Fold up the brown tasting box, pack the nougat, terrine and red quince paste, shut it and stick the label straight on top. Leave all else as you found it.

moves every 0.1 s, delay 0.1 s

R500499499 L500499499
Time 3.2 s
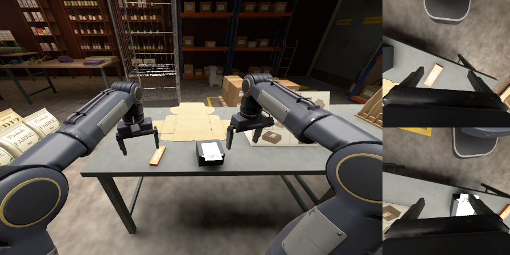C534 R549593358500600500405500469110e565542281 L451598355500600500405500469110e437551278 E482534

R500498499 L500498499
R500494499e500495501 L500495499e500495500
R499489499e500489500 L499489499e500489500
R499484498e500484500 L499484498e500484500
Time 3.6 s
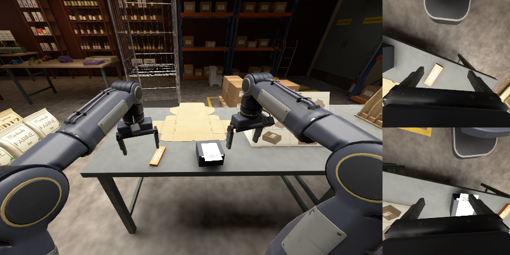C534 R549592358500600500405500469110e565543281 L451598355500600500405500469110e437551278 E482534

R499480498e500481500 L500480498e500481500
R500476499e499479501 L500476499e500480501
R500471499e499478502 L500471499e501479502
R499473499e499478501 L499474499e501479501
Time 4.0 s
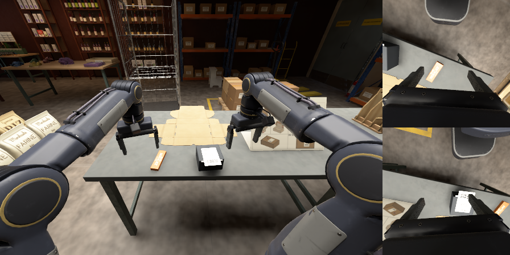C534 R549592358500600500405500469110e565544281 L451597354500600500405500469110e437552278 E482534

R499478499e500479501 L499479499e500480501
R499479499e500479501 L500479499e500479501
R500478499e500479501 L500478499e500479501
R500477499e500479501 L500477499e500479501
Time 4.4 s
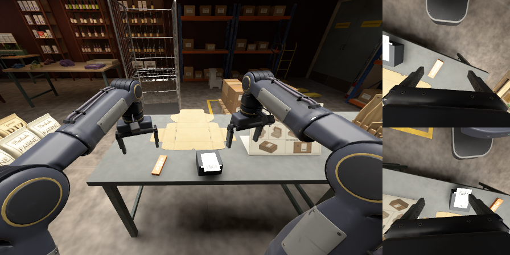C534 R549591358500600500405500469110e565544282 L451596354500600500405500469110e437552279 E482534

R500479499e500479500 L499479499e500479501
R499478499e499478500 L499478499e500478500
R499477499e499478500 L500478499e500478500
R500476499e500478501 L500476499e500478501
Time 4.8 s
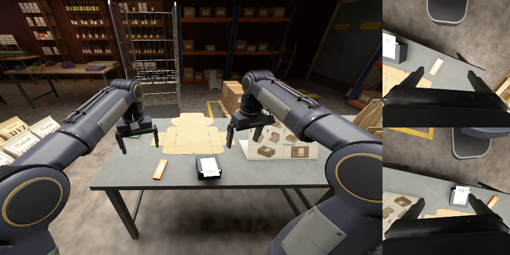C534 R549591358500600500405500469110e565544281 L451596355500600500405500469110e437552279 E482534

R500476499e500478501 L500476499e500478501
R500477498e500478500 L499477498e500478500
R499478498e499479500 L499479498e500479500
R499478499e500479501 L499478499e500479501
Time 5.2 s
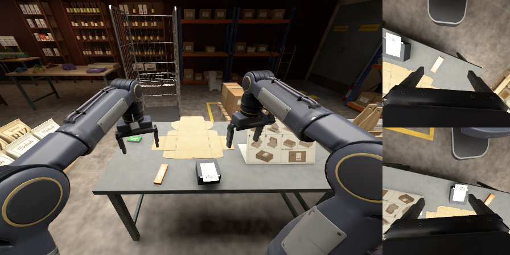C534 R549591358500600500405500469110e565544281 L451596354500600500405500469110e437552278 E482534

R499479499e500479501 L500479499e500479501
R500479499e500479500 L500479499e500479500
R499477498e499478500 L500478498e500479500
R500477498e500478501 L499477498e500479500
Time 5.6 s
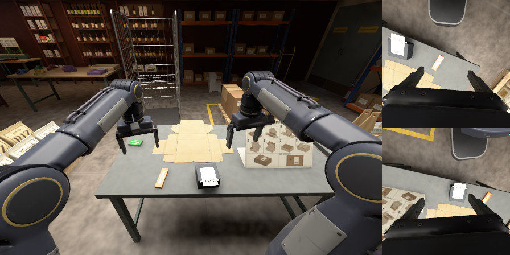C534 R549591358500600500405500469110e565544281 L451596355500600500405500469110e437552278 E482534

R500478499e500479501 L499478499e500479501
R500481499e500479501 L500481499e499479501
R499484499e500478500 L500485499e499479500
R499489498e500485500 L499489498e499485500
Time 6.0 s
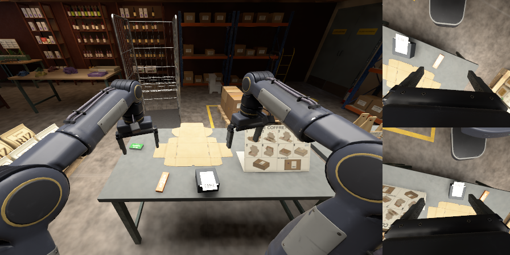C534 R549592358500600500405500469110e565544281 L451597354500600500405500469110e437552278 E482534

Re500494500 L499494498e500494500
R500498499
hold
hold
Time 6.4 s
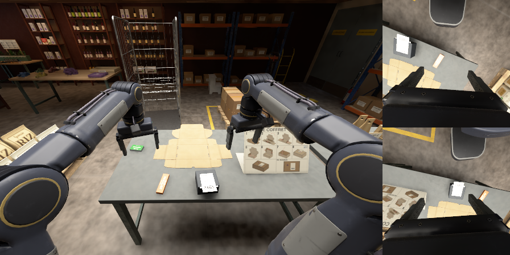C534 R549593358500600500405500469110e566542281 L451598355500600500405500469110e437551278 E482534

hold
E500505
E500524
E500549
E500566
E500560
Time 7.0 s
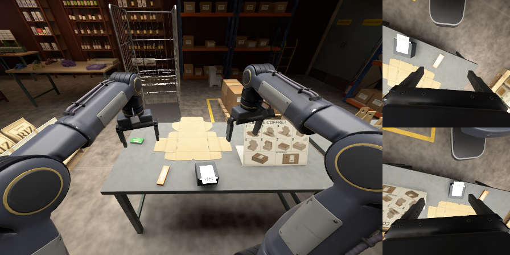C538 R549591358500600500405500469110e565541282 L451596355500600500405500469110e437549279 E482538

hold
hold
hold
hold
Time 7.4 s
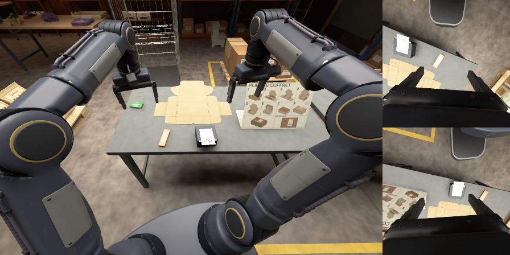C550 R549587360500600500405500469110e565537284 L451592357500600500405500469110e437545281 E482550

hold
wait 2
R499497498 L499498499
R499491498e499492501 L499492499e500493501
R500483499e500483501 L500483498e500484500
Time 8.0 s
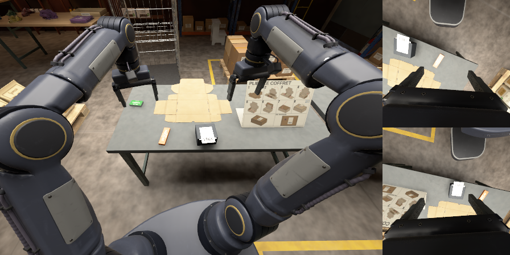C550 R549586360500600500405500469110e565537284 L451592357500600500405500469110e437545281 E482550

R500476499e500478501 L500475498e500478500
R500473498e499478501 L500473498e501479502
R499473498e499478501 L499474499e501479502
R499476499e500479501 L499477499e500479501
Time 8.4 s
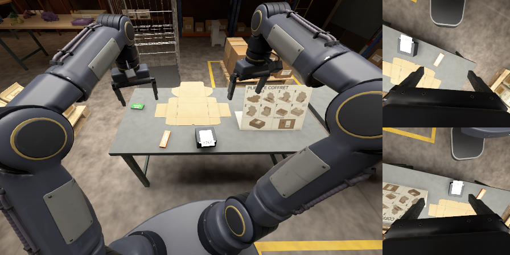C550 R549585360500600500405500469110e565538284 L451590357500600500405500469110e437546281 E482550

R499479499e500478501 L500479499e500479501
R500485499e500479500 L500485499e499479500
hold
L499498498
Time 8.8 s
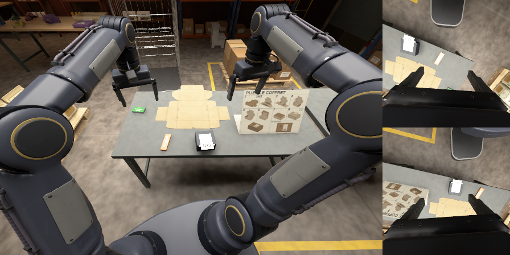C550 R549587360500600500405500469110e565537284 L451592357500600500405500469110e437546281 E482550

hold
hold
R499498498
B501500499
B506498496
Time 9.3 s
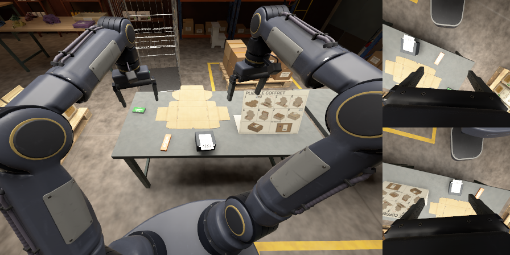C550 R549587360500600500405500469110e565537284 L451592357500600500405500469110e437545281 E482550

B516495491
B528492485
B538489479
B548486474
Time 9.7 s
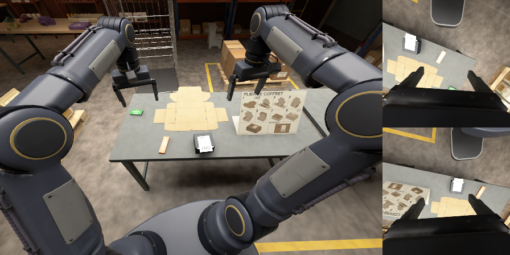C550 R549586361500600500405500469110e565537285 L451592358500600500405500469110e436545282 E482550

B554484470
B559482467
B563481464
B566480463
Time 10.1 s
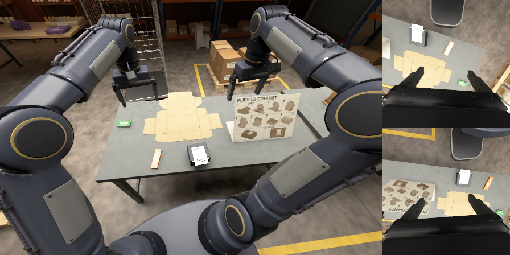C550 R549587361500600500405500469110e566537284 L451592357500600500405500469110e437545281 E482550

B565480464
B561481466
B558483467
B551485471
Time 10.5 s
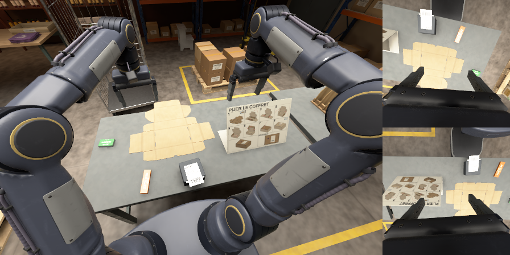C550 R549587360500600500405500469110e566537284 L451592357500600500405500469110e437545280 E482550

B543487476
B532491482
B523494487
B511497494
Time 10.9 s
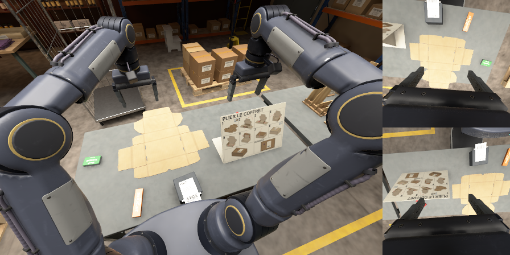C550 R549587360500600500405500469110e565537282 L451592356500600500405500469110e436544279 E482550

hold
hold
hold
hold
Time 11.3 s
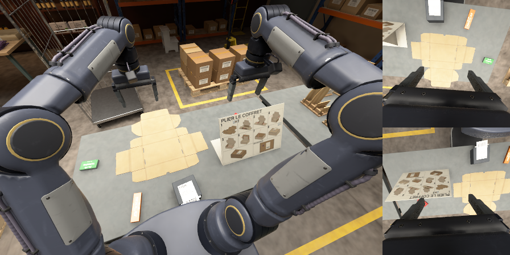C550 R549586360500600500405500469110e566537284 L451591357500600500405500469110e436544280 E482550

hold
hold
hold
E504502
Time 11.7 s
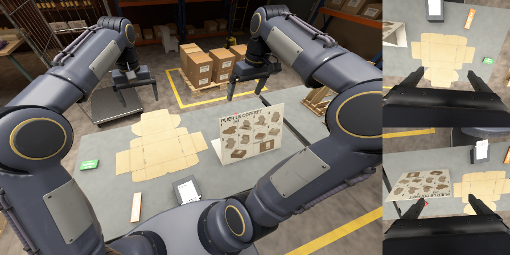C550 R549587360500600500405500469110e565537284 L451592357500600500405500469110e437545281 E482550

E523510
E549521
E568530
E567530
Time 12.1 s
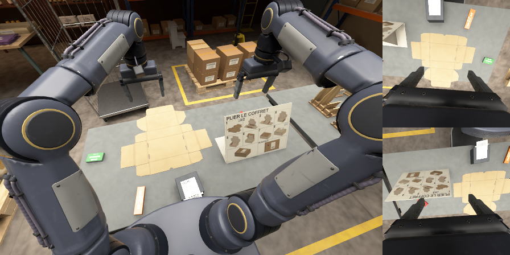C552 R559586357500600500403500476110e569536279 L461591361500600500403500476110e441544286 E486552

E546521
hold
hold
hold
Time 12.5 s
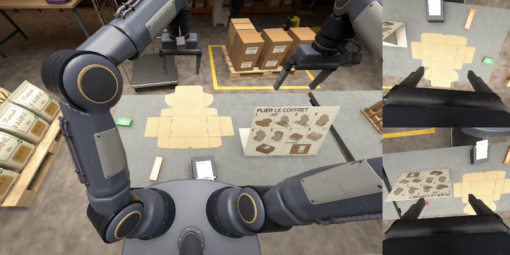C558 R586584341500600500400500499110e578534264 L491589368500600500400500499110e455542299 E499558

hold
hold
hold
R485518507500500500480 L489521495500500499460
R470537515 L479543490500500499460
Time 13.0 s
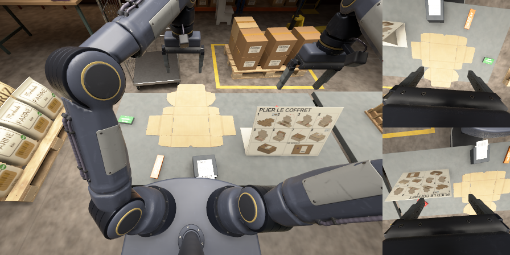C558 R586584341500600500400500500110e579534263 L492590368500600500400500500110e455542300 E500558

R461546518 L473554488500500499460
R462544518 L475552488
R464545517 L476552487500500498500
R465545517 L476551487500500498460
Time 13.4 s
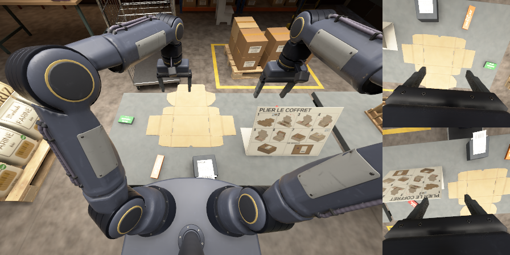C558 R571604349500600500400500500090e578535270 L482612363501600500400501500093e447539295 E500558

R463545518 L475552487500500499464
R464544518 L476551488501500499500
R464545518 L476552488
R464546518 L475553488500500499500
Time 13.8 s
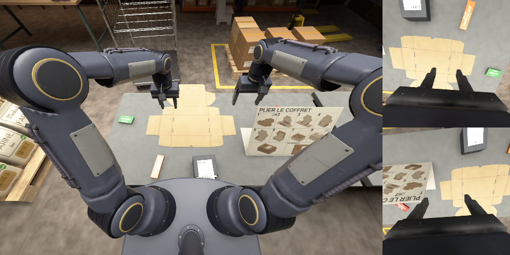C558 R556623357500600500400500500090e574537283 L472635358503600500400503500049e441539295 E500558

R464545518 L476552488500500498500
R465544518 L476552488
R464545518 L476553487500500499500
R464544518 L477552488500500499500
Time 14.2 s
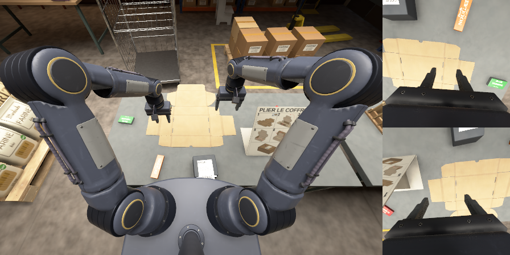C558 R541643365500600499400500500090e567544300 L462658353505600500400505500049e438543301 E500558

R465544518 L478552489
R465545518 L481554490501500499500
R466545518 L489554494
R466545518 L495553496
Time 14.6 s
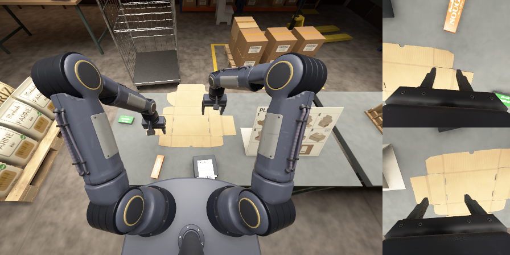C558 R526662373500600500400500500090e557555315 L454681349507600500400507500049e435552311 E500558

R471545515 L499533499
R477546511 L500511499
R486549506
R496546503501500500500
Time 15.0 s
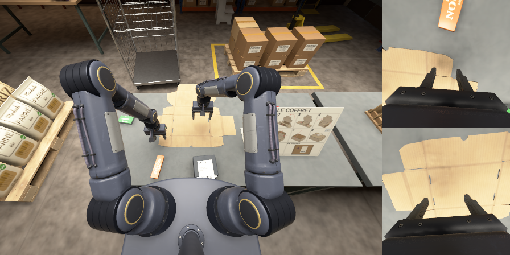C558 R515682378500600499400500500090e546570327 L453693349507600500400507500049e437562320 E500558

R501531500
hold
R500499499
hold
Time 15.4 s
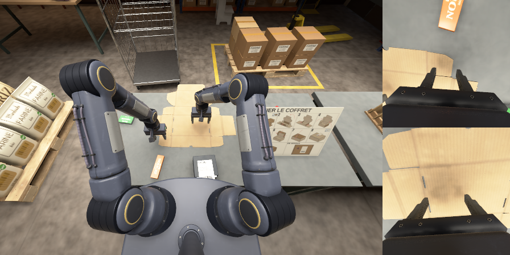C558 R514693379500600500400500500090e542579331 L453693349507600501400507500049e437562320 E500558

hold
hold
R501499499
R501498499
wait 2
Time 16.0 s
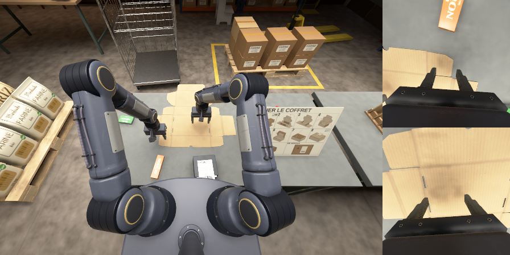C558 R514693379500600500400500500090e543578331 L453693349507600500400507500049e437562320 E500558

hold
R500509499 L500500499
R500517500 L500502499
R501519500 L500503499
R501513500 L501503499
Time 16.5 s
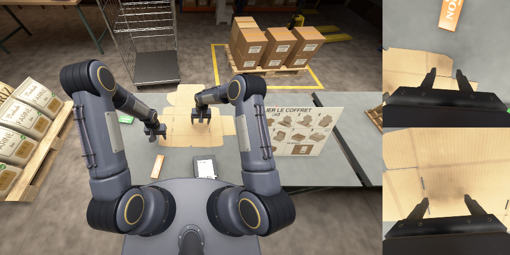C558 R514696379500600500400500500090e542581332 L453693349507600500400507500049e437562320 E500558

R501509499 L501503499
R501507499 L500503499
R500506499 L500503499
R500508499 L500503500
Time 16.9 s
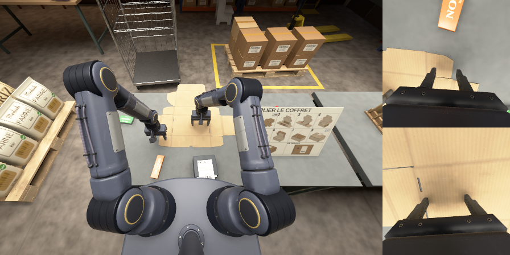C558 R514701379500600500400500500090e541584333 L453695349507600501400507500049e437563321 E500558

R500511499 L501503500
R501513499 L500503500
L500502500
hold
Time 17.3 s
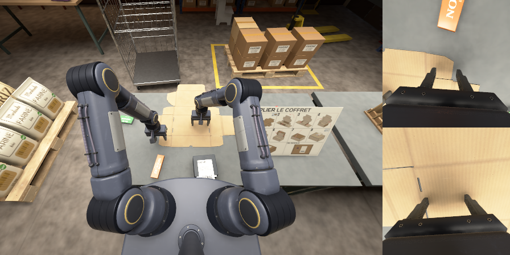C558 R514701380500600500400500500090e541585335 L453696350507600501400507500049e437565323 E500558

hold
hold
L501503500
L502508501
L502509501
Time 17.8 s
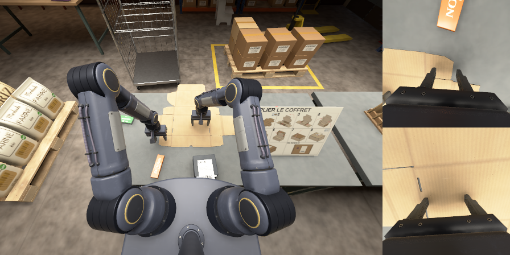C558 R514701380500600500400500500090e541585335 L453697350507600501400507500049e437566324 E500558

L503507501
L504505500
L505504500
L506501500
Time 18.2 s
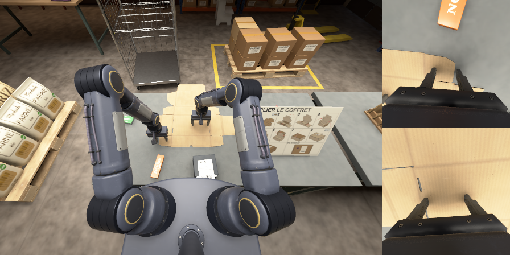C558 R514701380500600500400500500090e541585335 L455700350507600501400507500049e439568326 E500558

L506500500
L506499500
L508499500
R500513499 L508497500500500498500
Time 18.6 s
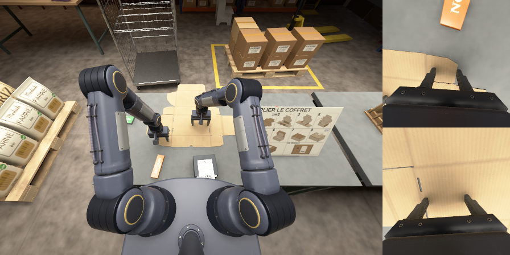C558 R514701380500600500400500500090e542585335 L456701350506600501400506500051e441569326 E500558

L507493500500500496500
L507484500500500492500
L511474500500501488500
L517467500500501484500
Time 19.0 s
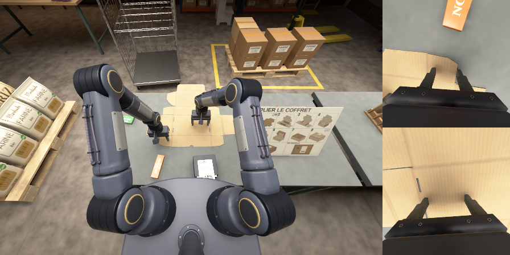C558 R514701380500600500400500499090e542585334 L457698350510599500401510499051e437567324 E500558

L520467500500501482500
L502489500501501485500
L480515500501500490500
L482525501500500493500
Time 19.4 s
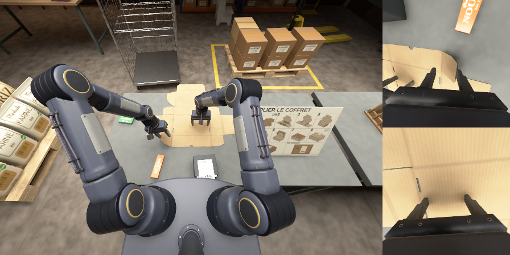C558 R514701381500600501400500499090e541585335 L460688350530595500405530500049e418565317 E500558

L499519500500500494500
L519498500500500494500
L530479500500500494500
L541471499
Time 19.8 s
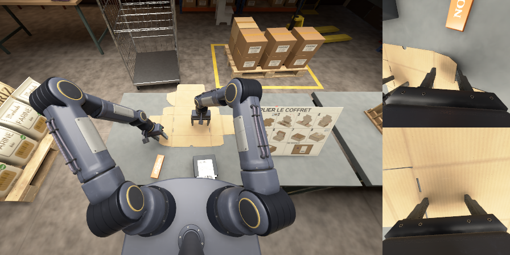C558 R514701380500600500400500499090e542585334 L458694350539592500408539500050e409574318 E500558

L547476499500500498500
L548489500500500499500
L547504500
L538518499
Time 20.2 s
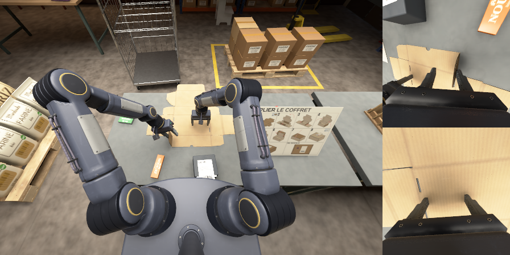C558 R514701380500600501400500499090e541585335 L475685350542591500409542500050e419568319 E500558

L528525499
L516522500
L508514500500500501500
L499498499500500505500
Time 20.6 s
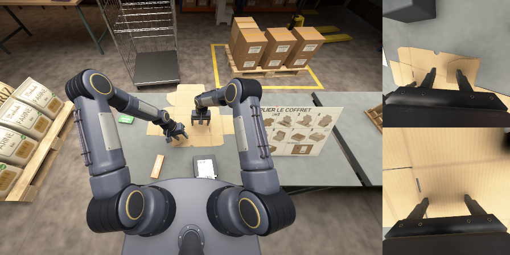C558 R514701380500600500400500499090e541585334 L488694350542591500409542500050e428574327 E500558

L491483499501500510500
L482477500501500513500
L475479500500500515500
L470487500500500515500
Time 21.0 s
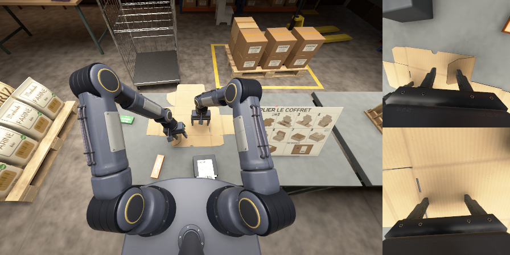C558 R514701380500600501400500499090e541585334 L484689350531595501405531500049e438565324 E500558

L469494503500500514500
L473499521500500511500
L480500541500500506500
L484500551500500503500
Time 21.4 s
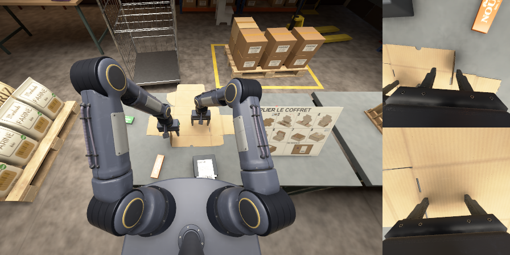C558 R514701381500600501400500499090e541585335 L472686353512599501401512500049e446559320 E500558

L484501552500500502500
L484502552500500502500
L483503550
L483503552
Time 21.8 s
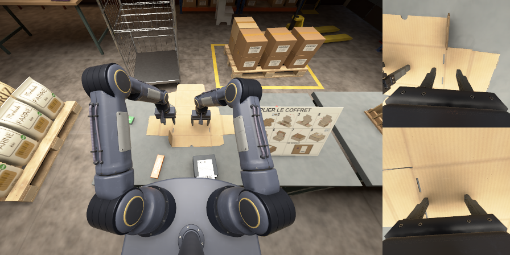C558 R514701380500600500400500499090e541585334 L465686375509600500400509500049e444569326 E500558

L483503550
L483504551501500501500
L483506549
L487514540
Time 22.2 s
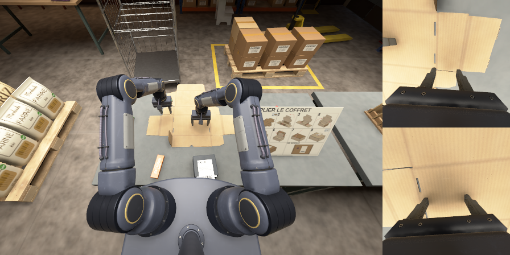C558 R514701380500600501400500499090e541585334 L458688397508600500400508500049e442584334 E500558

L490521529
L495517515
L498506506
hold
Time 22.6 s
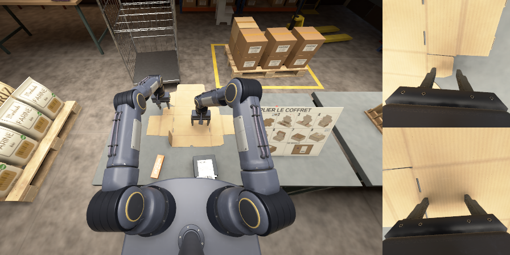C558 R514701380500600500400500499090e541585334 L453695409508600500400508500049e443603338 E500558

hold
L501508498500499501500
L502515498
L503516498500499500500
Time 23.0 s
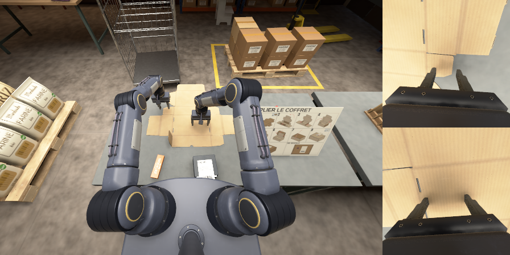C558 R514701380500600501400500499090e541585334 L453695409507600500400507500049e444604339 E500558

L503509500
L504506499
L505503500
L505502500
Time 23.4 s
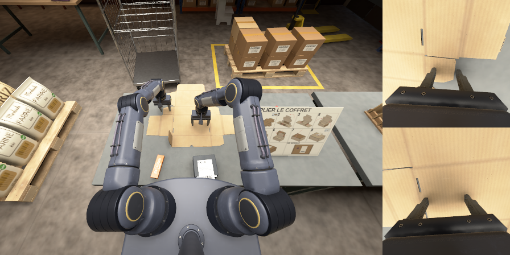C558 R514701380500600501400500499090e541585334 L455701409507600500400507499049e445607339 E500558

L506500500
L507500499
L508500499
L508498499500500498500
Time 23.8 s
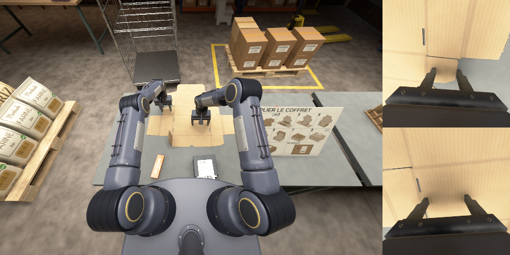C558 R514701380500600500400500499090e542585334 L456701409506600501400506499050e446608339 E500558

L508494499500500496500
L509484499500500492500
L512474498500501488500
L520467498500501484500
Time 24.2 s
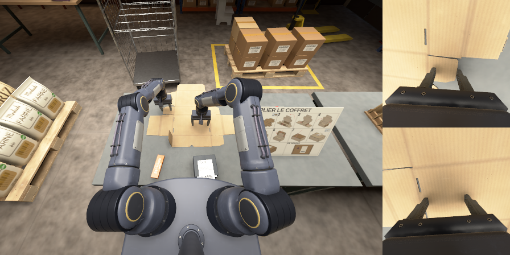C558 R514701380500600500400500499090e542585334 L456698409510600501400510498051e444605339 E500558

L522468498499500482500
L504490498499500484500
L482517498499500489500
L482528498500500493500
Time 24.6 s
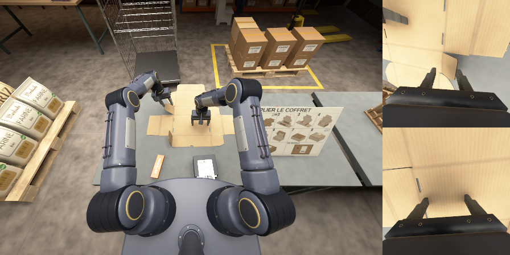C558 R514701380500600501400500499090e541585334 L460687410530596501404530499050e437600337 E500558

L500518500501500494500
L518498500500500494500
L530479500500500494500
L542471499500500495500
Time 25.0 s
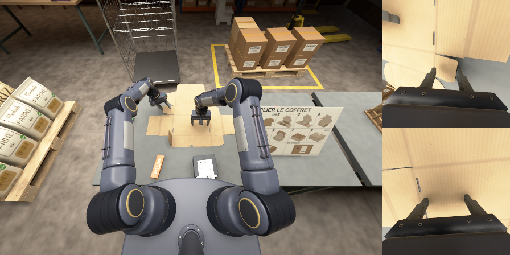C558 R514701380500600500400500499090e542585334 L457694409538592501408538499050e433608337 E500558

L547476499
L549489500
L547504500
L538518499
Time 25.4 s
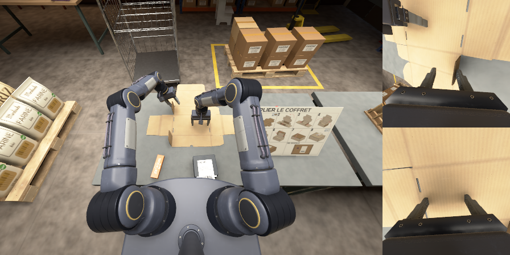C558 R514701380500600501400500499090e541585334 L475685409542591501409542499050e440601338 E500558

L527524500
L516523500
L508515500500500501500
L499498499500500505500
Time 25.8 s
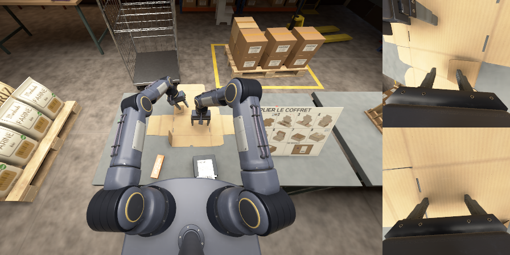C558 R514701380500600501400500499090e541585334 L488694409542591500409542499050e448609339 E500558

L492483499500500509500
L482476500501500513500
L474480499500500515500
L469488499500500516500
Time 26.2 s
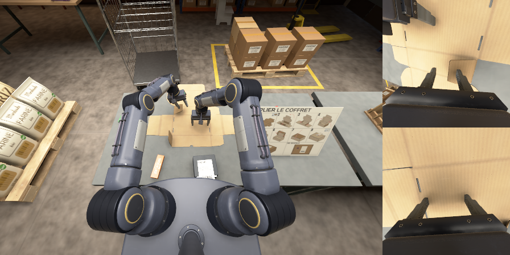C558 R514701380500600501400500499090e541585334 L484689409531595501405531499049e450603339 E500558

R501511497 L469491499500500514500
R501497497 L480479500500500509500
R501483497 L493465500
R500481498 L500472498
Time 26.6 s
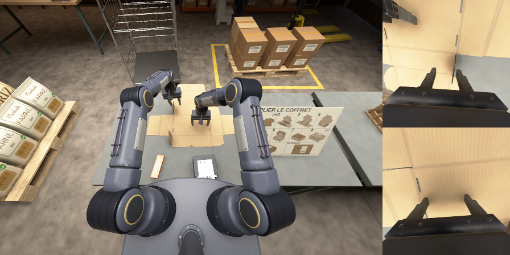C558 R514700379500600500400500499090e541584333 L473683409513599501401513499049e452596337 E500558

R500489497 L500488497
hold
hold
hold
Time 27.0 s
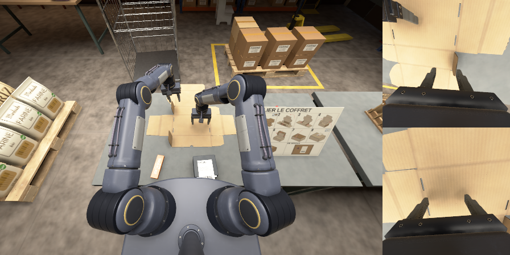C558 R514696379500600500400500500090e542580332 L473676409512599501401512499049e451591335 E500558

hold
hold
L500500498
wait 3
R515495486500500501460 L508499479500500503540
R530490472500500502500 L515499460500500506500
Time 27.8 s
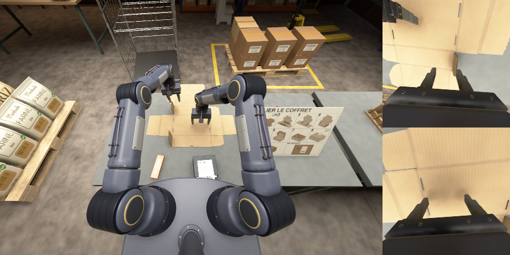C558 R514696379500600500400500500090e542580332 L473676408512599501401512499049e451591335 E500558

R538487465500500502500e533473487 L519500453500500508500e511463485
R537487464500500502500 L518507455500500507500e514474487
R536488466500500502500 L516518462500501505500
R536489466499500502500 L514527468499500503500
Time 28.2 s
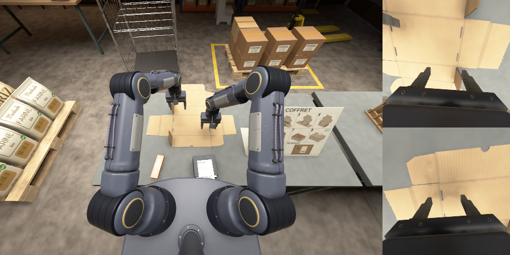C558 R528691366497600500400497499065e554569326 L480678392503600501400503499084e455575330 E500558

R535491467499499502500 L513536473
R531496471500499502500 L511539478500500500500
R522511478 L507534486
R512525487 L503523495
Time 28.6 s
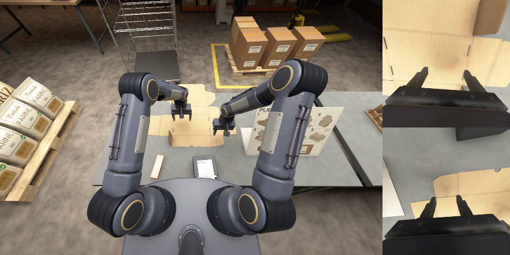C558 R543688353494600500400494499050e566561319 L485692380500600500400500499089e462577330 E500558

R504521494499500500500 L499515499
R501508498 L499511499
L500507499
L500507499
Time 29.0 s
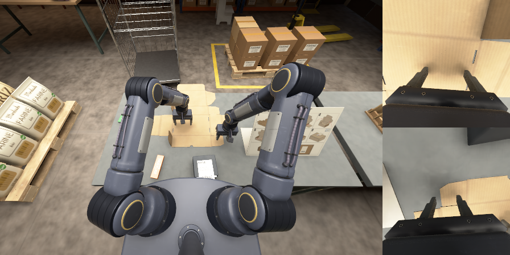C558 R546695350493600500400493499050e567565322 L486699379500600500400500499089e463582331 E500558

L499509500
R500500499 L499511499
L499512499
hold
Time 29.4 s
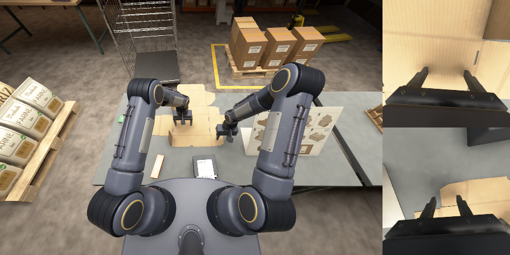C558 R546695350493600500400493499050e567565323 L486701380500600500400500499089e464584333 E500558

hold
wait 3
R499499500
R499499501
hold
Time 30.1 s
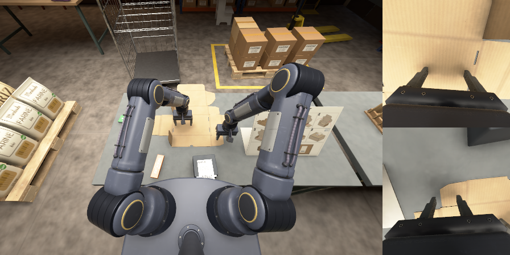C558 R546695351493600500400493499050e567565323 L486701380500600500400500499089e463584333 E500558

hold
hold
R499507500
R499513500500499500500
R498513500
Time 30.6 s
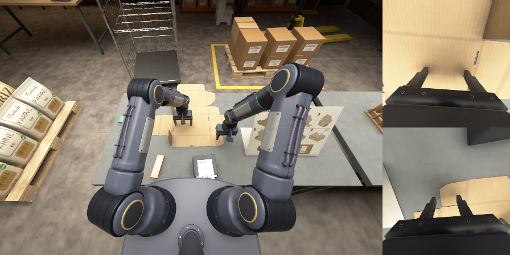C558 R546696351493600500400493499050e567566324 L486701380500600500400500499089e463584333 E500558

R497509501
R495505500
R495503499
R494502499
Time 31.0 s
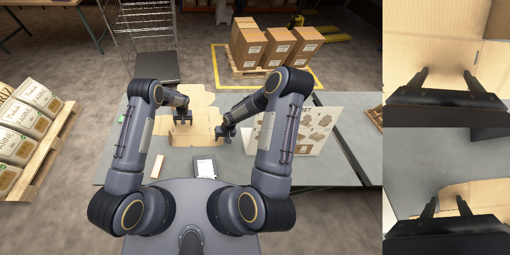C558 R545700351493600500400493498050e565570326 L486701380500600500400500499089e463584333 E500558

R494501500
R494500500
R494500500
R494498500500500502500
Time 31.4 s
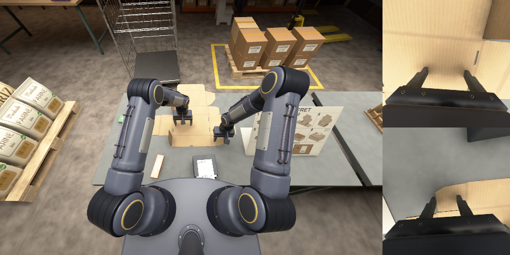C558 R543701351494600500400494498051e563570327 L486701380500600500400500499089e463584333 E500558

R494494500500500504500
R492484500500500508500
R489474500500500512500
R482466500500499516500
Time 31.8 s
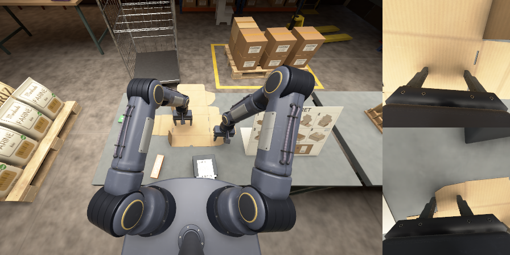C558 R542698351490600499401490499052e567569325 L486701380500600500400500499089e463584333 E500558

R480467500501499518500
R499489501501499515500
R520515501500500510500
R518525500500500507500
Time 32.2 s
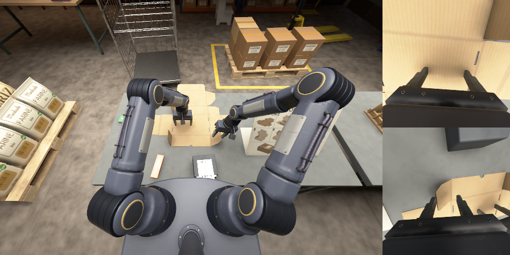C558 R539687351470596500405470498050e584567317 L486701380500600501400500500090e463584333 E500558

R500518500500500506500
R481498499500500506500
R470479500500500506500
R460471499501500505500 L499512498
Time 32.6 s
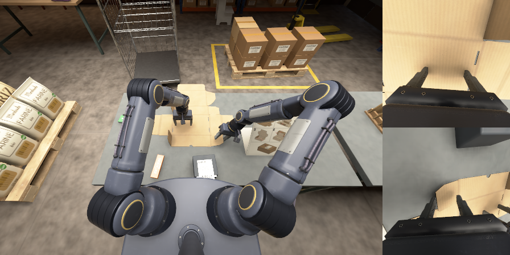C558 R541694351462592499408462498051e593576318 L486701380500600500400500500089e463584333 E500558

R455476498
R452489499500500500500
R453504499
R462518499
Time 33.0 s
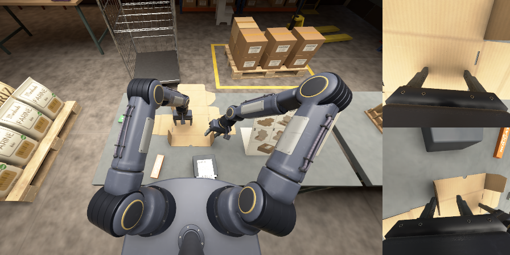C558 R524685351458591500409458498050e584570320 L486701380500600500400500500089e463584333 E500558

R472525499
R484523499
R493514499500500500500
R501498499500500495500
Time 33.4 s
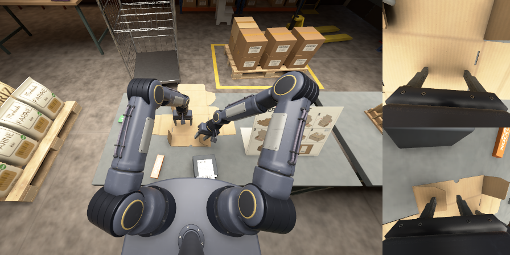C558 R511694350458591499409458498050e573576327 L486701380500600500400500500089e464584333 E500558

R508484500500500490500
R517477501501500486500
R526479500500500484500e478467484
R531487500500500485500e482477487
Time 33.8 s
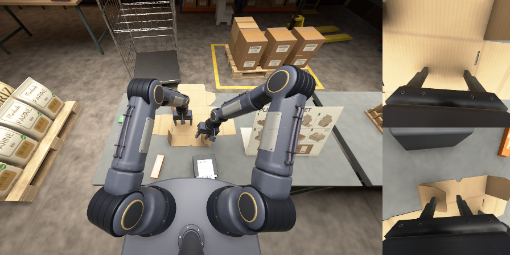C558 R515689350470595500405470498050e565567325 L486701380500600500400500500089e464584333 E500558

R533494504500500486500e484486492
R525498521500500490500e492500501
R518499542500500494500
R515501551500500497500
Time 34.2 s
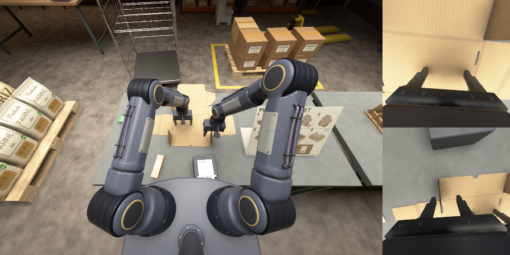C558 R527686354488599500401488498050e559561322 L486701380500600500400500500089e464584333 E500558

R515501551500500498500
R516502551
R516503551501500499500
R516504550
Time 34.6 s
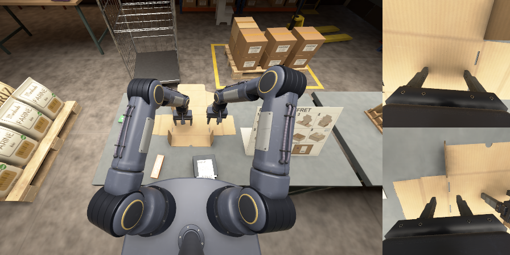C558 R533686376491600499400491498050e562571328 L486701380500600500400500500089e464584333 E500558

R516503551500500499500
R516504550500500499500
R516506550
R514515542
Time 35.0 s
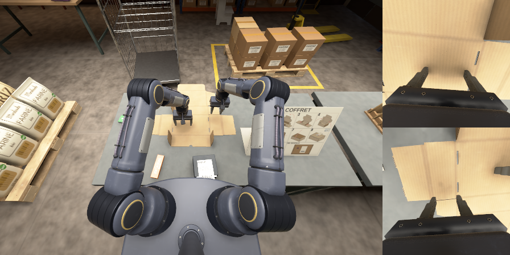C558 R540688397492600499400492498050e561586335 L486701380500600500400500500089e463584333 E500558

R510521530
R505516516
hold
R500500501
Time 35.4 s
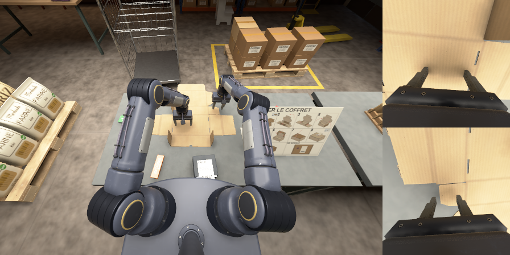C558 R545695410493600499400493498050e557606339 L486701380500600500400500500089e463584333 E500558

hold
hold
hold
R499507500
R499513499500501500500
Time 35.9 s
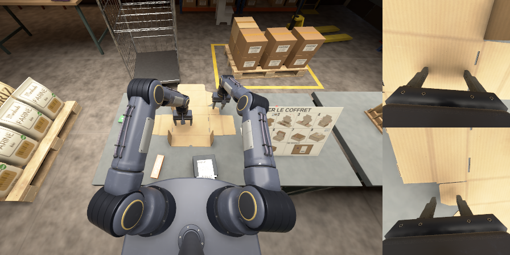C558 R545695410493600500400493498050e558606339 L486701380500600500400500499089e464584333 E500558

R498514498
R497509500
R495506500
R495503500
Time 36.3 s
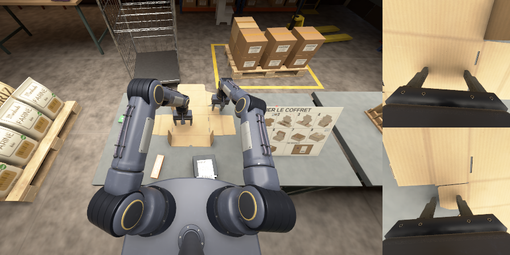C558 R544700410493600500400493499050e557610339 L486701380500600500400500499089e463584333 E500558

R494502499
R494501499
R493501499
R493500499
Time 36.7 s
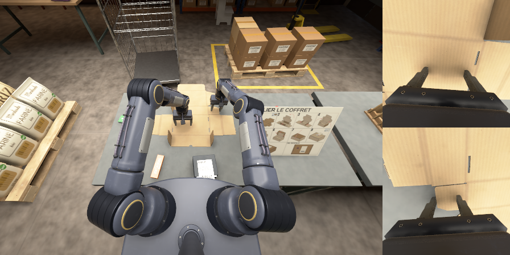C558 R542701411493600500400493499051e555611339 L486701380500600500400500499089e463584333 E500558

R493498499
R493494499500500503500
R492484498500500508500
R489475498500500512500
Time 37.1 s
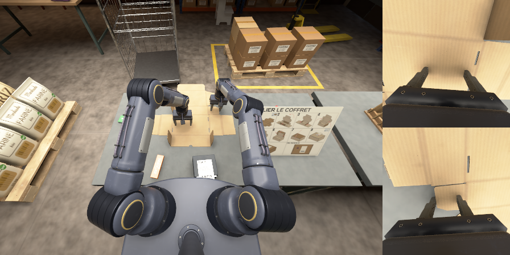C558 R542700411493600500400493500051e555610339 L486701380500600500400500499089e463584333 E500558

R481467498500500517500
R479468498500499518500
R497490498499499515500
R518517498499500511500
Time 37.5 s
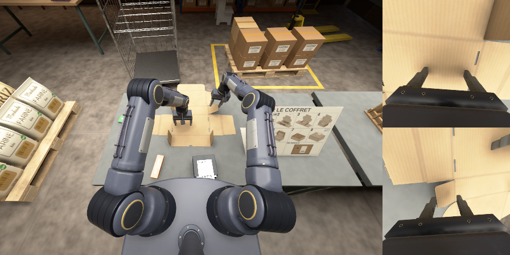C558 R538688411475597501403475499051e562602338 L486701380500600500400500499089e463584333 E500558

R517527498500500508500
R501518500500500506500
R482498500500500506500
R470479499500500506500
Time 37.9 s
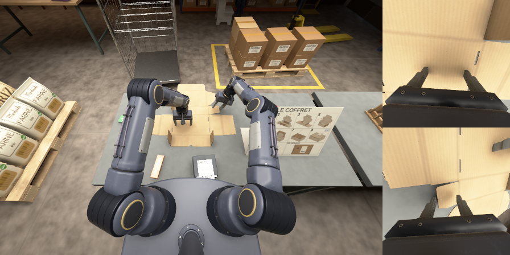C558 R542695410463593499407463499050e567612338 L486701380500600500400500499089e463584333 E500558

R460471498
R455475499
R453489500
R453505499
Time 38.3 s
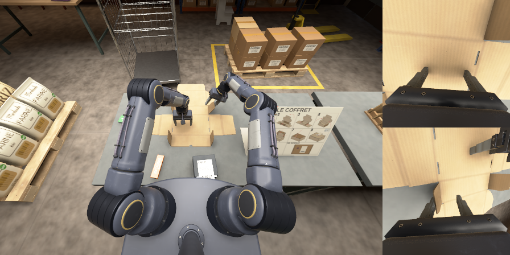C558 R528686410458591499409458499050e563605338 L486701380500600500400500499089e463584333 E500558

R461519499
R473524500
R484522500
R493515499
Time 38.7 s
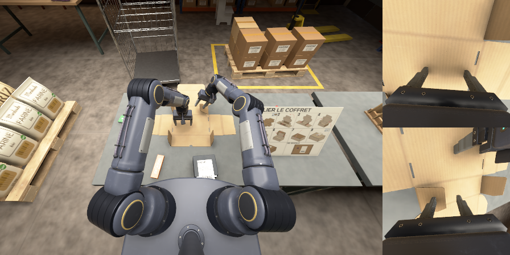C558 R512691410458591499409458499050e553610339 L486701380500600500400500499089e464584333 E500558

R502498499501500496500
R509484499501500490500
R518477500500500486500
R525479500500500484500
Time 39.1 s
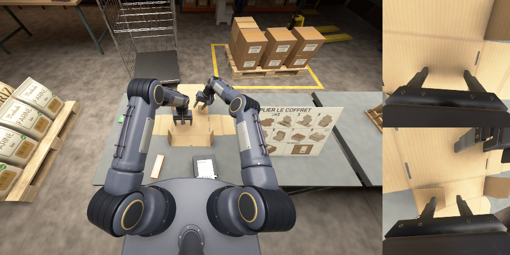C558 R512692410464593500407464499050e551609339 L486701380500600500400500499089e464584333 E500558

R529487501501500485500
R529494502502500487500
R524499504506501489500
R517500507510501490500
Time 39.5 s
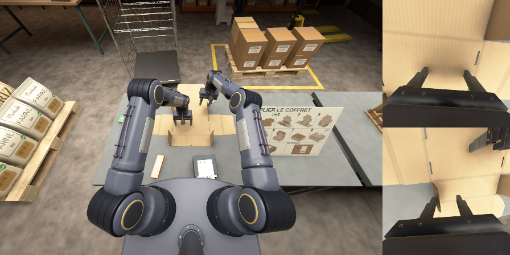C558 R523686411485599501401485499050e549601339 L486701380500600500400500499089e464584333 E500558

R512501509513501490500
R510501510513501491500e497484496
R506500507509501495500
hold
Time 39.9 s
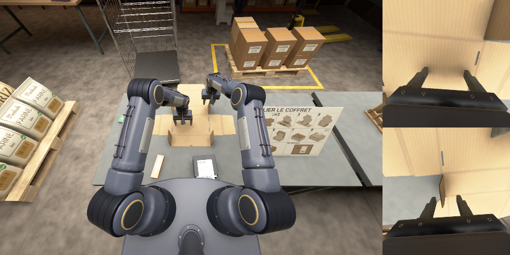C558 R529687414499598518400499499050e548593337 L486701380500600500400500499089e464584333 E500558

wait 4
R500500499
hold
R500500499
hold
hold
R500499500500499500460
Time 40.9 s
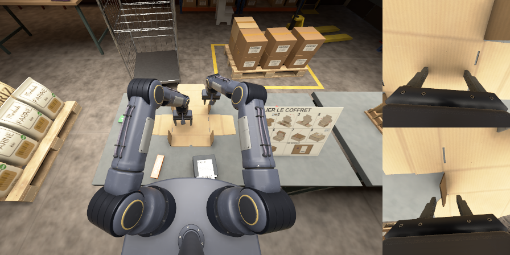C558 R529687415500598521400500500050e549592337 L486701380500600500400500499089e464584333 E500558

R500499501500499500460
R500500501500500500460
hold
R499500499500500500460
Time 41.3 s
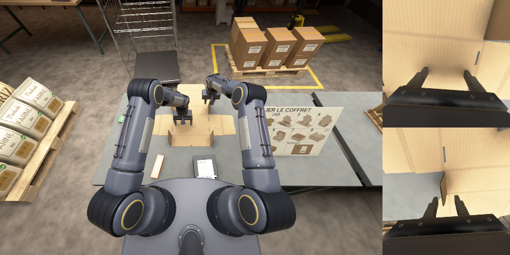C558 R529687415500598521400500499033e549592337 L486701380500600500400500499089e464584333 E500558

hold
hold
hold
hold
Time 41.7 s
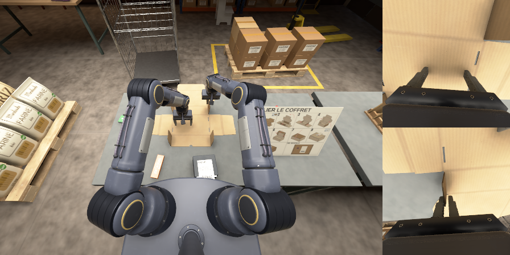C558 R529687415500598521400500499006e549592337 L486701380500600500400500499089e464584333 E500558

hold
hold
R500498497
R500496495499500500507
R500494490
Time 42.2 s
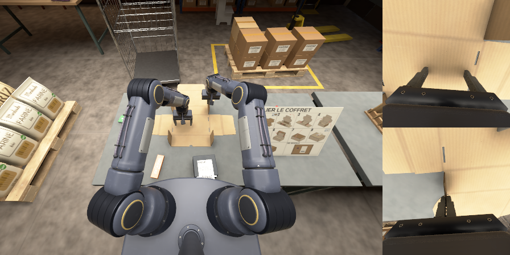C558 R529687415500598522400500499002e549591337 L486701380500600500400500499089e464584333 E500558

R500491484496499500500
R499489478494499500500
R499490474493499500507
R499494471494499500500
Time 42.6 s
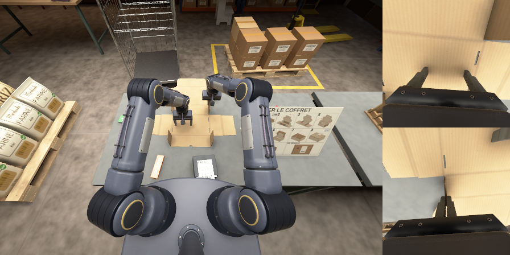C558 R530684409500598519400500500003e550586335 L486701380500600500400500500089e464584332 E500558

R499497468493499500500
R499502467493499499500
R499506467493499499500
R499511468493499500500
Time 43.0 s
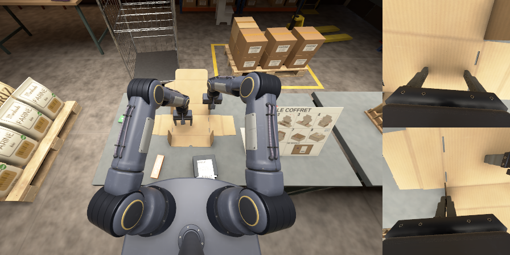C558 R530682398500599514400500499003e551578332 L486701380500600500400500500089e464584333 E500558

R500515471494500500500
R500517474494499500500
R500519478494499500500
R499521485496501499500
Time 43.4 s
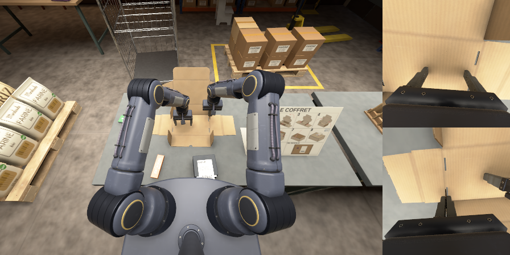C558 R530687389499600507400499499003e552576331 L486701380500600500400500500089e464584333 E500558

R498524490497502499500
R498523496498504500500
R497520500499505500500 L499508498
R496519501499507500500 L498490497500499500500
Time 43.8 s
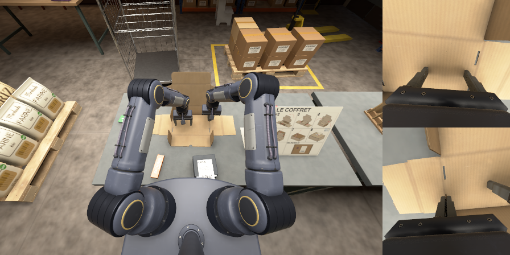C558 R529694385500600504400500503003e551579333 L486701380500600501400500500089e464584333 E500558

R496518502500507500500 L497469494502499500500
R498516499 L493457488508500500500
R500511497 L487461476514500500500
R501507498499501500500 L481472467519500500500
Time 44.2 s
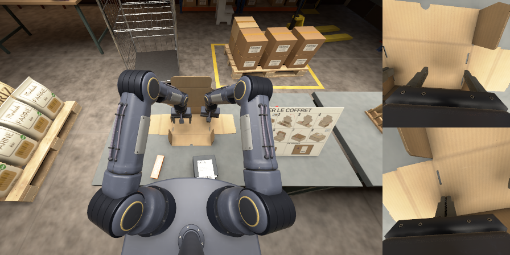C558 R528699385500600505401500511003e548582333 L484689376500600508400500499089e463573327 E500558

L477477462523500500500
L477481458524500500500
R501504499 L480483457523500500500
L484487454524500500500
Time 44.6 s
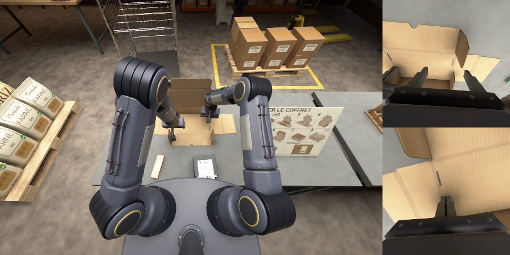C558 R528700385500600505401500511003e548583334 L475680360500592540400500499089e474554310 E500558

L487493455524500500500
L489502468521500501500
L491513484516500501500
L495529507509500501500
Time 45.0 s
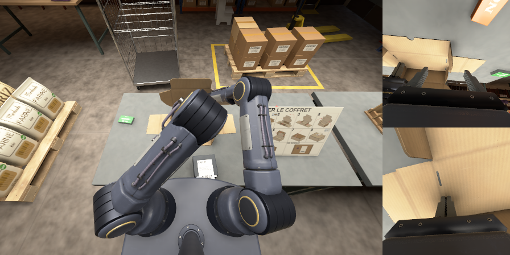C558 R527700385500600505401500511003e548583334 L470678345500575566400500500089e504563295 E500558

L498537522
L499527517
L500511506
hold
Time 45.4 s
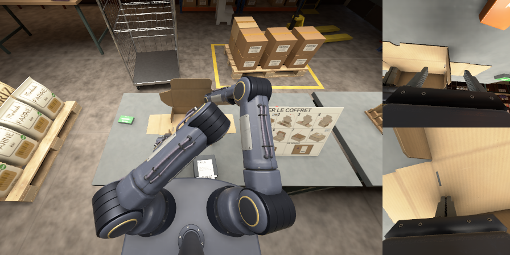C558 R528700385500600504401500511003e548583334 L469689350499571570400500499089e511581302 E500558

hold
R500503498499500500490 L501500501499499500460
L501500504500499500460
L502500503500500500460
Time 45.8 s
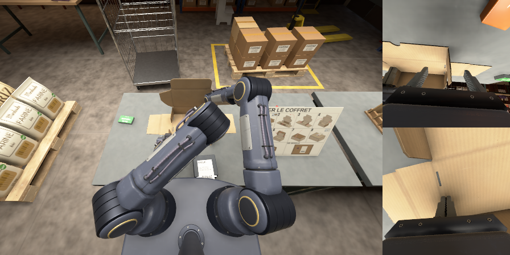C558 R528700385500600505401500511003e548583334 L469689351499572569400500499089e511581303 E500558

L500500500500500500500
L500500499500500500460
L499500499500500500460
L500500500500500500460
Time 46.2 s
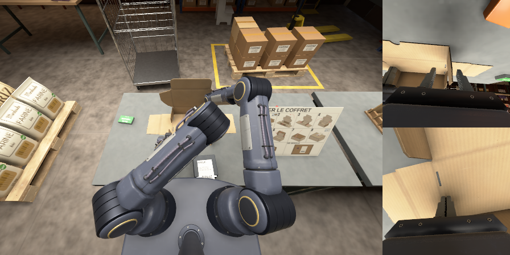C558 R528700385500600504401500511002e548583334 L470689352499572570400500499049e511581303 E500558

L500499500500500500460
L500499499500500500462
hold
hold
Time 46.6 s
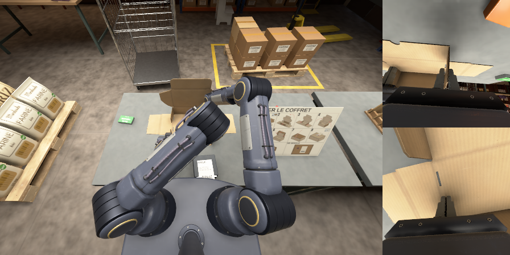C558 R528700385500600504401500511002e548583334 L469689352499572569400500499003e511581303 E500558

L501500500
L501500501496500499500e494492502
L501499503492500499500e483480506
L501498506485500499500
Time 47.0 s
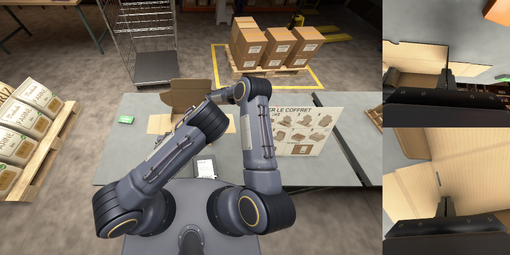C558 R528700385500600505401499511002e548583334 L469689352499574567400500498002e510579303 E500558

L501498508480500499500
L501498510476500499500
L501499512474500499500
L501499515473500499500
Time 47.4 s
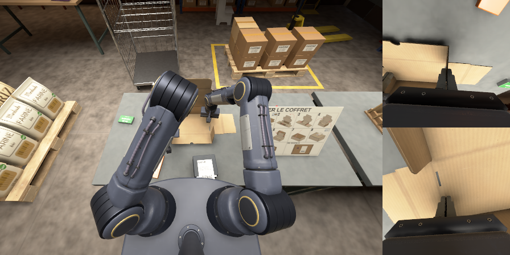C558 R528700386500600505401499511002e548584334 L470687356498591542400499499002e490562309 E500558

L499500517473499498500e401505533
L499501518473499498500e425524531
L499503518473498498500
L500506517476499499500
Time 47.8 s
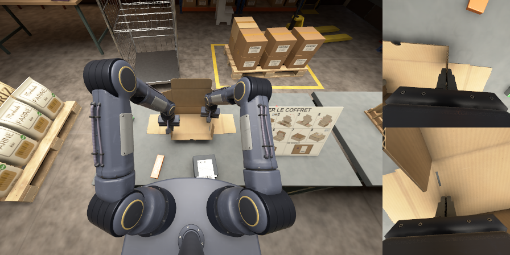C558 R528700385500600505401500512002e548583334 L470686361499600502400499500002e451560321 E500558

L500509516480499499500
L500514517489499499500
L500520519
L500526518
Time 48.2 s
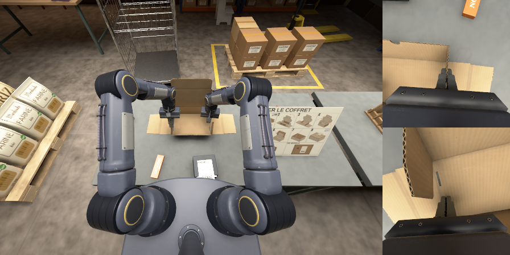C558 R528700385500600505401500512002e548583334 L469687368500597475400500499003e445576330 E500558

R499503498500499499500 L500530514
R500503499505499499500 L500530509
R500503500511500498500 L500530503
R500503501517500497500 L500526498
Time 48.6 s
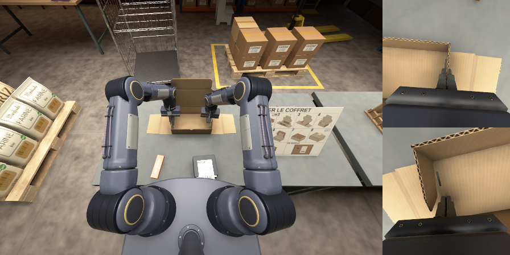C558 R528700385500600507401500511003e548583334 L469694375500597476400500500002e446584334 E500558

R500503500520500497500 L500523494
R501503501521500496500
R500503501520500497500
R500504500517499497500 L500518494
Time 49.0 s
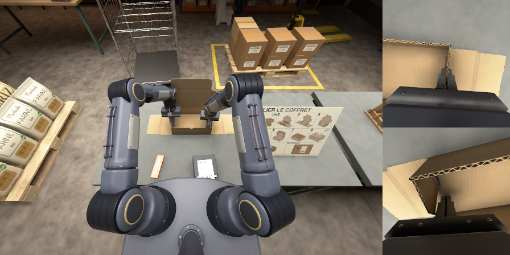C558 R528700387503595530401500512003e538577331 L469696376500597477400500500002e447587335 E500558

R500504500514499497500
R500504499510499498500 L500518494
hold
hold
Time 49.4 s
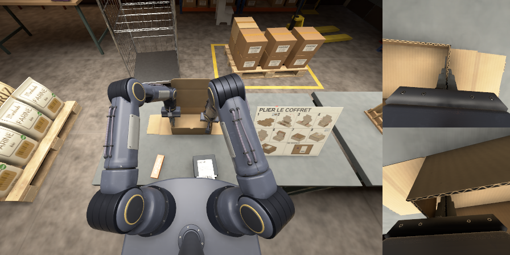C558 R528700387504591542401499512003e525577327 L469696376500597478400500500002e447586335 E500558

L500509496500499500540
L500501498500500500540
L501499498500500500540
L501495499500500500540
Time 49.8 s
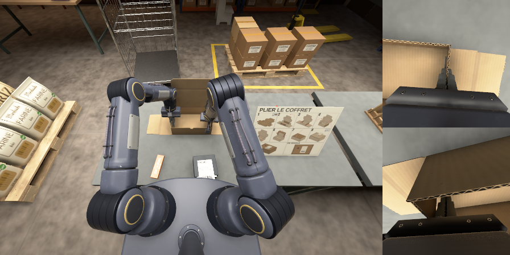C558 R528699387504591542401500511002e524576326 L469695375500597478400500500002e447586334 E500558

L500477499500500500540
L498459499501500500539
L490455500502499499500
L480465501503499499500
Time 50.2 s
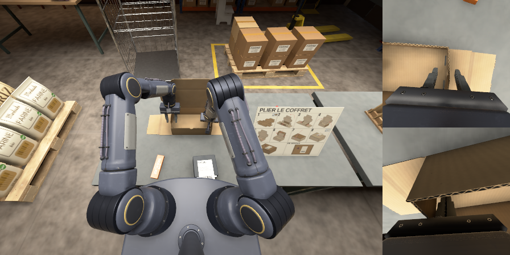C558 R528699386504591542401500511002e524576326 L469684375500598479400500500049e446579331 E500558

R500505498 L465479504505499498500
L455493505507500498500
L449504506509500497500
L450510506509500497500
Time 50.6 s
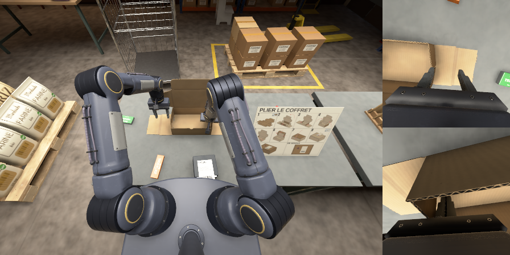C558 R528699386504591542401500511002e524576326 L453677377503599487400503500059e437570326 E500558

L453517506508499498500
L461522506507499498500
L472533504505500499500
L485539502503500500500
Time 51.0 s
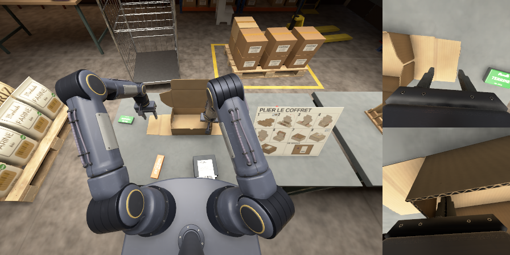C558 R528699386504590542401500511002e524576326 L435685380507600498400507499059e424572324 E500558

L497527500502500500500
L500510499
L501500499
hold
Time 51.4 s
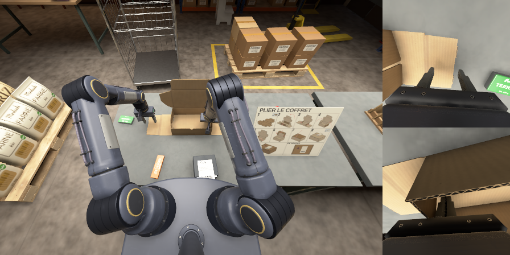C558 R528700386504590542401500511002e524576326 L433695380507600500400507499059e422579326 E500558

hold
hold
L501499500
hold
L501499500
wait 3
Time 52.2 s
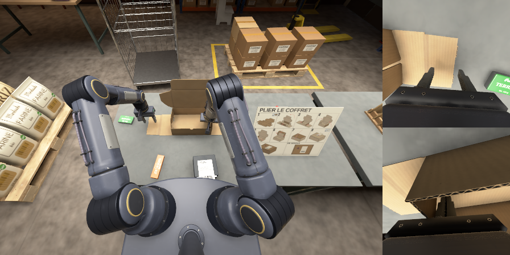C558 R528699386504590543401500511002e524576326 L433695381507600500400507499059e422579326 E500558

L502506496
L503513494500499500500
L503514495
L503509498
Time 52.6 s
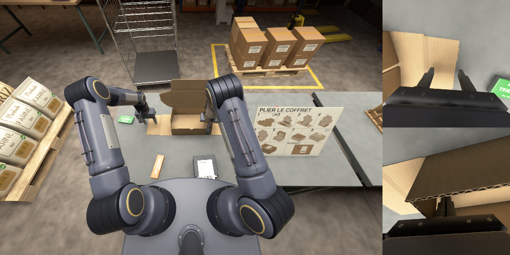C558 R528699386504590543401500511002e524576326 L433698379507600500400507498059e422580327 E500558

L504505499
L506503500
L506501499
L506500499
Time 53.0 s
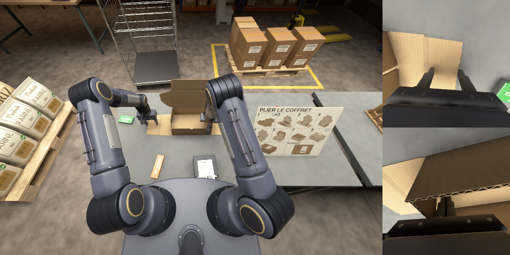C558 R528699386504590543401500511002e524576326 L435701379507600500400507498059e423582328 E500558

L507499499
L508499499e500502501
L508496499500500498500
L508492499500500496500
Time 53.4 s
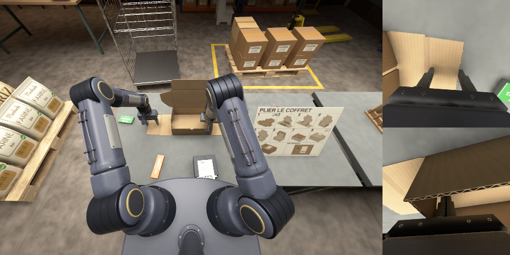C558 R529700386505590543401500512003e524577326 L436701379506600501400506498060e424582329 E500558

L508482499500500493500
L511473499500500489500
L518465500500500484500
L526463500500501482500
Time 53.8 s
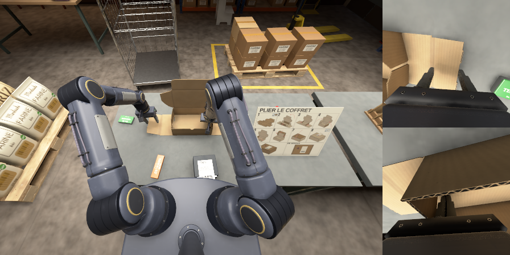C558 R529700386505590543401500512003e524577326 L437693379516599501401516498061e419579325 E500558

L535467500500501487500
L536474499
R499503500 L508486499500500501500
R500501499 L471496499500500506500
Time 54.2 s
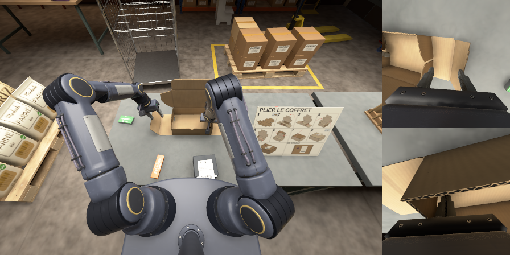C558 R528700386505590543401500512003e523577326 L449680380529596500404529499059e416574321 E500558

L449500499500500509500
L448500498500500510500
R500501500 L452505498500500510500
L459512498500500510500
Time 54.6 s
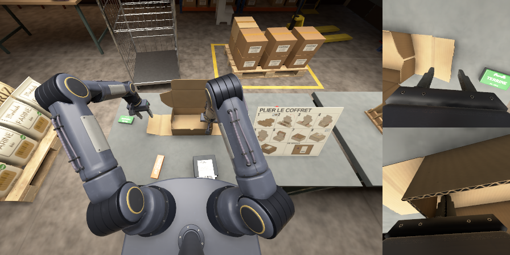C558 R528699386505590543401500511002e523576326 L429680379517599500401517498059e414572319 E500558

L471526498500500509500
L484537499500500508500
L494538499500500506500
L501531500
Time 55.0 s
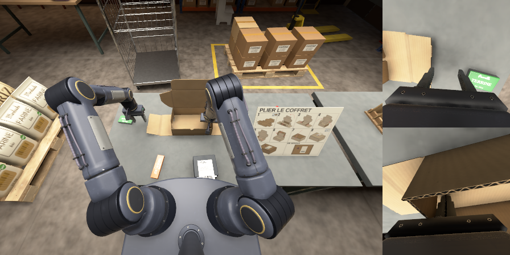C558 R528699386505590543401500511002e524576326 L418693379505600500400505498059e414577322 E500558

L506516500501500500500
L511504499501500497500
L519490499500500490500
L528481499500500484500
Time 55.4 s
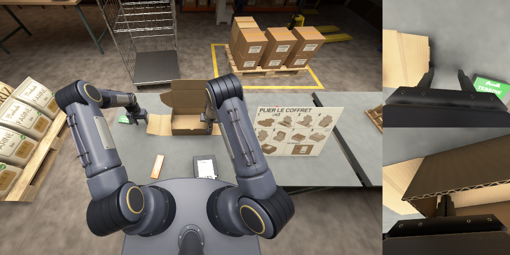C558 R528699386505590543401500511002e524576326 L420698379507600500400507498058e415582325 E500558

R498501500 L537478500501500481500
L545479500503501481500
L546477501505501483500e485498489
L546472502508501485500
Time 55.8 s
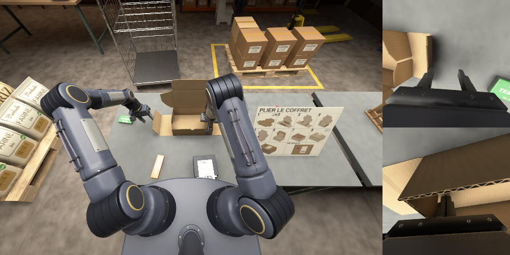C558 R529699386505590542401500512003e524576326 L435689379532595503405532500059e408581320 E500558

L548474503510501487500
L551480504512501488500
L551491504512502488500
L549500503512502489500
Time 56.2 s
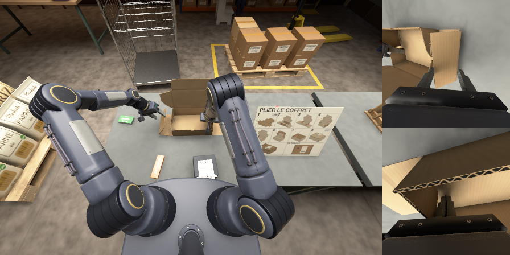C558 R528699386505591542401500512003e524576326 L455680381549586516413548507059e404578317 E500558

L543506502511501493500
L538508502511500498500
L527510502508498505500
L516511502505496511500
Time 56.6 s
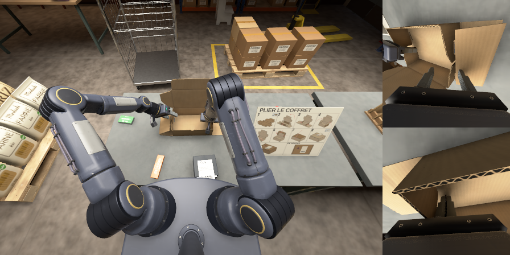C558 R528699386505591542401500512002e524576326 L472683383554579528416552516059e405583319 E500558

L508509502504495516500
L504509502503493518500
L502508502503492518500
L500508503503492518500
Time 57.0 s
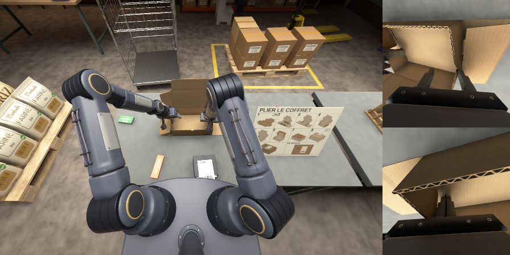C558 R528699386505591542401500512002e524576326 L475688384533587536406531511059e427573325 E500558

L500507503503492519500
L499505503503492518500
L499501503502495511500
L498499502501498505500
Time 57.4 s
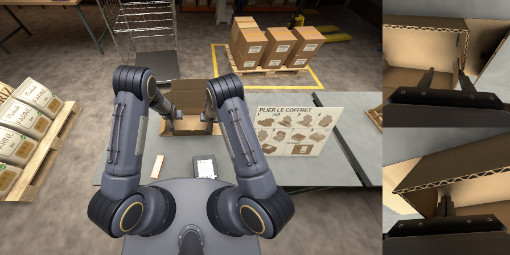C558 R528699386505591542401500512002e523576326 L475691385507591542400507502059e462568324 E500558

hold
hold
hold
hold
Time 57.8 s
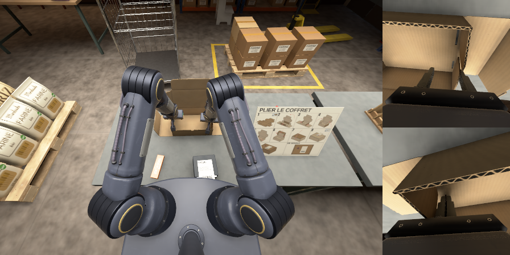C558 R528699386505591542401500511002e524576326 L475690385504591542400505501059e468568323 E500558

hold
L499500499
hold
hold
L500499499
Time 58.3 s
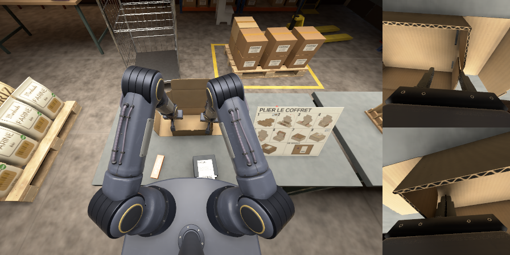C558 R528699386505591542401500511002e524576326 L475691385504591542400504501059e468568323 E500558

hold
L499499499500499501460
L498500500500498504460
L496501500500498504460
L495501499
L493502499500499501460
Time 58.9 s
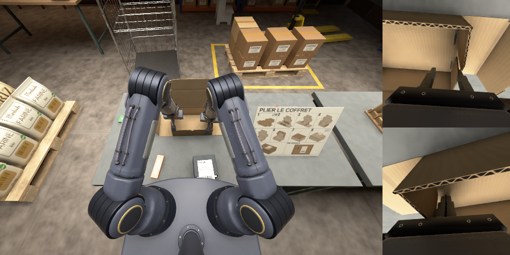C558 R528699386505591542401500511002e523576326 L473691385500591542400501499044e472569323 E500558

L493503499500500500470
L493504499
L492505499501500500500
L495505499
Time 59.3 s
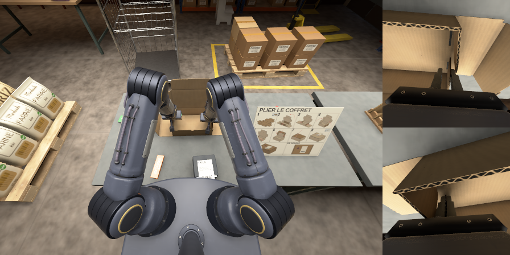C558 R528699386505591542401500511002e524576326 L471692385500591542400500498012e470570324 E500558

L497506499
L496507499
hold
hold
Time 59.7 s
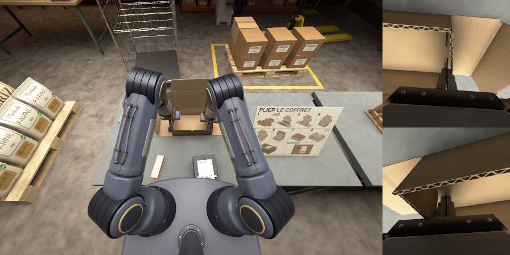C558 R528699386505591542401500511002e523576326 L469693386500590543400500499002e469570325 E500558

hold
R499502501503500500509 L497512499499499500509
L497517499
L496521499
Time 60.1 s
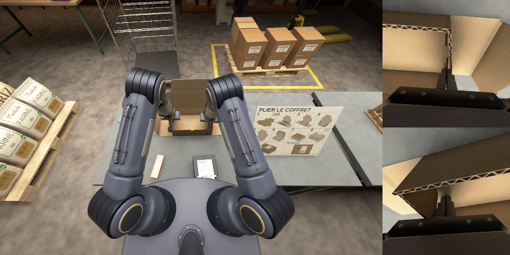C558 R528699387505590542401500511002e523576327 L469693386500590543400500499002e468570325 E500558

L496523499
L497522500
L497513499500499500509
R500503499 L498512499
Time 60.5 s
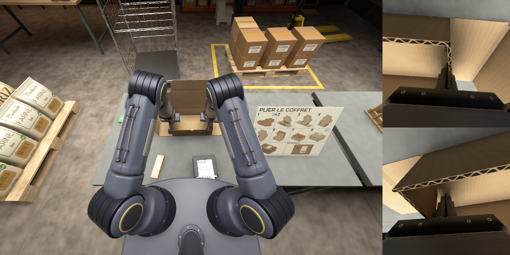C558 R528699387505590543401500511003e524576326 L469698386500590543400500499003e469574327 E500558

L498511497
L499510497
hold
L499505497
L499501496
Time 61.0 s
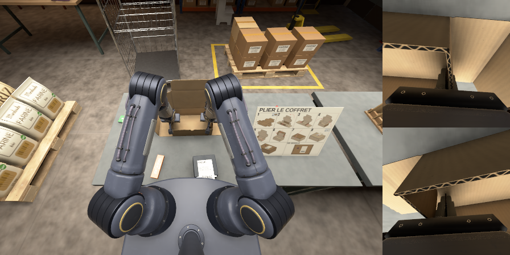C558 R528699387505590543401500511003e523576326 L469700386500590543400501499003e468576328 E500558

L499500496
hold
hold
hold
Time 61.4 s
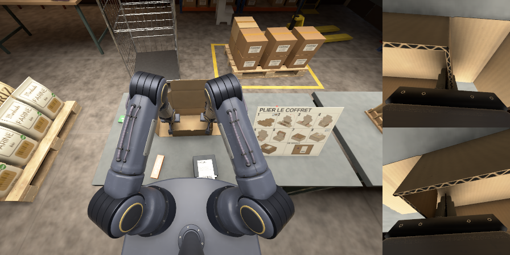C558 R528699386504590544401500511003e523576325 L469700385500591542400500499003e469575327 E500558

L498495499
L497491499
L497491500
hold
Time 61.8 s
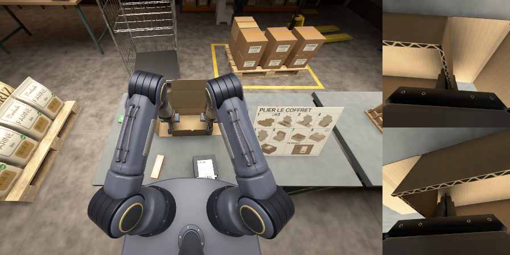C558 R528699386503590544401498511004e523576325 L468698385499591542400500499004e469574327 E500558

L500500500
L500504500
L500508500
L499509499
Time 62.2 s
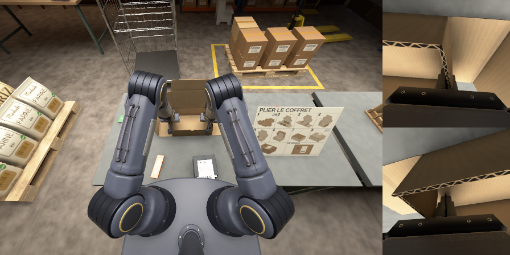C558 R528699386504590544401499511003e523576325 L468699385500591542400501499003e469574327 E500558

L499508499
L499510499
L500511499
L502510499
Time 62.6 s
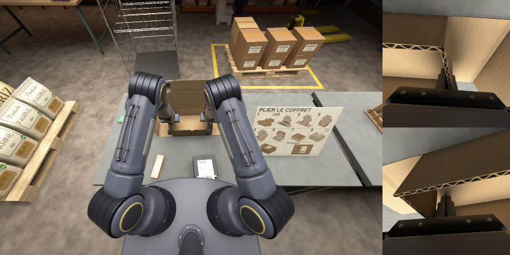C558 R528699387504590544401500511003e522577326 L468700386500590543400501499003e468576328 E500558

L502505499
L502501499
L502499499
hold
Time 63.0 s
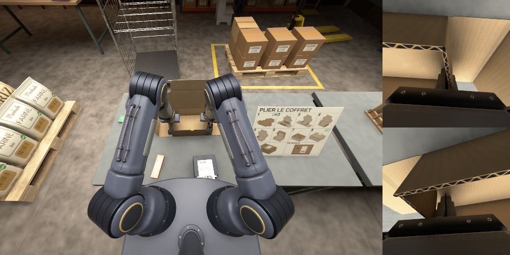C558 R528699386504590544401500511003e522576326 L468700385500590543400500499003e469575328 E500558

hold
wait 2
L500500499500500500500
R501503499501500499490 L500499499500500500540
L500498499500500500540
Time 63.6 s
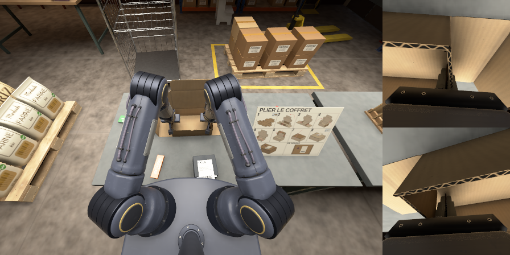C558 R528699386504590544401500511003e522576325 L468700385499590543400500498003e470575327 E500558

L501496499500500500540
L501494499501500500540
L503492496501500500540
L505492491500500500534
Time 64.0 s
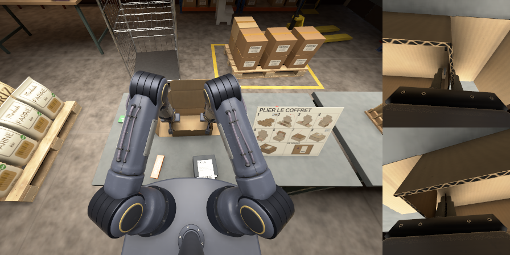C558 R528699386504590544401500511003e522576325 L469698385499590543400500499026e470574327 E500558

L510492487
L514494487
L517497490
L517499494
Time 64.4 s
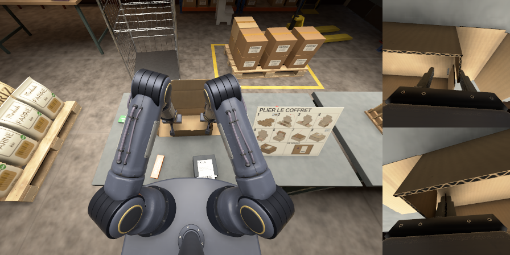C558 R528699386504590544401500511002e522576325 L472695381500590543400500499060e474571324 E500558

L513497497
L506492499
L500481499
L496465499
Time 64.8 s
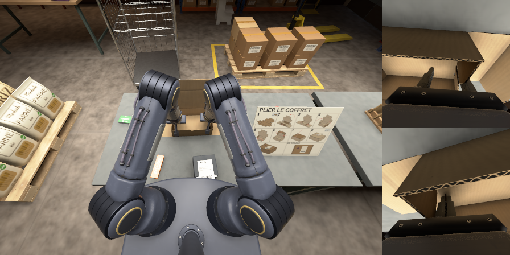C558 R528699386504590544401500511002e522576325 L477694380499590543400500499060e478570321 E500558

L491457499499500500500
L485459498498500500500
L474472498496499499500
L461487497493499499500
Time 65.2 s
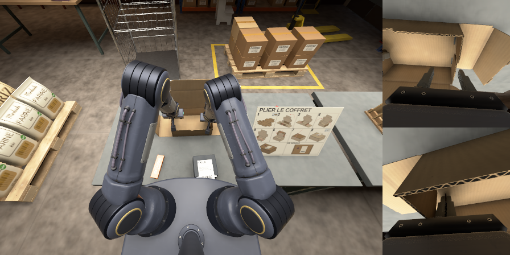C558 R528699386504590544401500511002e522576325 L474679379500591542400500499060e472558314 E500558

L452498496491500499500
L451500496491500499500
L451499496491500499500
L451499496490499498500
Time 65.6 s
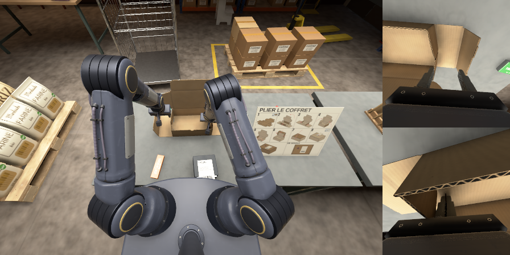C558 R528699386504590544401500511002e522576325 L456676378501595531400502498060e453555315 E500558

L452499496490499498500
L450499496491499499500
L458506496491500499500
L467516496490500499500
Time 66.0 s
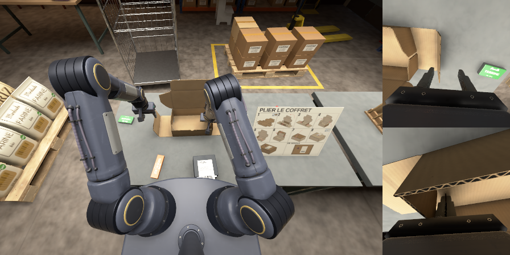C558 R528699386504590544401500511002e522576325 L435675376503598518400504497060e436557316 E500558

L478530496490500499500
L490540497491499499500
L497535497493499499500
L499519498
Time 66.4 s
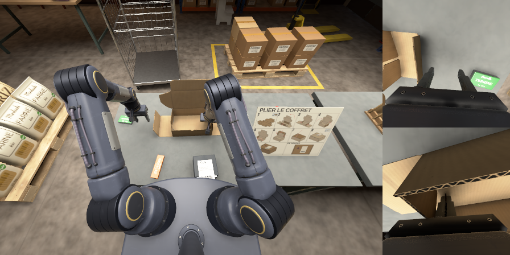C558 R528699386504590544401500511002e522576325 L425687375505600503400505496060e429568323 E500558

hold
hold
hold
hold
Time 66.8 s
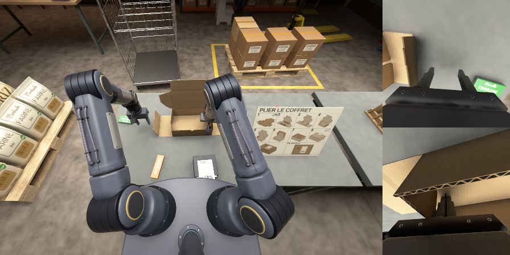C558 R528699386504590544401500511002e522576325 L424692375505600500400505495060e429572325 E500558

hold
L502499500
hold
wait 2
L504478499500500495480
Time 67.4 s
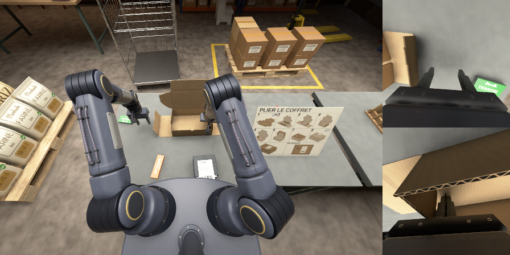C558 R528699386504590544401500511002e522576325 L424692375505600500400505495060e429572325 E500558

L511458499501500491500
L524458500501500489500
L536474500500500489500
L538495501500501490500
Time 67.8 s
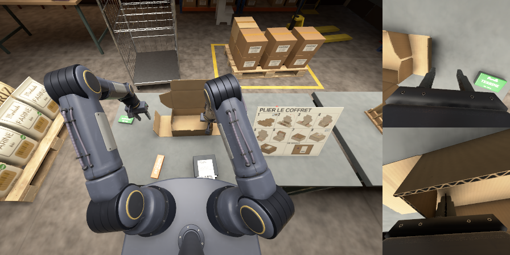C558 R528699386504590544401500511002e522576326 L431678375518598501402518495045e426565320 E500558

L532513501500500493500
L525529500
L516534500
L509525499
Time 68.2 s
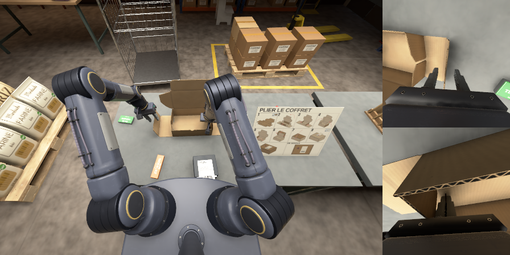C558 R528699386504590544401500511002e522576325 L443685376526597501403526495040e426568322 E500558

hold
L500500499
hold
hold
hold
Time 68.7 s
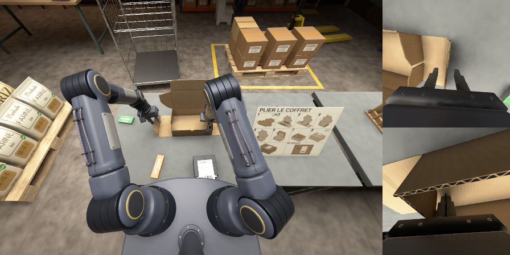C558 R528699386505590544401500511002e522576325 L444690376526597501404526495040e427573325 E500558

L501499500500500500460
hold
hold
hold
hold
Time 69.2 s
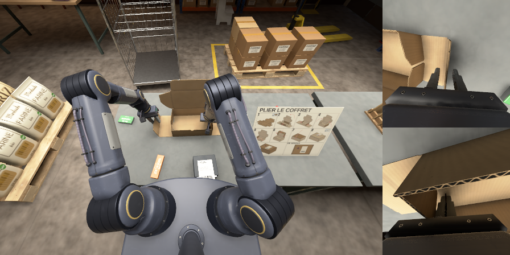C558 R528699386505590544401500511002e522576325 L445690376526597501404526495024e427573325 E500558

hold
hold
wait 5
L501498499500500500500
L501496499500500501500
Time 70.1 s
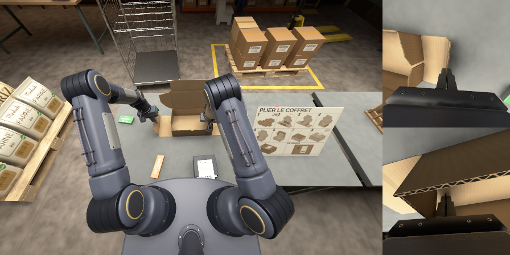C558 R528699386505590544401500511002e522576325 L445690376526597501403526495002e427573325 E500558

L503491499500500504500
L506485499500500507500
L509479499500500510500
L514475500500500512500
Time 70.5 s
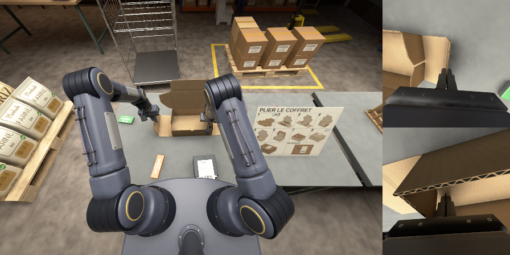C558 R528699386505590544401500511002e523576325 L445686376520598501402520495002e432569324 E500558

L519473501500500514500
L525474500500500515500
L531476501500500517500
L533481500500500518500
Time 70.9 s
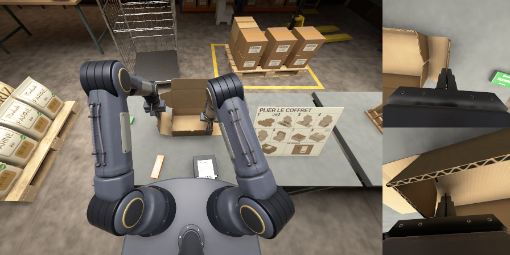C558 R528698386505590543401500511003e523576325 L452676376499600500400499495002e450561321 E500558

L535485501499500518500
L533490501500500515500
L529494500500500512500
L521497500500500508500
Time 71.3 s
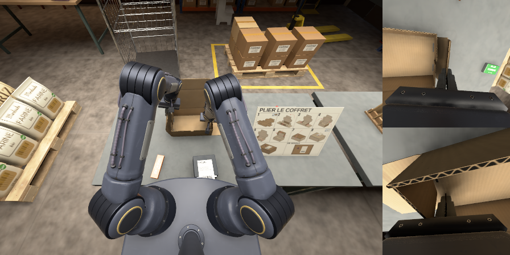C558 R528698386505590543401500511002e522576325 L465670377473596499404473495002e473563318 E500558

L505500499500500502500
L486502499501500496500
L472506498501500493500
L468512498501500492500
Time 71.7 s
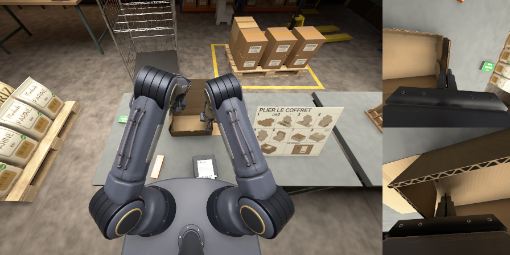C558 R528699386505590543401500511002e522576325 L467670377468595498405468496002e476564318 E500558

L476511498501500494500
L489506499
hold
hold
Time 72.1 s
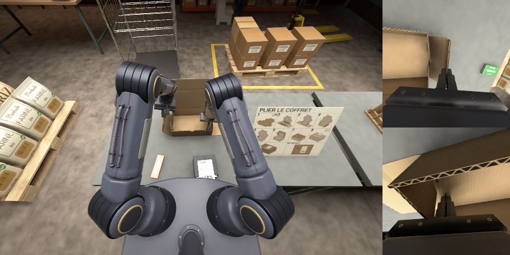C558 R528698386505590543401500511002e523576325 L458674376476597499403476495002e468563320 E500558

L500499499500500500540
L500499499500500500540
L500499499500500500540
L500499499500500500540
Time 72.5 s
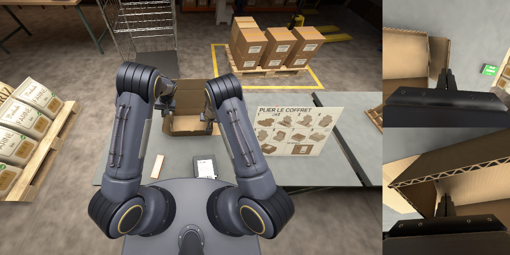C558 R528698386505590543401500511002e523576325 L458674376475597499403475496004e468563320 E500558

L500500499500500500540
L500500500500500500540
L500499500500500500540
L500499499500500500540
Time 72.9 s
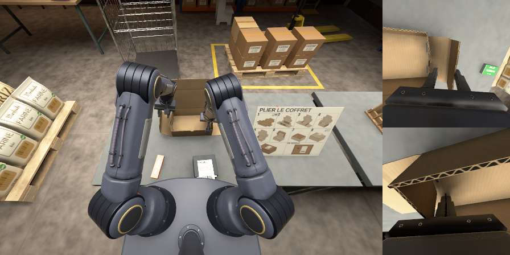C558 R528698386505590543401500511002e523576325 L458674377476597499403475496042e468563320 E500558

L501499499500500500540
L501499499500500500540
L500500499500500500538
L500500499
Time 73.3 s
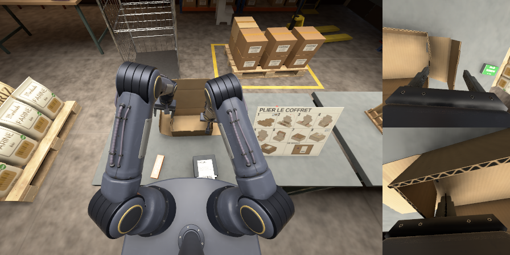C558 R528698386505590543401500511002e523576325 L458674377476597499403476496093e468563320 E500558

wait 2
L500499499
hold
L500500499500500499500
L500504499501500493500
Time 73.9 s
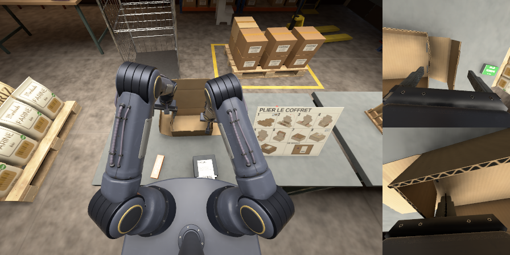C558 R528698386505590543401500511002e523576325 L458674377476597499403476496110e467563320 E500558

L499508499501500486500
L498509500501500483500
L499509500501500482500
L500509499501500482500
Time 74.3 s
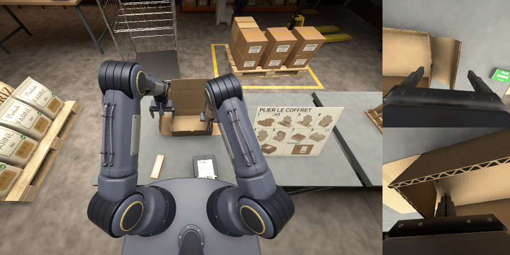C558 R528698386505590543401500511002e523576325 L457677377495600500400495496110e457562321 E500558

L499509499501500483500
L499509499501500483500
L499508499501500484500
L500504499500500489500
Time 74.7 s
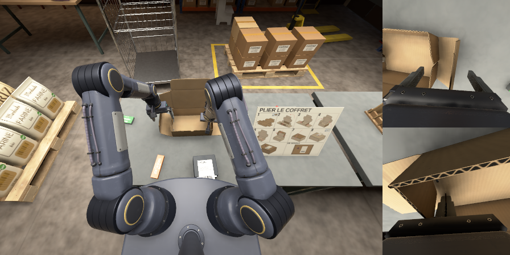C558 R528698386505590543401500511002e523576325 L457681377520598501402520496110e440565323 E500558

hold
hold
L500500499
L499496499500500500460
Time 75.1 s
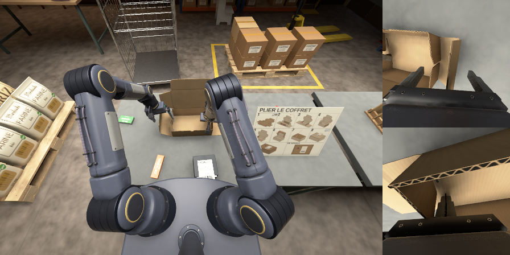C558 R528698386505590543401500511002e523576325 L457682377526597501404526496110e433567323 E500558

L497477499501500497460
L493458499501500493460
L481460498500499491500
L469478497500500490460
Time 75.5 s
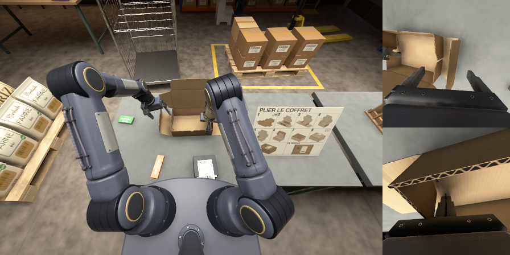C558 R528699386505590543401500511002e523576325 L455671376532595502405532496098e429563319 E500558

L462496498500500489468
L462510498500500490500
L472529498500500491500
L487542498501500492500
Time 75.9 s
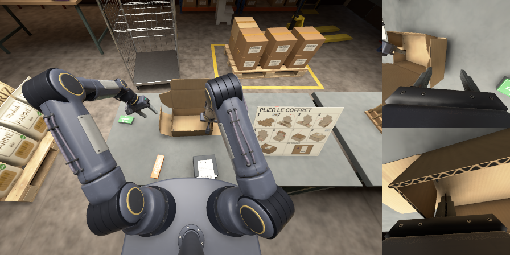C558 R528698386505590543401500511002e523576325 L439671376546589502411546496063e416565315 E500558

L504542499502500491500
L516531500503500489500
L525515502505500486500
L531502502507501484500
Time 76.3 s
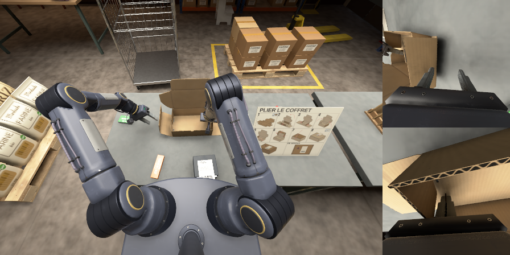C558 R528698386505590543401500511002e523576325 L442687376559581504419559498059e407580319 E500558

L536493502509501484500
L540491502510501486500e490513498
L540491503511501492500
L540492504511500498500
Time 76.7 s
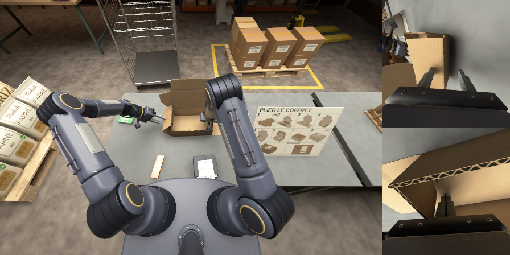C558 R528699386505590543401500511002e523576325 L457685377574565513433574508059e401588318 E500558

L537495504511499505500
L534497504510497511500
L524500503508496516500
L514504503505495518500
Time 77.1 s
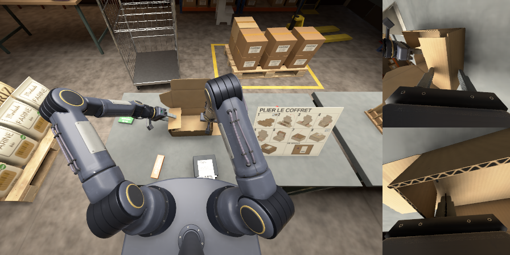C558 R528699386505590543401500511002e523576325 L471683379567570525426566516059e404585319 E500558

L508506502504494518500
L505508502503493518500
L503508502502493518500
L502509502502493519500
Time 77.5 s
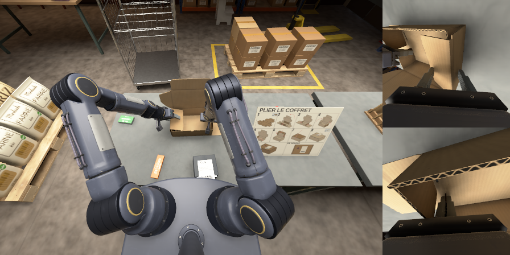C558 R528699387505590543401500511002e523576325 L474686381545583534411543512059e419575323 E500558

L502508502502493519500
L502508502502492519500
L501508503502492518500
L501507503503493517500
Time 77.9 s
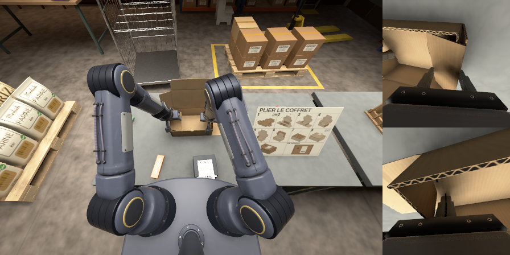C558 R528699386505590543401500511002e523576325 L474689382517590540402518503059e447567325 E500558

L500504502502495511500
L499501501
hold
hold
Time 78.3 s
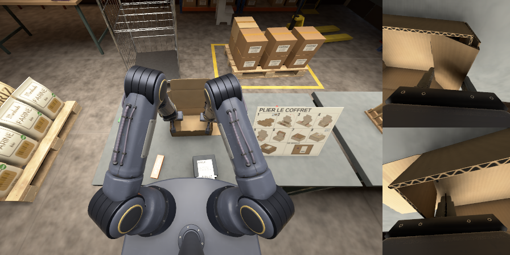C558 R528699386505590543401500511002e522576325 L474691383504590542400505497059e470567323 E500558

L498501499500499503460
L496501500500498506460
L495502500500498505460
L493502499
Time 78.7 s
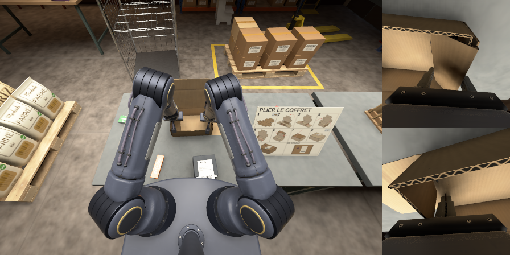C558 R528699386505590544401500511002e522576325 L474691383499591542400501496059e475568321 E500558

L491504499500500500460
L493504499500500500490
L495505499500500500490
L495507499500500500490
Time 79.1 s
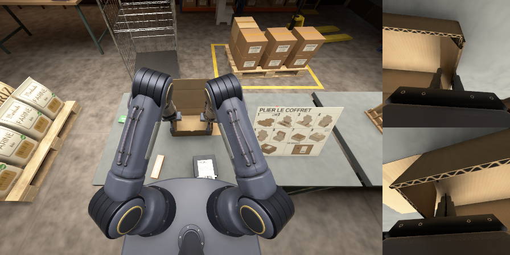C558 R528699387505590544401500511002e523576326 L471692383498590543400500495022e474569322 E500558

L493509499500500500490
L494507499500500500470
L495505498
hold
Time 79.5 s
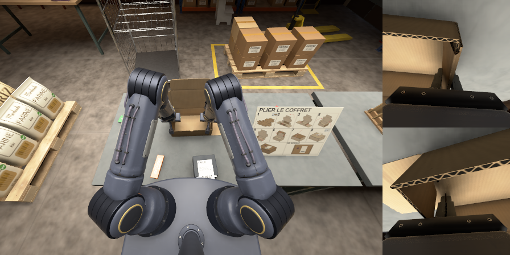C558 R527699386504590544401500510002e522576325 L469695383499590543400501495014e470570324 E500558

hold
hold
hold
hold
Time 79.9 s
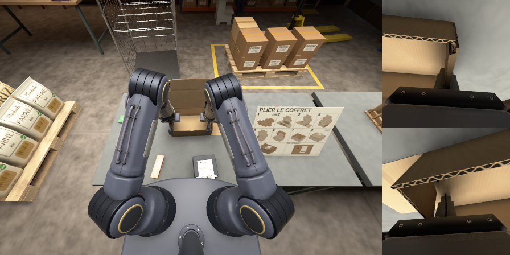C558 R527699386504590544401500510002e522576325 L468695383498590543400500495008e471571324 E500558

hold
R502504499501501500509 L499505499500500500509
L499510499
L499514499
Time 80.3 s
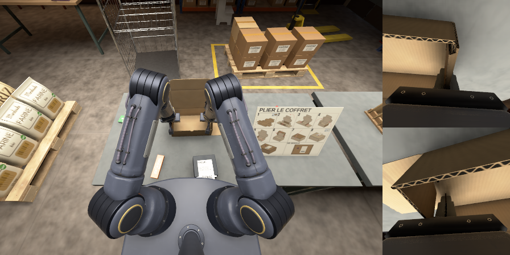C558 R527699387504590544401500510002e523576326 L469695383498590543400500496008e471571325 E500558

L498515499499499500509
L499513498
L499513499500500500500
L499514499
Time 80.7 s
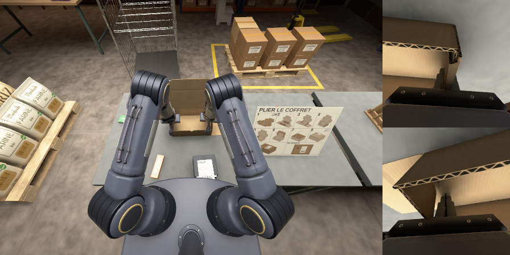C558 R527699387504590544401500510003e523576326 L468698383498591542400500495009e471573326 E500558

L499515499
L499515500
L499514500
L499510500
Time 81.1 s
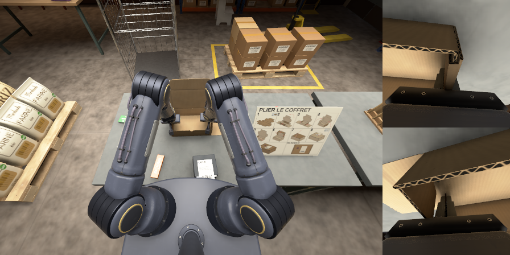C558 R527699387504590544401500510003e523576327 L468699383498592540400500495010e471574327 E500558

L499506500
L499505500
hold
hold
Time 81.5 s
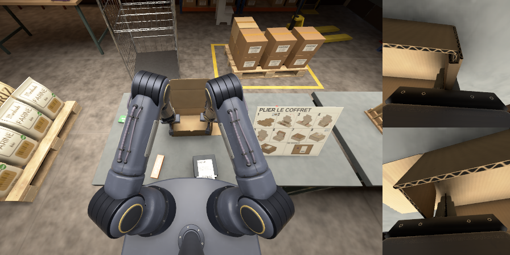C558 R528699387504590543401500510003e523576326 L468699383498592540400500495009e471574326 E500558

R497502499501501500540 L499505500503500500490
R491499499500500500540
R486498500500500500540
R483495499501499500540
R487489499501500500540
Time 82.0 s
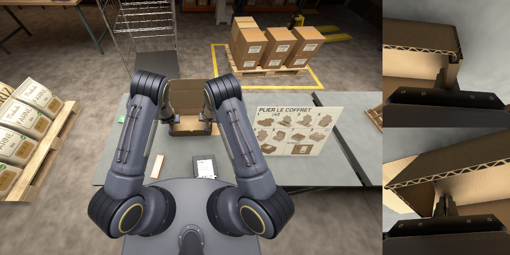C558 R524698386504590543401500510016e521576325 L468699382498591541400500495009e470574326 E500558

R492482498501500500529
R498474494
R501468490 L500504500
R504466487 L500499500
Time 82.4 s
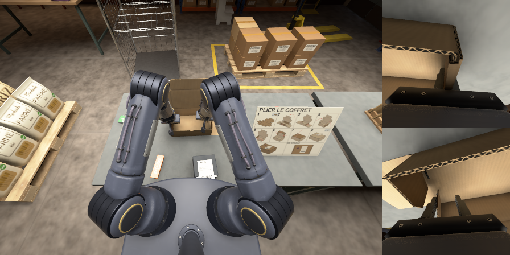C558 R521692385504590544400500510053e519571321 L468699382498591541400501495009e470574326 E500558

R505469488499500500500 L500495500
R511477490496499501500 L500494500
R517485493493497501500 L498495499
R524493496490496502500e560495511 L487498498
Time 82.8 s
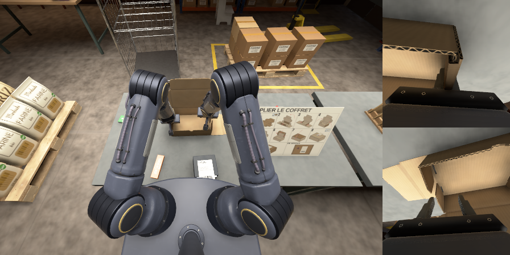C558 R524679381504591542400500509060e527559315 L468697382498590543400500495009e471572325 E500558

R525496498488496502500e564502512 L473499498
R525498499488496502500e558507510 L465500498
R523499498488496502500e548511508 L463499498
R519501498488496502500 L464499497500500500500
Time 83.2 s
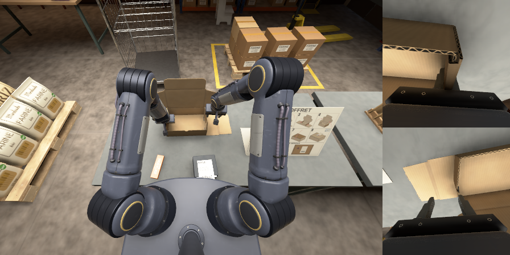C558 R534677380499596527400498504060e551558319 L459697382498590543400500495009e460571327 E500558

R514504499488496503500 L465499498
R504509500489496503500 L466499498
R496515501489496502500 L467501498
R491521501491497501500 L479505498
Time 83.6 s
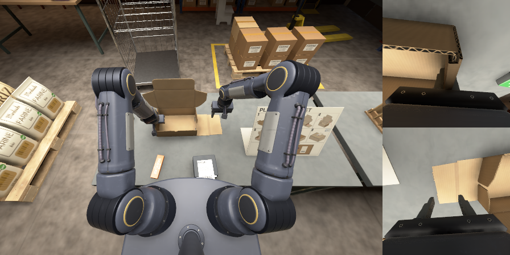C558 R540679380495599510400495498060e563564322 L443697381497591542400499495009e444571327 E500558

R491526501494498501500 L492509499
R495531499497499501500 L500507499
R499532499
R500521499
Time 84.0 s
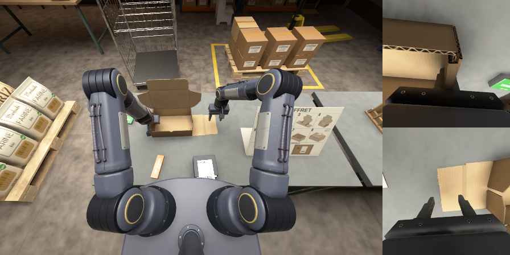C558 R537689380493600500400493495060e562575329 L438699381498591541400500495009e439572327 E500558

R500507500
hold
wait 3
R500498499
hold
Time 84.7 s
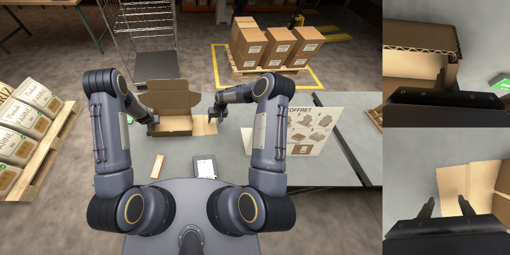C558 R537695380493600500400493495060e562579331 L438698381498591541400500495009e439572327 E500558

hold
hold
R499507499
R498513499
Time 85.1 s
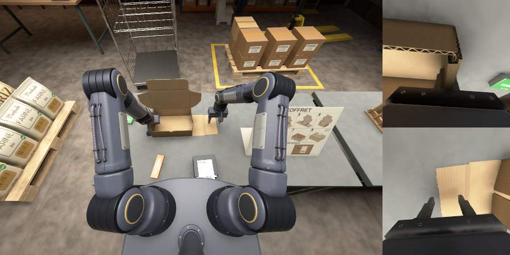C558 R536695380493600500400493495060e562579331 L438698381498591541400500495009e439572328 E500558

R498513499
R497509499500499500500
R496506499
R495504499
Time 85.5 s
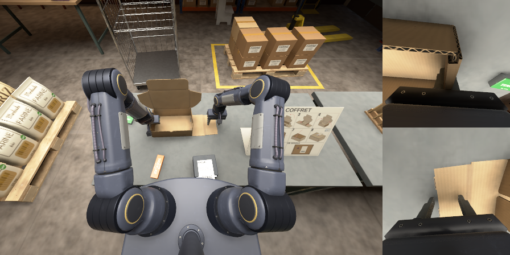C558 R536700380493600500400493495060e561582333 L438698381498591541400500495009e439572327 E500558

R495501499
R494500499
R493500499
R493499499
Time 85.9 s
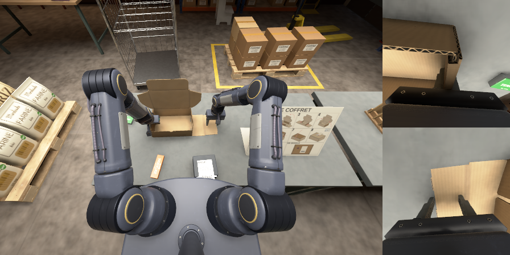C558 R534701380493600500400493495060e559583333 L438698381498591541400500495009e439572328 E500558

R495497499500500501500
R495492499500500504500
R494482499500500508500
R491473499499500511500
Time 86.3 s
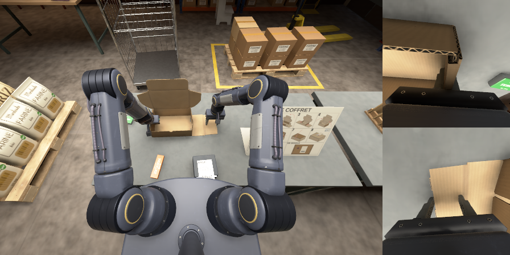C558 R533699380491600500401491495061e559582333 L438698381498591541400500495009e439572327 E500558

R485467498499500514500
R479466498499500515500
R479479498500500507500
R482496498500500496500
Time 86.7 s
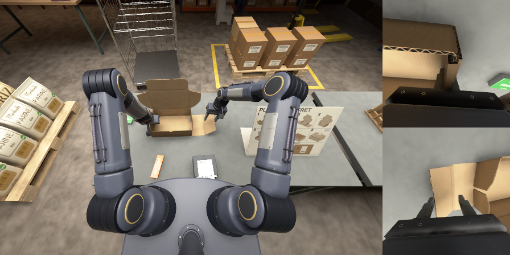C558 R528686380475597499403475495060e569577329 L437698381498591541400499495009e439572328 E500558

R483507497500499488500
R481510497500499485500
R480510497500499484500
R480511496501499484500
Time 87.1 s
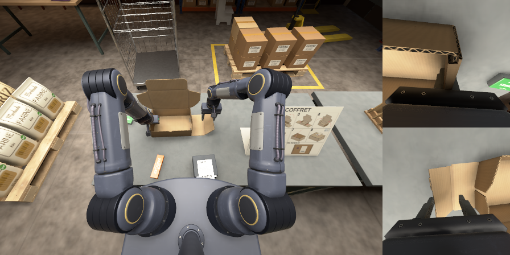C558 R525686381497600500400497496062e555574330 L437699381497591541400499495009e438572328 E500558

R480511496501499485500
R481511496500499487500
R484511497500499494500
R488512497
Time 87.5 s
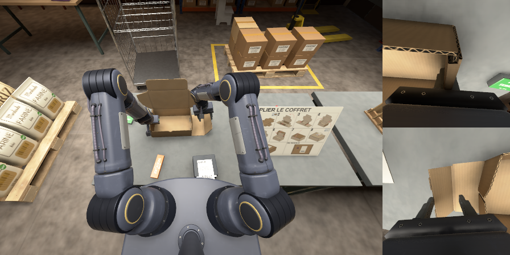C558 R522686381525597501403525496063e534575329 L437699381497591541400499495009e439572328 E500558

hold
hold
hold
R494504497499499512500
R496496497499499518500
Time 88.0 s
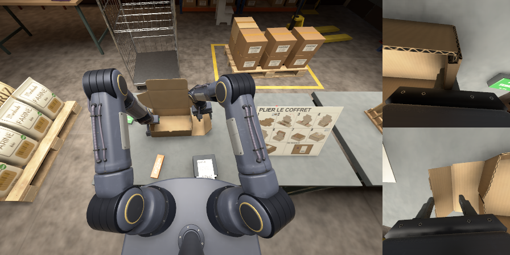C558 R522686381526596501404526496063e531576329 L437699382497591541400499495009e439573328 E500558

R492493497499499521500
R483492497499500521500
R477494497499500520500
R475497496499500519500
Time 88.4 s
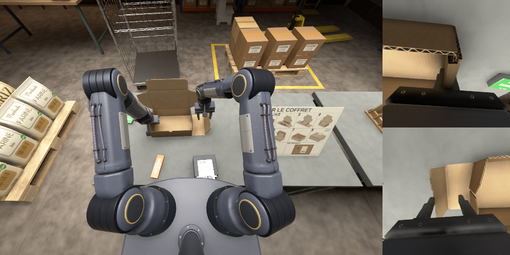C558 R519682380504600501400504495060e544571328 L437698381498591541400499495009e439572328 E500558

R476502497499500517500
R477506497498500515500
R480509497499500512500
R486511497499500510500
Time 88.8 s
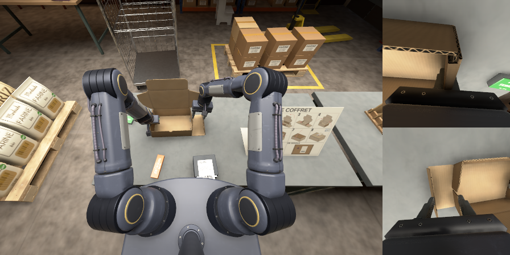C558 R509681380481598499402481495059e553573329 L438698381498591541400499495009e439572328 E500558

R500504497499500508500
R512493499499500507500 L504505500
R525483501500500508500e538498494
R535482501500500509500
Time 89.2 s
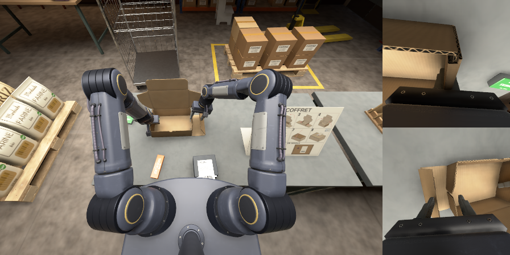C558 R508681379470595498405470495060e559575330 L438698381498591541400500496009e439572327 E500558

R541488501500500510500
R542496501499500510500
R542503501499500510500
R540505501499500509500
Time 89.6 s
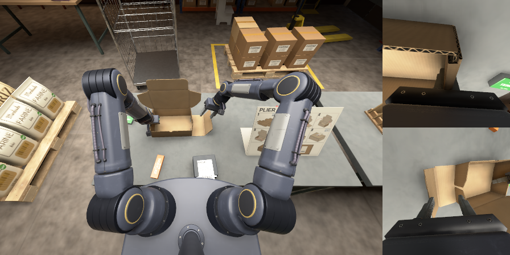C558 R523677380458591498410458495060e578576326 L438699381498591541400500496009e439572328 E500558

R526504500500500506500
hold
R500500500
hold
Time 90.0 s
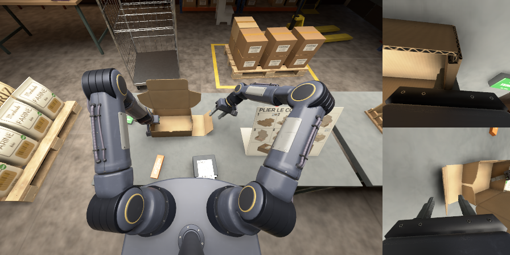C558 R534678380450586498414450495060e588581323 L438699381498591541400500496009e438572328 E500558

R498503499500500499460
R488519497500501500460
R479535496500501500460
R481533497
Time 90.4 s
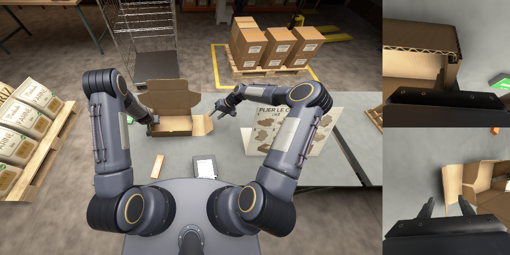C558 R533681380450587498414450495060e587583325 L438699381498591541400500496009e439572328 E500558

R489520499
R496507499500501500460
R498502499500500500468
R499499499
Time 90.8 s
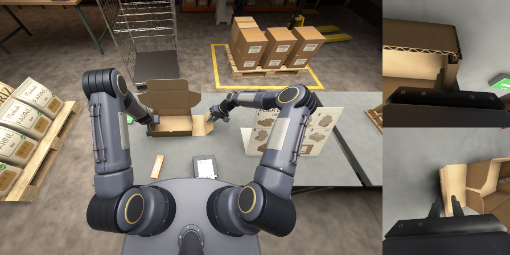C558 R527691379450587498413450496020e584589328 L438699381498591541400500496009e439572327 E500558

hold
R499496499500500497500
R497493499500500493500
R494487499501500486500
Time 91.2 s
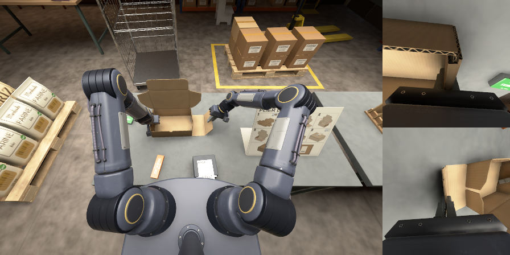C558 R527691379451587498413451496002e583588328 L438699381498591541400500496009e439572328 E500558

R490480499501500479500
R483474499501500474500
R478473499501499472500
R473474498501499472500
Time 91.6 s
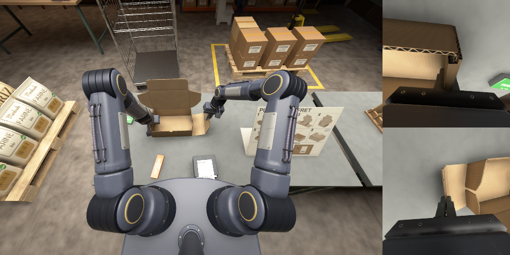C558 R523683379479598499402479496002e563574328 L438699381498591541400500496009e439572327 E500558

R469475498501499472500
R466480497501500475500
R464485497502500477500
R465490497502499480500
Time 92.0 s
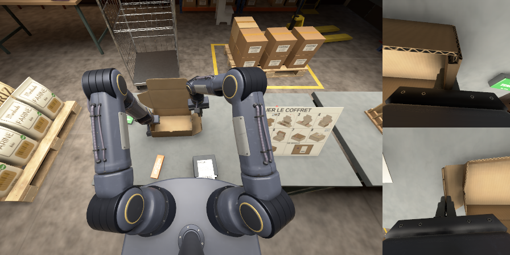C558 R511673379520598500402520496002e532569324 L438699381498591541400500495009e439572328 E500558

R466494498502499483500
R474498499502499489500
R485500499502499495500
R504502499501499503500
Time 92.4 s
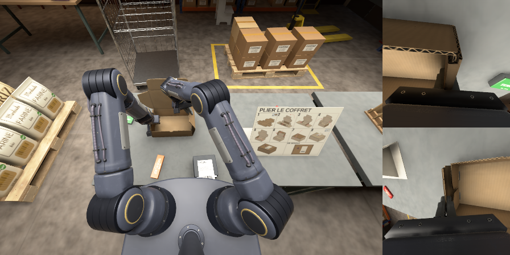C558 R499670378544590501410544496002e512579322 L438699381498591541400500495009e439572327 E500558

R522504500501499511500
R536510501500499520500e556471509
R539513500499500526500
R525510500499500519500
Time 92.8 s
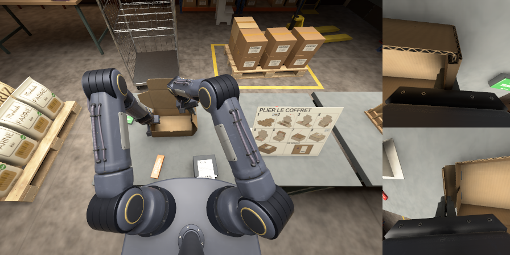C558 R506671379532595502405532496002e523572323 L438699381498591541400500495009e439572328 E500558

R509504499
hold
hold
hold
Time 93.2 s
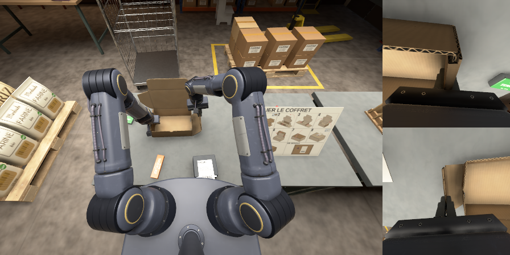C558 R512674379516599501401516496002e535568325 L438699381498591541400500495009e439572328 E500558

R500500498499500501540
R500500498499500501540
R500500498499500500540
R499500499499500500540
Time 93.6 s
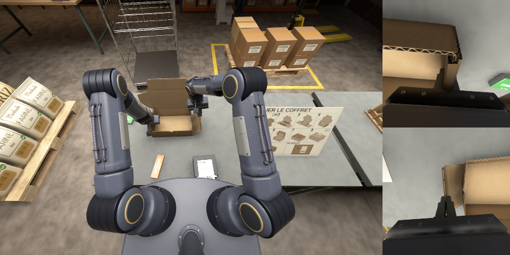C558 R512674379516599501401516496002e535568325 L438699381498591541400500495009e439572328 E500558

R499500499499500500540
R501499499500500500540
R501499499500500500532
hold
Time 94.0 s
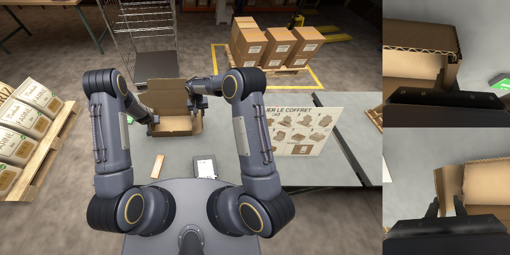C558 R512674379516599501401516496042e535568325 L438699381498591541400500495009e439572328 E500558

hold
hold
R501498500500500502500
R504488500500500508500
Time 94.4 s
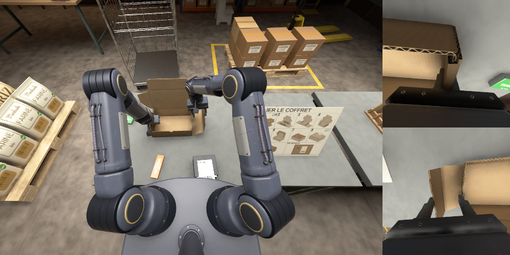C558 R512674379516599501401516496060e535568325 L438699381498591541400500495009e439572328 E500558

R508478500500500514500
R514475499500500517500
R519480499499500517500
R529490501499500517500
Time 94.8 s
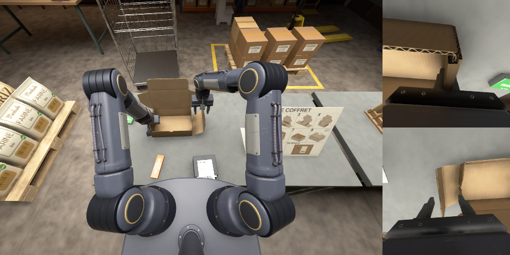C558 R515667379499600500400499495060e547563323 L438699381498591541400500495009e439572328 E500558

R539500502499500517500
R544505501499500517500
R542505500499500516500
R527503500500500511500
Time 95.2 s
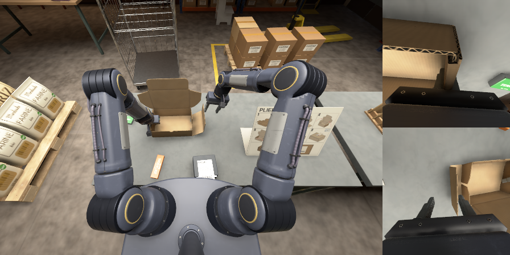C558 R530665380475597499403475495060e569564321 L438699381498591541400500495009e439572328 E500558

hold
hold
R499499499
R500503499499500501500
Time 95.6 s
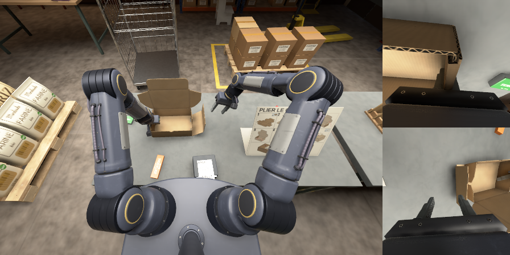C558 R537666380466594499406466495060e578566319 L438699381498591541400500496009e439572328 E500558

R497521499499500505500
R492540500499500510500
R489546500500500513500
R485541500501500514500
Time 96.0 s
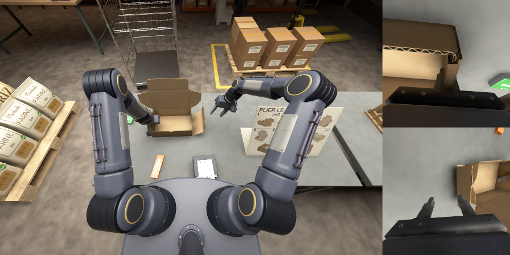C558 R535675380459591498409459496060e581574323 L438699381498591541400500495009e439572328 E500558

R477527499502500516500
R470512499503500517500
R467500499505500517500
R466495499507499517500
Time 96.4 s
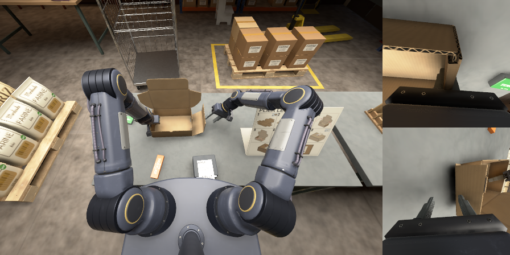C558 R526687380439580499421439494060e588590326 L438699381498591541400500495009e439572327 E500558

R463492499508499515500
R462492500509499511500
R461493500511499504500
R463495500511500498500
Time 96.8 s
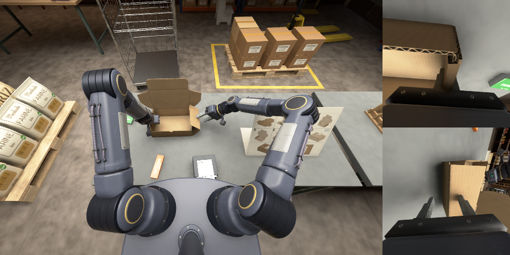C558 R511684380424565506435425486060e593599326 L438699381498591541400500496009e438572328 E500558

R465497500511502492500
R473500501510504487500
R482503501508505484500
R490505501506505483500
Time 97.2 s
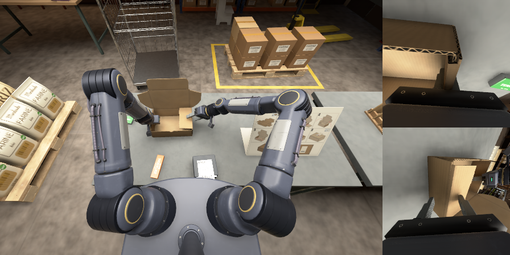C558 R498683381431570518428435477060e583593330 L438699381498591541400500495009e439572328 E500558

R495507502504506483500
R498508502504507482500
R499508502504507482500
R499507502504507482500
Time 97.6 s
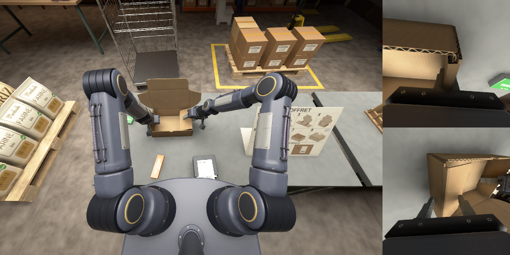C558 R495686381451582529413456479060e560578331 L438699381498591541400500495009e439572328 E500558

R500508502503507483500
R500508503504507482500
R500507503504507482500
R499505503504507484500
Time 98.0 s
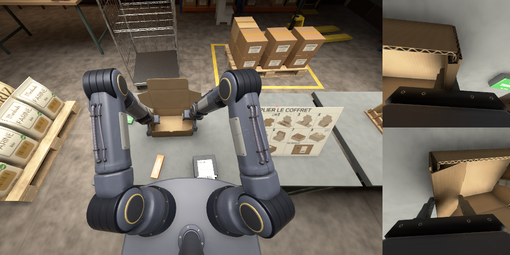C558 R494690383476590537403480487060e528571324 L438699381498591541400500495009e439572328 E500558

R500503502503505489500
hold
hold
hold
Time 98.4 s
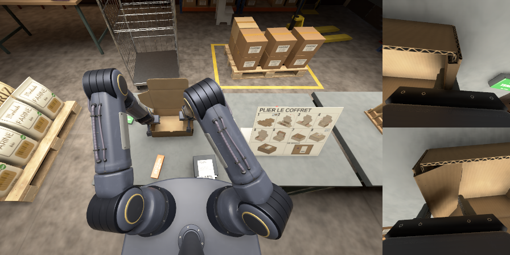C558 R494691384493590542400495493060e508573316 L438699381498591541400500495009e440572328 E500558

R504502499500501497460
R505502500500502495460
R506502500500502496460
R507502500
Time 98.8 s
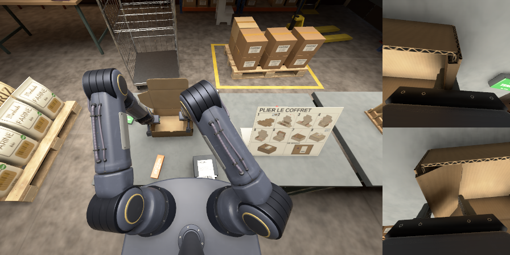C558 R495691384496591542400499494060e505574314 L438699381498591541400500495009e439572328 E500558

R509503500500500499460
R509504500500500500490
R506505499500500500490
R507507499500500500490
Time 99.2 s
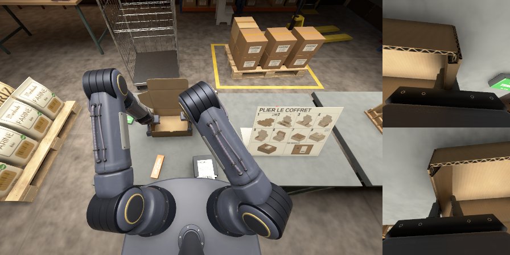C558 R497692384498591542400500495023e505575315 L438699381498591541400500495009e439572328 E500558

R508508500500500500473
R508508499500500499500
R507506499
hold
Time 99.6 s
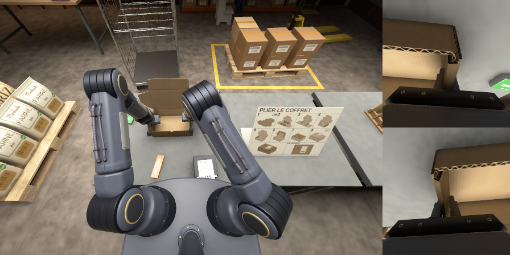C558 R499694384497590543400499495011e507576317 L439699381498591541400500495009e440572328 E500558

hold
hold
hold
hold
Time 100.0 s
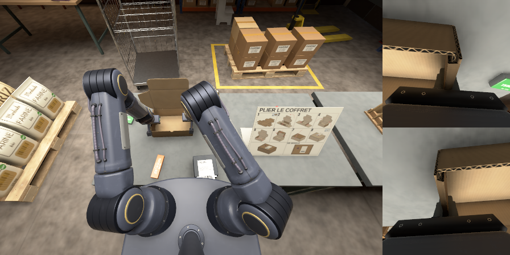C558 R500694384498590543400500495008e506576317 L439699381498591541400500495009e440572328 E500558

R503508499499500500509 L499505499502500500509
R503513499
R503516499
R503520499
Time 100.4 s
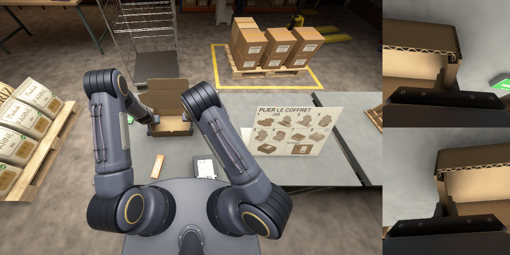C558 R500694385498590543400500495008e506576317 L439699382498591541400500495009e439573329 E500558

R503519499
R503515499
R503516499
R503517499
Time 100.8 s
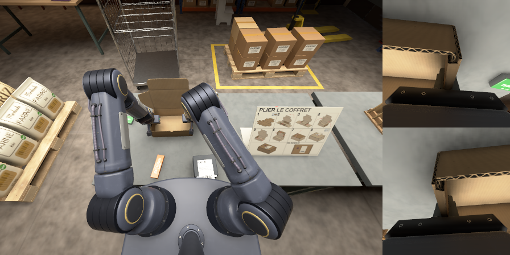C558 R499698385498591542400500495010e506579319 L438699382498591541400500495009e439573329 E500558

R503517499501500500509
hold
R503512500
R503508500
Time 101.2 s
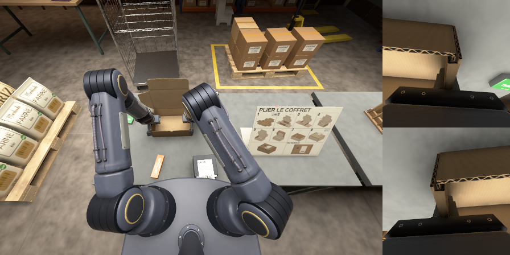C558 R500699385498591541400499496010e507579320 L439699382498591541400500495009e439573329 E500558

R503507500
hold
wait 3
R501503499501500500540 L500502499501500500540
R500500499500500500500 L500499499501500500540
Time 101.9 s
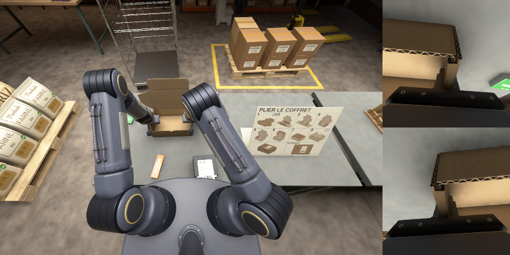C558 R500698384498591540400500496010e507579319 L439699382498591541400500495009e439573328 E500558

R499499500 L500499500501500500540
R499495499501500500500 L500495499500500500540
R500478494498499500500 L501476494497500500540
R501457490494499500500 L501457490494499500540
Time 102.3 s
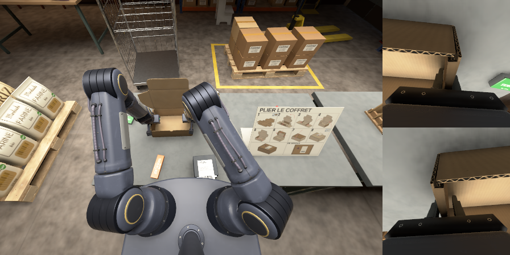C558 R500698383498592539400500496036e507578318 L438698381498592540400500495021e440571327 E500558

R502446488492499500500 L499449489492497499540
R504445488492498499500 L494454491491494499532e528473479
R509447489493496498500 L481469498492486498500e521488490
R515447490495495499500 L470482504494478496500e511502502
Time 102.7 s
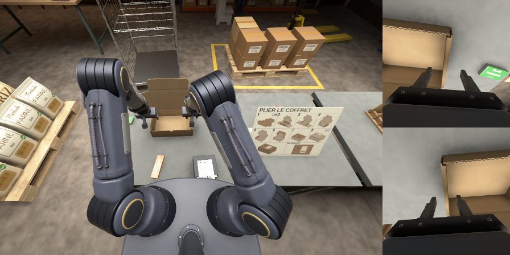C558 R500678379498595530400500493050e513563311 L437680377498595530400501491078e450558318 E500558

R517449491496494499500 L461494508494473496500e502513511
R519448491496493499500 L457498510494471496500e498519516
R520447491496492498500 L455500510495470496500e494523518
R522449491496492498500 L456499510496469495500e491525518
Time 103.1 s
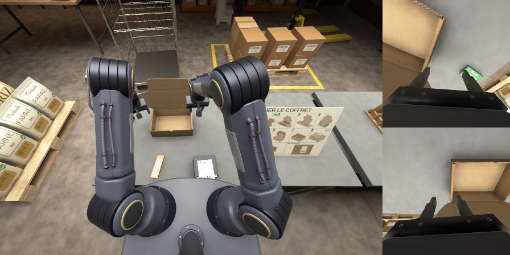C558 R507656376497597524401501485050e524549303 L422675380495598519410504456081e452561321 E500558

R525452493496492499500 L455500509495469495500e487529518
R528457495496493499500 L457501509495469496500e482531518
R533465498497493499500 L461507509495469496500e479534517
R537471500497492498500 L465513508495469496500e477539517
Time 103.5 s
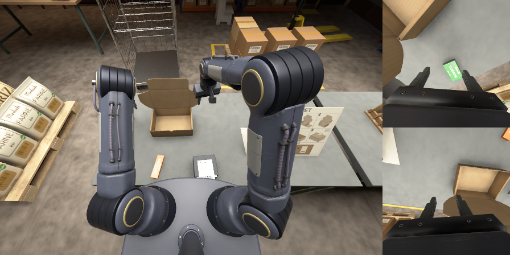C558 R517636373497598518403502474050e536541296 L403675384495599510439505421081e446572328 E500558

R542480504496493498500 L473524506495470496500e478543515
R548485506496493499500 L479531504496472496500e478545513
R553492508497493499500 L489523501498482497500
R554495509497493499500
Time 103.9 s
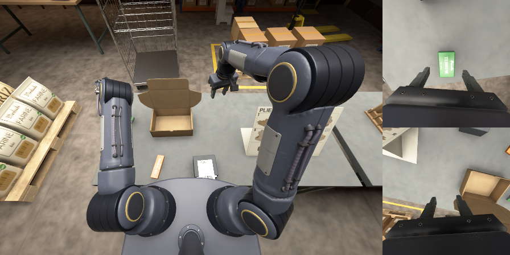C558 R534627375497599513407502464050e547539295 L391685387499600500479500402081e437589334 E500558

R556497510497492498500 L501499499
R554498510497492499500 L502499500
R555498511497493499500
R555497511497493498500
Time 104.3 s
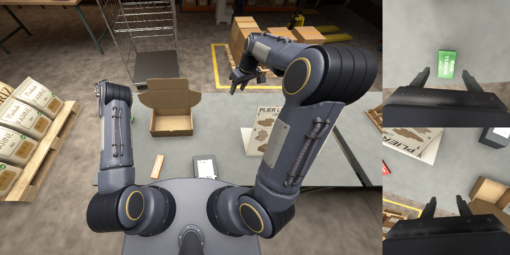C558 R557625379497600508412502453050e556542300 L390687387500600500484500401081e435591335 E500558

R555497510497493498500
R556497510497493499500
R555497510497493499500
R551497509497493498500
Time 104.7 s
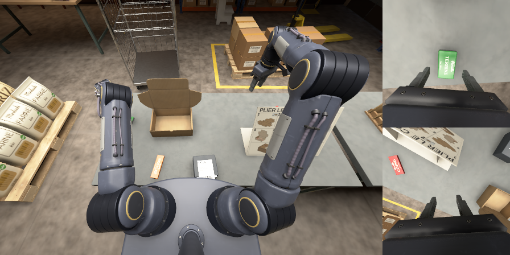C558 R580624384499600503417500444050e565549307 L390687387500600500484500401081e435591334 E500558

R531499505
R512499501
R500499499
R499499499500500500500
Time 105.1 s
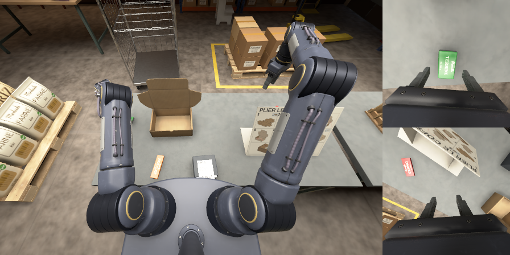C558 R594623387500600500421500439050e570555312 L390687387500600500484500401081e435591334 E500558

R500500499
hold
hold
hold
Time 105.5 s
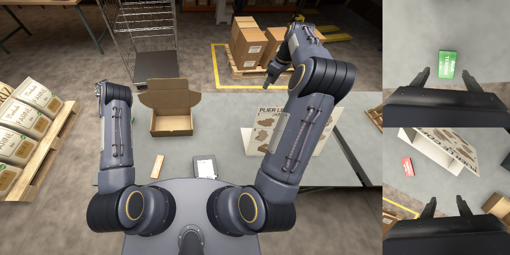C558 R594623387500600500421500439050e570555313 L390687387500600500484500401081e435591334 E500558

L499499499
R500499498
hold
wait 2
L500514498500499500497
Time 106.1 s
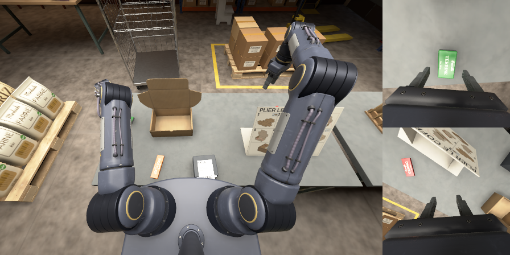C558 R594623387500600500421500439050e570555312 L390687387500600500484500401081e435591334 E500558

L499528498
L499531498
L500522499
L501515499
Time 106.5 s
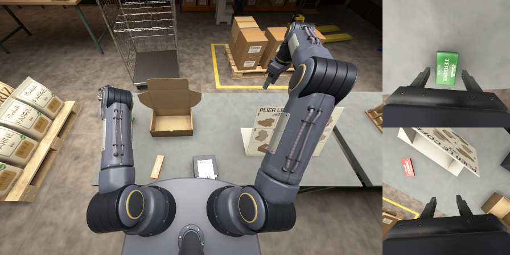C558 R594623387500600500421500439050e570555312 L389697387500600500485500401078e434597335 E500558

L500510498
hold
L500500499
hold
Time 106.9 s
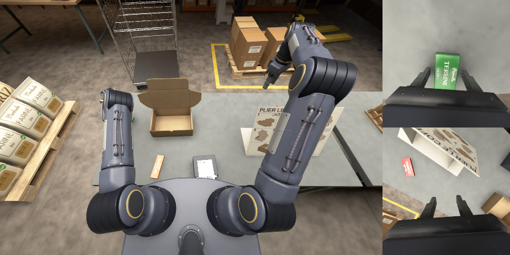C558 R594623387500600500421500439050e570555312 L389700387500600500485500401078e433601336 E500558

hold
L500499499500500500464
hold
L500500499
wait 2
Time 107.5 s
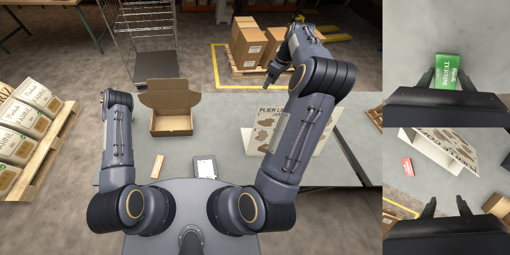C558 R594623387500600500421500439050e570555312 L389701387500600500485500401056e433601336 E500558

hold
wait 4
L500487499
L500467499
L501451499
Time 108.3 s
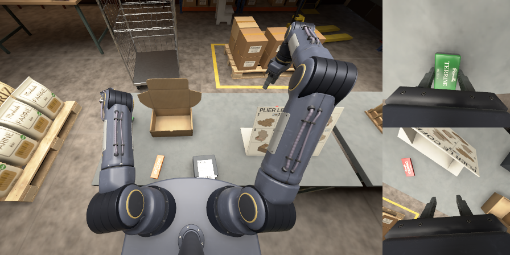C558 R594623387500600500421500439050e570555312 L389699387500600500485500401055e433599336 E500558

L502447497500501500500e509468494
L506456491500506500500e513469493
L513468483500512500500e515467490
L521480474500517500500
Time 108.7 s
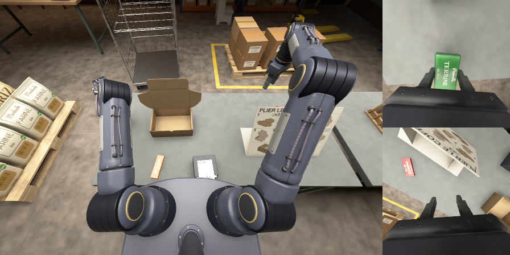C558 R594624387500600500421500439050e570555312 L390680386500600501482501402055e437586333 E500558

L528490468500522500500
L533495469499526500500
L537498476499526500500
L540498484499526500500
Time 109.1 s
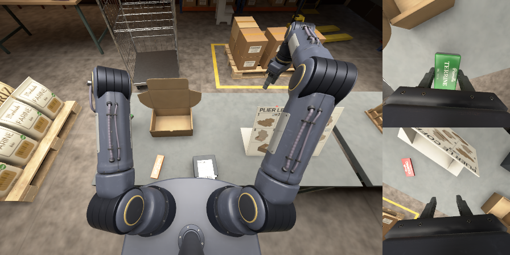C558 R594623387500600500421500439050e570555313 L401674374500600501453501412055e444570326 E500558

L541498491500526500500
L543498496500526500500
L546499500500526500500e522494495
L548499504500527500500
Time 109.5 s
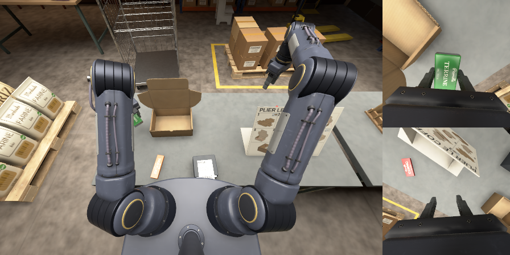C558 R594623387500600500421500439050e570555313 L419674370500600500423500436055e451562322 E500558

L547499506500526500500
L547500507500525500500
L547500507500526500500
L539507506500522500500
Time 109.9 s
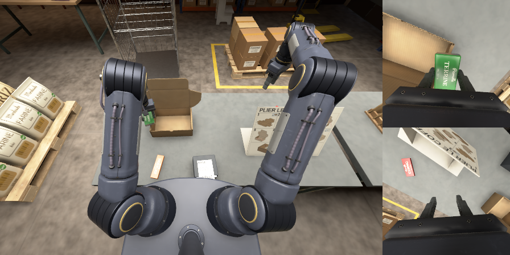C558 R594623387500600500421500439050e570555313 L439674373500600500405500470055e460561320 E500558

R499499499 L529519506500516499500
L518533505500509499500
L507544504500504499500
L501543502e502532519
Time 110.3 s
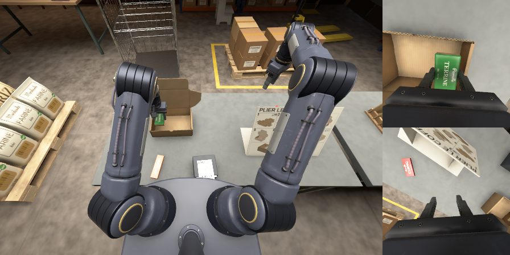C558 R594623387500600500421500439050e570555313 L452682376500600500400500494055e465566323 E500558

L498534500e502526514
L499522499e501518509
L500514499e499512506
L499508499e499508504
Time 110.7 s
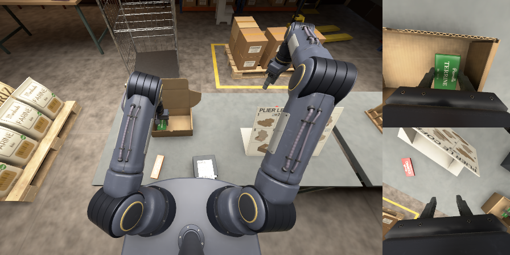C558 R594624387500600500421500439050e570555312 L452698376501600500400501496055e465577329 E500558

Le500504502
hold
hold
hold
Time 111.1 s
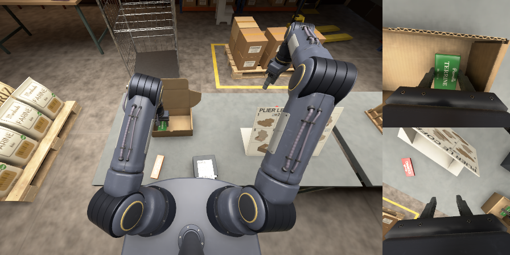C558 R594624387500600500421500439050e570555313 L452700376501600500400501495055e465579330 E500558

R499499499500500500535 L500499499500500501513
hold
hold
R500499498
hold
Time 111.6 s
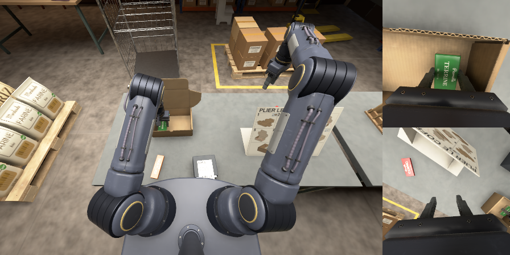C558 R594624387500600500421500439050e570555313 L452700376500600500400500495059e466579330 E500558

hold
hold
R499499499
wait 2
L499488499
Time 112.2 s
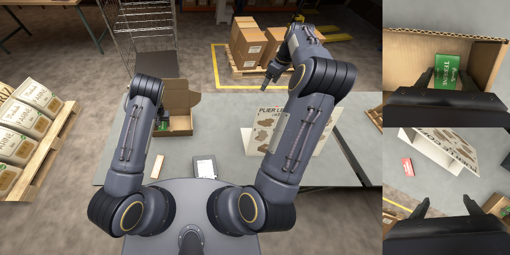C558 R594624387500600500421500439085e570555313 L452700376500600500400500495068e466579330 E500558

L499467498
L499451497
L500449495
L496455489500501500500
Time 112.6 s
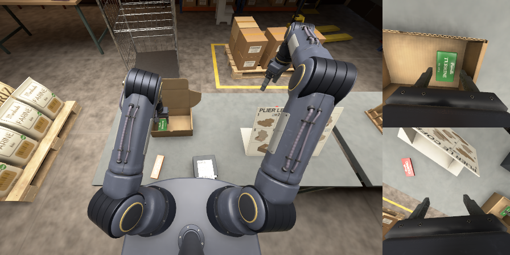C558 R594624387500600500421500439085e570555313 L452688376500600500400500495068e466571325 E500558

L491465478
L485475467500502500500
L481482459500503500500
L478488455500504500500
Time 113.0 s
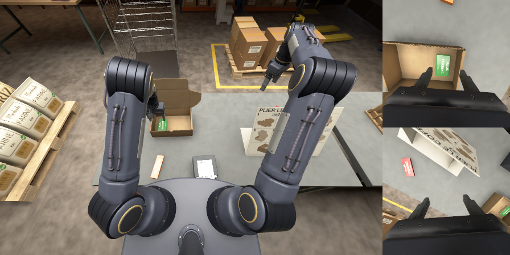C558 R594624387500600500421499439085e570555313 L449673367500600501400500497068e463556315 E500558

L478489453500504500500
L477491454499503500500
L475493456499503500500
L472496456499503500500e480486480
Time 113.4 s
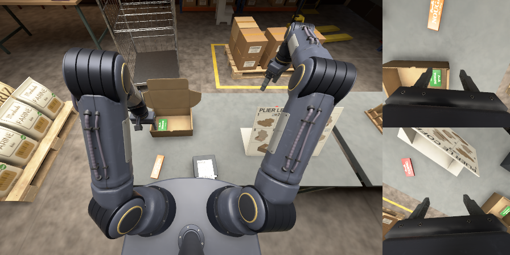C558 R594624387500600500421500439085e570555313 L440668349500600501400500502068e455546305 E500558

L471498456500503500500e478488481
L469501458500503500500e475491484
L467503460500504500500
L466506460499504500500
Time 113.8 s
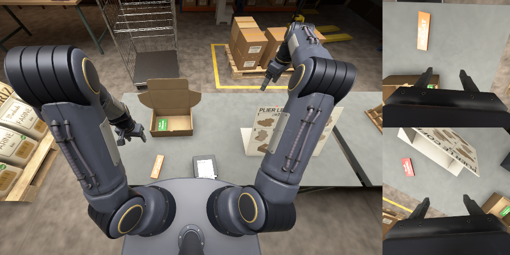C558 R594623387500600500421500439085e570555313 L428667331500600501400500507068e444540296 E500558

L465507461499503501500
L465507462500503501500
L465507462500503500500
L465508462500503500500
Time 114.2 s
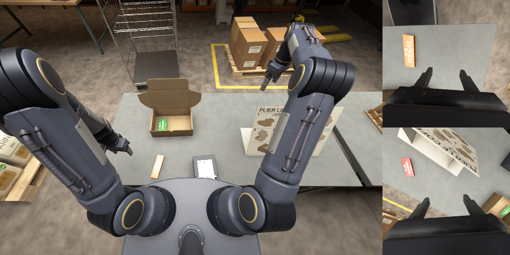C558 R594624387500600500421500439085e570555313 L414670314500600500401500512068e431539290 E500558

L464508462500504500500
L465507462500504501500
L464508461500503501500
L472506469499502500500
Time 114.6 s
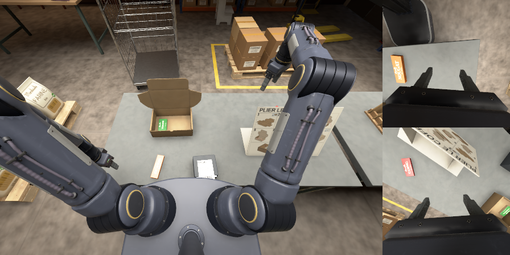C558 R594623387500600500421500439085e570556313 L399674299500600501402500518068e418540283 E500558

L485503484
hold
L501500499
hold
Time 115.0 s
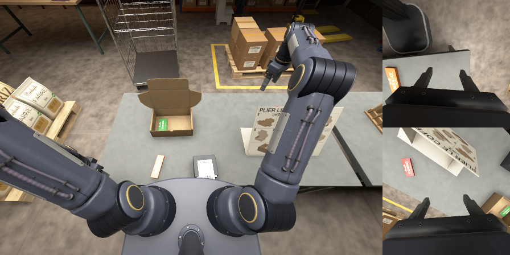C558 R594623387500600500421500439085e570556313 L392675291500600500402500520068e412542280 E500558

B501497500
B503489500
B507476500
B511463500
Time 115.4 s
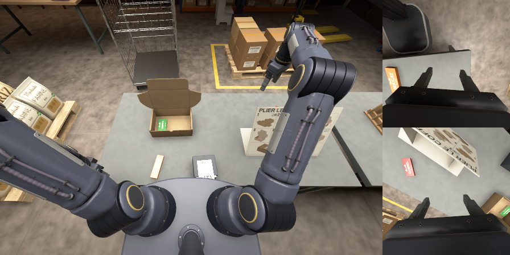C558 R595623387500600500421500439085e571556314 L392676291501600500402501519068e413542280 E500558

B514453500
B516445500
B517441500
B518438501
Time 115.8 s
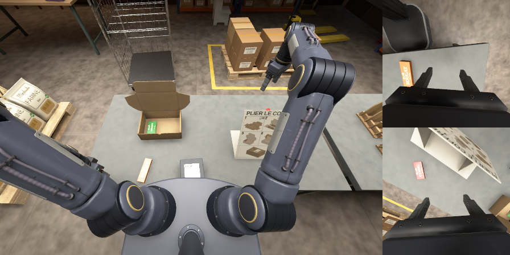C558 R595624387500600500421500439085e571556313 L392675291500600500402500519068e412542280 E500558

B518440501
B517442500
B515449500
B512457500
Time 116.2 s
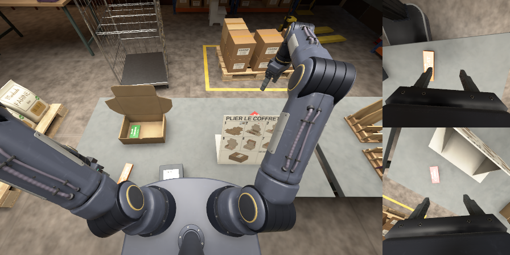C558 R594624387500600500421500439085e570556313 L391675291500600500402500519068e411542280 E500558

B509467500
B506480500
hold
hold
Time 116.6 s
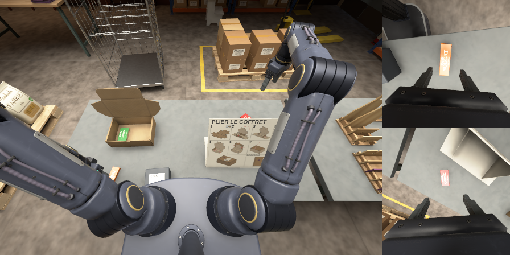C558 R594624387499600500421499439085e569555313 L391675291500600500402500519068e410542280 E500558

hold
hold
hold
hold
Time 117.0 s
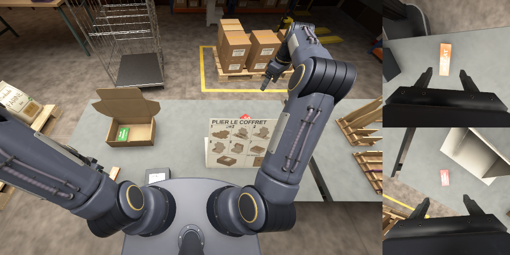C558 R594623387500600500421500439085e571555313 L392675291500600500402500519068e412542280 E500558

hold
R500511499 L500502499
R501524499 L501504499
R502531499 L501505500
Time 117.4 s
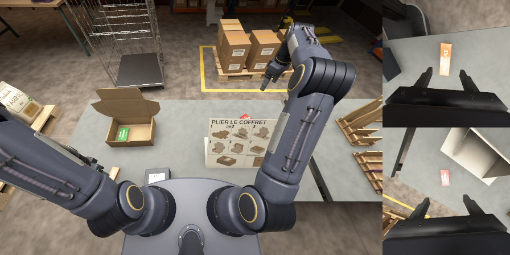C558 R594625387500600500421500439085e570556314 L392676291500600500402500519068e412542280 E500558

R502530499 L501505500
R501529499500501500500 L501505499
R501529499 L500505499
R501529499 L500505499
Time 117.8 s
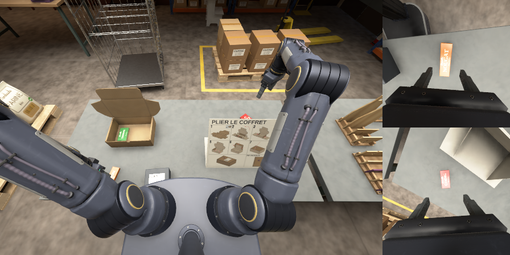C558 R595638387500600499420500439085e571559316 L392678291500600500402500519068e410544282 E500558

R502529499 L501505499
R501529499 L501505499
R501529499 L501505500
R502529499501501500500 L501505500
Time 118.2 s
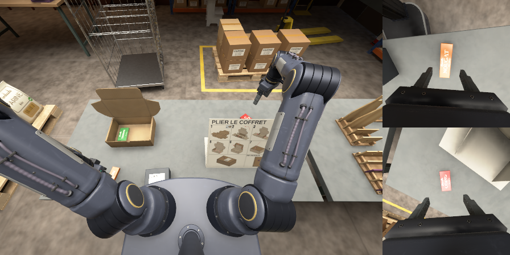C558 R595651388500600499420499440085e572563319 L392680291500600500402500519068e408545283 E500558

R502528500 L501504499500499500500
R501529499 L501504499
R501530499 L500505499
R502528500 L500505499
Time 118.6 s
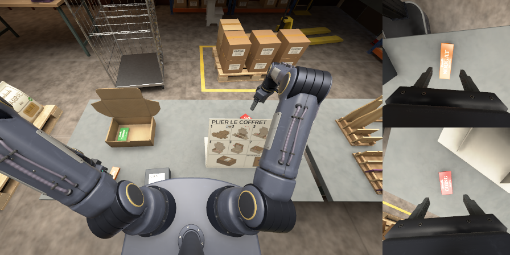C558 R596663388500600500420500440085e573568322 L392683291500600500402500518068e406547285 E500558

R502528500 L501505499
R502529499 L501505500
R501529499500501500500 L501505499
R501529499 L500505499
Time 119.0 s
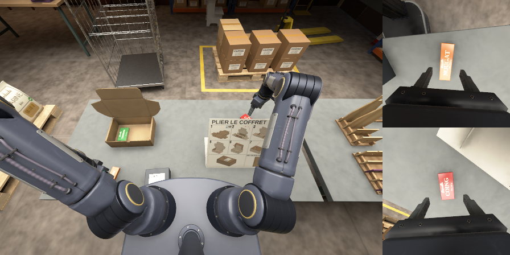C558 R597676388500600500420500440085e575575326 L393685291500600500402500518068e404549286 E500558

R501527500 L501504499
R501517499
L500501499
R500499499
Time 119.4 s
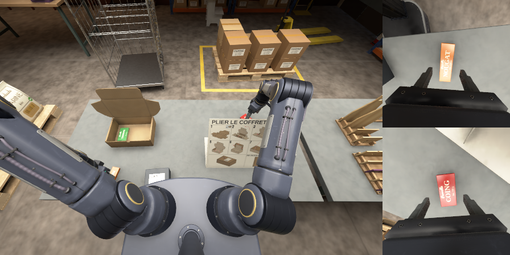C558 R597687388500600500419500441085e576581329 L393687291500600500402500518068e403551287 E500558

hold
R500501499500500500490 L501502499501500500493
R499514497500499500500e497509505 L501514499
R498527496500497500500 L501527499500500500500
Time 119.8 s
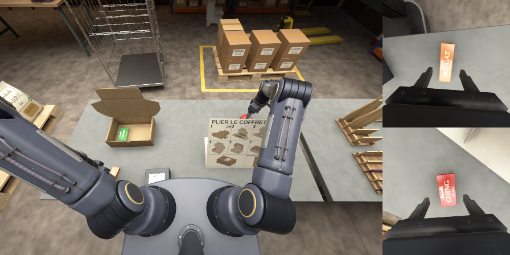C558 R597687388500600500419500441085e576582329 L393687291500600500402500518068e402551286 E500558

R498529497 L500529500
R500522499 L500522500
R500515498 L501514499
R500509498 L500509499
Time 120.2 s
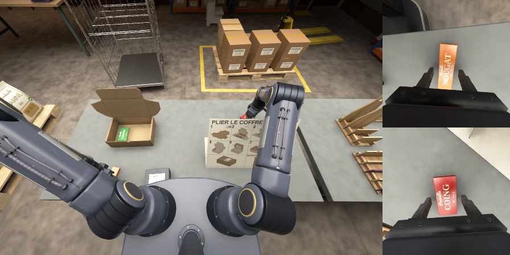C558 R597698387500600499421500439075e576588331 L393698291501600500402501518061e394561290 E500558

R501504499 L500504499
L500501499
hold
hold
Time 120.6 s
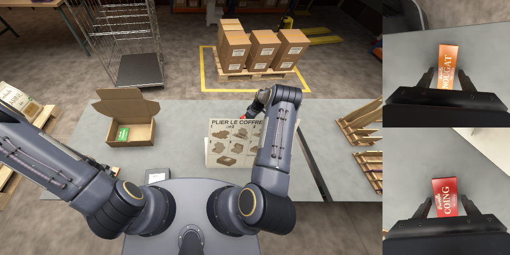C558 R596701387500600500421500439075e576590332 L393701291500600500402500518061e392564291 E500558

R500499499501500500465 L501499499500500500464
hold
R500499499500500500500
L500500499
hold
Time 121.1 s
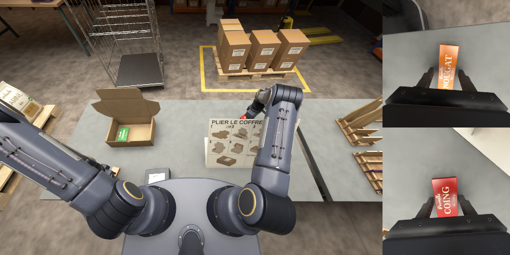C558 R596701387500600500421500439056e576590332 L393701291500600500402500518061e392564291 E500558

hold
hold
hold
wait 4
R500486499 L500488499
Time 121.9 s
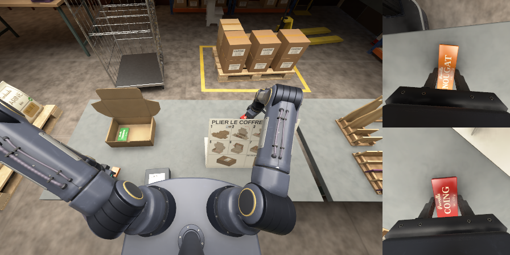C558 R596701387500600500421500439054e576590332 L393701291500600500402500518039e392564291 E500558

R500461500500502500500 L500468499
R501441500500504500500 L500453499
R501435499500508500500 L501448500
R500436499500510500500 L504453503
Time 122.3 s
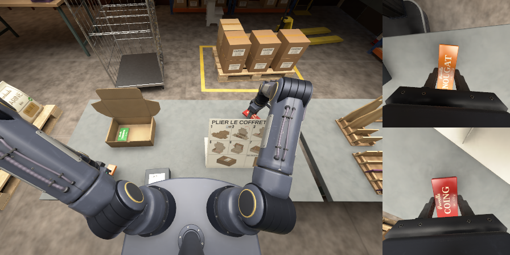C558 R597684387500600500418500442054e575581329 L393687291500600500402500518039e400553287 E500558

R500438499499510500500 L510462508500499500500
R500437500499510500500 L516472516500498500500
R500435500500511500500e491475485 L524481524500497500500
R500438499500511500500e491479486 L529491529499497500500e529495515
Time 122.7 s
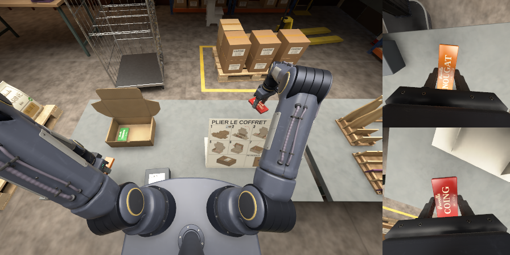C558 R596657387500600500410500456054e572566322 L398672297500600500401500516039e416540280 E500558

R500437499500511500500 L533496533500496500500e529499522
R496443497500511500500 L535498535500496500500
R490448494500511500500 L537499536501496500500
R481459488499510500500 L537499537501496500500
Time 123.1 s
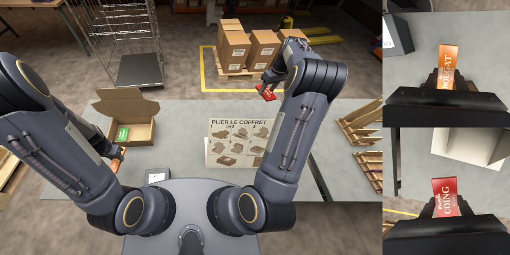C558 R595632386500600500404500471054e569557315 L412670311500600499401500511039e429538288 E500558

R471471483500510500500 L537499537501496499500
R462484478500511500500 L536499535500496499500
R454494474500511500500 L536499535500496499500
R447500471500511500500 L536499536501496500500
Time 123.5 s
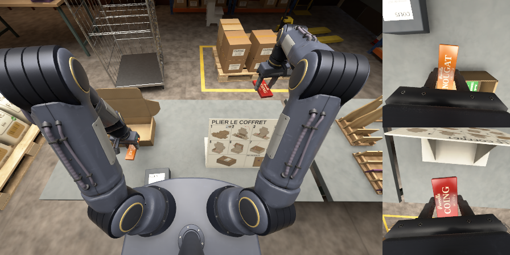C558 R582622379500600500401500486054e563547306 L427670326500600499400500504039e441540296 E500558

R446503469499510500500 L536499535501496500500
R457502475499508500500 L528499527
R479501487 L514499513
hold
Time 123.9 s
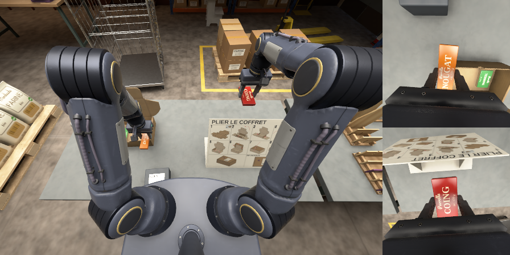C558 R563623368500600500400500499054e557539295 L440670339500600500400500500039e454544302 E500558

hold
L499499499
hold
hold
B498505500
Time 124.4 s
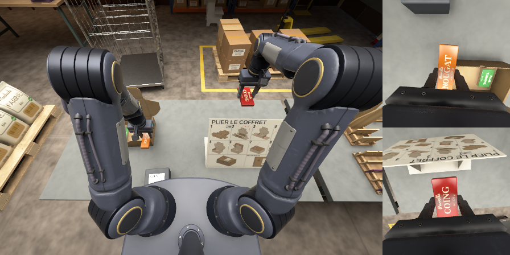C558 R562623368500600500400500499054e556539294 L440670340500600500400500500039e454544302 E500558

B496515501
B493527502
B490537503
B487545503
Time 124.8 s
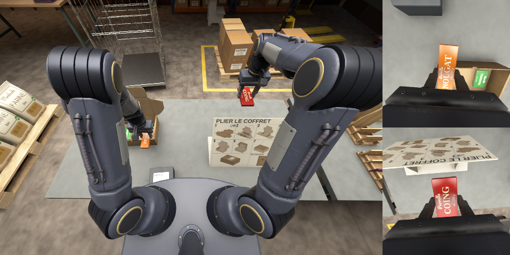C558 R562623368500600500400500499054e557539294 L439670339500600500400500500039e455544303 E500558

B484552504
B482559504
B482564505
B481567505
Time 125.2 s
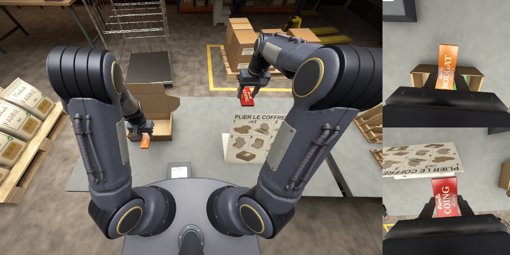C558 R562623368500600500400500499054e559539295 L440670340500600500400500500039e457544303 E500558

B481566505
R501499499 B481565504
B482560504
B483556504
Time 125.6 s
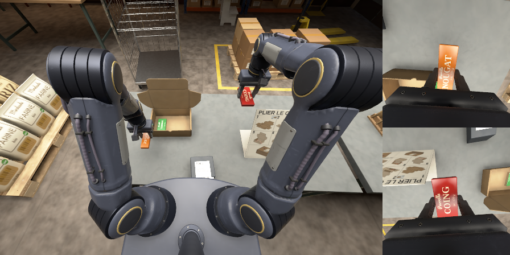C558 R563623368500600500400500499054e560539295 L440670340500600500400500500039e458544303 E500558

B486549504
B489541503
B492530502
B494520502
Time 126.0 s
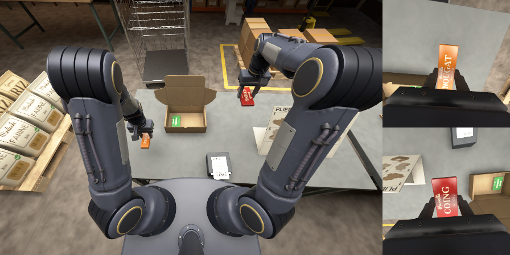C558 R563623368500600500400500499054e559539295 L441670340500600500400500500039e457544303 E500558

B497508501
hold
hold
hold
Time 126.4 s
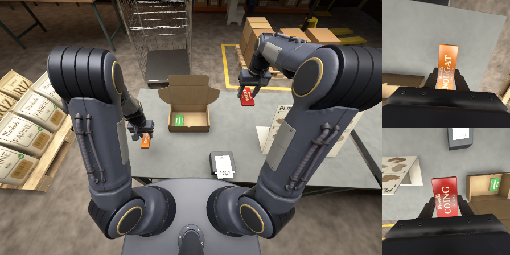C558 R563623368500600500400500499054e556539295 L440670340500600500400500500039e454544302 E500558

hold
hold
hold
hold
L517500513
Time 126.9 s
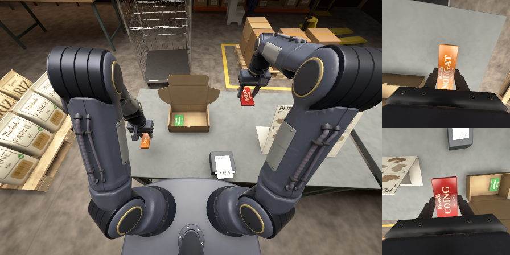C558 R562623368500600500400500499054e556539294 L440670340500600500400500500039e454544302 E500558

L534501526
L543502533
L543502532
L542502532
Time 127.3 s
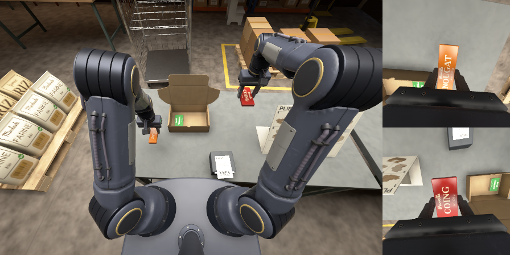C558 R562623368500600500400500499054e556539294 L451671349500600500400500500039e462547306 E500558

R498501497 L541502532
R489515490 L542502532
R478530481 L542502532
R473538477 L541502531e526525511
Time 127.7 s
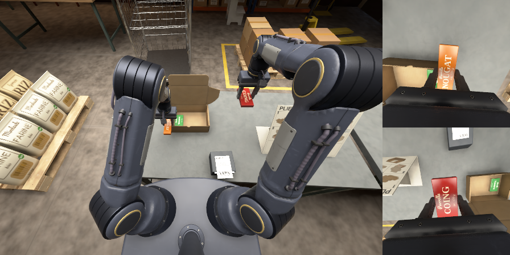C558 R561626367500600500400500499054e556539294 L469672363500600500400500500039e474555310 E500558

R473538476 L540502531
R473539476 L541503532
R472538476 L538506531
R472539476 L530516526
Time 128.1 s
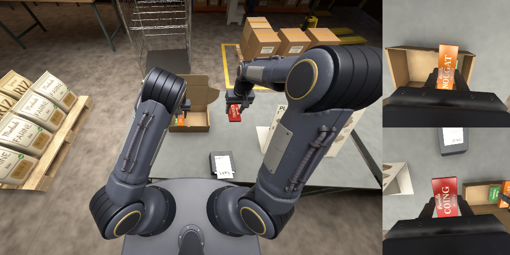C558 R550643358500600500400500499054e552538294 L486673376500600500400500500039e484566315 E500558

R473538477 L518527520
R473539477 L508539516
R473538477 L502545511
R473537477 L499540505
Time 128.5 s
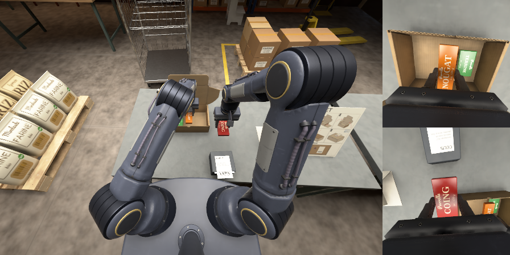C558 R538660348500600500400500499054e544541298 L496684386500600500400500500039e488581322 E500558

R474535478 L498530501
R484522485 L498519499
R494507493 L500511499
L500504499
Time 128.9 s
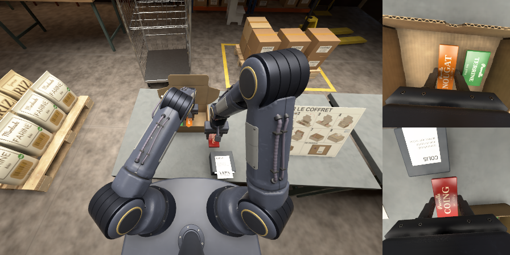C558 R529674340500600500400500499054e536546304 L496698388500600500400500500039e488591326 E500558

hold
R500499500
hold
hold
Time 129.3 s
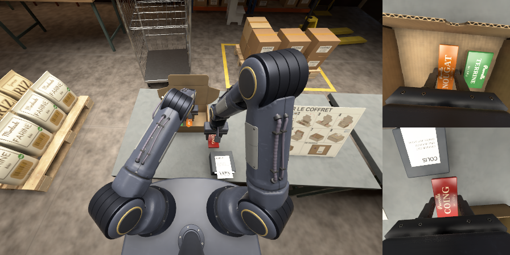C558 R529674340500600500400500499054e536546304 L496700388500600500400500500039e488592326 E500558

R500499499501501500500
R496499510 L499500499500500500515
R489499529500500500500
R487499533 L499500500
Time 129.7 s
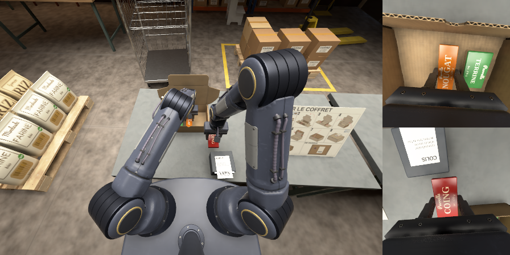C558 R528674341500600500400500500054e536546304 L496700388500600500400500500039e487592327 E500558

R492499517
L500487498
L500465496e502477491
L499449496e501467487
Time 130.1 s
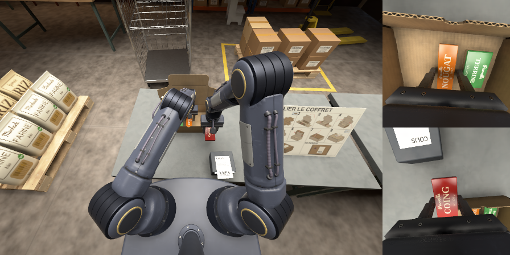C558 R525674350500600500400500500054e534550308 L496698387500600500400500500054e487591326 E500558

L498446495e498465486
L489455492e494467487
L476467486
R496499510 L464479479
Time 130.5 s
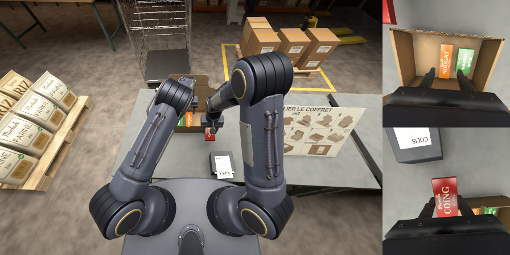C558 R525674350500600500400500500054e534550308 L494678386500600501400500500054e487576320 E500558

R489499529 L455486475
R484499543 L452491474
R482500547e486525520 L451492474
R482500547 L451491473
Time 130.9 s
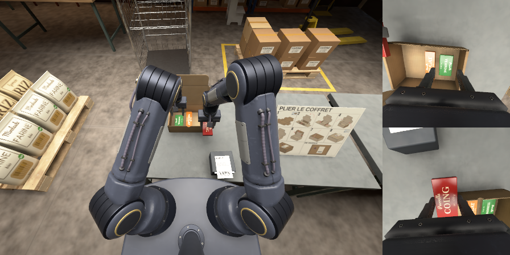C558 R521674361500600499400500500054e532554313 L477671377500600501400500500054e478562315 E500558

R482500546 L452491473
R485507540 L452491473
R490520530 L451491473e474484490
R494533518 L452491474
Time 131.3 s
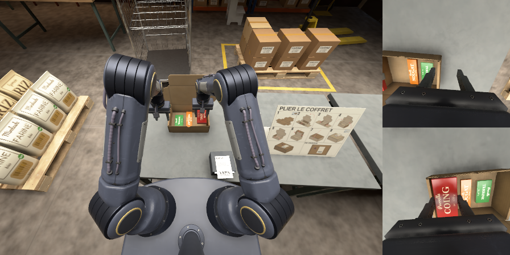C558 R514675380500600499400500500054e527567321 L456668365500600500400500500054e466553311 E500558

R498543509 L452491473
R500544503 L462492479
R501534500 L482496489
R501523499
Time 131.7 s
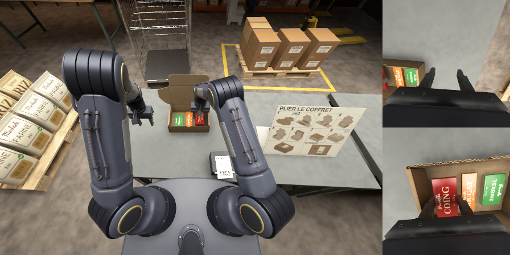C558 R512692385500600499400500500054e525581328 L437664355500600501400500500054e455546306 E500558

R501514499
R500508499
hold
hold
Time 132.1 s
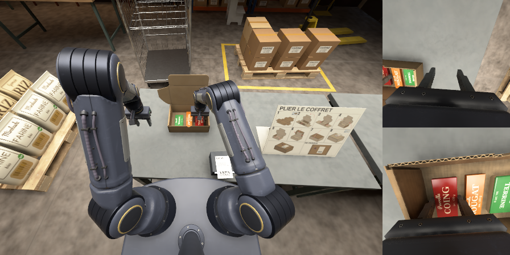C558 R512699385500600500400500500054e525586330 L436664355500600500400500500054e454546306 E500558

hold
R502500499500500500515 L503494515507508496496
L505489530515517492500
R502500498 L505486537519521490500
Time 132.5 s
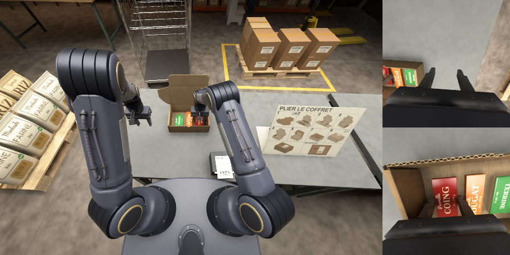C558 R512700386500600500400500500054e525586330 L437663357502600503400502504054e452546305 E500558

R501496498 L507486537519522490500
R501478497 L508485536519521491500
R501458498 L508484536519521490500
R501448497501499500500 L507484534519521490500
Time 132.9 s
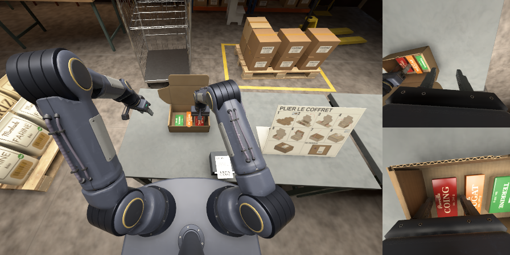C558 R513696385500600500400500500069e525583329 L439658373520594526407510536050e435546303 E500558

R503450498502498501500 L507483534519521490500e462518505
R510456501505493503500 L508483534520522490500e465522508
R517463506510488505500 L509484534519522490500e467526511
R524471509514483507500 L510489530516518492500
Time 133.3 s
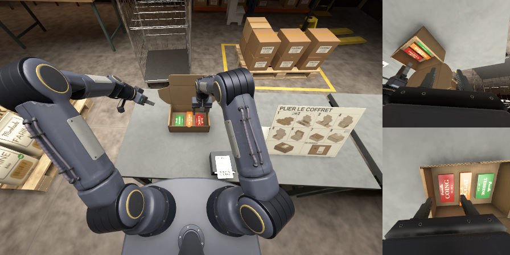C558 R515676385498600504400498495069e530568323 L442652388543581540425508566050e419553304 E500558

R528475512517480509500 L513494525514515493500
R530478512518478510500 L517505518509509495500
R530477512519478511500 L519514512504504497500
R529476511519478511500 L522519509
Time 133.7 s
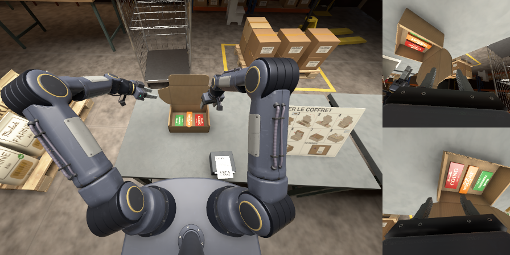C558 R525665390482595524406491466069e550557318 L447650399560568543442500581050e411563310 E500558

R529476511519478510500 L521518507
R529476511519477510500 L513512504
R528476511519478510500
R524479510517480509500
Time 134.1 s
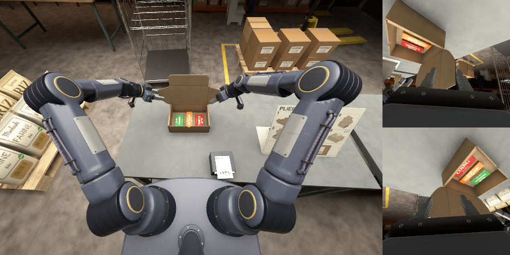C558 R537655395458582539424492435069e581560312 L454657402561567543443500582050e412569316 E500558

R516486508515483508500
R503499509510489506500
R489512508505495503500
R479519508
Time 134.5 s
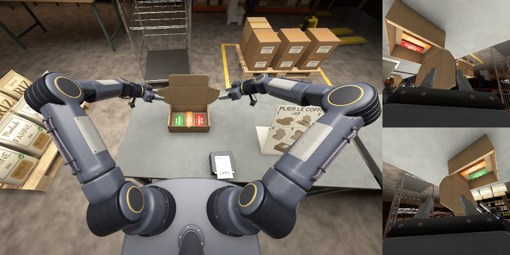C558 R544650399440568542442500418069e599572309 L454657402561567543442500582050e411569316 E500558

R479520507
R487513504 L500499499
hold
hold
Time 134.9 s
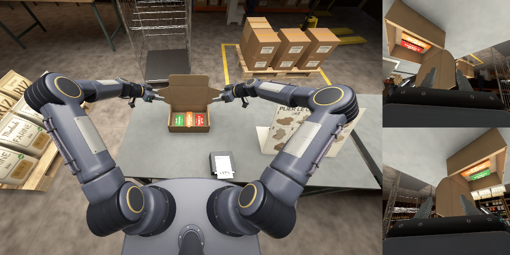C558 R536658402439567542443500418069e598578315 L454658402561567543442500582050e412569315 E500558

hold
R499500493500500500460 L504499493501500500460
R498500488501500500460 L507500488502500500460
R497499488501501500460 L507499488501501500460
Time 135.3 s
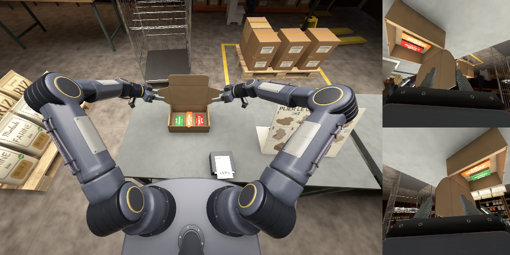C558 R536658402439567542443500418069e598578314 L455658401561567543442500582050e411569315 E500558

R496499491501500500460 L505499491
R496500495500500500460 L504499495500500500460
R498500497500500500468 L502500497500500500471
R499499497500502500500 L501500498500498500500
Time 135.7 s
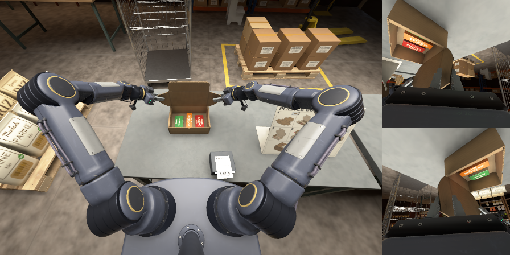C558 R535658398439566544443501418030e599576313 L457657398561566544443499582015e410567313 E500558

R498499497500505500500 L501500498500495500500
R496499495500512500500 L502500497500486500500
R499499495500521500500 L502500494500478500500
R495499492500527500500 L504501492500473500500
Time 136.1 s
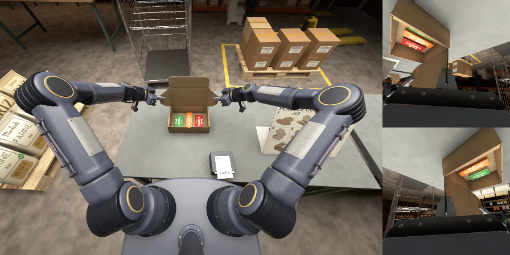C558 R533658397442566548437501422003e598574312 L459657397558566548437499577002e410566312 E500558

R493499492500531500500 L506502491500470500500
R490499493500532500500e457475508 L508502491499468500500e471529499
R488499494499533501500e451480511 L509501492499467500500e488529511
R489500496499531501500 L511501495499469500500
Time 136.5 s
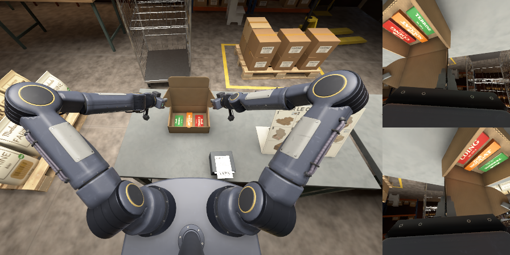C558 R530658394467566568410501456002e586563313 L462657394533566568410499544002e399572309 E500558

R490500497500529501500 L512501496500471500500
R491500497501525501500 L511502497501475499500
R492501496502520500500 L509502497502480499500
R496504492508513500500 L506506493508487500500
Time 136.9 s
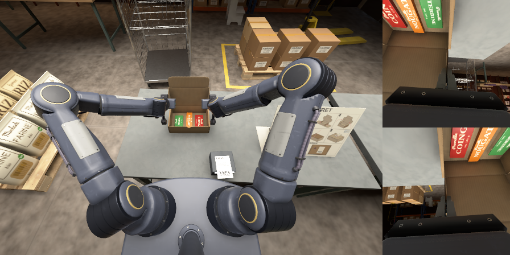C558 R525658393498565576400500497002e566559318 L467657393502565576400500502002e406578318 E500558

R498509487516507500500 L503511487516493500500e506528516
R500513483522502500500 L501515483521497500500e501539516
R500516482524501500500 L500518482523499500500e504547517
R500518484524500500500 L499520484524500501500e506551516
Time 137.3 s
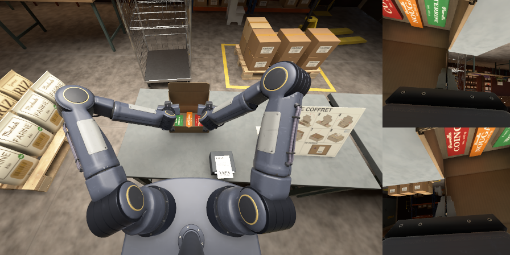C558 R524661388507547588400498510002e560568325 L469660388492547588401503490002e410589325 E500558

R500520484524499499500 L499522485524501501500
R501519487521498498500 L499521487521502502500e507551509
R502516489517497498500 L499518490517503503500
R501511493510497498500 L499512493509502502500
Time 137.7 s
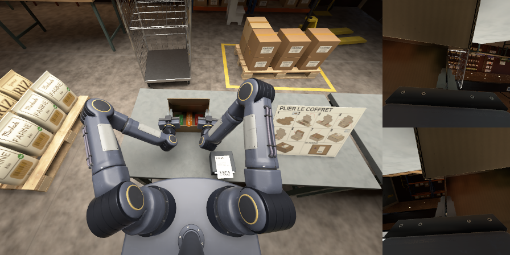C558 R524668382506512599400496507002e552590336 L468667382494512599400505493002e412610330 E500558

L500506497502501501500
hold
L501503499498500501500
hold
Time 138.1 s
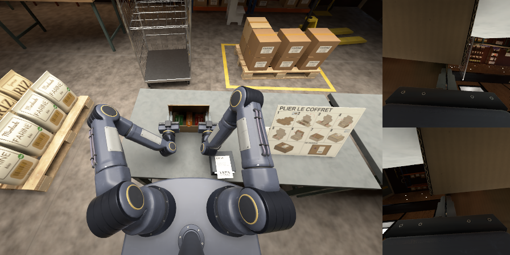C558 R524670381504502600400497504002e549598338 L468670381496502600400504496002e413616331 E500558

R500501498498500500522
hold
hold
hold
R500500499
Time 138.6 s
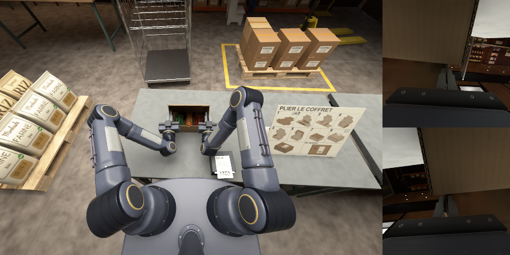C558 R524671381504502600400497504016e549598338 L468670381496501600400504496002e414616331 E500558

hold
R500499498
R500497482
R501493464
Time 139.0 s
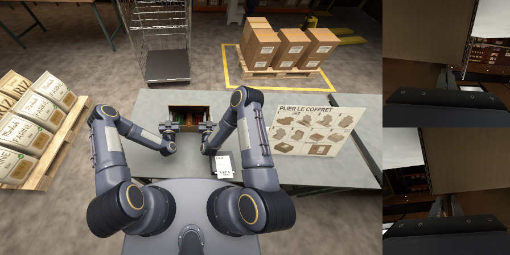C558 R524671380504503600400497504024e549598338 L468670381496501600400504496002e414616331 E500558

R513484467
R527472483
R529462497497500500500
R521457502493500500500
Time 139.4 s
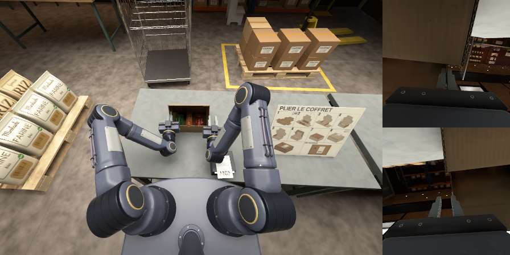C558 R531663370504504600400497504024e552593337 L468670381496501600400504496002e414616331 E500558

R513452504490500500500e530426463
R508451504488499500500
R505452503487499500500
R501453503487499499500
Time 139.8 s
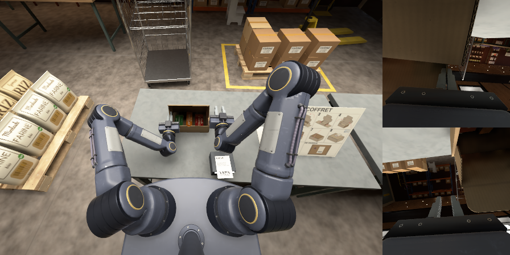C558 R536643371503520598400498503024e564564322 L468670381496501600400504496002e414616331 E500558

R489464505487500499500
R476475508486500500500 L500502499
R463487510486499500500
R454495510487499500500
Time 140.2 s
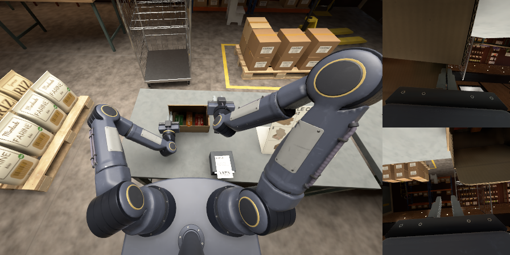C558 R530629375503538592400499503024e567543299 L468670381496502600400504496002e414616331 E500558

R449506506487499500500
R451515500487499500500
R464523490490499500500
R481526480495500500500
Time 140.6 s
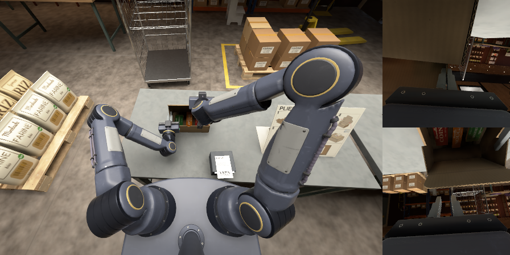C558 R509633376501555584400500501024e556543301 L468670381496502600400504496002e414616331 E500558

R494531477e488513519
R499537480
R501542489
R501544498
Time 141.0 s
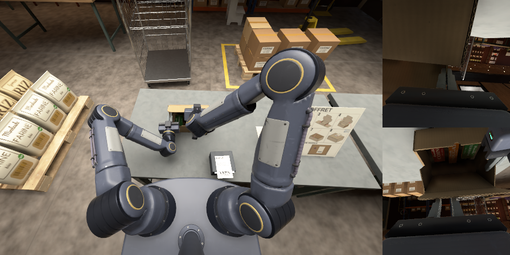C558 R506647368501557582400500502024e549548309 L468671381496501600400504496002e414617331 E500558

R502540509
R502534516
R502521513499500500500
R502509506
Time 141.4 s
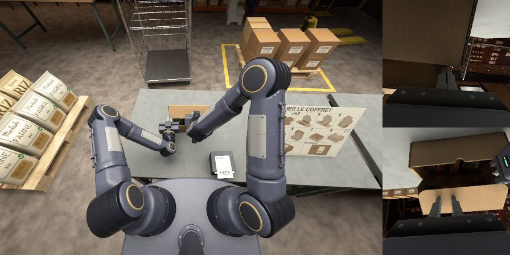C558 R506661373501556583400500502024e544559320 L468671381497502600400504496002e414617331 E500558

R501499498
R499492491
R497487487
R496485487
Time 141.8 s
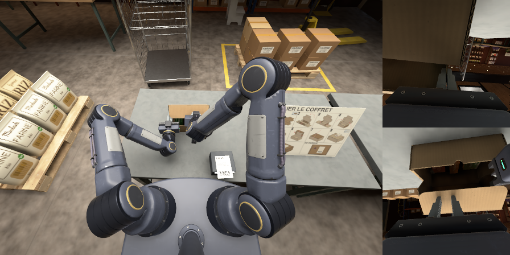C558 R505660371501557582400500502024e543559319 L468671381496502600400503496002e414616331 E500558

R497489491 L501501498
hold
hold
hold
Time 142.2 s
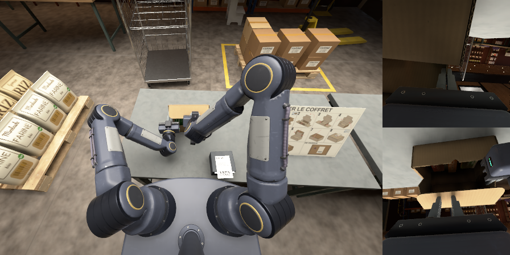C558 R504657368501557582400500501024e543556316 L468671381496502600400503496002e414616331 E500558

L501501499499500500522
hold
hold
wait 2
R501499499
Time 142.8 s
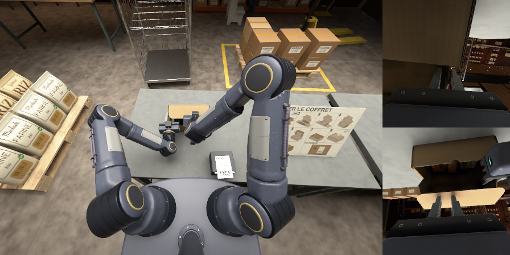C558 R504656368501557582400500501024e543556316 L468671381496503600400503496024e414616331 E500558

L501498491
L501498472499500500500
L494496460496501499500e489502494
L477491467490503498500
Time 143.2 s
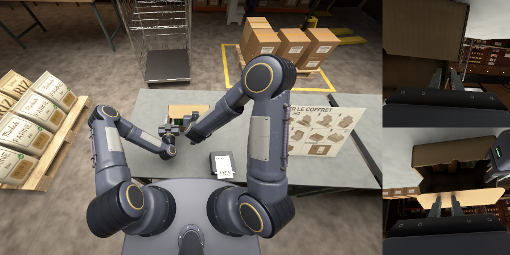C558 R504656368501557582400500501024e543555316 L468671373496505600400503496024e414617331 E500558

L463485480484504497500
L458481491481504496500
L463480501481505496500
L468480512480505497500
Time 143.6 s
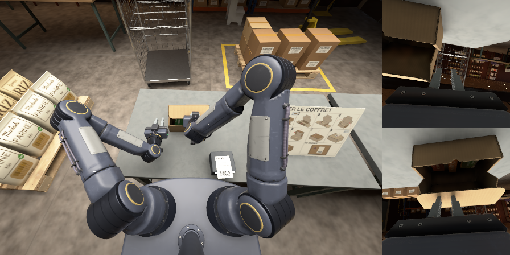C558 R505657368501557582400500502024e543556316 L454665367503527596400508500024e399599320 E500558

L478483522479505497500
L490490533479505496500
L500497541479505496500
L505500546479505496500
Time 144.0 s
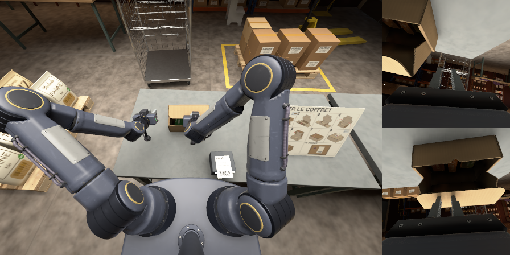C558 R504656368501557582400500502024e543556317 L445660378511554584401514504024e397569303 E500558

L507500543480505496500
L507500538483504496500
L508499533485504497500
L510500531485504497500
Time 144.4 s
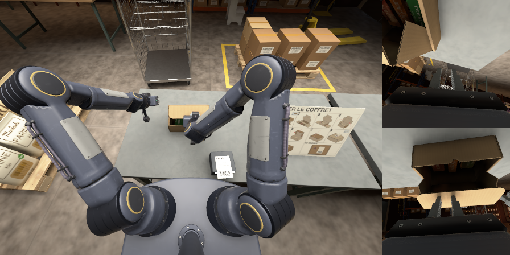C558 R504657368501557582400500502024e543556316 L447660396519573566402521506024e413559308 E500558

L516500529483504496500
L525502523481505496500
L535504512480505497500
L542506501480505497500
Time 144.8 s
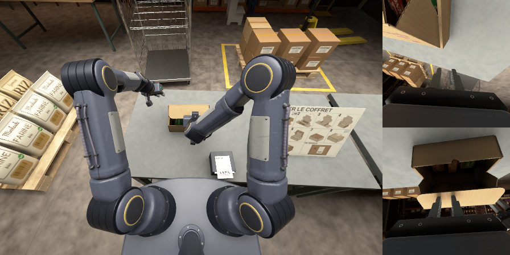C558 R504657368501557582400500502024e543556316 L455661407528585544404528506024e439560319 E500558

L549507494479505497500
L551508490480505497500
L554508489480505496500
L547507488483504497500e525533515
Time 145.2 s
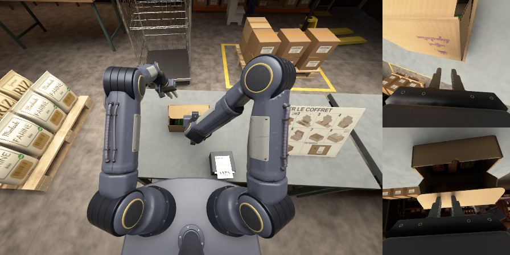C558 R504657368501557582400500501024e543556316 L476664406534593515406534504024e454570327 E500558

L537508487488503498500
L527508487494502498500
L520508487
L513507489
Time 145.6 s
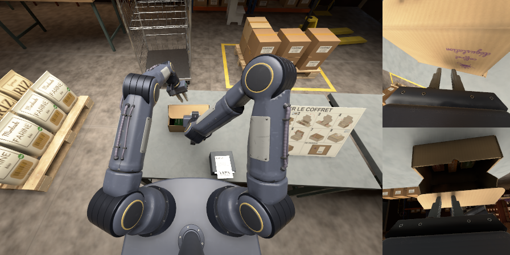C558 R504656368501557582400500501024e543555316 L490667401537593499407537502024e462579330 E500558

hold
hold
hold
R497510504500499500500 L500501497500498500500
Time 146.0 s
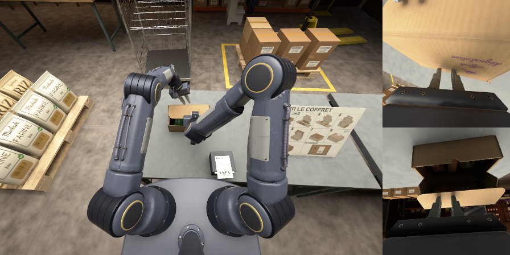C558 R504656368501557582400500502024e543555316 L493669399538593499407538502024e463578330 E500558

R495520507500498500500e496519517 L499502496
R496522508500498500500 L499503495500498500500
R498517507 L500503495
R499513504 L500503494
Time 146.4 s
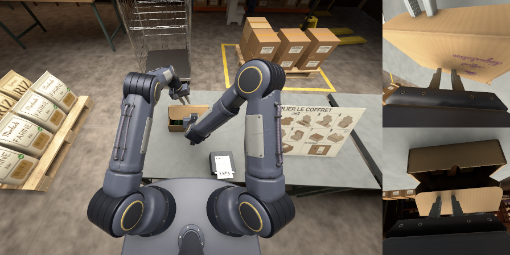C558 R503664370500557582400500499024e542561321 L493670398538593501407538500024e463577329 E500558

R499512502 L500503493
R499512499 L500505492
R501512497 L500508491
R501512496 L500508492
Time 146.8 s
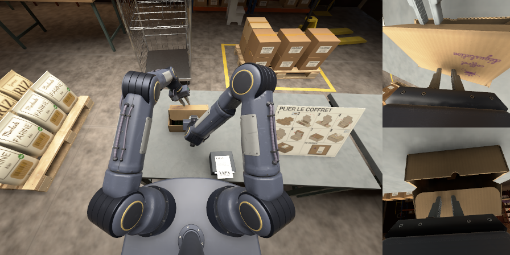C558 R503669371499557582400500499024e540566324 L493671397538593502407538500023e463576329 E500558

R501513496 L500509492
R501513495 L500509492
R501511496 L500509492
R501508496 L500509492
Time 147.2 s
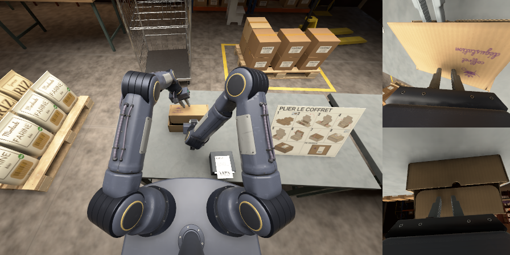C558 R503675368499558582400500499024e538570326 L493673395538593502407538500023e463576329 E500558

R501503494 L500510492
R501495488 L500509493
R500489481 L500510493
R500489474 L500510494
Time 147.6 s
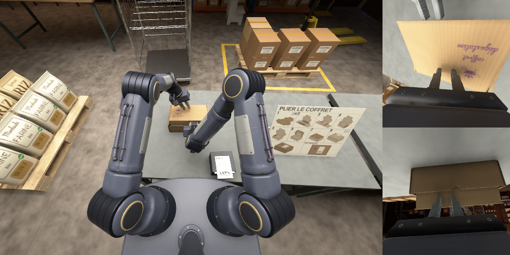C558 R503675364499557582400500499024e536572327 L493676393538593502407538500023e463576329 E500558

R500492472 L500511495
R500495481 L500510496
L500509496
L500508497
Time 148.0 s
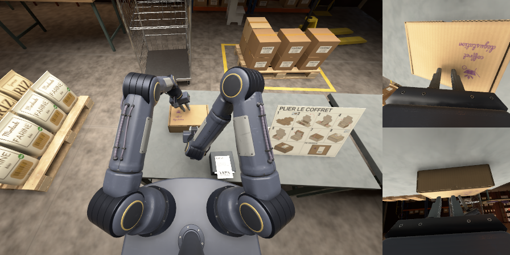C558 R503672356499557582400500499024e534569325 L493679393538593501407538500023e463577330 E500558

L500508497
hold
L501506497
L501500497
L500491497
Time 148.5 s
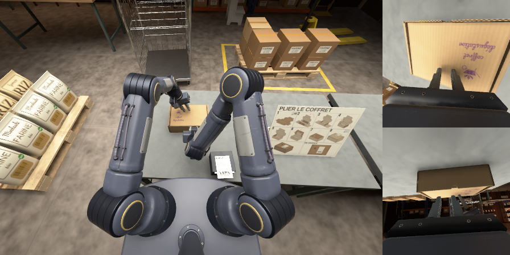C558 R503672356499557582400500499024e534569325 L493680393538593502407538500023e463578330 E500558

L500478497499500500500
L500468499
L501476499
hold
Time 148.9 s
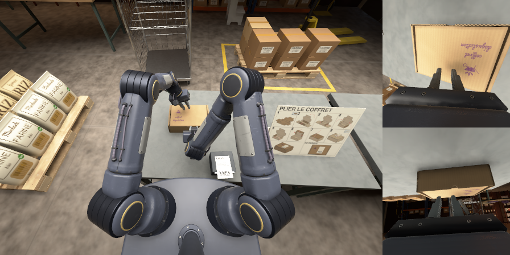C558 R503672356499557582400500499024e534569325 L493672392537593501407537499024e463573327 E500558

hold
hold
R520494498500500500516e519495500 L482495486500500500516
R540489496e535488497 L464491473e481475487
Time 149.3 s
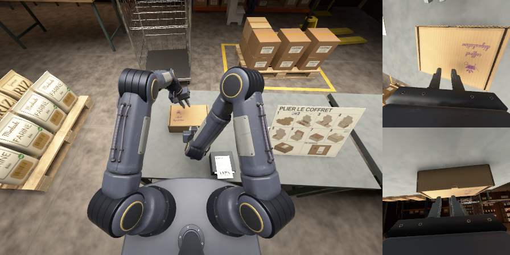C558 R503672356499557582400500499024e534569325 L493670392537593500407537499024e463572327 E500558

R550486495e543484494 L455489466e475470483
R549487496 L456490466e474474483
R548487497 L456490467e473477483
R548487496 L456490468e473480482
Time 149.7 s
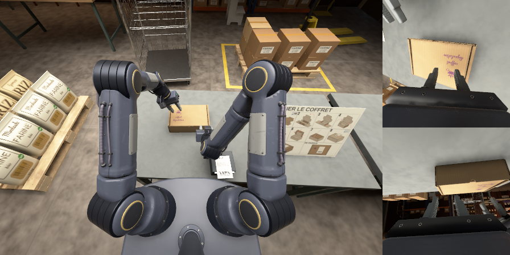C558 R521667355499557582400500499040e550563322 L476666380537593501407538499040e453560320 E500558

R548487496 L456490468e474481481
R548487496 L456490467e475483481
R548487497 L456490467e476484480
R548487496 L457490468
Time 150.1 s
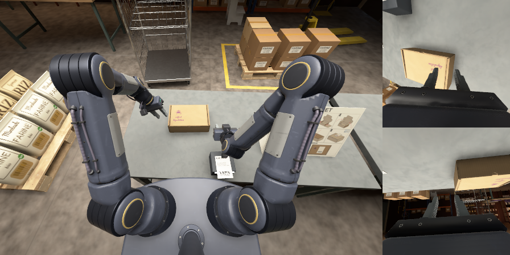C558 R542662354499557582400500499040e569555313 L457662366537593501407537499040e441551311 E500558

R548487496 L456490468
R548487497 L456490467
R547487497 L457490468
R546487497 L459491470
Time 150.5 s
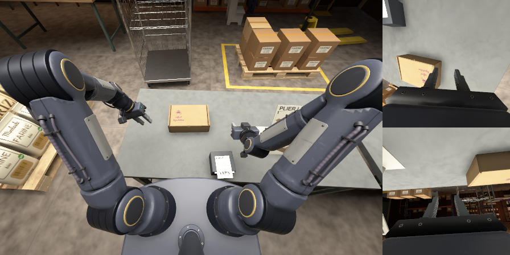C558 R562657353499557582400500499040e583548297 L439658353538593501407538499040e431546302 E500558

R530492497 L474494480
L490498491
R500500500
hold
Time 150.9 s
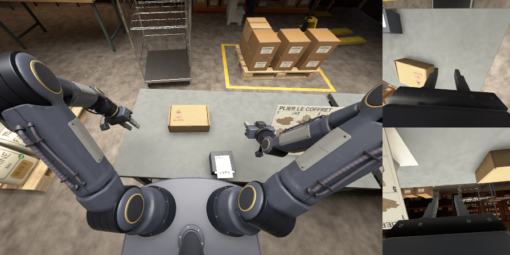C558 R575653352499557582400500499040e588545287 L428656345537593501407537499040e426543296 E500558

hold
L500499499
R500499499 B498502498
B494510493
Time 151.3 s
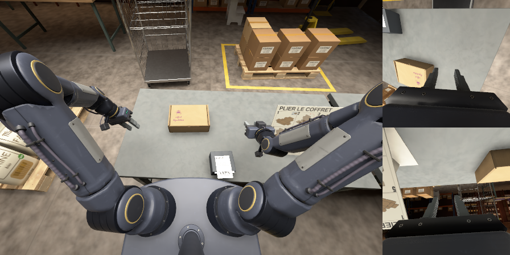C558 R575653352499557582400500499040e588545286 L428656345537593500407537499040e426543296 E500558

B487520485
B480530477
B474540470
B471546465
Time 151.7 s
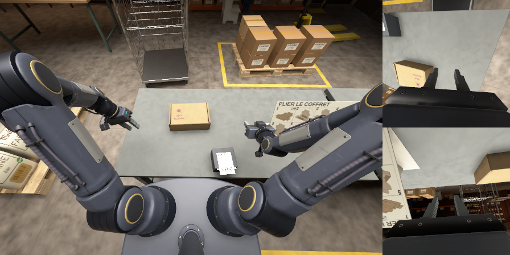C558 R574654351499558582400500499040e587544285 L427656344537593500407537499040e425543295 E500558

B468552461
B466555459
B465557457
B466554458
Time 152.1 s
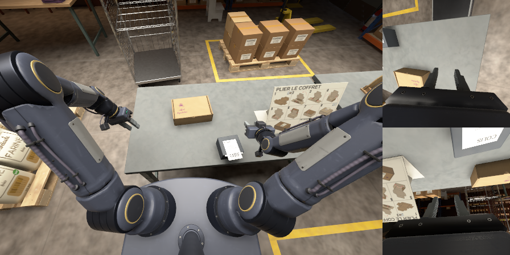C558 R575653352499557582400500499040e587544286 L427656345537593500407537499040e426543296 E500558

B467552460
B471545466
B476539471
B482529478
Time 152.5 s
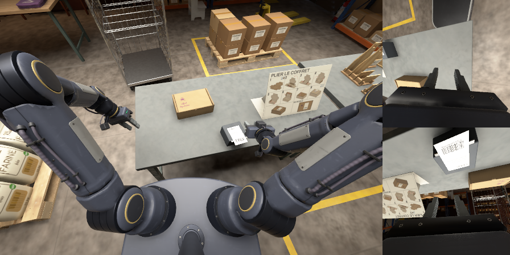C558 R575653352500557582400500499040e588545287 L428656345537593500407537499040e426543297 E500558

B488518486
B495507494
hold
hold
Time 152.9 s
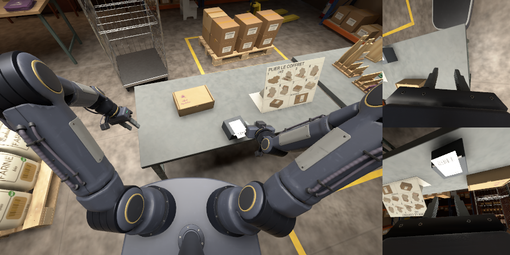C558 R575653352500557582400500499040e589545287 L428656345537593500407537499040e427543297 E500558

hold
hold
hold
hold
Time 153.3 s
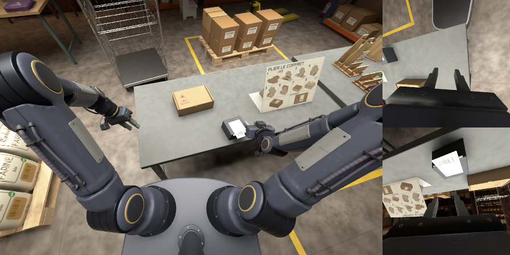C558 R575653352499557582400500499040e588544286 L428656345537593500407537499040e426543296 E500558

hold
hold
R501501499500501502500
R503505498500502505500
R504509497500504509500
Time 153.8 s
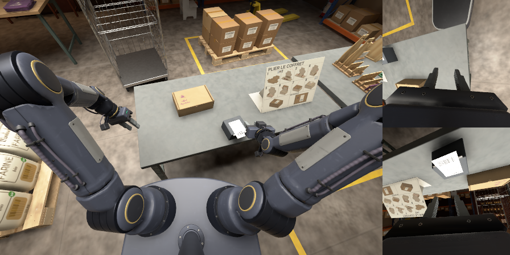C558 R575654352499557582400498500040e588545287 L428656345537593500407537499040e426543296 E500558

R506512496500505513500
R507515494500506517500
R507518492500508521500
R507519489500509525500
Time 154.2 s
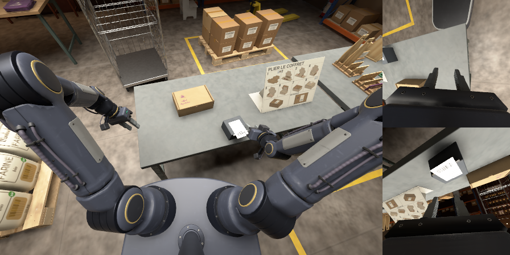C558 R578660350494557582403477508040e594549289 L428656345537593500407537499040e426543296 E500558

R506519487500509527500
R505519484500510530500
R504518482500510532500
R504515481500510532500
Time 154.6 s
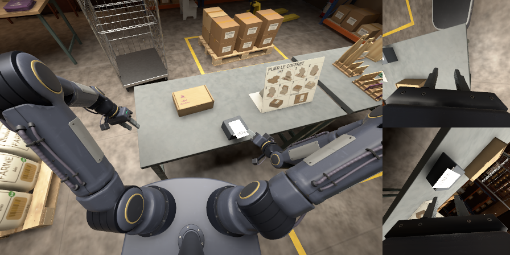C558 R580668345483552583422441521040e607560288 L428656345537593500407537499040e426543296 E500558

R502512480499510532500e529529481
R501509480499509530500e527527477
R501507480500508528500e524526476
R501504482500506524500e518522478
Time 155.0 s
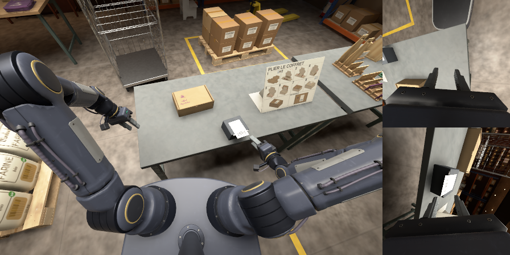C558 R581673337473543586460414530040e619572281 L428656345537593500407537499040e426543296 E500558

R499502485500505520500e514518479
R499500489500504515500e510514483
R500500492500502510500e506510489
R500500495
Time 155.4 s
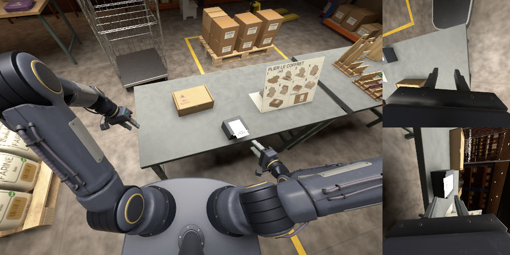C558 R581674331468535588486406532040e626580272 L428656345537593500407537499040e426543296 E500558

R499500498500500501500
hold
hold
R500499499
R497503507
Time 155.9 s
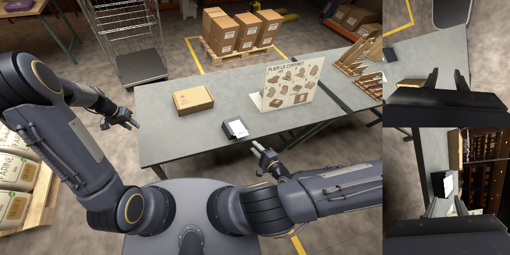C558 R581674331467535588488406532040e627581271 L428656345537593500407537499040e426543296 E500558

R491510521
R488514530501501500500
R488513531
R490508526
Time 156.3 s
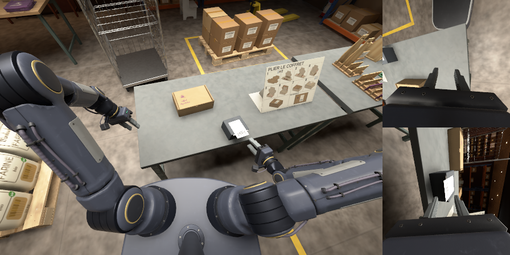C558 R579678338468534588488406532040e627587276 L428656345537593500407537499040e426543296 E500558

R491503521
R492501518
R493500517
R494499513
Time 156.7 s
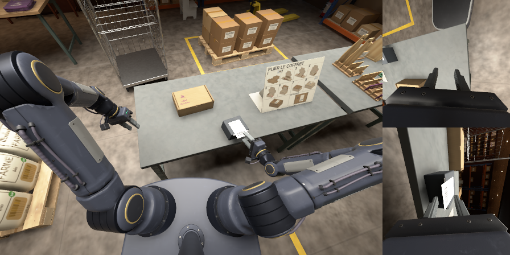C558 R575681348468534589489406532040e627591283 L428656345537593500407537499040e426543296 E500558

R497499506
hold
hold
R500499499500500500460
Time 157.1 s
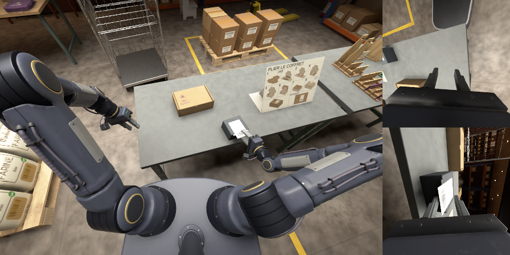C558 R573681352468534589489406532040e626592286 L428656345537593500407537499040e426543296 E500558

hold
hold
hold
hold
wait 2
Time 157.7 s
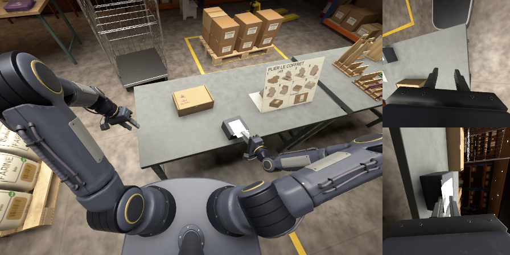C558 R573680352468534589488406532007e626592286 L428656345537593500407537499040e426543296 E500558

hold
R500499499
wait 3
R500498499
R499492500
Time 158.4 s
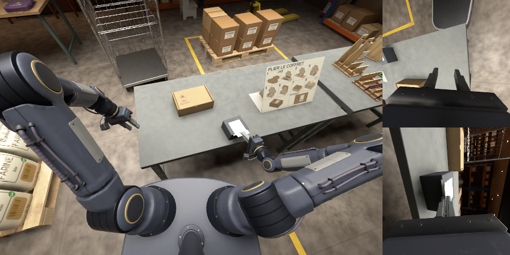C558 R573680352468534588489406532000e626592286 L428656345537593500407537499040e426543296 E500558

R499484501499500499500
R498478503498500499500
R497475504496500499500
R497474505494500498500
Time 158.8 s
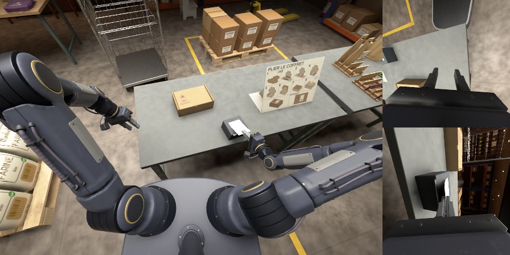C558 R573675353468536588488407533000e624585285 L428656345537593500407537499040e426543296 E500558

R497471506493500497500
R497466506495500498500
R498463505
R498474502
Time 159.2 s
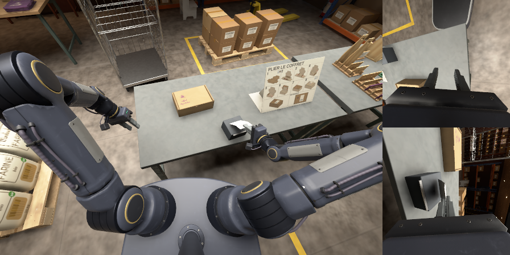C558 R572663356470544585485410541000e615567283 L428656345537593500407537499040e426543296 E500558

hold
hold
hold
R500499499501500500500
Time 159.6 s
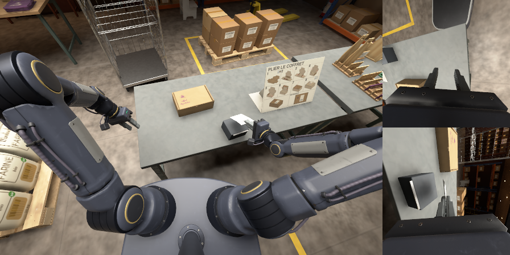C558 R572657356470544584485410542000e612561280 L428656345537593500407537499040e426543296 E500558

hold
R492499507
R478500522501500500500
R466501534502500501500
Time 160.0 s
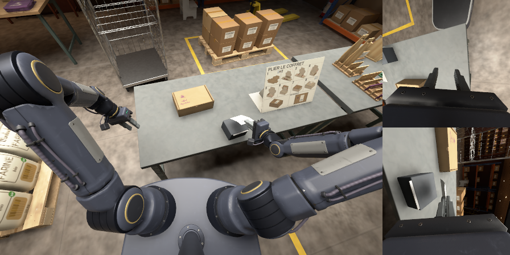C558 R571657358470544585485410541000e612561281 L428656345537593500407537499040e426543296 E500558

R462501537
R462500536502501500500
R464500535502501500500
R464500535
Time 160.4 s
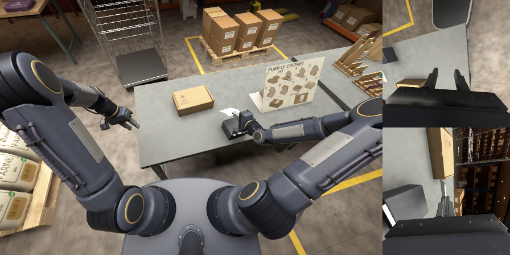C558 R556657373470541586486409539000e607567297 L428656345537593500407537499040e426543296 E500558

R463500536502500501500
R463500535
R463501536502501500500
R463500536502501500500
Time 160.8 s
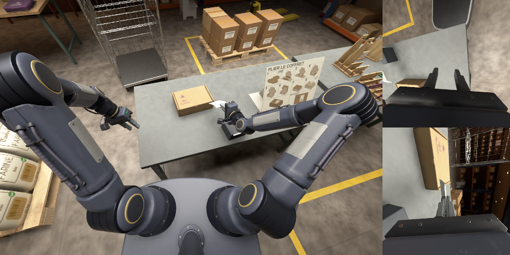C558 R540658388469539587487408537000e597572312 L428656345537593500407537499040e426543296 E500558

R463500536502500501500
R464500536502500501500
R463500536
R463500536502501500500
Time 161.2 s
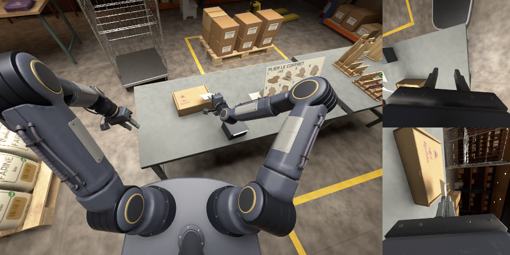C558 R524658404470536588488407534000e584578323 L428656345537593500407537499040e426543296 E500558

R464500535502501501500
R473500527
R488499513501500500500
hold
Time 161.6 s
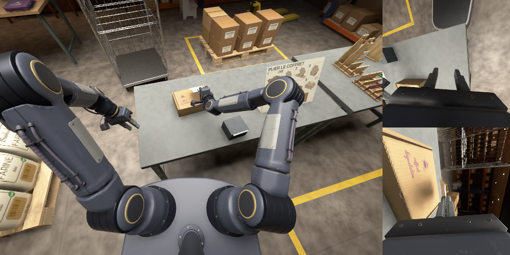C558 R510659418470535589489406533000e571584331 L428656345537593500407537499040e426543295 E500558

R502499498
hold
R500506500
R500517502
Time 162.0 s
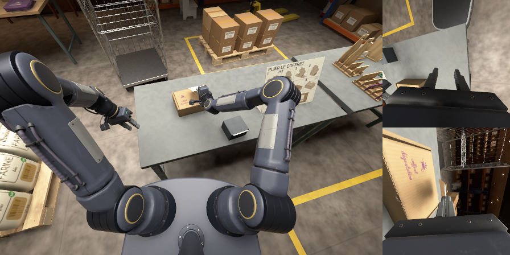C558 R509659419470534589489406532000e570584331 L428656345537593500407537499040e426543296 E500558

R501525501497500499500
R501527498492500498500
R501523496487500496500
R502518495484500494500
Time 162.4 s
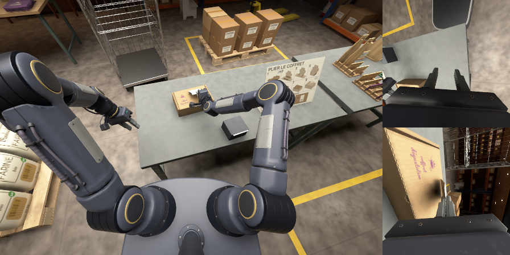C558 R509668419471539587487408537000e569589333 L428656345537593500407537499040e426543296 E500558

R501512496483500494500
R501510497482500494500
R501505498486500495500
R500500499493501498500
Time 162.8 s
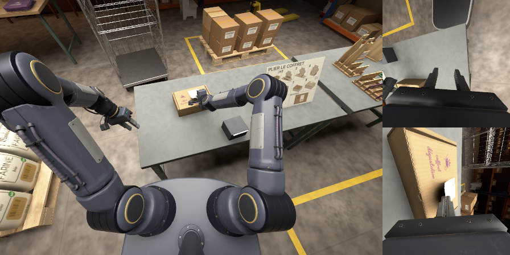C558 R509675418475561575480421558000e556581332 L428656345537593500407537499040e426543296 E500558

hold
R501500499499500500500
hold
hold
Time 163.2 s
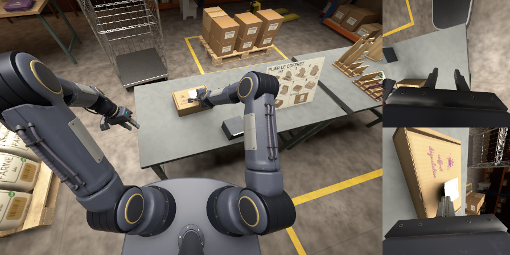C558 R509675418476567571479426563000e550578331 L428656345537593500407537499040e426543296 E500558

hold
hold
hold
hold
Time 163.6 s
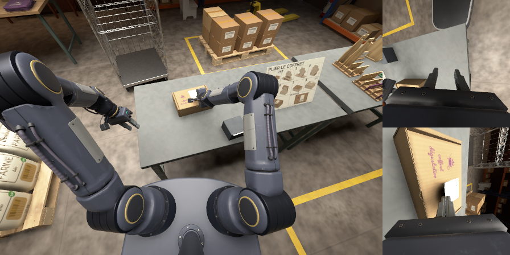C558 R509675418476567570478426563000e549578331 L428656345537593500407537499040e426543296 E500558

R502499498
hold
hold
hold
R501499499500500500513
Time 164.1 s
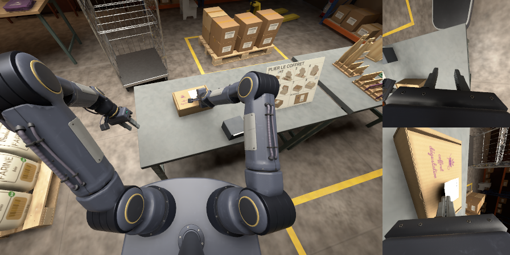C558 R510675418476567570479426563000e550578331 L428656345537593500407537499040e426543296 E500558

hold
hold
hold
hold
hold
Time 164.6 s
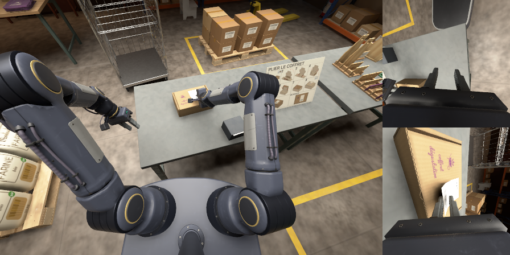C558 R510675418476567570478426564013e550578331 L428656345537593500407537499040e426543296 E500558

hold
hold
R502500495
R505499486
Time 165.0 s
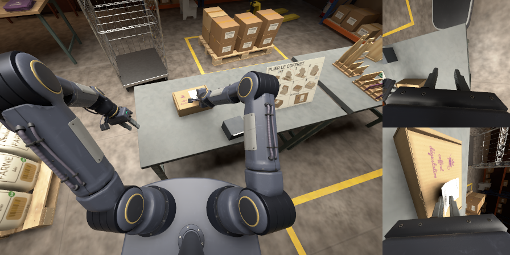C558 R510675418476567570479426564013e550578331 L428656345537593500407537499040e426543296 E500558

R507499479
R507498478
R504495486499500500500
R501486499497500499500
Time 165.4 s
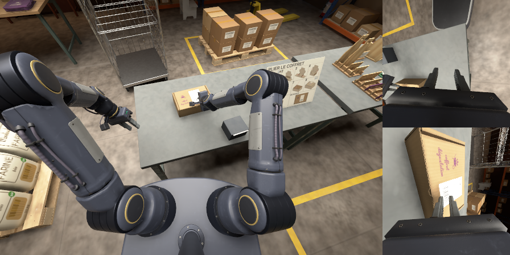C558 R512675411477567570479426563013e555575330 L428656345537593500407537499040e426543296 E500558

R496485514494500498500
R492492525490500497500
R491498523491500497500
R493496514
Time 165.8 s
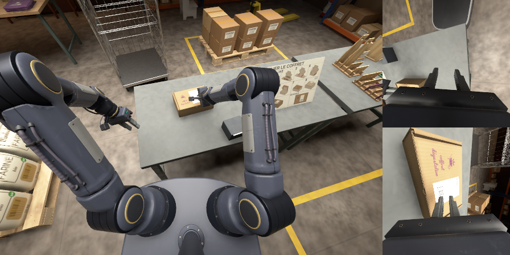C558 R511672416478574564477432570013e541571327 L428656345537593500407537499040e426543296 E500558

hold
hold
R501499498500500500500
hold
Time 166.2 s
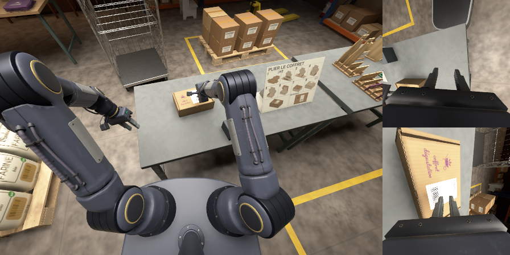C558 R509671419479576561476435572013e532573326 L428656345537593500407537499040e426543296 E500558

hold
R501510498
R500519497
R500521498
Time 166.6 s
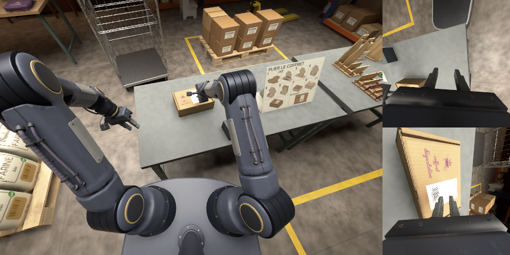C558 R509672419480576561476435572013e532574327 L428656345537593500407537499040e426543296 E500558

R501514499
R501509499
R501506498
hold
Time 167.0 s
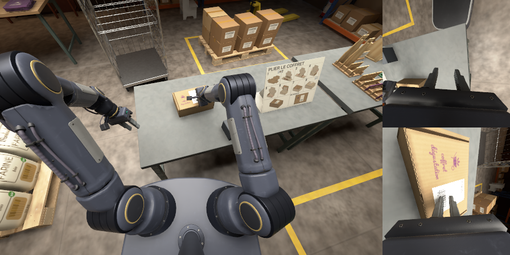C558 R509679419480576562476435572013e534578330 L428656345537593500407537499040e426543296 E500558

R501504499
R500497500
R499491504
R495490516
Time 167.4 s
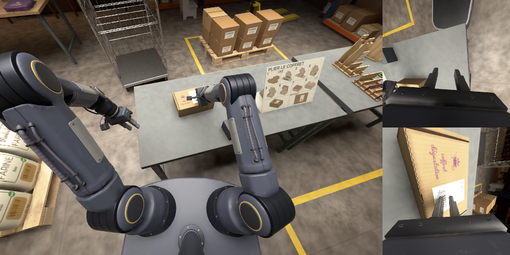C558 R509679419480576561476435572013e533578330 L428656345537593500407537499040e426543296 E500558

R492495524
R493503519
R497508509
R500508502
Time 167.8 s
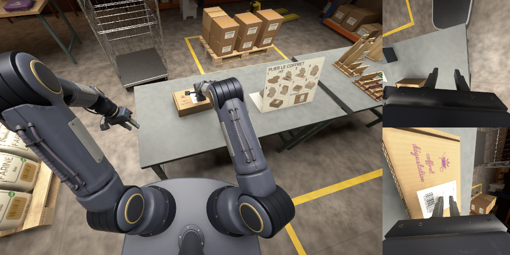C558 R506677427480577561476436573013e526583330 L428656345537593500407537499040e427543295 E500558

R501506500
hold
R501505500
R501498501
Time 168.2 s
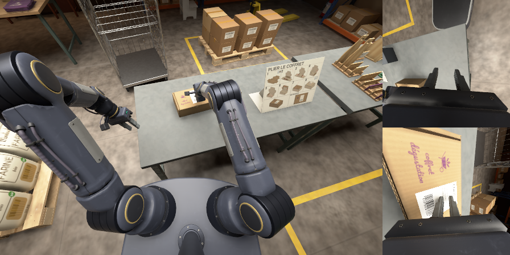C558 R506679428479576562476435572013e526586331 L428656345537593500407537499040e426543296 E500558

R500492505
R496491517
R492495524
R493503519
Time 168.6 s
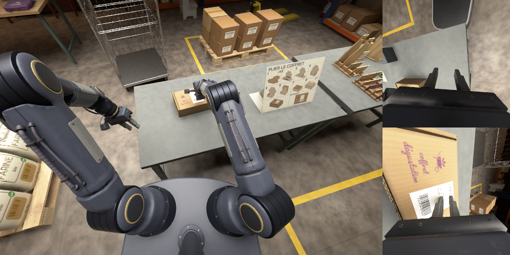C558 R505677431480576561476436572013e524588331 L428656345537593500407537499040e426543296 E500558

R497508509
R500508502
R501507499
hold
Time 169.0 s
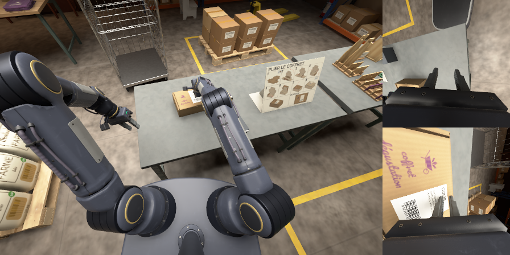C558 R503678437480576561476435572013e522596332 L428656345537593500407537499040e426543296 E500558

R501506499
R501499501
R500491503
R500479503
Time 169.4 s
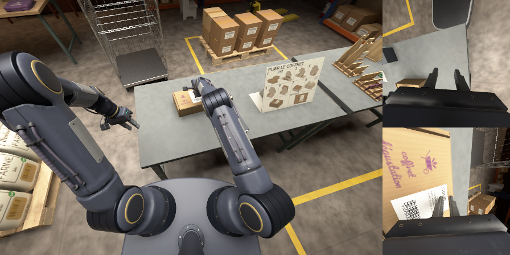C558 R503678437479576561476435572013e522596333 L428656345537593500407537499040e426543296 E500558

R501473500
R501479498
hold
hold
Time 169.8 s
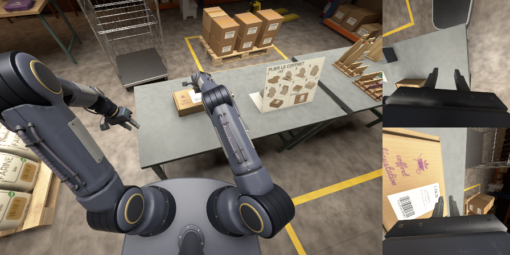C558 R503670438480576561476435572013e522592331 L428656345537593500407537499040e426543296 E500558

hold
R503482493500500500540
R505467485500500500540
R509465473500500500540
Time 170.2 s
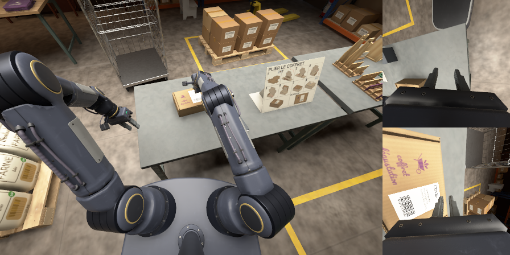C558 R503668437480577561476436573013e522589330 L428656344537593500407537499040e426543295 E500558

R514474461500500500540
R515479455500500500540
R515480455500500500530
R516480455
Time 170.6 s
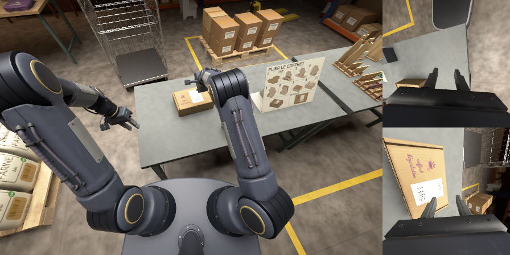C558 R508656423480576562476435572053e526568321 L428656345537593500407537499040e426543296 E500558

R514482457
R509489473
R504496489
hold
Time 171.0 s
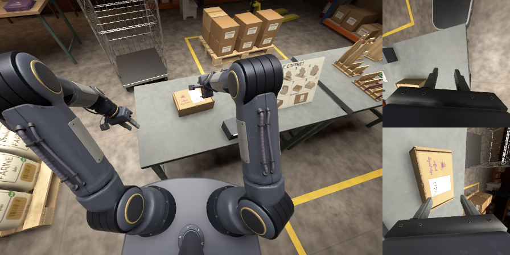C558 R513649407479576562476435572070e534553312 L428656345537593500407537499040e426543296 E500558

hold
R501499499
hold
hold
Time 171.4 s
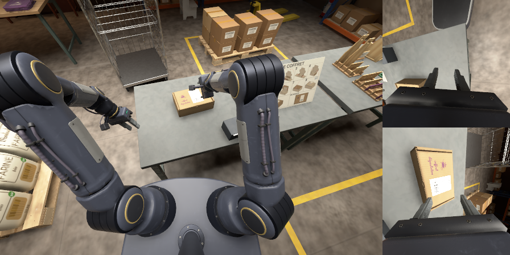C558 R513649407480576561476435572070e534553312 L428656345537593500407537499040e426543296 E500558

hold
hold
hold
hold
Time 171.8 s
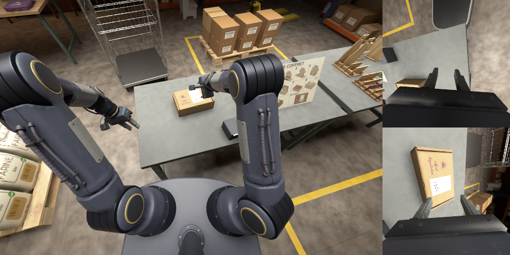C558 R513649407480576561476435572070e534553312 L428656345537593500407537499040e426543296 E500558

hold
hold
hold
hold
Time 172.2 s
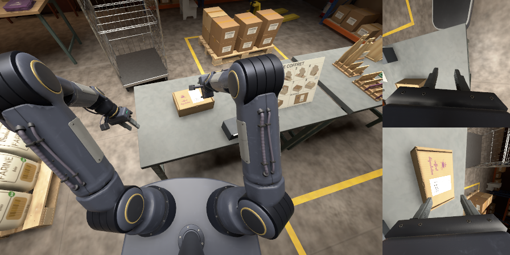C558 R513649407480576561476435572070e534553312 L428656345537593500407537499040e426543296 E500558

done
